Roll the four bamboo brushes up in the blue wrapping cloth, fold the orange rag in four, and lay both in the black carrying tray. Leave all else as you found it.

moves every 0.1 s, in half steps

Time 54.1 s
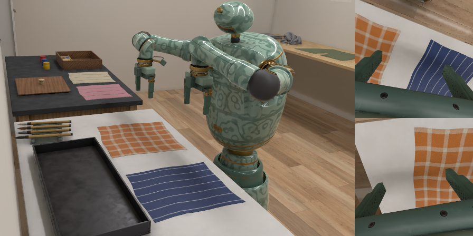C521 R471624632500600500555500416110e462575703 L525610557500600500554500416110e569569501

hold
R503492501 L503492501e505482502
R503476501e505478502 L503478501e515454505
R503460501e510462503 L503460501499500503500e520434510
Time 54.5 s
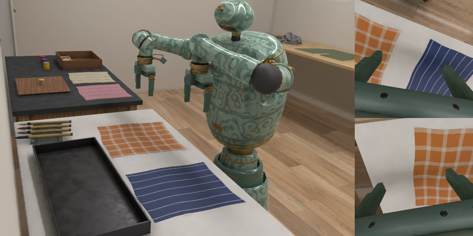C521 R471620632500600500555500417110e462573704 L525606557500600500554500416110e570564502

R503450501499500503500e512452504 L503450501e522426513
R503450501e511450502 L503450501500500500500e520430514
R500456500500500500500e511452500 L500456500e516440514
R497470499e509458501 L499468498e514450510
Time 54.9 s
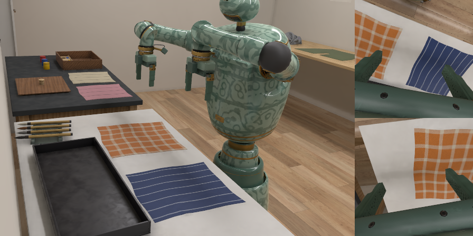C521 R471610632500600500555500416110e465562704 L525596557500600500554500416110e574548505

R500486500501500497500e506472500 L499486498e509466507
R500496500 Le505486502
hold
R500500500
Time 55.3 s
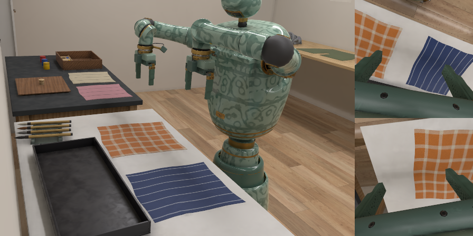C521 R471609631501600501555500416110e466559704 L525595557500600500554500416110e576544506

L500496500500500500500
hold
L501498502502500499500
L501500504504498499500
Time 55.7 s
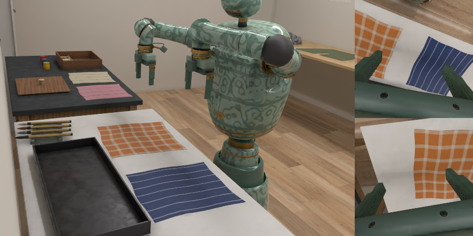C521 R471609632501600501555500416110e466559704 L525595557500600501554501416110e576544505

L503502509506494498500
L504502516509492497500e499504498
L506502521515488495500e500502500
L506502528519484493500e503504497
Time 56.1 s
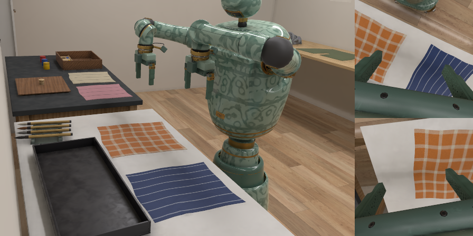C521 R471609632501600501555500416110e466559704 L526596561503599510561506421110e576545505

L506502534524482491500e504510494
L505498538528478490500e502516495
L505494543532472488500e506516494
L503490550535468485500e506514494
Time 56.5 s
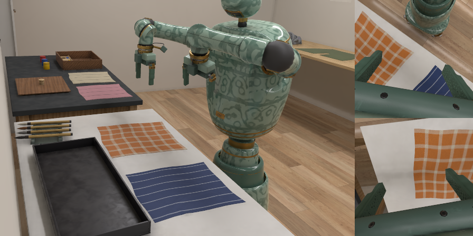C521 R471609632501600500555500416110e466559704 L527595568507595530573515434110e576548504

L500484553539464479500e502518495
L494476555544458476500e504522494
L490468555547454472500e508522493
L483458553550450467500e508522493
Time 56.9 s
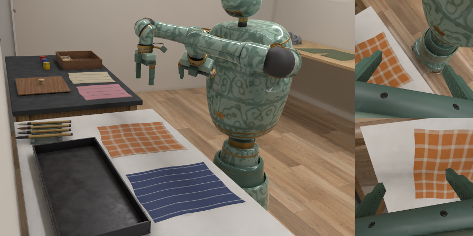C521 R471609632501600501555500416110e466559704 L525589582508576565594515470110e577552503

L473450548553446459500e508524493
L463442539556444454500e508528493
L453434528558442449500e512528491
L438430512562438442500e516530490
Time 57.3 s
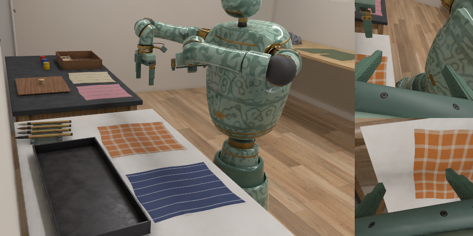C521 R471609632501600501555500416110e466559704 L515576589495540591597481513110e579557502

L425430493565436434500e514530493
L414436474570436428500e514530493
L406446451574438422500e516530492
L399462426577438419500e517532494
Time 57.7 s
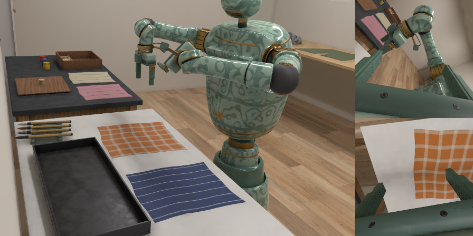C521 R471609632501600501555500416110e466559704 L496563581462501592557422525110e582563500

L398482407578440416500e518530496
L402504393582442415500e516530496
L409528382583442417500e516528496
L420548378580444420500e514524497
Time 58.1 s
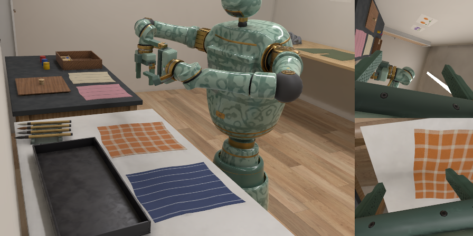C521 R471609632501600501555500416110e466559704 L474565557423490563494403477110e585568499

L435564383572444427500e510522498
L450572397557446433500
L468574424535454438500e496506501
L485564452514462444500e490498502
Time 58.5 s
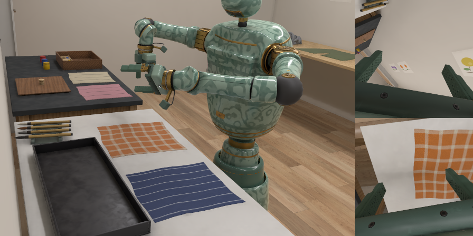C521 R471609632501600501555500416110e466559704 L464581537406516530468429437110e585570499

L501554480494476447500e484488504
L514544497480488452500e479482506
L526538508473498454500e479480506
L537534508469506456500e479480506
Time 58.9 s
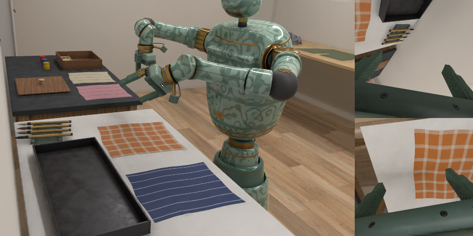C521 R471609632501600501555500416110e466559704 L468591537416552518448436444110e582567500

L544534505469510456500e483482506
L552534496471512455500e485484505
L558534485476512456500e491488503
L561534476480512456500e494494502
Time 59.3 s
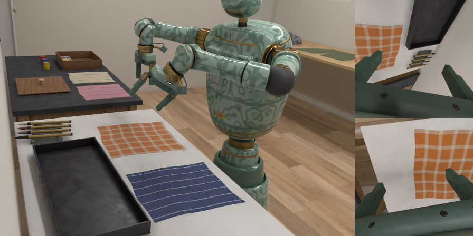C521 R471609632501600501555500416110e466559704 L480599535440579512424448462110e579564501

L562532467481510458500e496498501
L565530462483508459500e500502500
L562526461486508462500e502504499
L560522459490508465500e504504499
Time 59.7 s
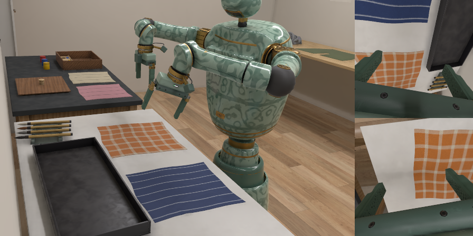C521 R471609632501600501555500416110e466559704 L494605527466594506409469473110e579565501

L557520458490506467500e504506499
L552516462492506471500e504506499
L547512464495506474500e504506499
L542508468496506478500e504504499
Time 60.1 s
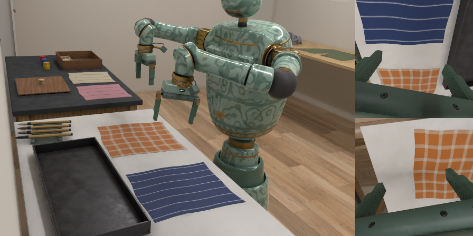C521 R471609632501600501555500416110e466559704 L505609519487599502403488479110e581566500

L537508472495506481500e504504499
L530506477496506484500e504504499
L523504481498504488500e502504499
L519502487498504490500e502502499
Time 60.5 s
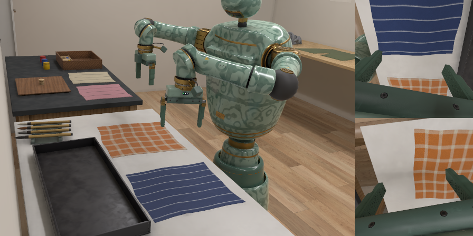C521 R471609632501600501555500416110e466559704 L511610514498600501401498483110e582567500

L514500491e502502499
L507500495499502496500
L504500499
hold
hold
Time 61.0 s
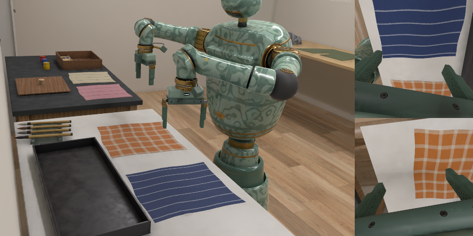C521 R471609632501600501555500416110e466559704 L512610513500600500401500485110e582567500

hold
R503500501499502498500
R506500500499504496500
R511502496495508493500
R515504495494512489500
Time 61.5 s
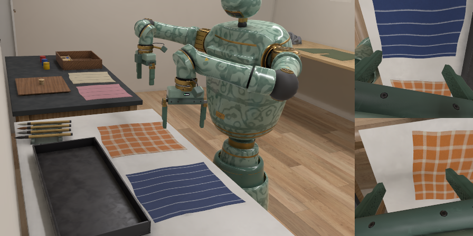C521 R472610631504600499552497415110e466560704 L512610513500600500401500485110e582567500

R519504495495514485500e503504508
R525502493493518479500e504504511
R528500490494522477500e503508514
R530500489492526473500e505510513
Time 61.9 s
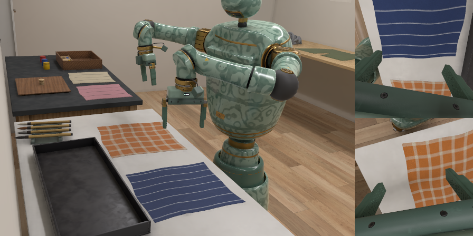C521 R477610629518598493538486409110e466561706 L512610513500600500401500485110e582567500

R531496487491530469500e506514517
R534490483492534465500e506516517
R535486479492538460500e507514514
R534480475493542456500e509512518
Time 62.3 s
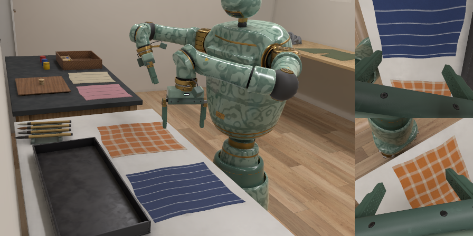C521 R485609626539590480508475404110e468564709 L512610513500600500401500485110e582567500

R530472472493548451500e510514522
R523466470496550446500e511516524
R518456468496554442500e513516525
R507448466498558437500e514516522
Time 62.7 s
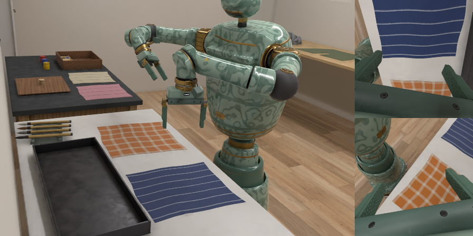C521 R490601619559568457460479411110e470567714 L512610513500600500401500485110e582567500

R493440464500558430500e514514521
R478434463501560425500
R462430465501562421500
R442426470501560415500
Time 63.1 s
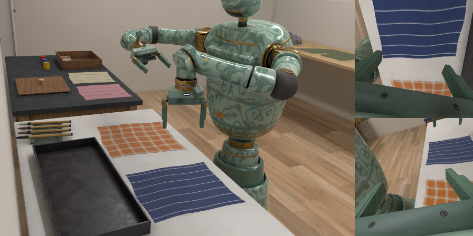C521 R485587610562534429422516439110e473570719 L512610513500600500401500485110e582567500

R424428477502560410500
R405432485502558406500
R385438495500558400500
R373450508497556397500
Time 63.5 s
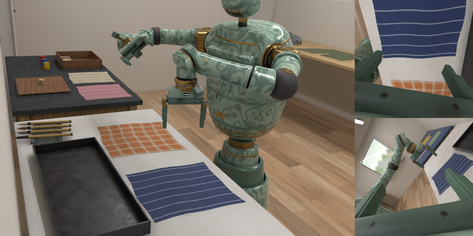C521 R465572607535499407436573475110e477572724 L512610513500600500401500485110e582567500

R363466522496556395500
R358482536493554392500
R353500553488552390500
R358518566485550388500
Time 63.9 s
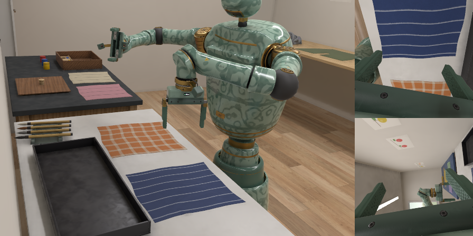C521 R433569614487486402505599485110e481572728 L512610513500600500401500485110e582567500

R366536576482550385500
R382554585476548387500
R398568594475548388500
R416578598471548389500
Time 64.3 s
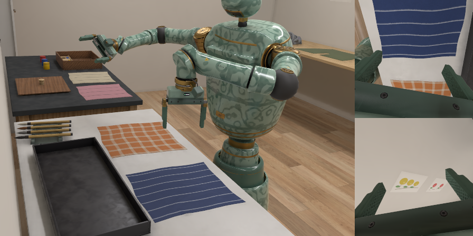C521 R407580632446502416569559457110e484571733 L512610513500600500401500485110e582567500

R436584600469548390500
R458590596468548393500
R481588588469548396500
R503586578473548397500
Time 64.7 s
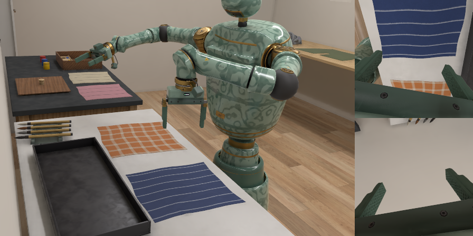C521 R397600653434538435564483425110e488569736 L512610513500600500401500485110e582567500

R522576562483542406500
R533562545492532420500
R539548531502520435500
R540534524511512449500e490514491 Le502500499
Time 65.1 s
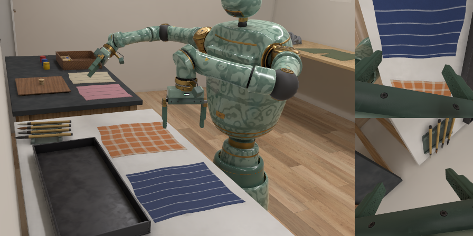C521 R403615664453570447522451416110e488568736 L512610513500600500401500485110e582567500

R540524522517508458500e487520488
R539520524519504463500e487516488
R532510525521500471500
R529506528523500475500
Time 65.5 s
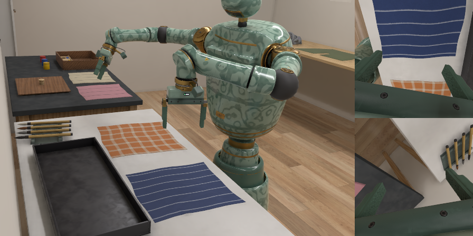C521 R412619669473587460505459409110e486571734 L512610513500600500401500485110e582567500

R527502528522500477500
R523500530520498480500
R521496529521498482500e489514487
R519494529521498486500e486514486
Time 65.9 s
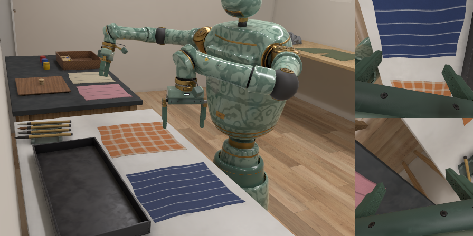C521 R417619676488596474499474403110e483573731 L512610513500600500401500485110e582567500

R516494528519498489500e490510489
R512492528517498489500e492508490
R509492526516498490500e492508490
R509492524514498493500e495506493
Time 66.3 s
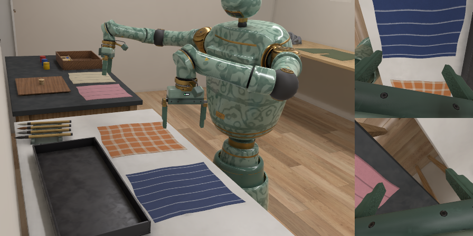C521 R420617682496599487499487401110e482575729 L512610513500600500401500485110e582567500

R508492523513498495500e496502495
R506492521513500495500e495504493
R504494516509500497500e493506492
R502496512508498497500e496504495
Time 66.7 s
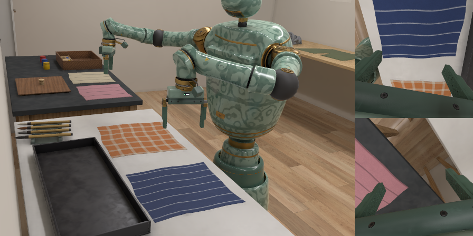C521 R421616687499600496500496400110e481576728 L512610513500600500401500485110e582567500

R502496512506498498500e497502497
R502494510504500499500
R502496506504500499500
hold
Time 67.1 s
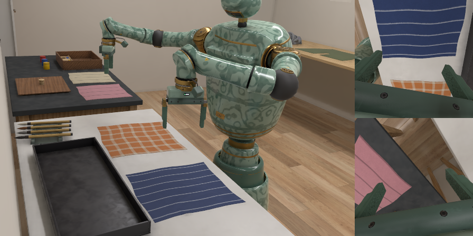C521 R421615689500600499501499400110e480576727 L512610513500600500401500485110e582567500

hold
hold
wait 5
B503501503
B506504507
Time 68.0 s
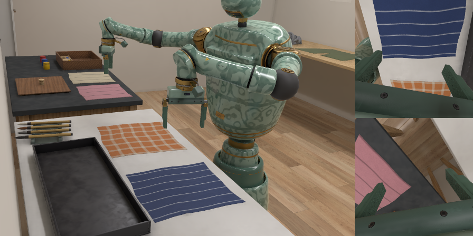C521 R420615687500600500501500400110e479576727 L512610513500600500401500484110e582567500

B509506510
B513507514
B516509518
B518511520
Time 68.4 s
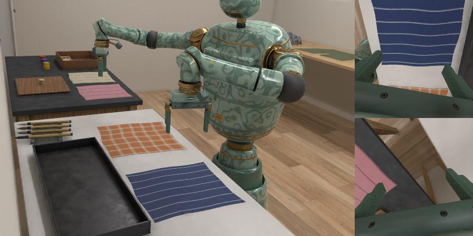C521 R415615673501600500506500400110e473576716 L515610503500600500402500480110e585567494

R502498499 B520512522
B522513525
B523513526
B524514527
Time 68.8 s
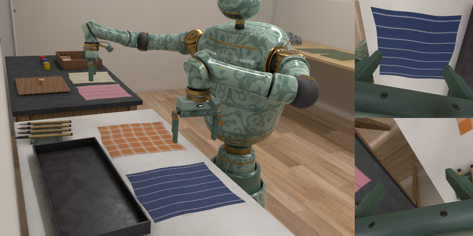C521 R407615649501600500514500401110e463576697 L521610487500600500404500472110e591567484

B524515527
B524515527
B524514527
B522513525
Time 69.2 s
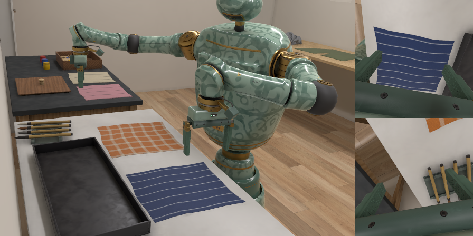C521 R402615622501600500522500402110e453576675 L529610470500600500407500464110e599567473

B521512523
B519511521
B516509518
B513508515
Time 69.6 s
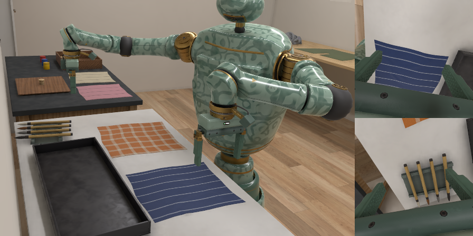C521 R399615602501600500528500404110e446576657 L535610458500600500409500458110e605567465

B511506512
B507504508
B503502504
hold
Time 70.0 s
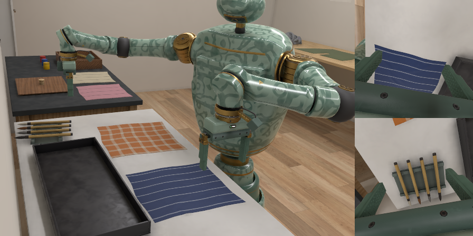C521 R399615596501600500530500405110e444576650 L537610455500600500410500456110e608567462

hold
hold
hold
hold
hold
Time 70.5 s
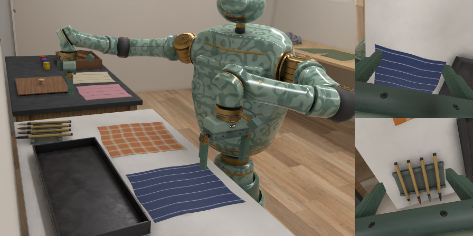C521 R399615596500600500530500405110e444576650 L537610455500600500410500457110e608567462

R493508492500500500460 L501498502500500500460
R482522479500500500460 L500500500500500500460
R467540461500500500460 L500500500500500500460
R455554446499500503485 L500500500500500500470
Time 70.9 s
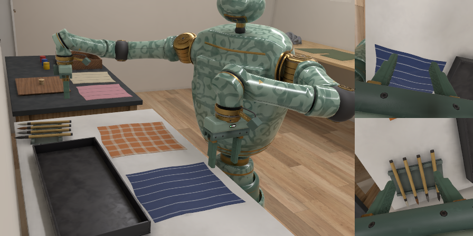C521 R394620591501600500530500405062e442580643 L537610455500600500410500457059e608567462

R446562439
R446564439
R448564438499498504500
R450558444
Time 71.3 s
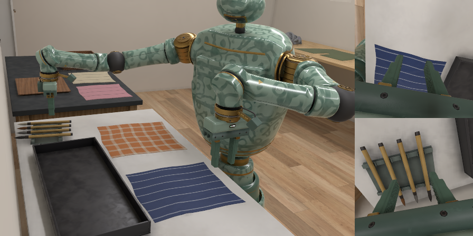C521 R383634577500600500530500405056e440588622 L537610455500600500410500457040e608567462

R464544458
R477528472
R487512488
hold
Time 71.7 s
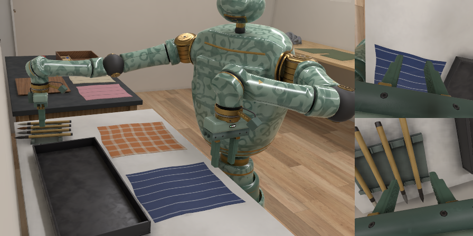C521 R377641571499600500531500405056e440587608 L537610455500600500410500457040e608567462

hold
R500498500
R500500500500500500468
R503510501
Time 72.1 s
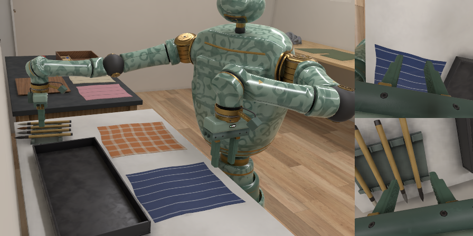C521 R377641571499600500531500405056e440587608 L537610455500600500410500457040e608567462

R506524500
R511536500
R511542500
R507538502
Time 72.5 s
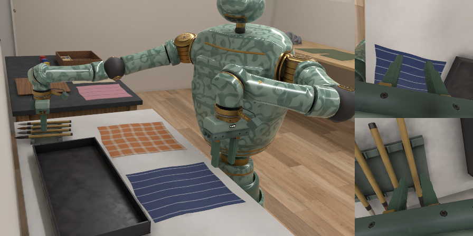C521 R379649571499600500531500405024e441591609 L537610455500600500410500457040e608567462

R504534501
R503530501
R500524500
R500512500
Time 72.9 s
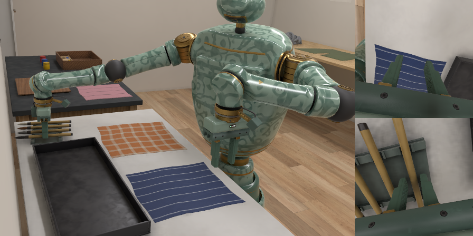C521 R379656571499600500531500405024e442593607 L537610455500600500410500457040e608567462

hold
R501498502
R501498502501500502476
hold
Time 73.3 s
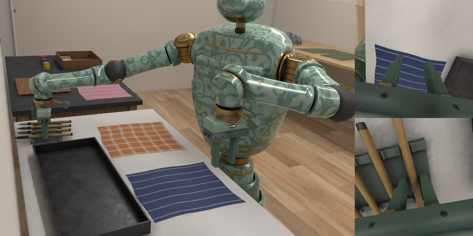C521 R379656571498600500531500405022e442593608 L537610455500600500410500457040e608567462

hold
hold
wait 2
R500482500
R506462498500498500500
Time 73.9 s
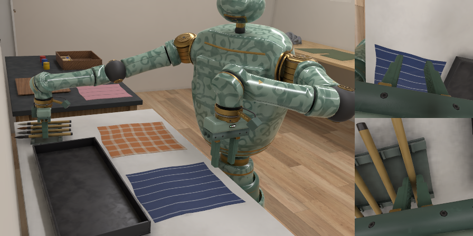C521 R379655570498600500531501405011e442593608 L537610455500600500410500457040e608567462

R522440490499488498500
R539428479499476498500 L503498501
R563440469500468500500
R582462458500464500500
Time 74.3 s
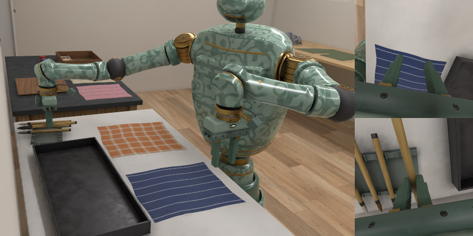C521 R388641566497600499545501411011e442593616 L537610455500600500410500457040e608567462

R593484452499464498500
R600498447501464497500
R600504447501464497500
R599504450499464498500
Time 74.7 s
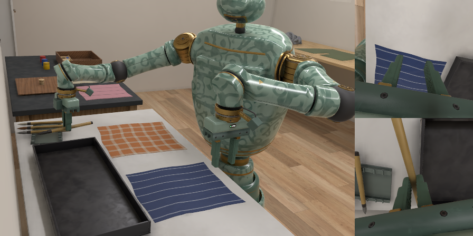C521 R408640555498600499568501427011e443597619 L537610455500600500410500457040e608567462

R600502447499464498500
R602504446501464497500
R600504447501464497500
R598502448499464498500
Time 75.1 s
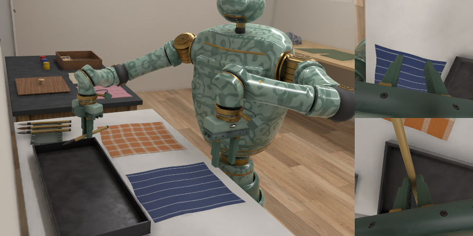C521 R428641545498600499583501445011e444599615 L537610455500600500410500457040e608567462

R598502448499464498500
R599502450499466498500e516520450
R599504450500466500500
R598504448500464500500
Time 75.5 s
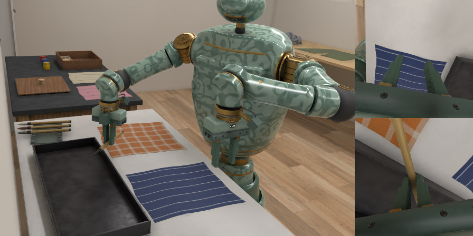C521 R452641533499600498596500472011e447603604 L537610455500600500410500457040e608567462

R598502448500464500500
R599502450499466498500e529514434
R597502450499466498500e538516433
R596502448500464500500e543512431
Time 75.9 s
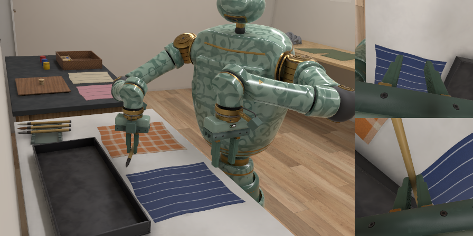C521 R474642521500600499600500500011e454605590 L537610455500600500410500457040e608567462

R596502448500466500500e545510431
R597502450499466498500e550510433
R597502450499464498500e557508435
R595506451498466501500e565510438
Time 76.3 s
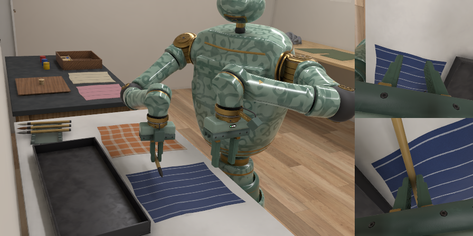C521 R495643510501600499596499527011e465607574 L537610455500600500410500457040e608567462

R588528455498474501500e572524453
R574550463500482500500e574536469
R548556474e560538489
R525552487497498499500
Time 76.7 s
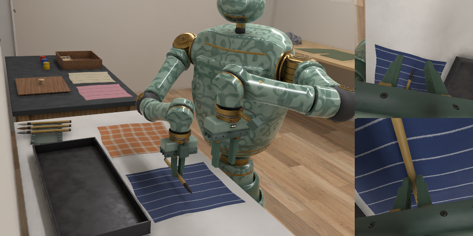C521 R511650502500600500591500541011e481613566 L537610455500600500410500457040e608567462

R511542496
R503530501
R500514500
hold
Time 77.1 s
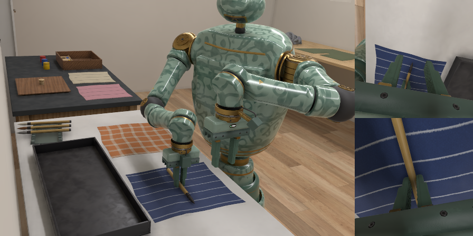C521 R513658501501600498591500541011e484617567 L537610455500600500410500457040e608567462

hold
R499500503
hold
R501502502
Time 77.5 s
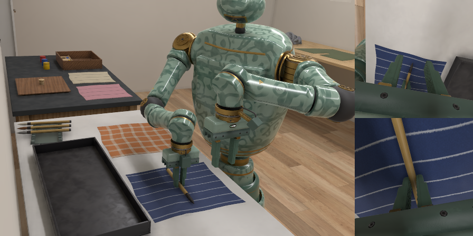C521 R513659501501600498591500541011e484617567 L537610455500600500410500457040e608567462

R500504500
R500506500
R501498502
hold
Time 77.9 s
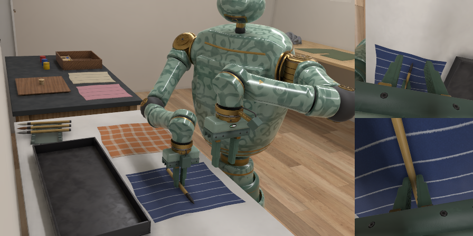C521 R513659501501600498591500541011e484617567 L537610455500600500410500457040e608567462

R500500500
hold
hold
hold
R500498500500500500510
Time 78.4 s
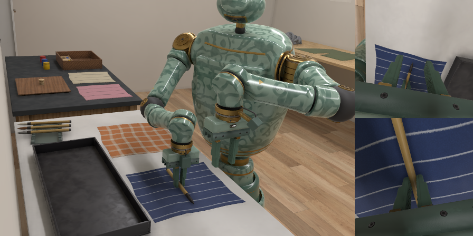C521 R513659501501600498591500541011e484617567 L537610455500600500410500457040e608567462

R500498500500500500507
hold
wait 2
R501496502
R501490502
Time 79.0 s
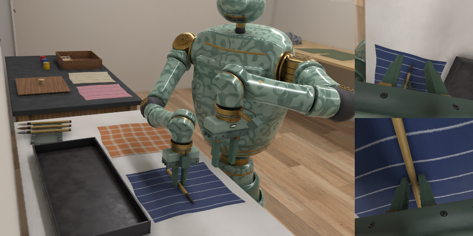C521 R513658501501600498591500541018e484617567 L537610455500600500410500457040e608567462

R500476500
R495458504500504500500
R479436514500514500500
R460428525500524500538
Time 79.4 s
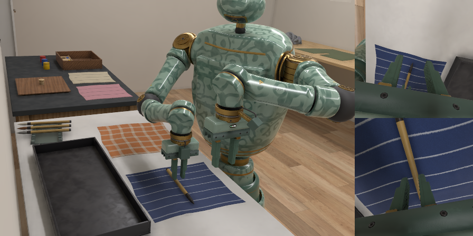C521 R511649502501600498593500536018e479612566 L537610455500600500410500457040e608567462

R439440537500530500500
R421460547500532500500
R413480553502532499500e432484559
R410494556502532499500e443496567
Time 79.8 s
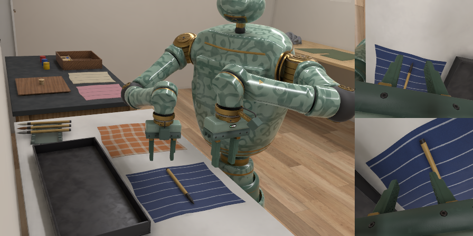C521 R495640511500600497599500513056e463605575 L537610455500600500410500457040e608567462

R410500556500532500500e447498572
R408500557500530500500e452494573
R406500557501530502500e458492573
R410500556501530502500e466492572
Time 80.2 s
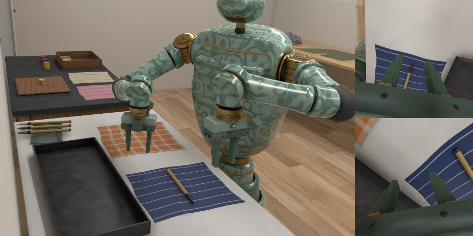C521 R474640523499600497599500490056e452605592 L537610455500600500410500457040e608567462

R409500554500530500500e472492570
R409500554500530500500e476490568
R410500556500530500500e481488564
R409498554501530502500e484488561
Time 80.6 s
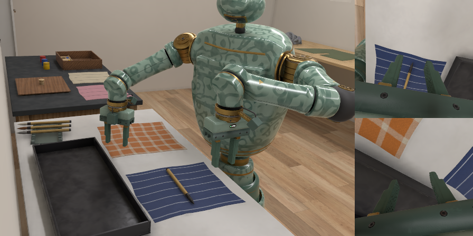C521 R453640535499600497594500467056e447603607 L537610455500600500410500457040e608567462

R409498554501530502500e488488555
R409498554500530500500e491488552
R410500556500530500500e492488548
R410500556501532502500e493486541
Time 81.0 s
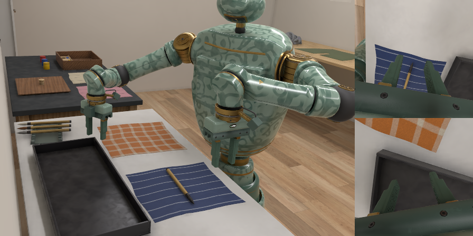C521 R433640547499600498584500446056e444600619 L537610455500600500410500457040e608567462

R409498554501530502500e496486536
R409496554498530501500e496486529
R409500554498530501500e495488523
R411500553501530502500e497488514
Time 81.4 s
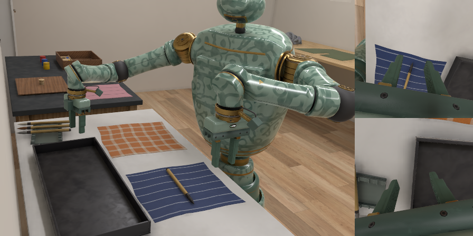C521 R412641559498600498569500427056e443597626 L537610455500600500410500457040e608567462

R411498553501530502500e496488506
R410498556499530503500e494488500
R411498553499530503500e494488489
R411498553501530502500
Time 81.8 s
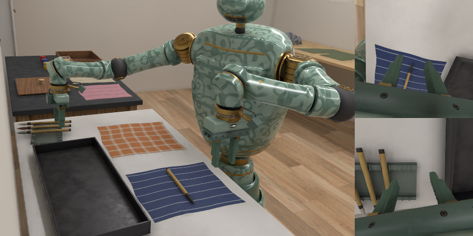C521 R392641571497600498550500413056e442594625 L537610455500600500410500457040e608567462

R412500551501530502500
R423500545501526502500
R446500532501518502500
R468498518501510502500
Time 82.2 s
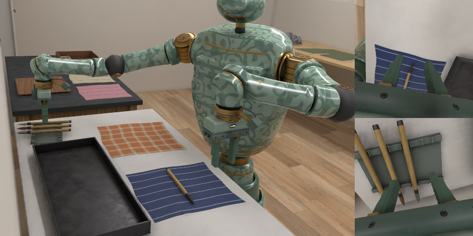C521 R376641581498600499533500405056e440589617 L537610455500600500410500457040e608567462

R486496507
R497498499
hold
hold
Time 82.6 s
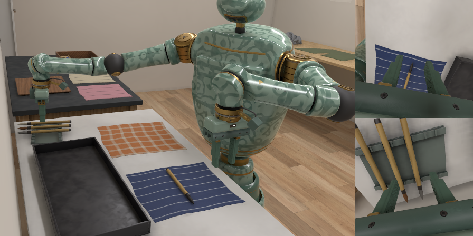C521 R374641582497600499531500405056e440588616 L537610455500600500410500457040e608567462

R503510501500502500468
R506524500
R508536499
R511542500
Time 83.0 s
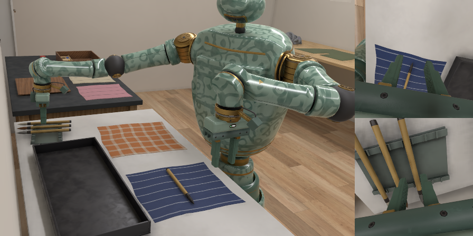C521 R375646582497600499530500405024e441590616 L537610455500600500410500457040e608567462

R509540501
R503534501
R501530502
R500524500
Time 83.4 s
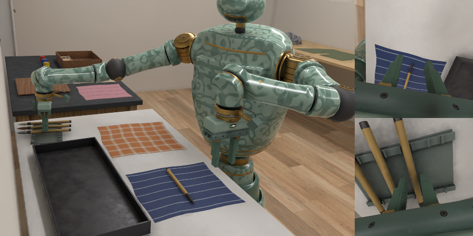C521 R376654582497600499530500405024e442593615 L537610455500600500410500457040e608567462

R500512500499498503500
R500502500
R501498502500500500500
R500498500500500500476
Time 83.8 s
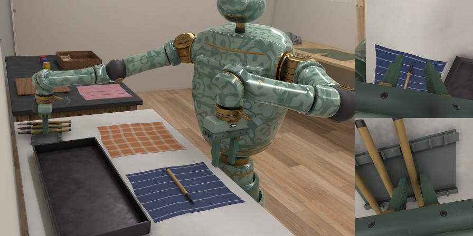C521 R376656582496600499531500405024e442594615 L537610455500600500410500457040e608567462

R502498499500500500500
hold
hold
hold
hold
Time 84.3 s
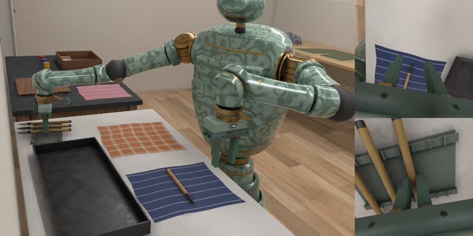C521 R376656582496600499531500405011e442594616 L537610455500600500410500457040e608567462

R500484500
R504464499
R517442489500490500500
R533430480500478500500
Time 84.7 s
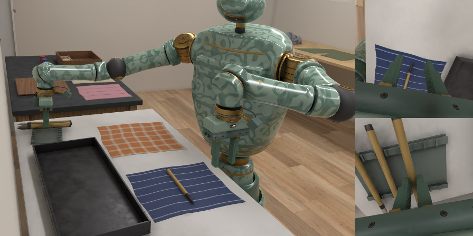C521 R378646580496600499536500407012e442593619 L537610455500600500410500457040e608567462

R555440465500470500500
R573458455501466497500
R584480449501466497500
R590496444499466498500
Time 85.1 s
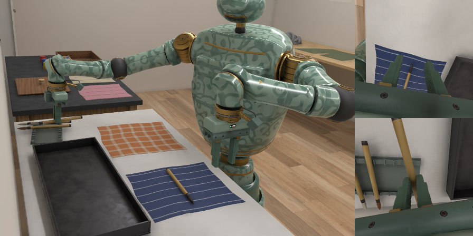C521 R394639569496600498558501419011e442594625 L537610455500600500410500457040e608567462

R592504441499468498500
R592504441501468497500
R592504441501466497500
R590504442499466498500
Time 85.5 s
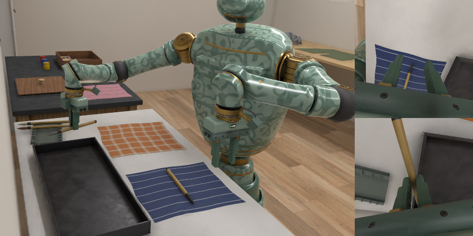C521 R414640557497600498576501436011e444597625 L537610455500600500410500457040e608567462

R592504441499468498500
R592504441499468498500
R592504441500466500500
R590502442500466500500e508518452
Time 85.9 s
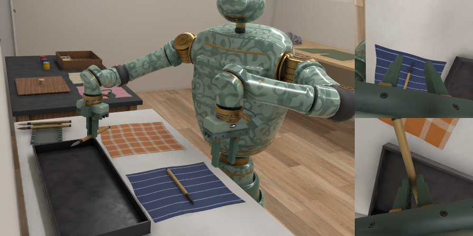C521 R434641544497600497590501457011e445600618 L537610455500600500410500457040e608567462

R588502443501468497500e513520447
R588502443501468497500e514516444
R590502442500468500500e515514441
R590502444500468500500e521514439
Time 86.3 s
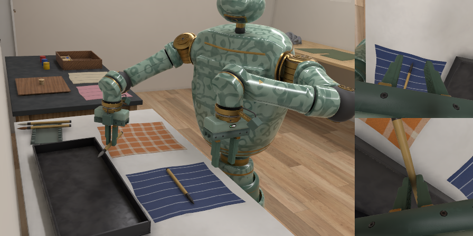C521 R454641531499600497598501481011e448604605 L537610455500600500410500457040e608567462

R590502444500468500500e526514435
R588502445499468498500
R588504443499466498500
R590502442500466500500
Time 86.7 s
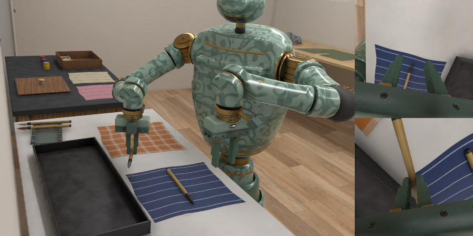C521 R474642519500600497600500507011e454606590 L537610455500600500410500457040e608567462

R590502444500468500500e547512430
R588502443498468501500e555514434
R588504443497468499500e557510435
R587508445499470498500e563510439
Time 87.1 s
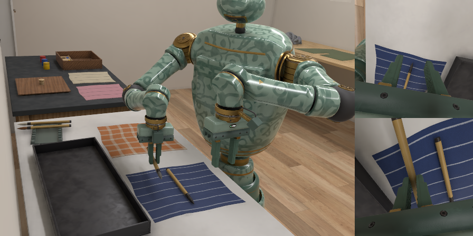C521 R494643506501600497595500531011e466608574 L537610455500600500410500457040e608567462

R577532453500476500500e570524453
R562554461498486501500
R542556474498494501500
R521550486
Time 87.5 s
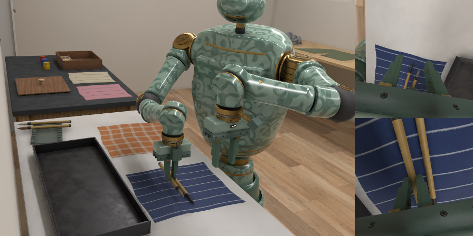C521 R506653499501600498592500540011e480613567 L537610455500600500410500457040e608567462

R507538495
R502526499
R500514500
hold
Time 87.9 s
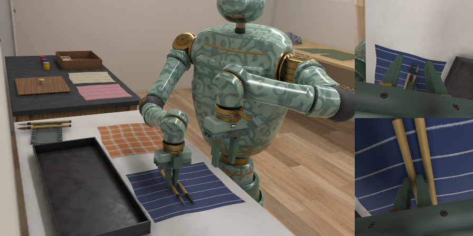C521 R507658498501600497592500540011e483616567 L537610455500600500410500457040e608567462

hold
hold
hold
R499500503
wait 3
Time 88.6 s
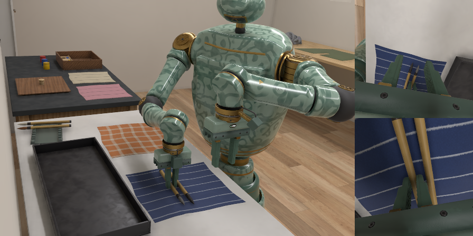C521 R506658498501600497592500540011e482616568 L537610455500600500410500457040e608567462

R500500500500500500510
R500500500500500500507
hold
hold
R501496502
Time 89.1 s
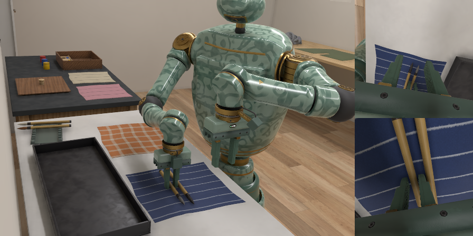C521 R506659498501600497592500540018e482616568 L537610455500600500410500457040e608567462

R500494500
R498486501
R499472503
R490452508500506500500
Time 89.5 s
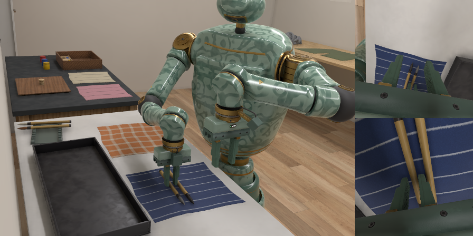C521 R506655498501600497592500540018e481615567 L537610455500600500410500457040e608567462

R476430517500516500500
R457430533500526500538
R435448549500530500500e431472538
R419468559500532500500e429482556
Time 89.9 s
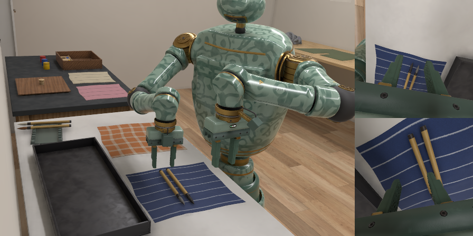C521 R497642505500600496597501524056e469608571 L537610455500600500410500457040e608567462

R414486561500532500500e435490566
R410498564502532499500e441494572
R410500564502530499500e449494576
R412500563500530500500e456492578
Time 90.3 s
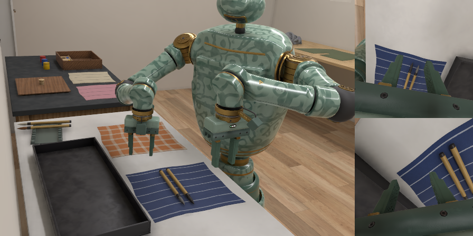C521 R477641518499600496600500500056e456607587 L537610455500600500410500457040e608567462

R410498564500530500500e462492577
R412498563500530500500e470492575
R412500563501530502500e475490573
R410500564501530502500e479490571
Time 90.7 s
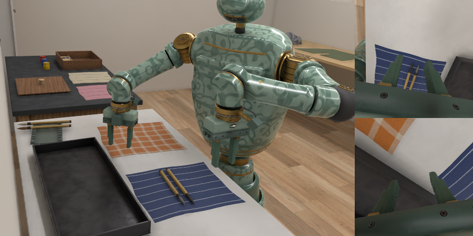C521 R457640532498600496597501476056e449605604 L537610455500600500410500457040e608567462

R410498564500530500500e484488567
R412498563500530500500e487486564
R412498563500530500500e489486559
R412500563501530502500e494486553
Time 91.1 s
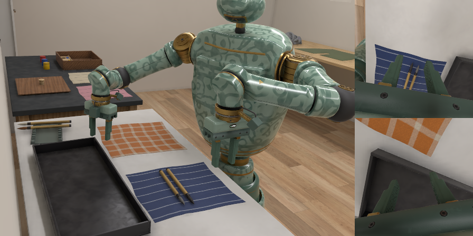C521 R437640546498600496589500454056e445602619 L537610455500600500410500457040e608567462

R414500563501530502500e496484548
R412498563500530500500e497484544
R412498563500530500500e496486537
R412498562501530502500e498486530
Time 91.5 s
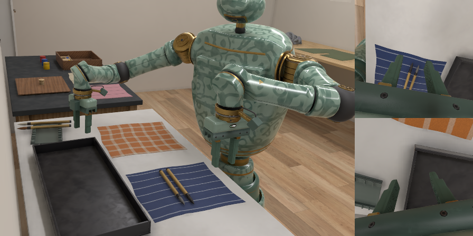C521 R420640558497600497578500437056e444599628 L537610455500600500410500457040e608567462

R412498562499530503500e497486522
R414498563499530503500e497488516
R412500563501530502500
R412500562500530500500
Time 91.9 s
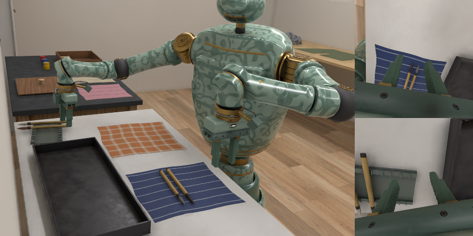C521 R397641574496600497559500419056e444596632 L537610455500600500410500457040e608567462

R410498562498530501500
R412498563499530503500
R415498560501528502500
R430500549501524502500
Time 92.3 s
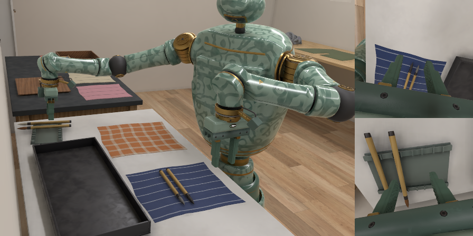C521 R378641588496600498539499408056e441592627 L537610455500600500410500457040e608567462

R452500532501516502500
R473498518501510504500
R489498506
hold
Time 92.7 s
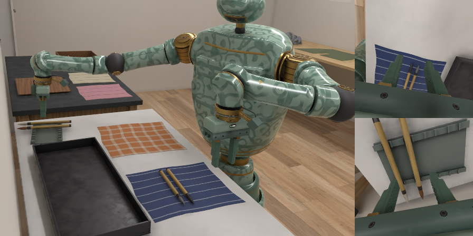C521 R370641593495600498530500405056e440589622 L537610455500600500410500457040e608567462

hold
hold
hold
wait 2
R502498499
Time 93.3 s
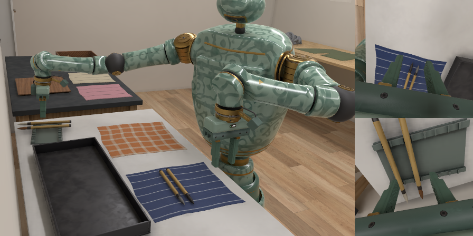C521 R370641592494600499531500405056e440589622 L537610455500600500410500457040e608567462

hold
hold
R503510501500500500468
R505522502
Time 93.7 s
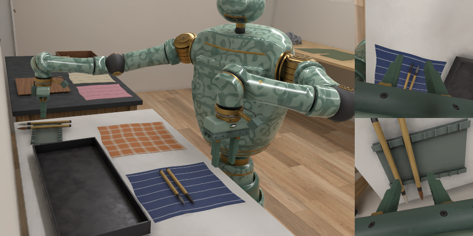C521 R371642592494600499531500405032e440589622 L537610455500600500410500457040e608567462

R509534501
R509542501
R506542500
R503536501
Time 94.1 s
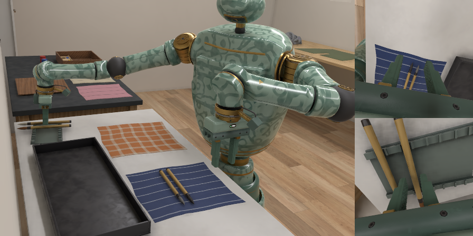C521 R372651592495600498531500405024e441593623 L537610455500600500410500457040e608567462

R501528502
R501522502
R500512500
hold
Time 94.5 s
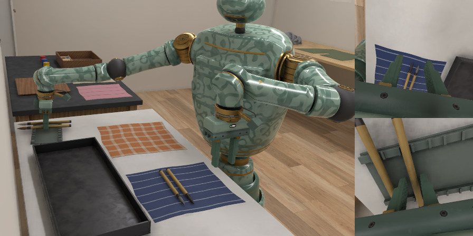C521 R372656592495600499531500405024e442594621 L537610455500600500410500457040e608567462

hold
R500498500500500500476
hold
hold
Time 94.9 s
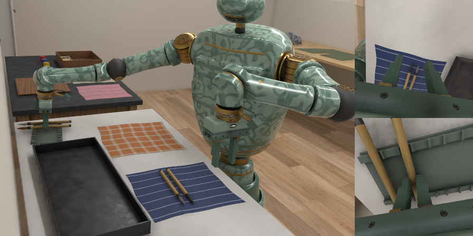C521 R372656592495600499531500405011e442594621 L537610455500600500410500457040e608567462

hold
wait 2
R502482499
R506462498500498500500
R519442489500488500500
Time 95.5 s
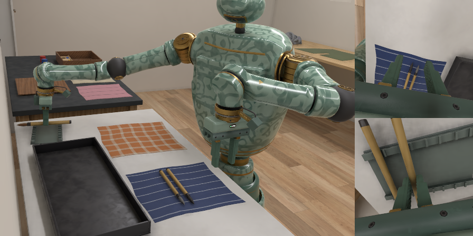C521 R373650592494600499532500405011e442593623 L537610455500600500410500457040e608567462

R534430475500478500500
R555440459499470498500
R573460444499466498500
R584482438501466497500
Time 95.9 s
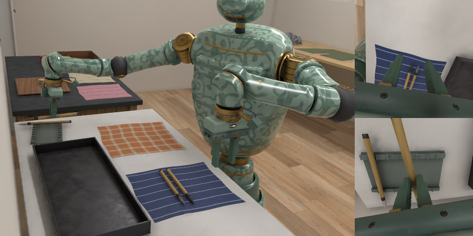C521 R386639582494600497553501415011e443594630 L537610455500600500410500457040e608567462

R587496435501466497500
R586502433499468498500
R588504432499468498500
R589504434499466498500
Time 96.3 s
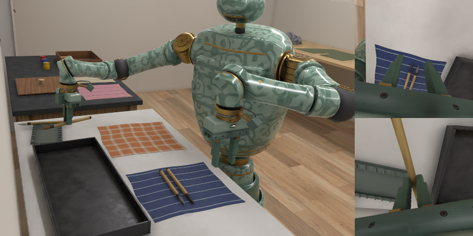C521 R405639567495600497572501431011e444597631 L537610455500600500410500457040e608567462

R591504433499466498500
R590504431499468498500
R588502432499468498500e505520460
R588504432499466498500e506522453
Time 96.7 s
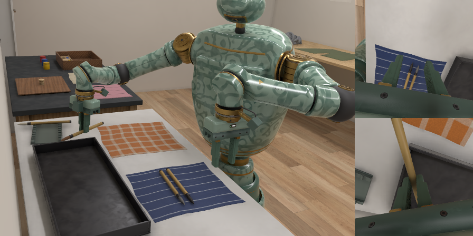C521 R425640553497600495587500451011e445600625 L537610455500600500410500457040e608567462

R586502433500466500500e507520449
R587502435500468500500e509518443
R587502435499468498500e511516441
R587502435499468498500e513514436
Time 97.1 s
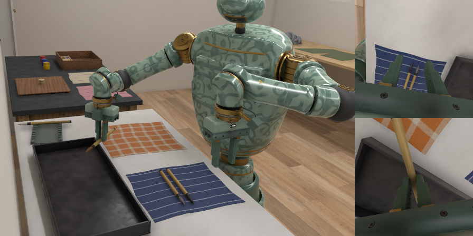C521 R444641538499600495597500475011e447604613 L537610455500600500410500457040e608567462

R587504435500468500500e518514432
R587502435500468500500e524514430
R585502435500468500500e527512428
R585502435500468500500e531510427
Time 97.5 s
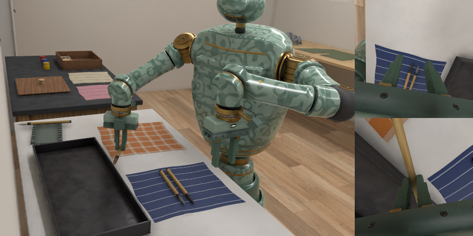C521 R463642523499600495600501500011e452607597 L537610455500600500410500457040e608567462

R587502435500468500500e537510425
R585502435499468498500e544510427
R585502435497468499500e549508429
R585502435498468501500e556504431
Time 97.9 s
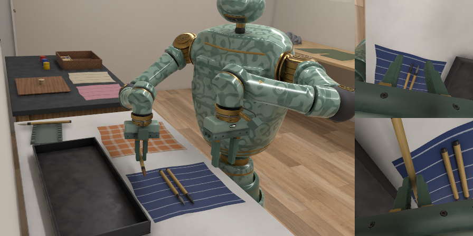C521 R483642509501600495597500525011e461609580 L537610455500600500410500457040e608567462

R586508437500470500500e563506433
R577528442500476500500e570518445
R563550452498484501500
R542556470497492499500
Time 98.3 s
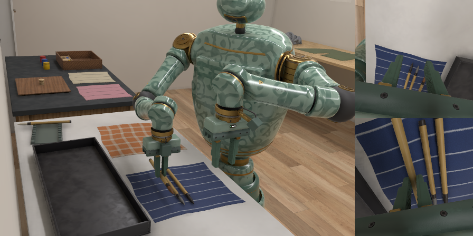C521 R499650497502600496591500540011e477612567 L537610455500600500410500457040e608567462

R524550485
R511540494
R502528499
R498514501
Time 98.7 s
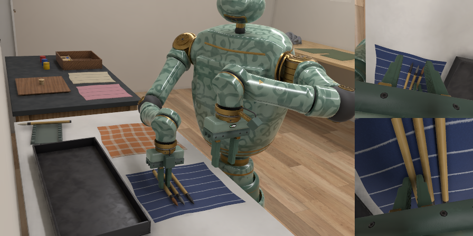C521 R501658495502600495591500541011e482615567 L537610455500600500410500457040e608567462

hold
hold
hold
hold
R500498500500500500510
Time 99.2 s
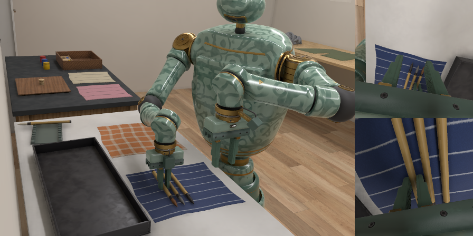C521 R501658495502600495591500540012e482615567 L537610455500600500410500457040e608567462

R500498500500500500507
hold
hold
R501498502
R501496502
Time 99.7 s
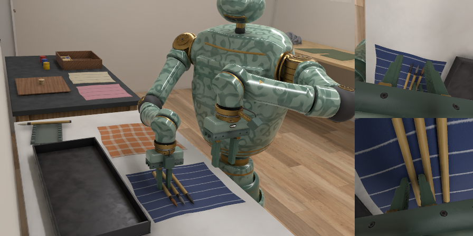C521 R501658495502600495591500540018e482615567 L537610455500600500410500457040e608567462

R501494502
R500482500
R497464503500502500500
R486442514500510500500
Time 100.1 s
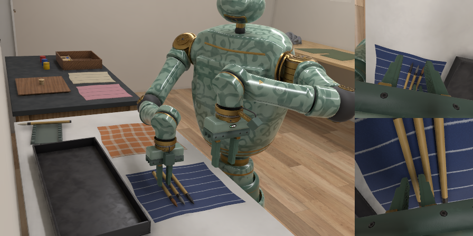C521 R500654496502600495592500540018e480614567 L537610455500600500410500457040e608567462

R469428526500520500538
R449438542500526500500
R433458556500530500500e432480548
R424478566500530500500e435490562
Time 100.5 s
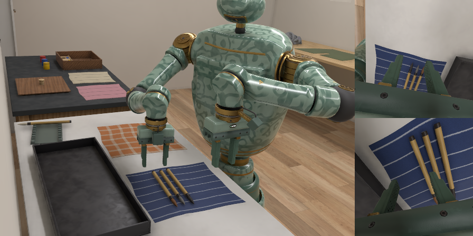C521 R492642502501600494597500525056e468609573 L537610455500600500410500457040e608567462

R421492569500530500500e440496570
R418498568500528500500e448498574
R418500568500528500500e454496574
R419500570502528499500e459494576
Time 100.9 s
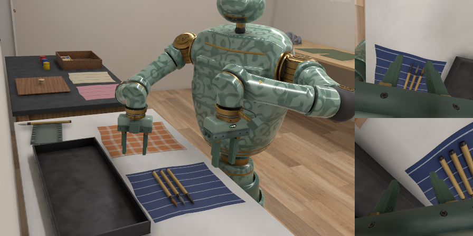C521 R472640519499600493600501500056e456608590 L537610455500600500410500457040e608567462

R421500569502528499500e465492574
R420500567501528502500e471490574
R419498565501528502500e478490574
R420498567500528500500e481490571
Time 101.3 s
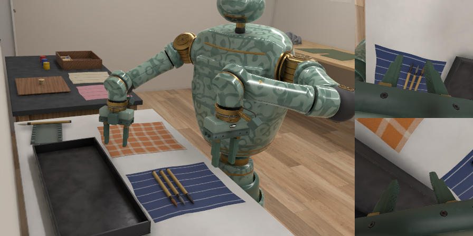C521 R456640532498600494598501481056e449606606 L537610455500600500410500457040e608567462

R420500567500528500500e485490569
R418500568499528503500e490488565
R418498568499528503500e493486564
R420498567500528500500e495484557
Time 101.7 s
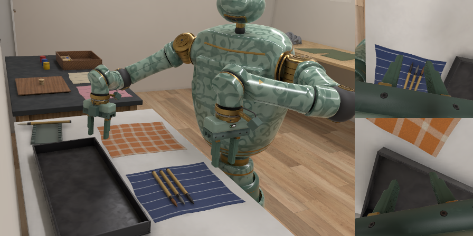C521 R435640548496600493591501458056e446604622 L537610455500600500410500457040e608567462

R420498567500528500500e497484550
R420500567501528502500
R418498568501528502500
R420498567498528501500
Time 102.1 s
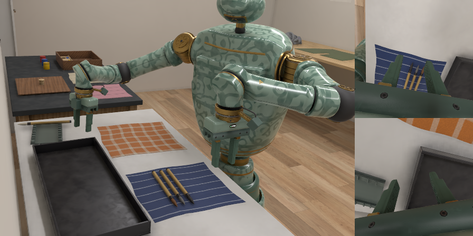C521 R417640563495600495579501439056e446600632 L537610455500600500410500457040e608567462

R420498567498528501500
R422498566501528502500e501490521
R422498566501528502500
R420500567501528502500
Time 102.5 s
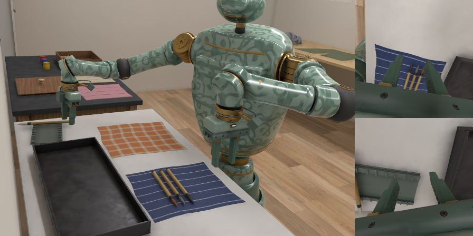C521 R399640578494600495564500423056e446597638 L537610455500600500410500457040e608567462

R420500567499528503500
R420498567499528503500
R420498567500528500500
R421500565500528500500
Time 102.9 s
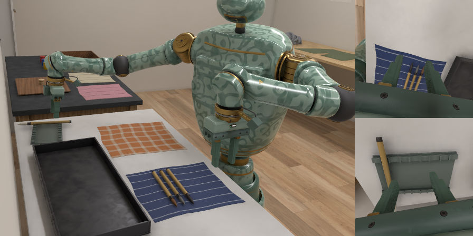C521 R381640593493600496546500411056e444594636 L537610455500600500410500457040e608567462

R426500561501526502500
R446500545501520502500
R467500527501512502500
R483498512501506504500
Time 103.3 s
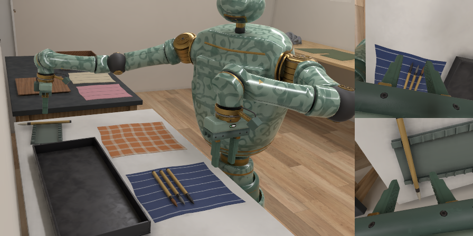C521 R368641603493600497532499405056e441589628 L537610455500600500410500457040e608567462

hold
hold
R502510499500500500468
R504524501
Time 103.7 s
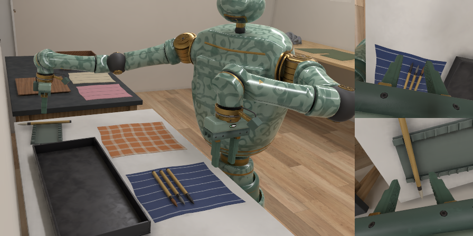C521 R368641603492600497531500405039e441589628 L537610455500600500410500457040e608567462

R507538502
R507544502
R504540501
R502534499
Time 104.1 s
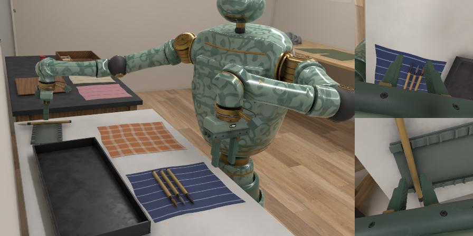C521 R369651603492600497531500405024e442593628 L537610455500600500410500457040e608567462

R500530500
R498524501
R500512500
hold
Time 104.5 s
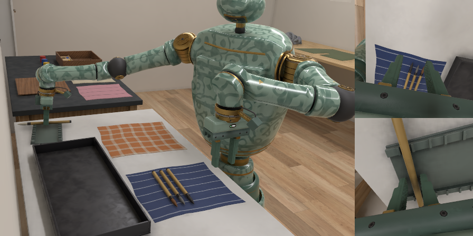C521 R369656603492600497531500405024e442594626 L537610455500600500410500457040e608567462

hold
R500498500500500500476
hold
hold
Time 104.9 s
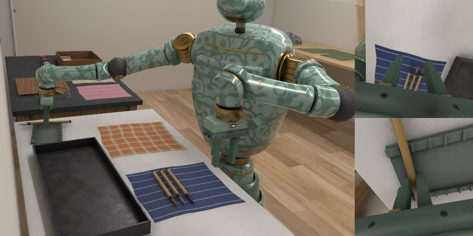C521 R369656603492600497531500405011e442594626 L537610455500600500410500457040e608567462

hold
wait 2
R501482502
R504464499
R515442488500490500500
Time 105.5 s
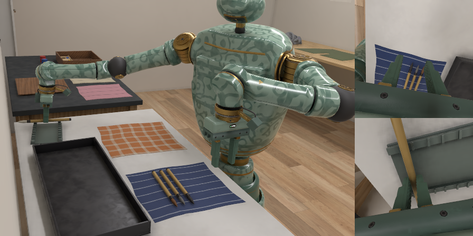C521 R369652603492600498531500405011e442593627 L537610455500600500410500457040e608567462

R531430474500480500500
R548438457500472500500
R566456442499468498500
R576478432499468498500
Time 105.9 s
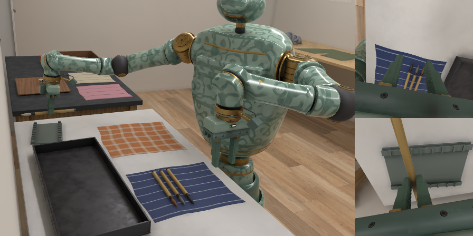C521 R379640594491600496549501413011e444594636 L537610455500600500410500457040e608567462

R579496431499468498500
R581504428499470498500
R581504428499470498500
R582502428499468498500
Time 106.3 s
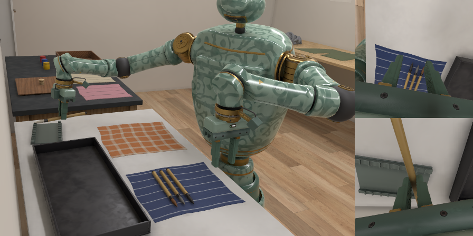C521 R396639579493600494568501426011e445596638 L537610455500600500410500457040e608567462

R582502428499468498500
R582504426499470498500e502522471
R580504427499470498500e504524463
R582502428499468498500e502522459
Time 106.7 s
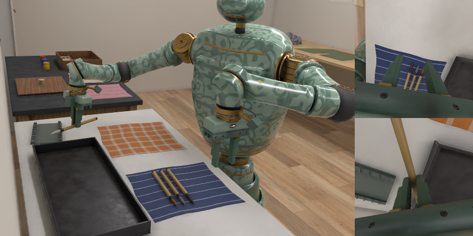C521 R412640565494600493581501442011e446601632 L537610455500600500410500457040e608567462

R581502430500468500500e503520454
R579502431500470500500e503518450
R579502429499470498500e506516445
R579502429499470498500e508516440
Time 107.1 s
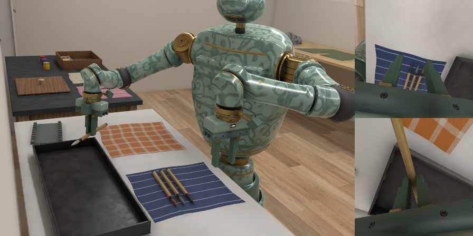C521 R430641550496600492593501463011e447605621 L537610455500600500410500457040e608567462

R579502431500470500500e511516436
R579502431500472500500e515516435
R579502431500470500500e517514430
R579502431499470498500e521512429
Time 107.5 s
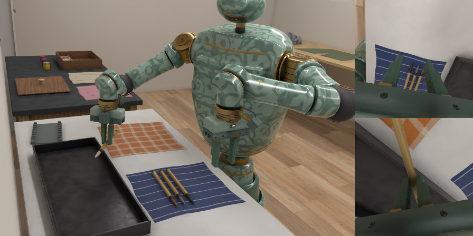C521 R450641532498600492599501489011e450608606 L537610455500600500410500457040e608567462

R579502431499470498500e525512429
R579502431498470501500e531510427
R579502431498470501500e537508427
R579500429500470500500e543506425
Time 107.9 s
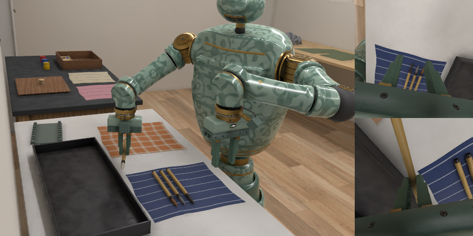C521 R467642516501600492599500512011e457610589 L537610455500600500410500457040e608567462

R579502431500470500500e548504425
R579502431498470501500e553502430
R576508434497472499500e559504434
R567530440497478499500
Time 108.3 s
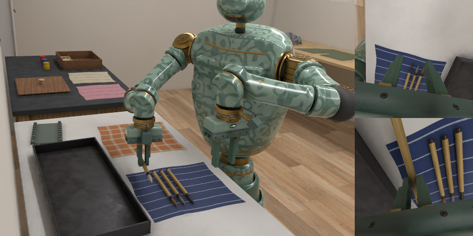C521 R485643501503600492594500534011e469610573 L537610455500600500410500457040e608567462

R556552450498486501500
R539558467
R520550484
R506538494
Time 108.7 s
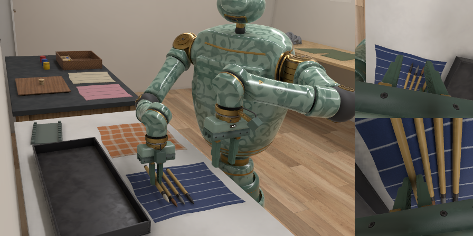C521 R494653493503600492591500540011e480614567 L537610455500600500410500457040e608567462

R502528499
R500514500
R501502502500500500500
R501498502
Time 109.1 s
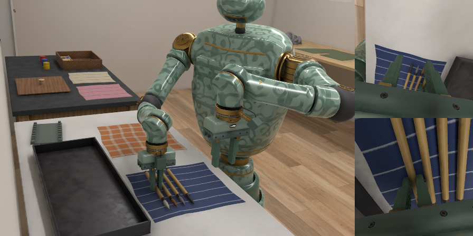C521 R495658493503600492592500540011e481615568 L537610455500600500410500457040e608567462

hold
R498500501500500500510
R500498500500500500507
hold
R501498502
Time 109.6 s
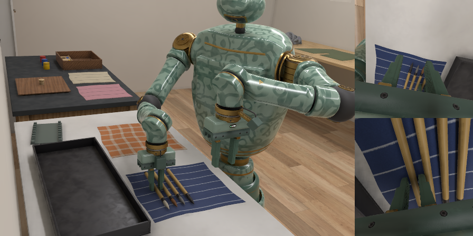C521 R495658493503600492592500540018e481615568 L537610455500600500410500457040e608567462

hold
R501498502
R500494500
R500480500503500501500
R503470501504500501540
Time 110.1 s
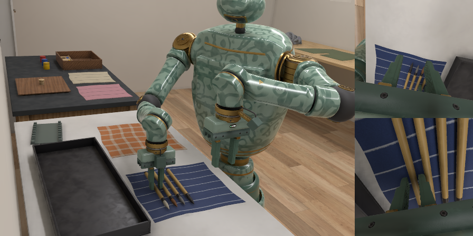C521 R494656493503600493592500540018e480614567 L537610455500600500410500457040e608567462

R513470506505500502540
R523474511506500504540
R528482513507500502540
R533490514507500502540
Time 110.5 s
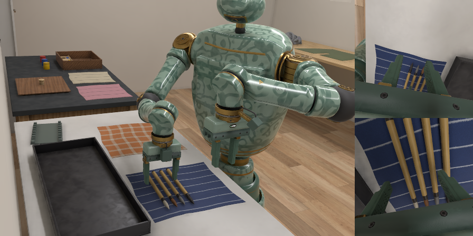C521 R499651495501600497592500540098e481612565 L537610455500600500410500457040e608567462

R530494513505500502500
R525496510504500501500
R513498508
R506498504
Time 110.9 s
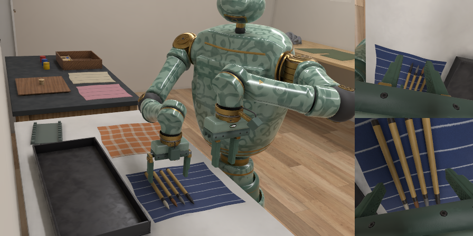C521 R504650497500600500592500540109e482612564 L537610455500600500410500457040e608567462

hold
hold
hold
B500501499
R500500500 L503498501 B500502498
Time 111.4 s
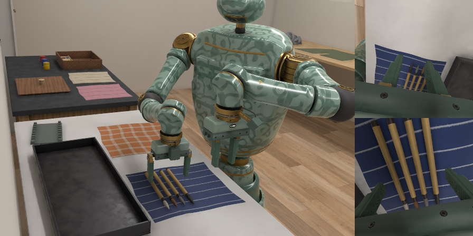C521 R504650497500600500592500540109e482612564 L537610455500600500410500457040e608567462

R500500500500498500500 L503498503500498500500 B499503496
L503500503 B499504495
R500498500500498500500 L505500502500496500500 B499505493
R499498498500496500500 L505498502500496500500 B499507491
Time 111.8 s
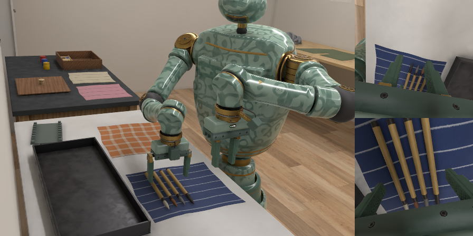C521 R504650497500600500592500540109e483612565 L537610455500600500410501456040e608567461

R499498498500494500500 L506498504500496500500 B499508490
R501498497 L508498504500496500500 B498509489
R501500497498496501500 L508498504500494500500 B498510488
R499500498498494501500 L508498505500494500500 B498511486
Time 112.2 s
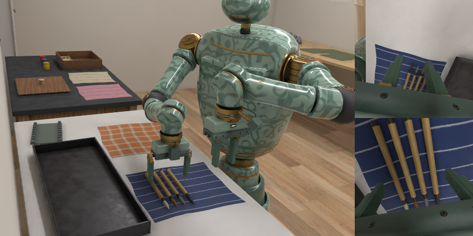C521 R504650497500600500591500540109e486611565 L537610455500600500410501456040e608567458

R499500498500494500500e508504497 L508500505500494500500 B498511485
R501498497500494500500 L510500505500494500500 B498512484
R501498497500492500500 L511498507500494500500 B498514483
R501498497500492500500 L511498507500492500500 B498514482
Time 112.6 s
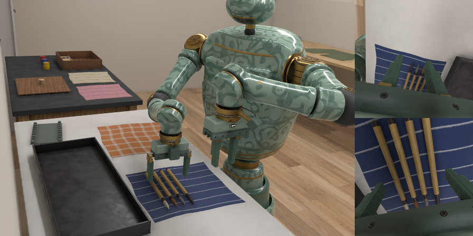C521 R504650497500600500591500541109e490612566 L537610455500600500410500456040e608566453

R501500497500492500500 L510500505500492500500 B497515482
R499500498500492500500 L511498507500492500500 B497515481
R499498498501492502500 L513498508500492500500 B497516480
R499498496501492502500 L511500507500492500500 B498516480
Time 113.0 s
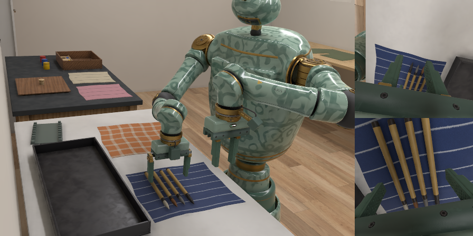C521 R504650497500600500591500541109e495611567 L537610455500600500410500456040e608566448

R499500496500492500500 L511500507500492500500 B498516479
R499500496500492500500 L511498507500492500500 B497516480
R499498498500492500500 L511498507500492500500 B497516480
R501498497498492501500 L513498508500492500500 B497516479
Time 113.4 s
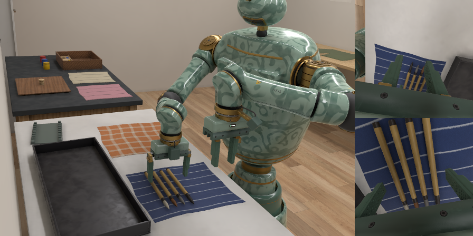C521 R503650497500600500591500541109e500611568 L537610455500600500410500456040e607565442

R501498496498492501500 L513500506500492500500 B497516479
R501500497500492500500 L511498507500492500500 B497516480
R501498497500492500500 L511498507500492500500 B498516481
R499498496500492500500 L511500507500492500500 B498515481
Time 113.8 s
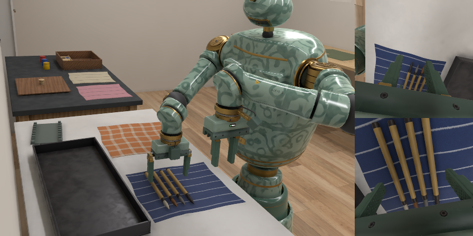C521 R504650497500600500591500541109e505611568 L537610455500600500410500456040e606564436

R499500496500494500500 L510500505500494500500 B498514482
R499500498500494500500 L509498507500494500500 B497514483
R501498497500494500500 L511498507500494500500 B497513484
R501498497500494500500 L510498505500494500500 B498512484
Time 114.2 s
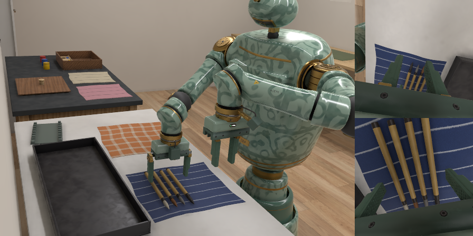C521 R504650497500600500591500540109e509610568 L538610456500600500410500456040e604564431

R499498498500494500500 L508498504500494500500 B498511485
R497500499500494500500 L506500504500494500500 B498510487
L508498505500494500500 B499510488
R502498499500496500500 L508498504 B499509489
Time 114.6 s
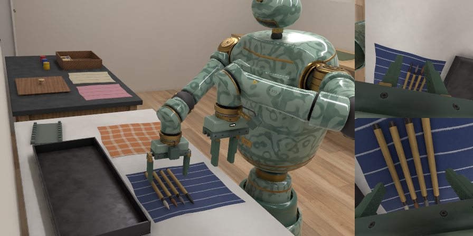C521 R503650497500600500592500540109e512610568 L537610456500600500410500456040e603564427

R501498497500496500500 L505500502500496500500 B499507491
R500498500500496500500 B499506493
R500500500 L503498503500498500500 B499505494
L503498503500498500500 B499504495
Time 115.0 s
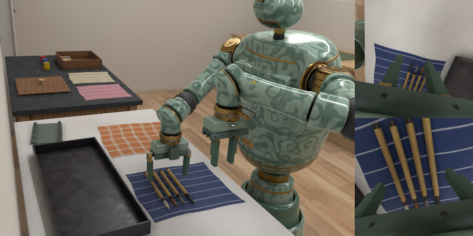C521 R503650497500600501591500540109e514609567 L537610455500600500410500456040e602564425

R502498499498498501500 B499502497
hold
R499500503500500500500 L503500501
hold
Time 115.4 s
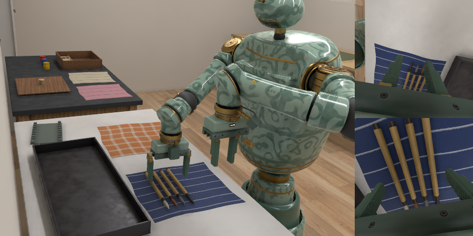C521 R503650497500600500591500541109e515610568 L537610456500600500410500456040e601563425

R500498500
hold
L501498502
hold
hold
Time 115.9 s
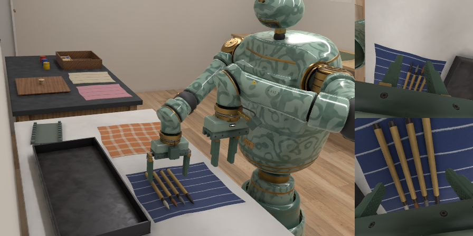C521 R503650497500600500591500541109e515609568 L537610456500600500410500456040e602563425

R501508502
R501516504
R502524506
R502528506
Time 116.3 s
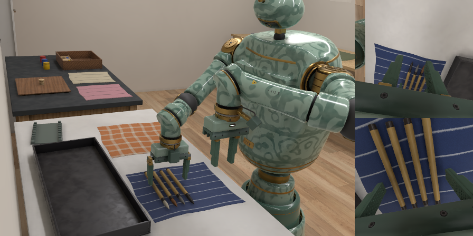C521 R503654498500600500591500541109e515611569 L537610456500600500410500456040e602563425

R501526504
R501518502500500500485
R500510500
R502504499500500500485
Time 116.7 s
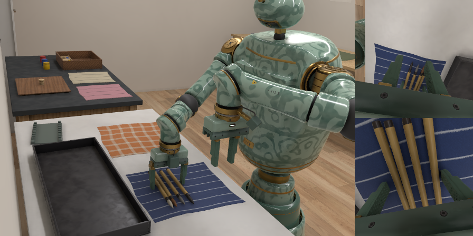C521 R503658498500600500591500541081e516613569 L537610456500600500410500456040e602563425

hold
R501498497500500500488
R501498497
R501500497500500500490
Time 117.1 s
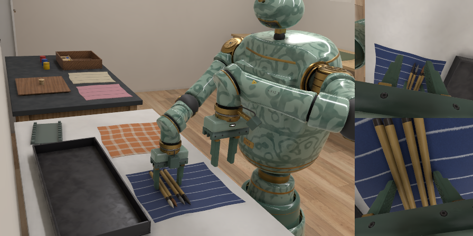C521 R504658498500600500591500541058e516612569 L537610456500600500410500456040e602563425

hold
R502498499500500500493
R503498497
hold
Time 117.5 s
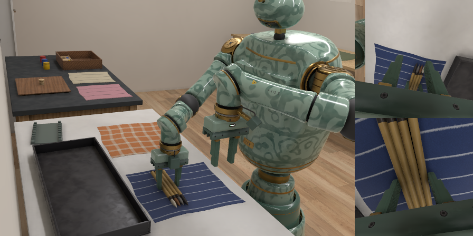C521 R504658497500600500591500541051e517612568 L537610456500600500410500456040e602563425

hold
R502500499498500501507
R502498499
hold
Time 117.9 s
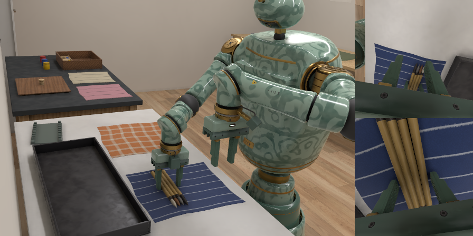C521 R504658497500600500591500541058e517612568 L537610456500600500410500456040e602563425

R500498500
hold
hold
R503492501 L491508503500500500484
R501482502 L476520509
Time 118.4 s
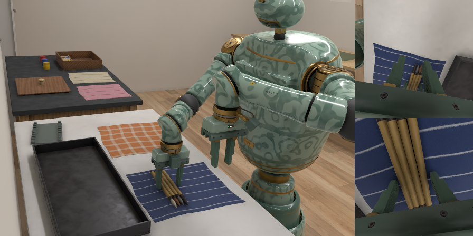C521 R504657497500600500591500541058e517612568 L536612456500600500410501456024e601564425

R496472501 L455536516500502500500
R492466503500500500466 L439552520
R473472508 L430560525
R452482513 L427562526499502503500
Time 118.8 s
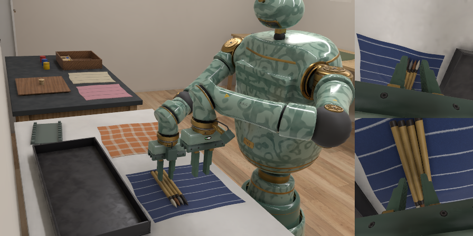C521 R500651498500600500591500541024e514610568 L522623461501600500410501457024e588570429

R438490518 L424562525
R435494521 L424562525499502503500
R435494519 L425562527
R437496519 L425562527501502502500
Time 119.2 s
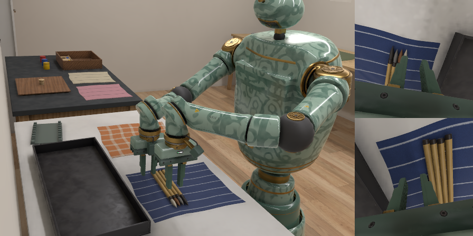C521 R485650502500600500591500541024e510605570 L505637466501600500409501458024e573579438

R444496516 L428560524
R454496514 L433556522499502503500
R467496510 L451542518
R481498507 L470524511
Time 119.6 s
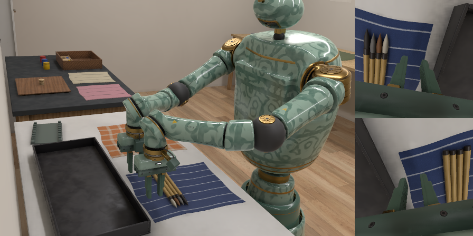C521 R476649505500600500591500541024e507602570 L492648470501600500409501459024e562586451

L484510504
R500498500 L496502501
hold
hold
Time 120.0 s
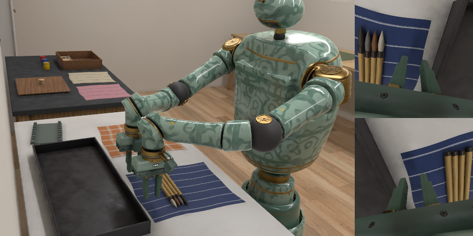C521 R475649505500600500591500541024e507601570 L491649470500600500409500459024e560587453

R500498500
hold
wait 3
R507514495 L504510494
R511528490 L507526489
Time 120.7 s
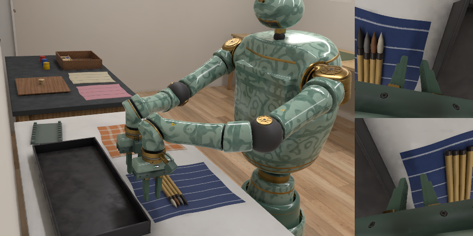C521 R476651504500600500591500541024e507601569 L491651469500600500409500459024e561587453

R512536487 L508534487
R510536488 L507534485
R508530493 L505528492
R506520498 L503520497
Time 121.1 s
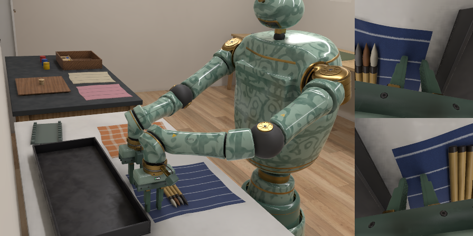C521 R478658502500600500591500541024e510603567 L492658467500600500409500459024e562591453

R503510501 L500508500500502500500
hold
L502508499499500498500
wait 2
R498504501
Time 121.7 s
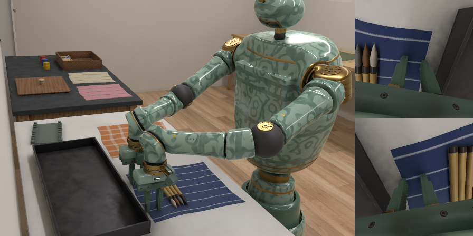C521 R478659502500600500591500541024e510603567 L492658467500600500408500460024e562591453

R498506501500500500492 L502508499500500500493
hold
R499506503500502500490 L501506497499500498490
L503506497499500498493
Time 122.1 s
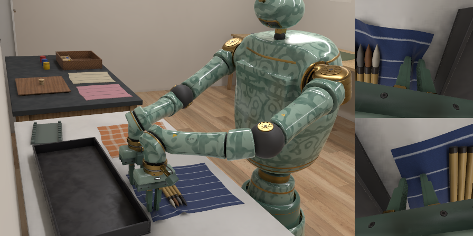C521 R478659502500600499592500540024e510603567 L492658467499600500408499460010e562591453

R498506505 L503506497499500498494
R498506505502500499492 L503506497499498498495
R498506505502500499493 L502506495
R498506505
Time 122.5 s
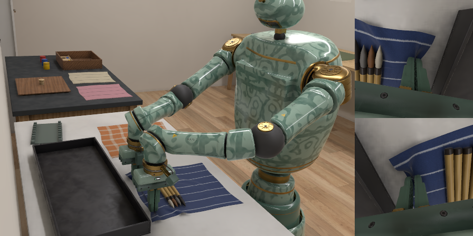C521 R478659502500600500591500540005e510603567 L492658467500600500409500460002e562591453

R498504507500500500495 L504506494
R498500507 L504500494
R498494505 L502494495
R498488505 L502488495
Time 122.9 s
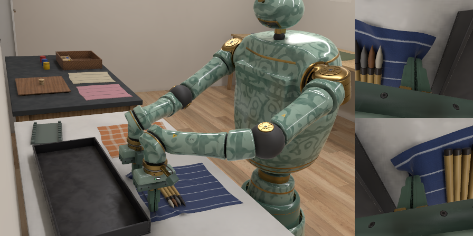C521 R478658502501600499591500541002e510604568 L492657467500600500409500459002e562591452

R498484505 L502486495
R498488505 L503490497
R498496505503500501500
L501498496
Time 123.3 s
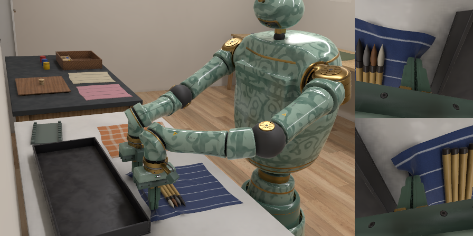C521 R478657502501600499591500541002e509603568 L492656467500600500409500459002e563590452

hold
hold
R499486504 L505486496
R502474506501500502500 L508472499498500501500
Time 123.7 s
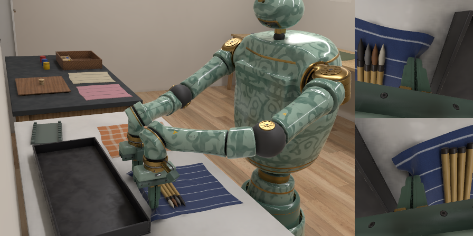C521 R478655502500600499591500541002e509603568 L493654467500600500409500459002e563590451

R510466509497500510500 L516460503495500510500
R518460515494500519500 L525454506492500518500
R528460518492502524500 L533456509489500523500
R533466520492502526500 L538464512488500526500
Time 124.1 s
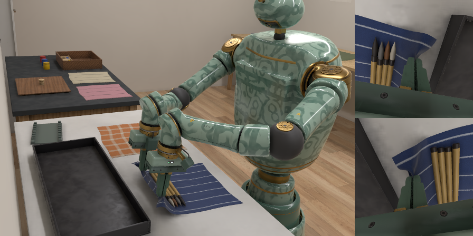C521 R483647504486599493590516540002e508609576 L498645469485599494410484460002e570587443

R536478523492500526500 L543474514486500526500
R538486522491500527500 L547484517486500526500
R540496522491500529500 L548494517488500526500
R538504522492502526500 L546504515487500524500
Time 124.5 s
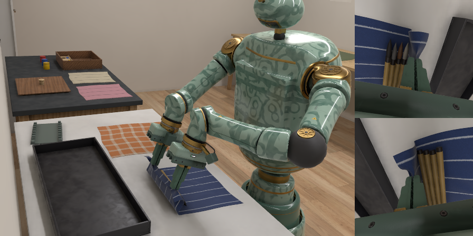C521 R492644508467593484585537538002e510616585 L508642473465593485415462463002e581587435

R533510520491502527500 L541512513487500524500
R528516518491502527500 L536516512490498525500
R526520518492502526500 L534522511490498525500
R525520516492500524500 L532522512489500523500
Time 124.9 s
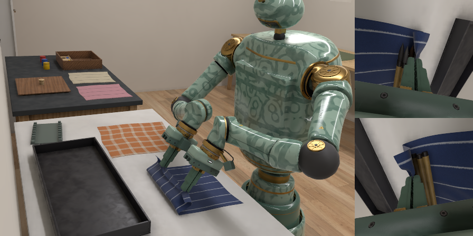C521 R499648512450584477576555534002e513622592 L516647477449583478424445466002e589593434

R523518515491500522500 L529520509490500519500
R519514512493500517500 L524516506491500516500
R510508509497502510500 L516508503493498511500
R501502504499502504500
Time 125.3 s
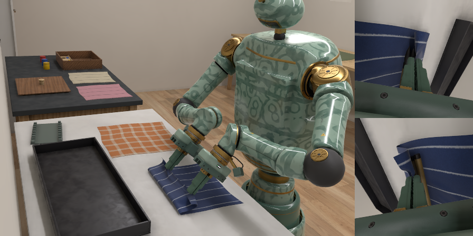C521 R503651513442577473571564531002e515625596 L520649478441577474430436469002e594598434

hold
hold
hold
R499494504501500502514 L504494499500500500514
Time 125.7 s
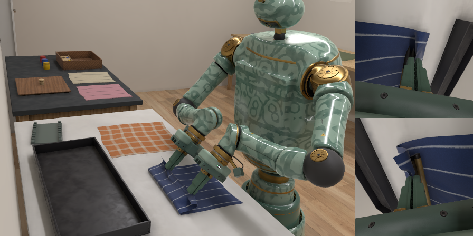C521 R503651513442577473570564531002e515625596 L520649478441577474430436469002e594598434

R502490506 L506490500499500498500
R512486510504502494500 L514484503503500490500
R524482513507502483508 L523482511507500485508e491478493
R535484515510502475500 L535486515509498478500
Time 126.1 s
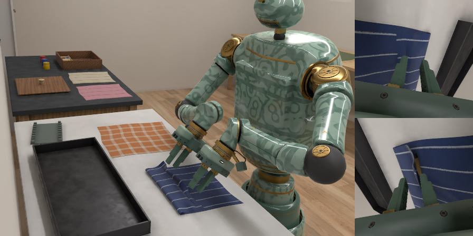C521 R506647516448582477576557533024e517627595 L524646480448582477425443467024e593596433

R547490519515500471500 L544490520511498471500
R554498521514500469500e555526476 L549496525514500467500
R559502521514500467500e498494488 L554504525516500467500
R561504521514500467500e444462497 L556508526516500467500
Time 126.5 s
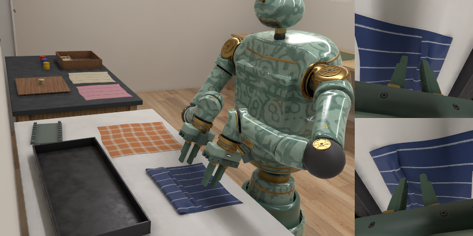C521 R519647520470594486586534538024e524631591 L535646485469594487414466462024e591592432

R558506524514500467500e430448500 L554510527514500467500
R558508526516500467500e439450501 L554510527513500466500
R560506525516502467500e454458497 L554508527514500467500
R550504520513502472500e467468497 L546506522511500473500
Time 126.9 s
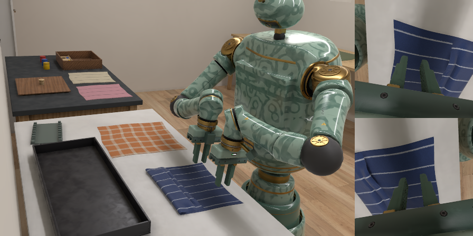C521 R531649525492600496591508540024e512621591 L546648491492600497409492460024e590590432

R535502515510500480500e477476500 L533506516510500480500
R518502508506500487500e487486500 L519502510506500487500
hold
hold
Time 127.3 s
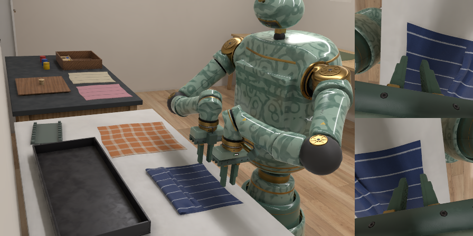C521 R534649527500600500591500540024e509618590 L550649492500600500408500460024e589589432

L500500500
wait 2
R503514501e504506505 L500514500
R503530501e508512510 L500528500
R503536501e509514512 L502532499
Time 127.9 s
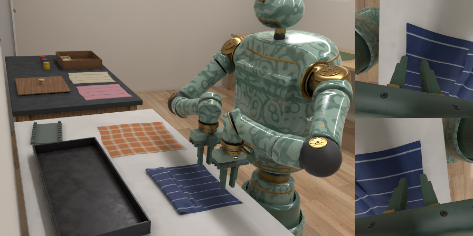C521 R535652527500600500591500540024e510619591 L550652492500600500408500460024e590591433

R503538501e509514514 L503530501
R503530501e510514511 L501524502
R501520502 L500518500
hold
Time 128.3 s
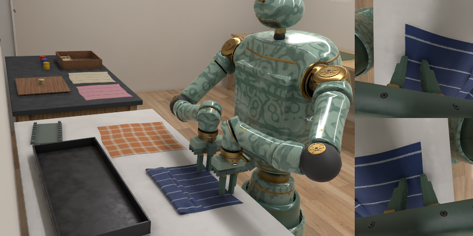C521 R535659527500600500591500541024e512622593 L550657492500600500408500460024e591595434

hold
hold
R500504500 L500504500
L500506500
hold
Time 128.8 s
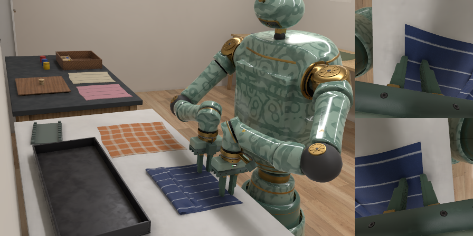C521 R535659527500600500591500540024e512622593 L550658492500600500408500460024e591595434

hold
R501506502500500500493 L502506499500500500492
R499506503500500500490 L502506499500500500490
R499506503500500500490 L501506497500500500490
R497506503500500500493 L501506497500500500493
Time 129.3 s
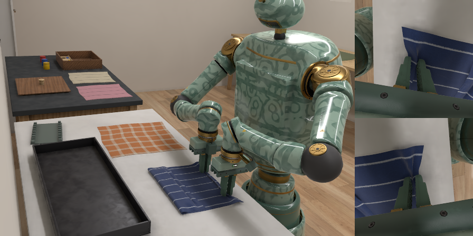C521 R535659527500600500591500541008e512622594 L550658492500600501408500460013e591595434

R498506505 L502506495498500501494
R498506505501500502495
R498506505
R498504505 L502506495
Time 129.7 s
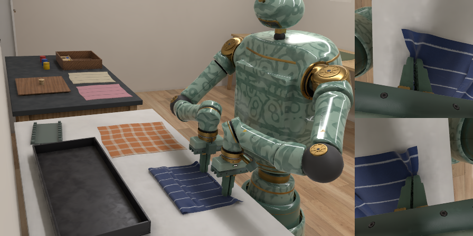C521 R535659527500600499591500541002e512622594 L550658492499600500408499460005e592595434

R498498505 L502500495
R498492505 L502494495
R499486503 L501488497499500498495
R502486499 L502486499
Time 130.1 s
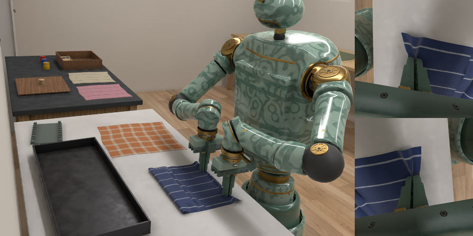C521 R534657528500600500591500541002e510620594 L550657491500600500408500460002e592594433

R502492499
L500496500
hold
hold
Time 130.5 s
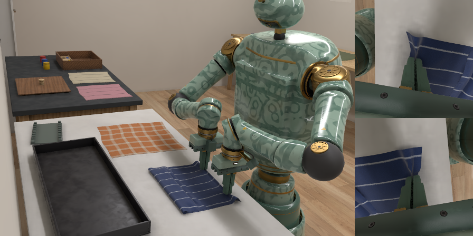C521 R535656528500600500591500541002e510620594 L550655491500600500408500460002e591593433

hold
hold
R496484499499500498500 L497486499
R490466495 L490468497
R480446490501500497500 L478448491501498497500
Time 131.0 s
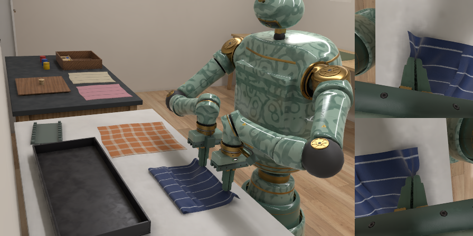C521 R533651527501600500591499541002e507617593 L548651491500600500408500460002e591591432

R467430486502500495500e460442478 L467432486502498495500
R455426480e465440479 L455428480502500495500
R445432477503500497500 L447432477501500496500
R437442474502500495500e469436484 L439444473501500496500
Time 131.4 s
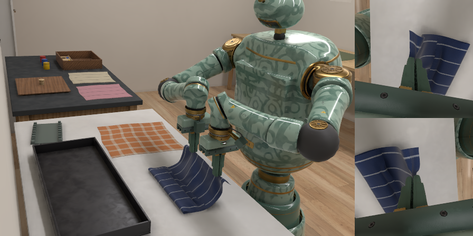C521 R522636522504600502591496541002e499603588 L538635486504600502409504459002e585581432

R429452468e477446485 L430454470
R422468466501502497500e491468482 L425468468501500497500
R420480467501500497500 L422480466501500496500
R418498466501500497500 L421498465501500497500
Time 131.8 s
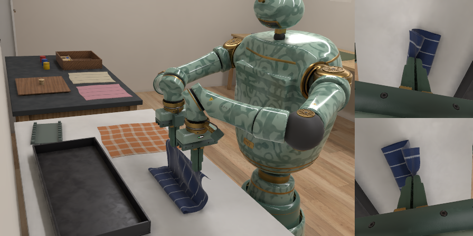C521 R505630515507600504591492541002e496594584 L521629479508600503409508460002e577576435

R419514465499500498500 L421512465501500497500
R421530465499500498500e519504463 L424528466501500497500
R425542470501500497500 L430542470499500498500
R435556472 L439556473499500498500
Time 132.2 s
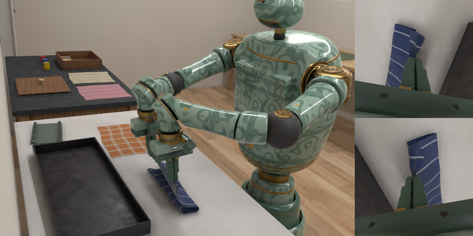C521 R488637507511599505591488540002e500594575 L504636471511599505409512460002e567579443

R449566478500500500500 L449562478499500498500
R463564486500500500500 L465560485499500498500
R476556492500500500500 L477554489
R485546495 L487544492500500500500
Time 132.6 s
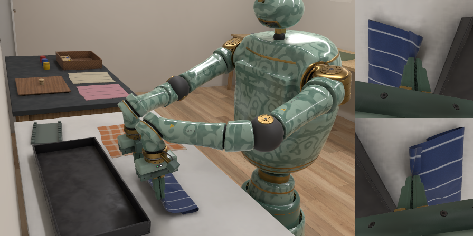C521 R480650504513599505590486540002e506595566 L497648468513599506409514460002e561586452

R490536497501500502500 L492534496
R496520499 L497520499
R498506501
hold
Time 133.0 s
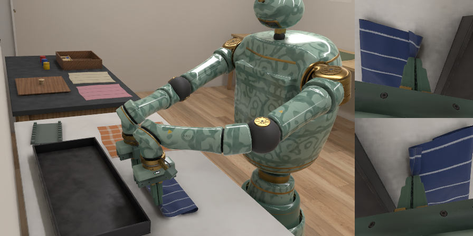C521 R479653503512599505591487540002e508594564 L496652467512599506409514460002e560589454

hold
R500496500502500499514 L500498500499500498514
R498492501 L497492499500500500500
R497486499499500503500 L496480499498500505500
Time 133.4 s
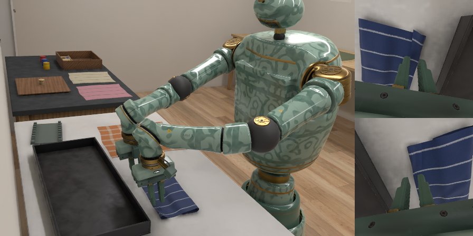C521 R479652503512599506591486540016e508593563 L495651467512599505409513460016e559588455

R497480499496500506500 L495470498495500510500
R496466499495500510500 L499456496495500515500
R497456497494500513540 L504448494493500517532
R512460491494500513540 L530452483494500513500
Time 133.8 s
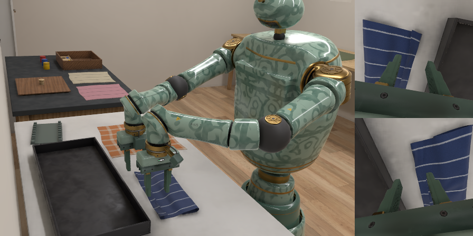C521 R478645502504600501591496541056e505595567 L496641466501600500409501459048e564585448

R532470488495500510539 L560462476
R553486483498500507500 L578470470
R567500480 L588472466
R575506479 L590474467
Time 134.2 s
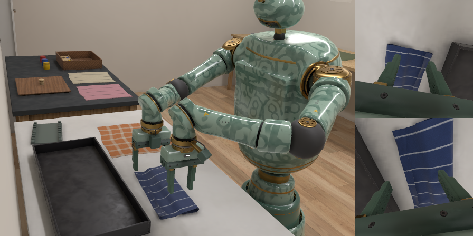C521 R490643498499600500591501541084e506598569 L513634459499600499409499459048e579581435

R575506479 L587476469
R569506479 L585478469
R558504483 L579480472
R541502490 L560484478
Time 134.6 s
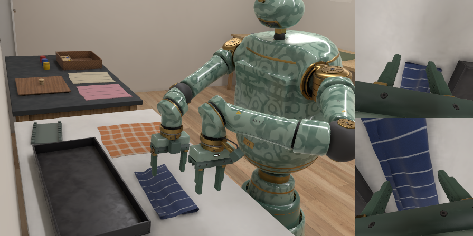C521 R504644494499600500591501541084e509601566 L531630453499600499409499459048e596577427

R525502493 L536490487
R512502498 L517494494
hold
hold
hold
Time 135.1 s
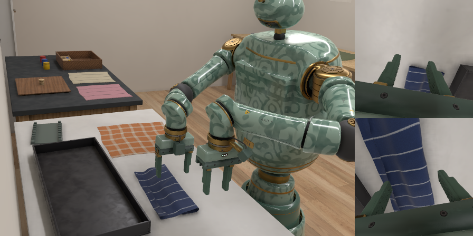C521 R507644494500600500591500541084e510601565 L534629451500600500409500460048e601576425

hold
R501510504500500500496
R504522505
R505536507
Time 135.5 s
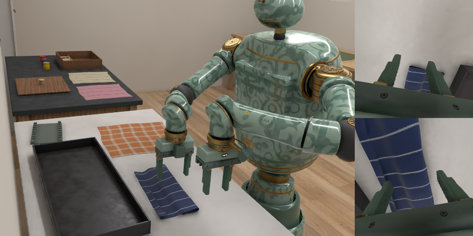C521 R507648494500600500591500541080e511603566 L534629451500600500409500460048e601576425

R505544509
R505542507
R503532503
R503526501
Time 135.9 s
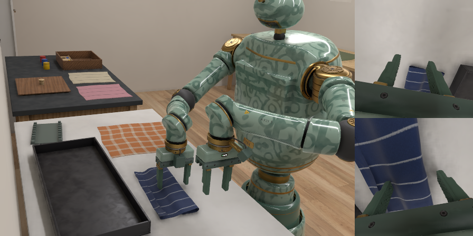C521 R508656496500600500591500541080e513607568 L534629451500600500409500460048e601576425

R500522500500500500489
hold
R502502499500500500478
hold
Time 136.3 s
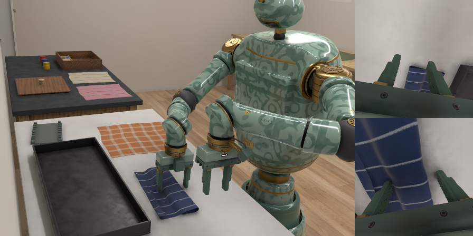C521 R508659495500600500591500541080e514608568 L534629451500600500409500460048e601576425

R501500497500500500466
R501500497
R496500499499502503490
R488500496499502503490 L497502499
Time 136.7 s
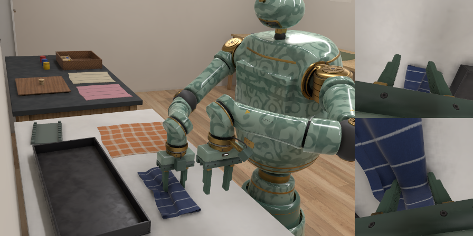C521 R509658495501600500592499540049e514608567 L534629451500600500409500460048e601576425

R497504499501500502490
R496504499501500502490
R494504500499500503490
hold
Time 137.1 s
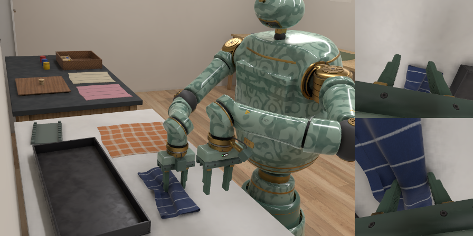C521 R509658495501600500592500540048e514608567 L534629451500600500409500460048e601576425

hold
hold
R496488501
R501470504
R509450507
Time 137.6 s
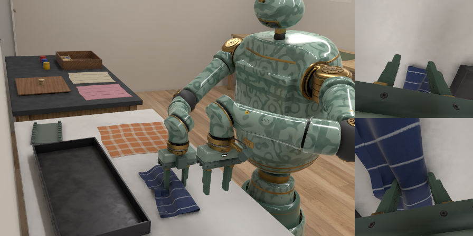C521 R509655495500600500592500540048e513608567 L534629451500600500409500460048e601576425

R523436511
R533426514
R535426515
R523448511
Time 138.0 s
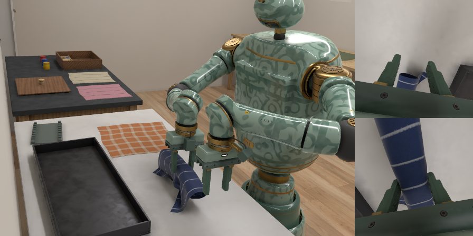C521 R515640498499600499592501540048e508601569 L534629451500600500409500460048e601576425

R507474502
R482506492501500497500
R462530482
R452544479
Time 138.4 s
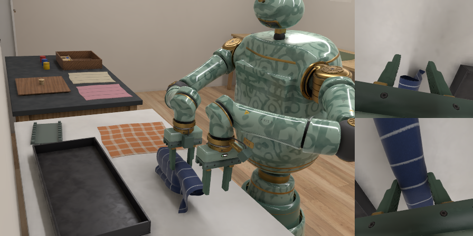C521 R512641496500600500591499540048e509600567 L534629451500600500409500460048e601576425

R451546482
R453546481
R455546482
R465542485
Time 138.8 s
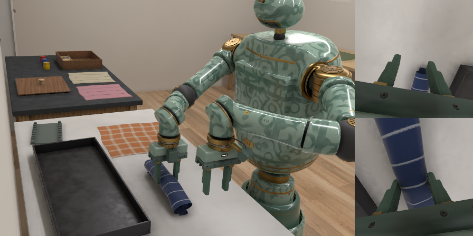C521 R502650492501600500591499540048e513602563 L534629451500600500409500460048e601576425

R473534489
R480526492
R488520496
R493512498
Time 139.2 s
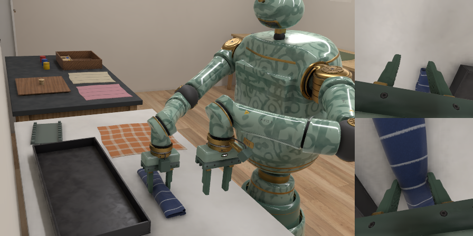C521 R497657489500600500592500540048e515601560 L534629451500600500409500460048e601576425

hold
hold
hold
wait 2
R501500502500500500510
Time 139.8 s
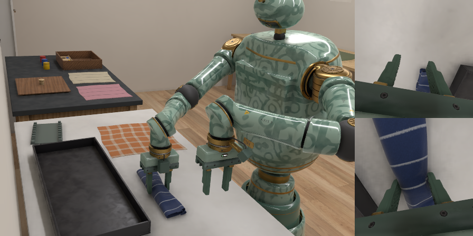C521 R496657489500600500592500540048e515600559 L534629451500600500409500460048e601576425

R503500501500500500518
R502498499
R500492500
R500480500500498500500 L502500506
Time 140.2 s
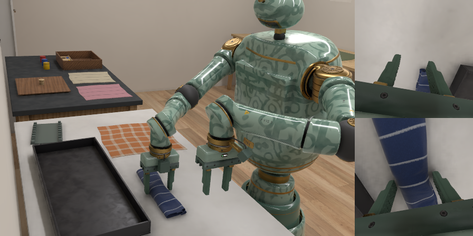C521 R496657489500600500592500540066e515600559 L534629451500600500409500460048e601576425

R501466504 L503500514
R504450518500498500500 L508500527501498502500
R508442535500496500482 L510500539501496502500
R516452562500496500500 L512502551500496500500
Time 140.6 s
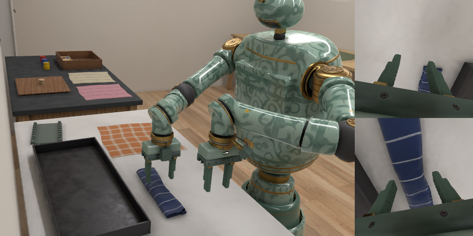C521 R497647493500600500591500542055e511600564 L535629457499600500409499458048e600576426

R523464587500496500500 L514504561500494500500
R525470599500494500500 L513504565500494500500
R526470601502494499500 L515502565500494500500
R528470602503496497500 L514504563500494500500
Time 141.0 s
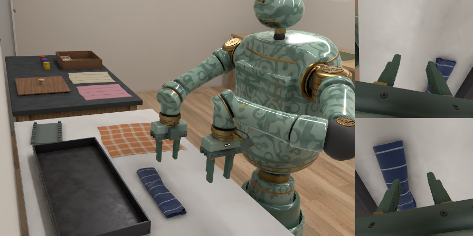C521 R502640513499600499589502546048e501604584 L538630471500600499411499454048e596576427

R528470601503496497500 L513504559502496499500
R525470599504494499500e469478586 L511502554502496499500
R525474593 L509502543500496500500
R521480569501496497500 L509502531
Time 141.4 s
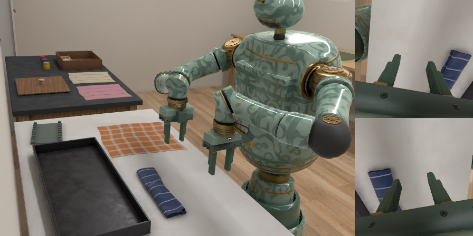C521 R507634532499600499587501549048e494599603 L540631481500600500413500451048e589576429

R514486544 L507500519
R506494523 L503500508
R503498508
hold
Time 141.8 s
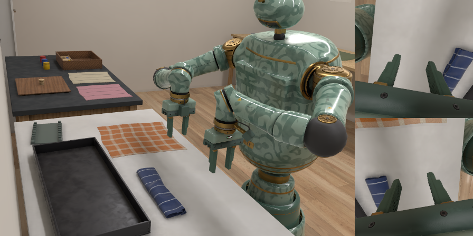C521 R509632541500600500587500550048e493597609 L541631485500600500413500451048e588576430

L500498500500498500500
hold
hold
hold
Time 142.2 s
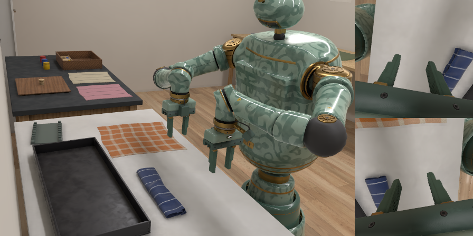C521 R509632541500600500587500550048e492597609 L541631485500600500413500450048e588576430

B501494498
B504485496
L499500504 B507474493
B509463490
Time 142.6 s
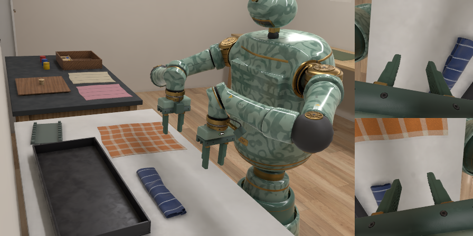C521 R503632549500600500588500548048e489597615 L534631492500600500413500451048e582576435

B510455487
B512448485
B513443483
B514439483
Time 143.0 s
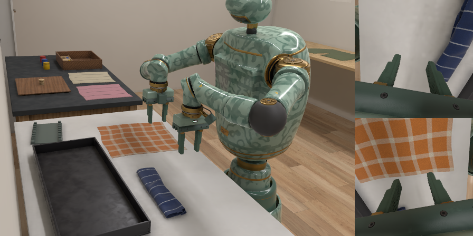C521 R487632573500600500590500544048e477597638 L516632515500600500410500456048e562576454

B515437482
B515437482
B514439483
B513444484
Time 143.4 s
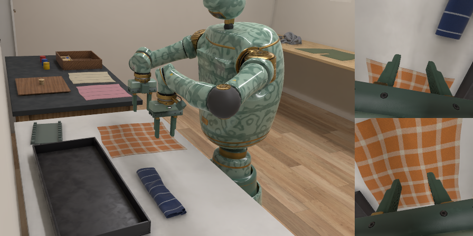C521 R470632602500600500592500539048e463597668 L495631543500600500408500461048e538576480

B511451486
B510457488
B508466490
B506476493
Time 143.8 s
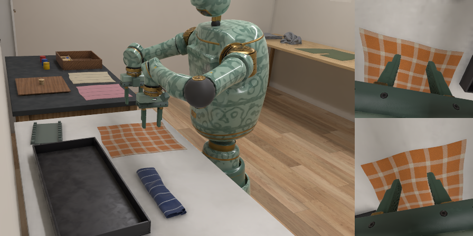C521 R460632621500600499593500536048e455597689 L483631561500600500407500464048e522576498

B503487496
hold
hold
hold
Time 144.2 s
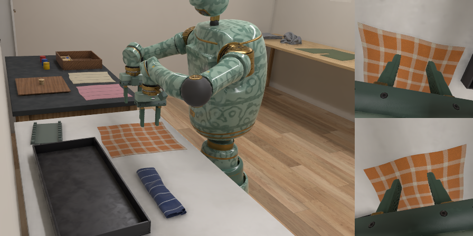C521 R459631622500600500593500536048e453597692 L482631562500600500407500464048e519576501

hold
hold
hold
hold
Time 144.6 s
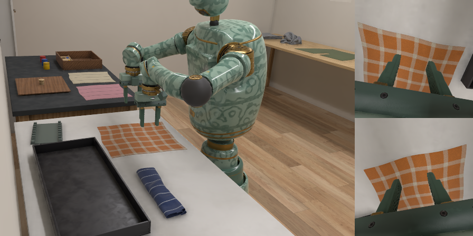C521 R459632623500600500593500535048e453597692 L482631562500600500407500464048e519576501

R500516500 L501514502
R500536500 L501534502
R500554500 L502552499
R499566498e534560500 L503564501
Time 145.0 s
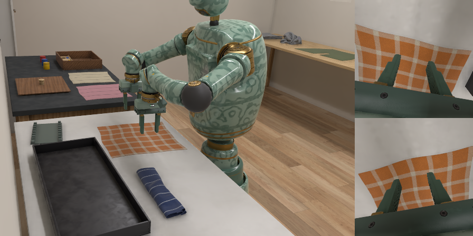C521 R459641622501600500593500535048e456603693 L482641562500600500407500464048e520581501

R499572498e540566498 L503570501
R500570500501500502500e542560500 L501568502
R500560500e538548499 L501558502
R500548500e532538499 L502546499
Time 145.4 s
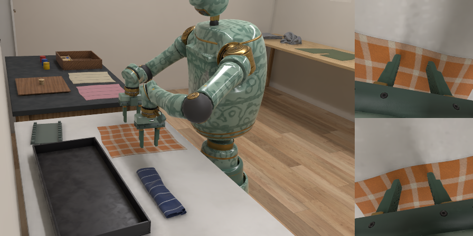C521 R459655622500600500593500536048e465616692 L482655563500600500407500464048e522590503

R500534500 L502532499
R500520500 L502518499
R500510500 L501508502
hold
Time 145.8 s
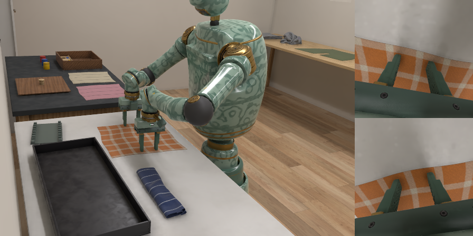C521 R459659622500600500593500536048e468619692 L482658563500600500407500464048e522593504

hold
hold
R500506500500500500490 L502506499500500500490
hold
R501506502500500500490 L502506499500500500490
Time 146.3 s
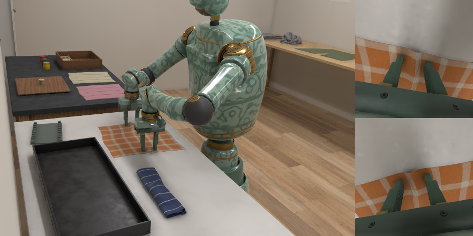C521 R459659622500600500593500536038e468619692 L482658563500600500407500464038e522593504

R499506503 L501506497500500500492
R499506504500500500492 L501506497500500500490
L502506495500500500490
R499506504500500500490 L502506495500500500490
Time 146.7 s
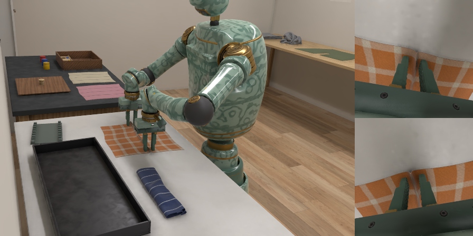C521 R459659622500600500593500536020e468619693 L482658562500600500407500464020e523593504

R498506505 L502506495500500500490
R498506505502500499495 L502506495499500498493
R498506507503500501495 L502506495499500498495
R498506507 L502506495
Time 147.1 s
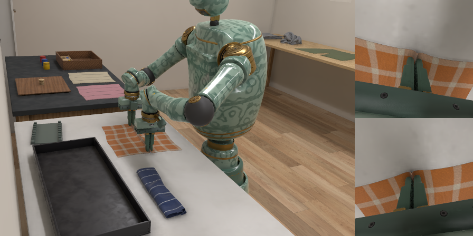C521 R459659622500600500593500536003e468619693 L482658562500600501407500464003e523593503

L504506494
R498506507 L504506492
R498500507 L504500494
R498494505 L502494495
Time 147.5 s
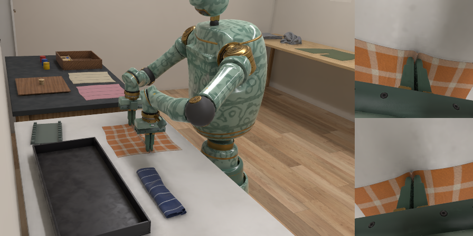C521 R459659623500600500593500536003e468619694 L483658562500600501407500464003e524593503

R498488505 L502488495
R498486505 L502486495
R498490505 L502490495
hold
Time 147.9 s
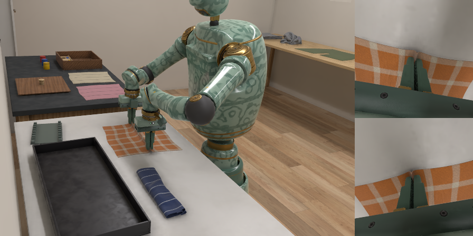C521 R458657623500600499593500536003e467618694 L483656561500600501407500464003e524592502

hold
R497484503 L499484496
R494466502 L496466495
R487452500 L490452491
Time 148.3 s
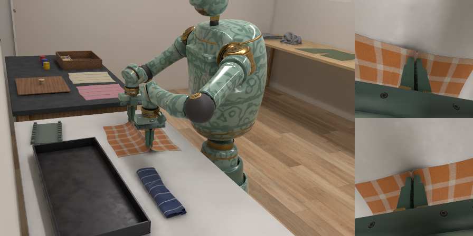C521 R458653623500600500593500536003e465615693 L482652561500600501407500464003e523590502

R478442497e468458493 L481442488
R463432492500500500500e463450486 L466432482
R448426485e460440478 L451426477
R436424481e462434471 L439424473
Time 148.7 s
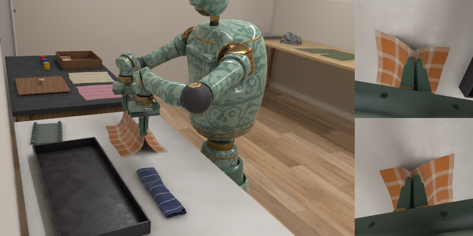C521 R451639620500600499593500536003e457605690 L475638558500600501407500464003e520581501

R429424479e464434466 L432426469
R425428476e467428467 L426430467
R421430475 L422432466
R417442475 L419444465
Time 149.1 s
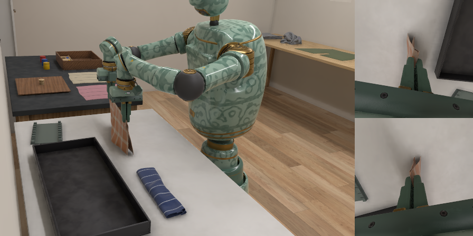C521 R435624614501600500593500536003e450590682 L459623552500600501406501465003e513572505

R421462475 L426464467496498501500
R455498488499502509500 L461498480495498508500
R498532505495502517500 L502532495492500513500
R530548517494500519500e520564537 L533548509491500516500
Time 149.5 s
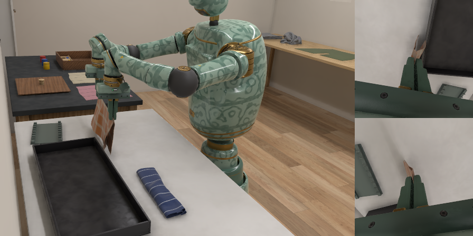C521 R426624610496600498593505536003e450590677 L450623549495600499407495464003e510573507

R544554522496500518500e524566542 L548552515492500518500
R549554525496500518500e527560546 L555554516493500517500
R554552525495500517500e531556546 L557552516493500515500
R554550525495502517500 L559548517493500515500
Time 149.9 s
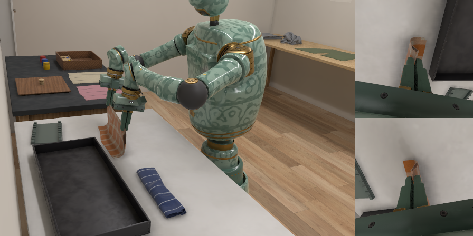C521 R436635614483598493592518535003e457604687 L460634553483598494408482465003e518580503

R554552527495502517500 L560550519493500515500
R554552527497500516500 L559550517493500515500
R554550525497500516500 L557550518493500515500
R554550525497500516500 L557550518493500515500
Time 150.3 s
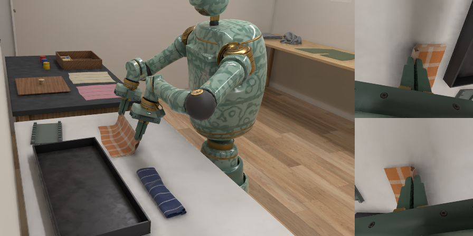C521 R449647619472595488589531534003e465615695 L473646558471595490411469466003e524588501

R551550524497500516500 L557546516493500515500
R542540521497502514500 L547536513493500511500
R530526517497502510500 L533526509496498508500
R514514510 L518514504
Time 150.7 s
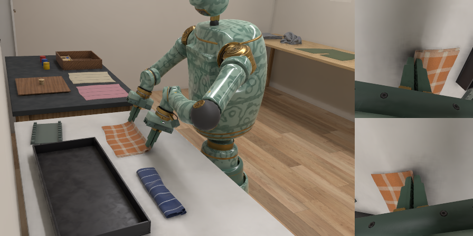C521 R458655623463592485586540532003e473622702 L482654561462592487415460467003e528596502

L508504499498500501500
R499500504503500501500
hold
hold
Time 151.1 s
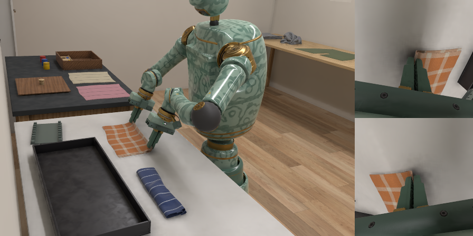C521 R459656623462591485585541533003e474622702 L483655562462591486415459467003e529597502

R498496505503500501517 L501496496497498499517
R498494505 L501492496
R501492502500502500500 L502478499
R502492499 L503468501500500500540
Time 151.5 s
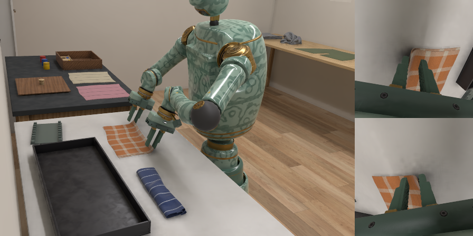C521 R459655624462591485585541533020e473622702 L483652561462591485415459467020e528595502

R502486499500500500500e501502496 L499464504502494499540
R503480501 L493466511504486499519
R503478503 L489474517506476498500
R501476504500500500540 L485480518508468497500
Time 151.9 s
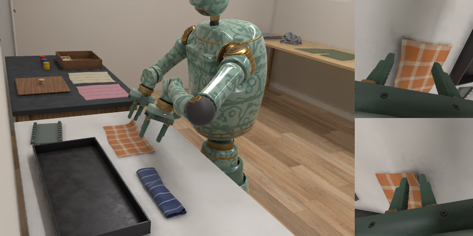C521 R459651624462591485585541533020e473621701 L482646563465592484418461457069e523592503

R498474505501500497540 L484484521509466497500
R495474508502500495537 L482486521511464494500
R490474514504500492500 L482486521509464495500
R486474520503500490500 L483486523509464497500
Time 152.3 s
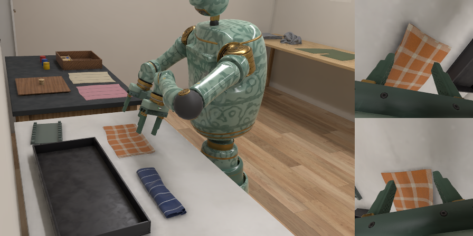C521 R458646626465593487587537533068e469618702 L478642568473595482432468434069e513589509

R481472524504500488500 L483488523509466497500
R481472524505500485500 L482486521509466497500
R479472525505500485500 L482486521509464497500
R479472525504500488500 L485486523511464496500
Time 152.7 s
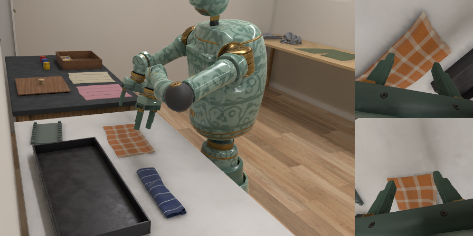C521 R453640631475596490590527535068e464610705 L474640573480597483452476416069e506585514

R480470526504500488500 L485486523511464496500
R482470526506500487500 L482486521509466497500
R479472525505500485500e485470512 L482488521509466497500e481492519
R479472525503500486500e490472512 L482488521509466497500e483494517
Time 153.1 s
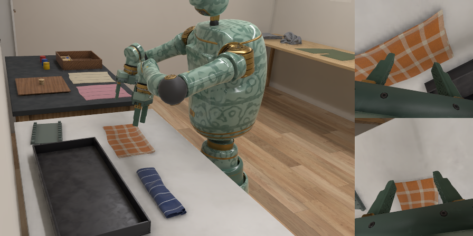C521 R448633637485599494592516536068e461602709 L470637578488598486476484404069e502582518

R479472525504500488500e488468513 L482486521509464497500
R479472525506500487500e489466510 L485486523511464496500
R483474523504500488500 L485486523511466496500
R486476520503500490500 L482486521509466497500
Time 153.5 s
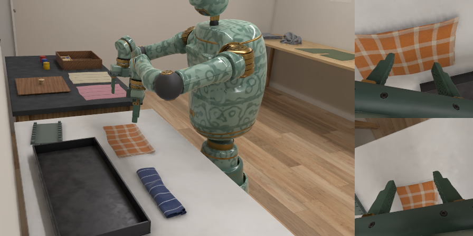C521 R444627642494600497593506536068e458595712 L466634583494600492503492400069e498579521

R489482517504500492500 L482486521509466497500
R490486512504502494500 L484488521509466497500
R494490506502500495500 L486488520509468497500
R498494505 L487490517508472497500
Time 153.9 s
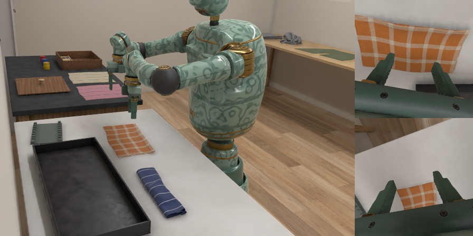C521 R441624645500600500593500536068e457591712 L462631587499600498529498404069e496576524

L493494509504484499500
L499496503
hold
hold
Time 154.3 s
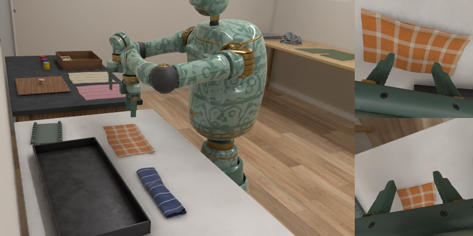C521 R441624645500600500593500536068e457591713 L461630589500600500536500407069e495575525

L497512499
L494526496
L490542495e505538502
L487554492e508548504
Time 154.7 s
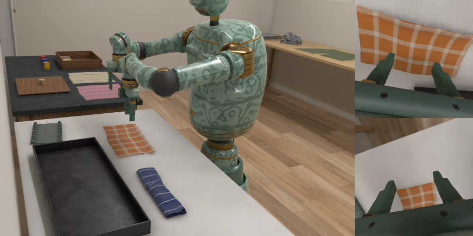C521 R441624645500600500593500536068e457591713 L460636588500600500536500407069e495580526

L487558492
R500498500 L487558492
L484558491
L484556491
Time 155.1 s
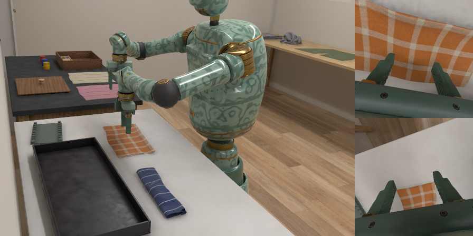C521 R441624645500600500593500536068e457591713 L456649586500600500536500407069e497589527

L489546493
L495532498
L498520501
L500514500
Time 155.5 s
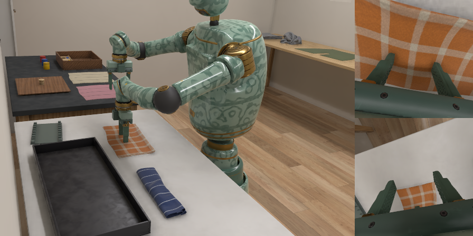C521 R441624645500600500593500536068e457591713 L454657585500600500536500407069e498594529

L502508499
hold
hold
hold
L502508499497500499490
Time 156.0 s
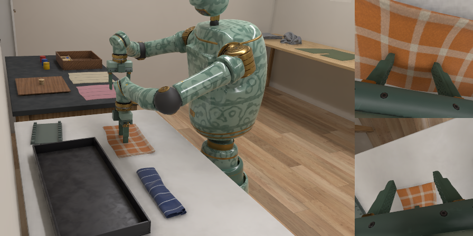C521 R441624645500600500593500536068e457591713 L454658585499600501536501407069e499595528

hold
L499508498499500498490
L499508496499498498490
L499508496497498499490
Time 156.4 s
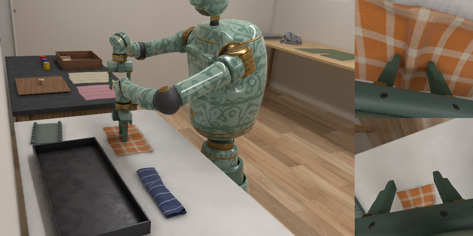C521 R441624645500600500593500536068e457591713 L454658585500600501536501407049e498595529

L499508496497500499490
L499508496497500499490
L499508496498500501490
L499508496498500501490
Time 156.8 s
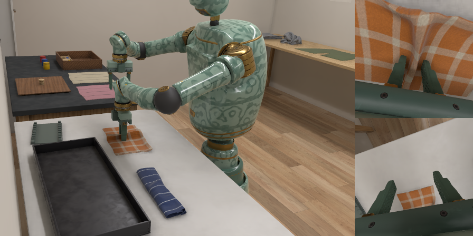C521 R441624645500600500593500536068e457591713 L453658585500600501536501407029e498595529

L499508496497500499490
L499508496497500499490
L498508494497498499491
L498508494500498500491
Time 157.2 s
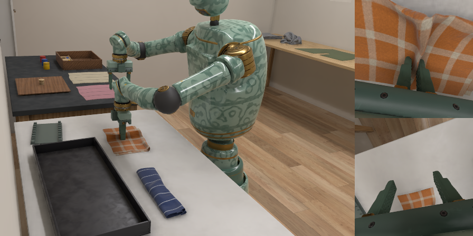C521 R441624645500600500593500536068e457591713 L453658585500600500536501407011e498594529

L499508496500500500495
L499508496497500499495
L499508496
L499506496
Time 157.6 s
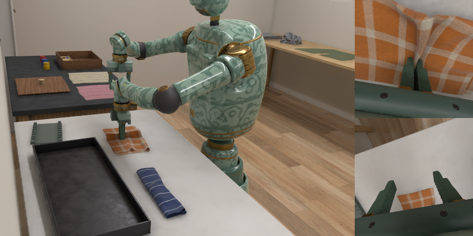C521 R441624645500600500593500536068e457591713 L452658585500600500536500407004e498594529

L499498496
L499488496
L499478498
L500474500
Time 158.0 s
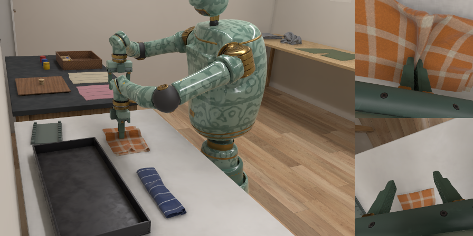C521 R441624645500600500593500536068e457591713 L452655584500600500536500407004e497593529

L503484501
L500494500
hold
hold
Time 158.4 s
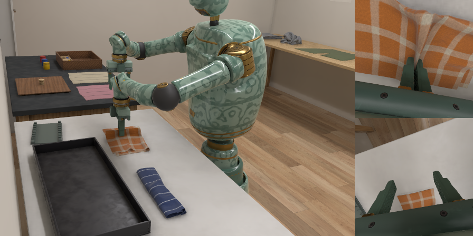C521 R441624645500600500593500536068e457591713 L452653584500600500536500407004e497591529

L500482500501500502500
L500464500
L499448496499498503500
L492434490
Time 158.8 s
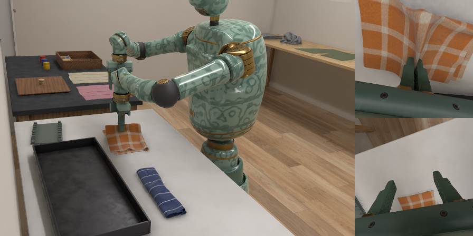C521 R441624645500600500593500536068e457591713 L452646584499600500537500407004e496587527

L481422481499496503500
L468418471499496503500e495452491
L461416463499496503500e495454493
L457418456497496503500
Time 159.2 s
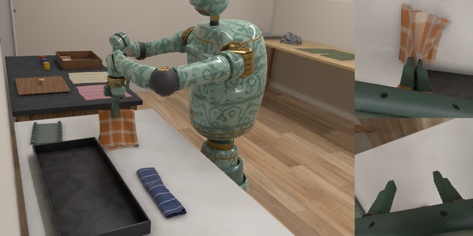C521 R441624645500600500593500536068e457591713 L445628578497600499539500408004e495576525

L451422452497498503500
L445430448498498505500
L438446441498496505500
L432462435498496505500
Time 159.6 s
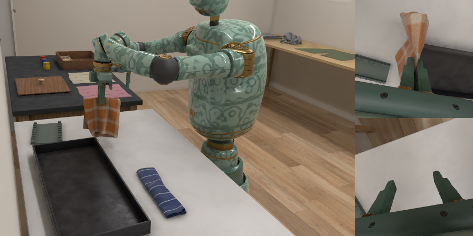C521 R441624645500600500593500536068e457591713 L433613566494600497541500409004e494567525

L428480430498496505500
L427496428
L428506430497498503500
L432508435496496506500
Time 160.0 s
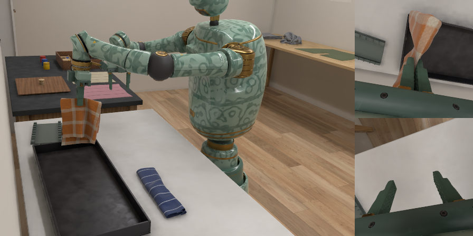C521 R441624645500600500593500536068e457591713 L417611550492600496543500410004e490566533

L449508453
L469506468
L486502484
L494500496
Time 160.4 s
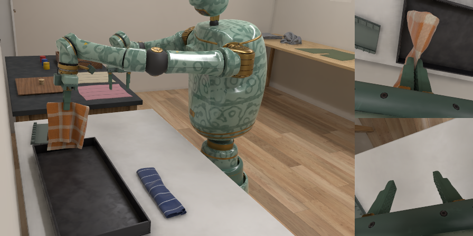C521 R441624645500600500593500536068e457591713 L409612543490599495544500410004e486565542

hold
hold
hold
L503516497
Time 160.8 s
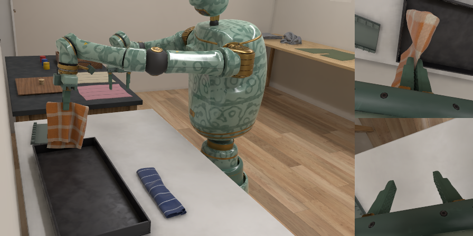C521 R441624645500600500593500536068e457591713 L408612542489599495544500410004e486565542

L506534494
L509554488
L510570480
L516570469
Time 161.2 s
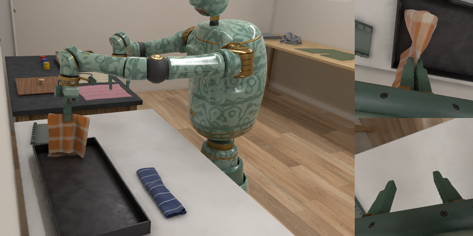C521 R441624645500600500593500536068e457591713 L410624540490599495544500410004e488572538

L521562458
L527558450
L530554447
L529552445
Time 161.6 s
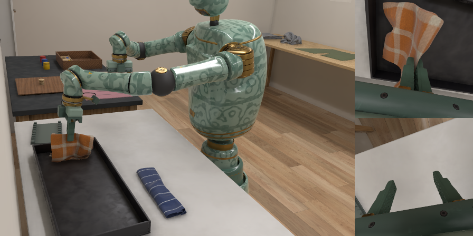C521 R441624645500600500593500536068e457591713 L415638529489599495545500410004e493580529

L527552446
L528550447
L527542450503500501500
L522532460513500506500
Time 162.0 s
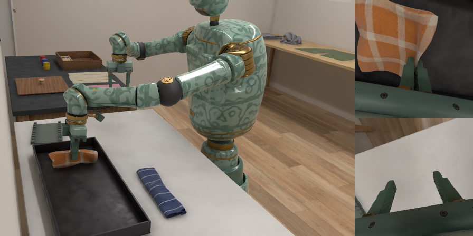C521 R441624645500600500593500536068e457591713 L421649517489599495545501411004e499586523

L517520470524500513500
L515512476531500514500
L514512474533500516500
L516512473533500516500
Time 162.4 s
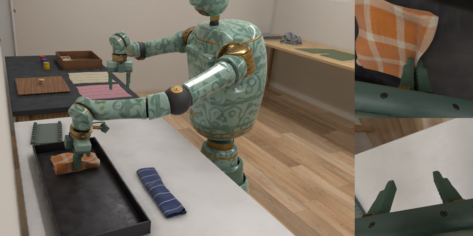C521 R441624645500600500593500536068e457591713 L424652511478596516543524413004e507590515

L515510476533500516500
L513508478531500514500
L512508481526500512500
L507504489513500508500
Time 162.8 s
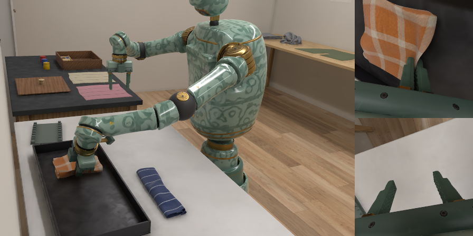C521 R441624645500600500593500536068e457591713 L427654505468587537539548421004e510593514

hold
hold
L502496495500500500517
L505492490502500499533
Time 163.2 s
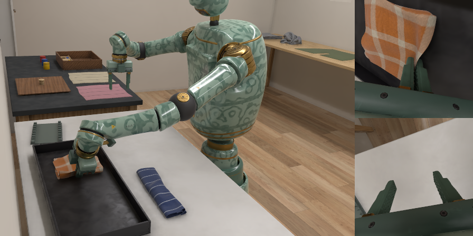C521 R441624645500600500593500536068e457591713 L427654505467586539538550422008e510594514

L510490481
L516498475499500498509
L516494467
L521492463
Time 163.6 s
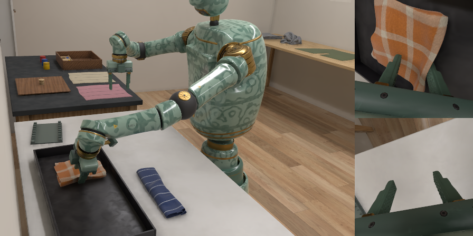C521 R441624645500600500593500536068e457591713 L430652499467586539539550422046e510592512

L524478460500502500500
L526466461498506501500
L527458473494518500500
L526452489490530502500
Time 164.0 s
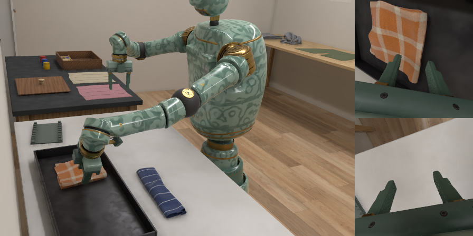C521 R441624645500600500593500536068e457591713 L435646491470587539533548419046e512588509

L523448498488534502500
L524450502487534500500e520476478
L528454501487536500500
L533462499488536502540
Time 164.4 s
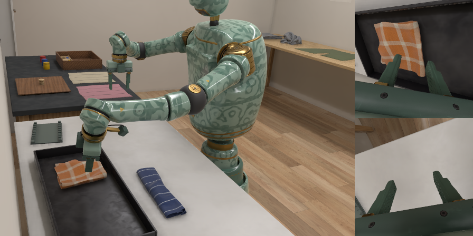C521 R441624645500600500593500536068e457591713 L441635491479591537509539409046e517584504

L538472499488536502540
L544478499487536500540
L549486499487536500512
L552494498490534502500
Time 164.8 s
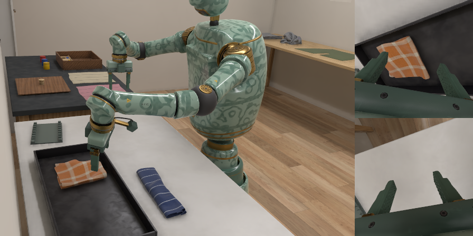C521 R441624645500600500593500536068e457591713 L450630491487594532483529406091e525583499

L557500499490534502500
L557502499489536500500
L557500499487536500500
L556500497487534500500
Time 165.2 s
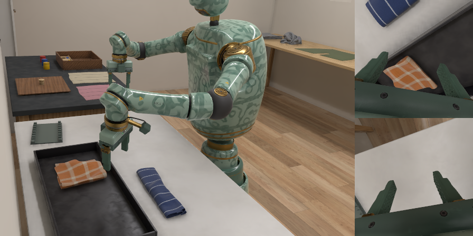C521 R441624645500600500593500536068e457591713 L461630491493596526460521411091e536583494

L558500496489534500500
L559502498490536502500
L557502499488536502500
L556500497487534500500
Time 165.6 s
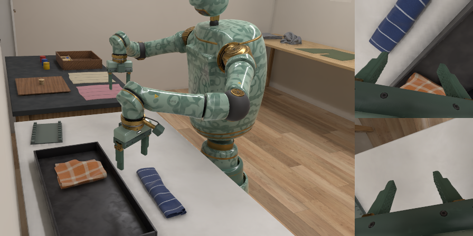C521 R441624645500600500593500536068e457591713 L476631490498599516435511425091e548582491

L556500497489534500500
L557502499490536502500
L559500498488536502500
L556500497487534500500
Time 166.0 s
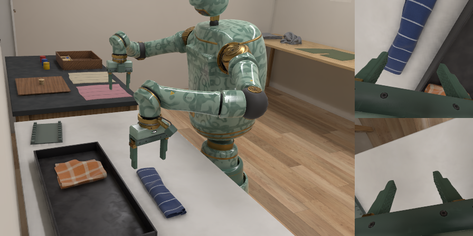C521 R441624645500600500593500536068e457591713 L488631490500600506417503445091e561578489

L548500498489528500500
L538500499494522500500
L521500499498512501500
L508500499498504501500
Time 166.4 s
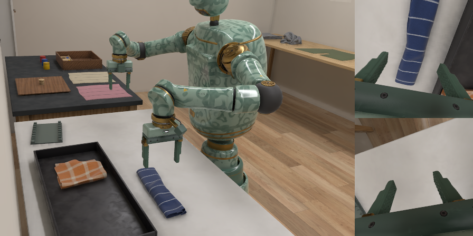C521 R441624645500600500593500536068e457591713 L496632489500600500409500459091e569574489

hold
hold
L500512500502500499497
L501528497
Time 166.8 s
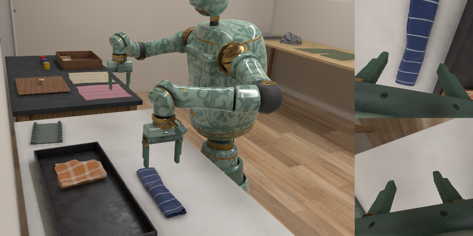C521 R441624645500600500593500536068e457591713 L496633489500600500408500460088e569574489

L501552497500500500500
L503570497
L503572497
L501562497
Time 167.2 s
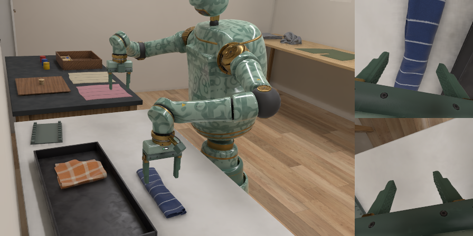C521 R441624645500600500593500536068e457591713 L497647488500600500408500460088e567578489

L502550499
L502538499
L502528499
L501522502500500500487
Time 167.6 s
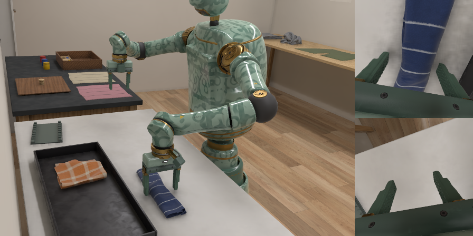C521 R441624645500600500593500536068e457591713 L497656488500600500408500460088e566582490

L501512502
L498502501500500500479
L496500501
L496500501500500500485
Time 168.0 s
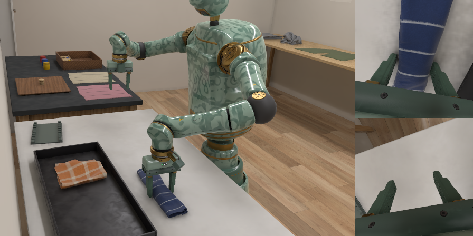C521 R441624645500600500593500536068e457591713 L496658488500600500408500460062e566583490

L497500503
L497500503500500500490
L497500503500500500490
L499502503500500500490
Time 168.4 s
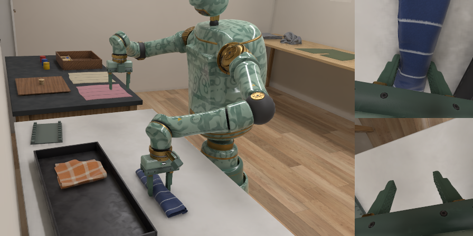C521 R441624645500600500593500536068e457591713 L495657488500600500409500460049e565583490

L501502502500500500490
L503502503500500500490
hold
hold
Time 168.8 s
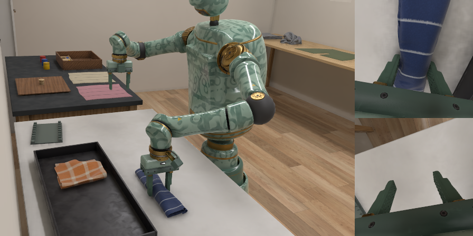C521 R441624645500600500593500536068e457591713 L495657489499600499409499459049e565583490

hold
L503484501
L503464501
L497438497500498500500
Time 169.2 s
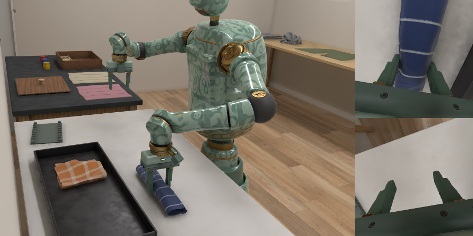C521 R441624645500600500593500536068e457591713 L495652489500600500409499459049e566582490

L493420492
L489406487499498503500
L482398481499496503500
L468410465
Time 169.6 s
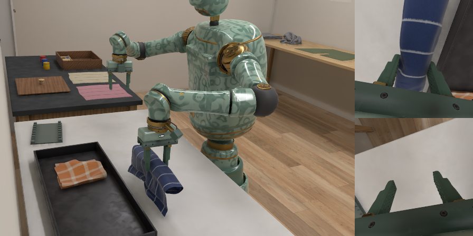C521 R441624645500600500593500536068e457591713 L491631485498600499410498457049e566577489

L453432447499498503500
L440466433499496503500
L434496430
L446526445496498501500
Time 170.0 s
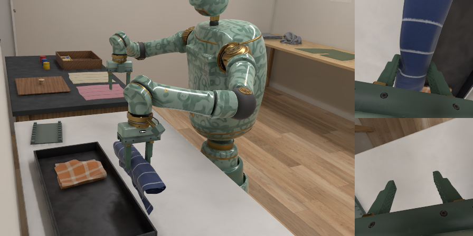C521 R441624645500600500593500536068e457591713 L478626470497600499411497455049e551580490

L464546464
L473556478497500503500e474520511
L473562484498500505500
L468564482
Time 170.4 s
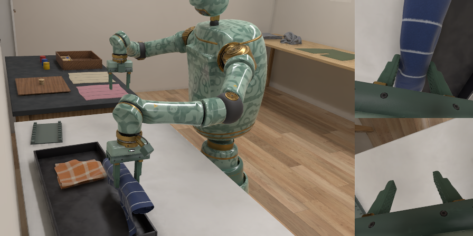C521 R441624645500600500593500536068e457591713 L472639465495600498411495455048e543585493

L462558482497500503500
L460550483
L462544482497500503500
L466538482
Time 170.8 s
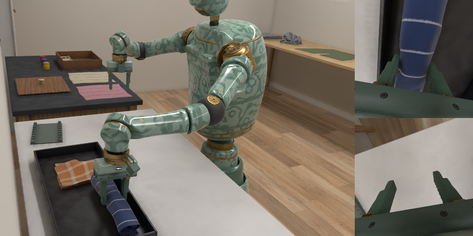C521 R441624645500600500593500536068e457591713 L463650461494600497411493455048e531590498

L471534485497500503500
L480524490
L485516495
L492508496
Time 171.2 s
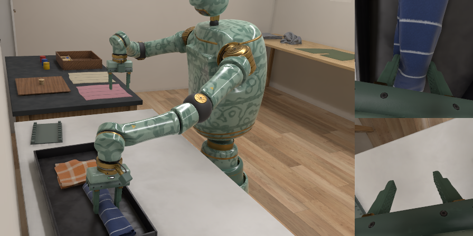C521 R441624645500600500593500536068e457591713 L459655459492600496411492455048e521591503

hold
hold
hold
L500496500500500500510
L500496500500500500518
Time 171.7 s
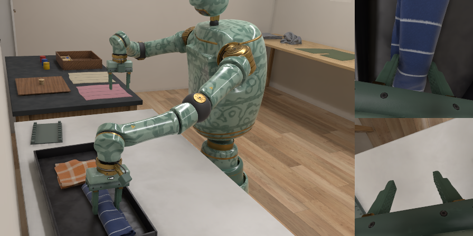C521 R441624645500600500593500536068e457591713 L459655459492600496411491455059e520590504

L500496500
L503492501
L503480501
L504466501
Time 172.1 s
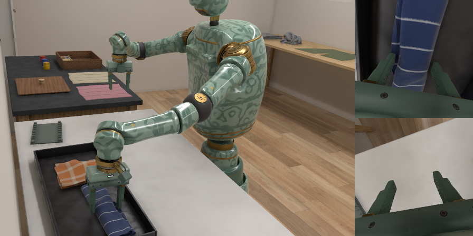C521 R441624645500600500593500536068e457591713 L459653459493600496411491455066e522590503

L508452504
L515440507
L536434517502498499500
L554430525505498496500
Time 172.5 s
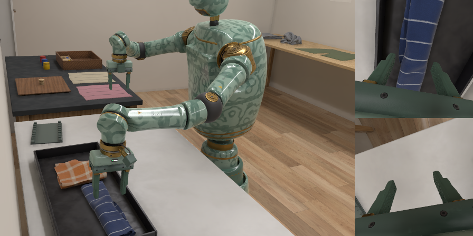C521 R441624645500600500593500536068e457591713 L463640461493600496411491455066e531588497

L567428531504500494500
L570428534504500492500
L570428536505500492500
L565434532506500494500
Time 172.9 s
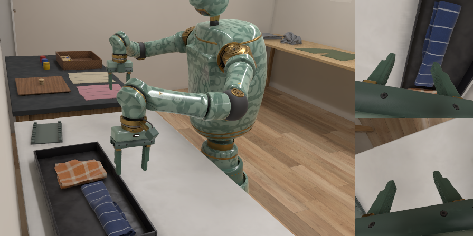C521 R441624645500600500593500536068e457591713 L478625468497600498411496455066e547581491

L551448524
L531468516503500497500
L516484509503500497500
hold
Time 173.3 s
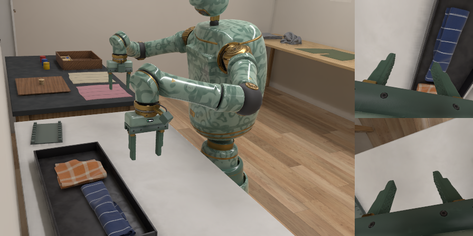C521 R441624645500600500593500536068e457591713 L485617472499600499411499455066e554576489

hold
hold
hold
hold
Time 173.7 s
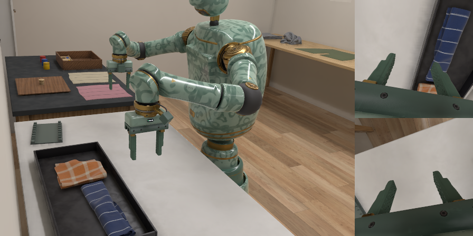C521 R441624645500600500593500536068e457591713 L486617472500600500411500455066e554576489

hold
hold
hold
hold
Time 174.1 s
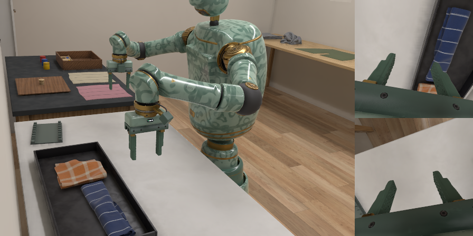C521 R441624645500600500593500536068e457591713 L486617472500600500411500455066e554576489

done
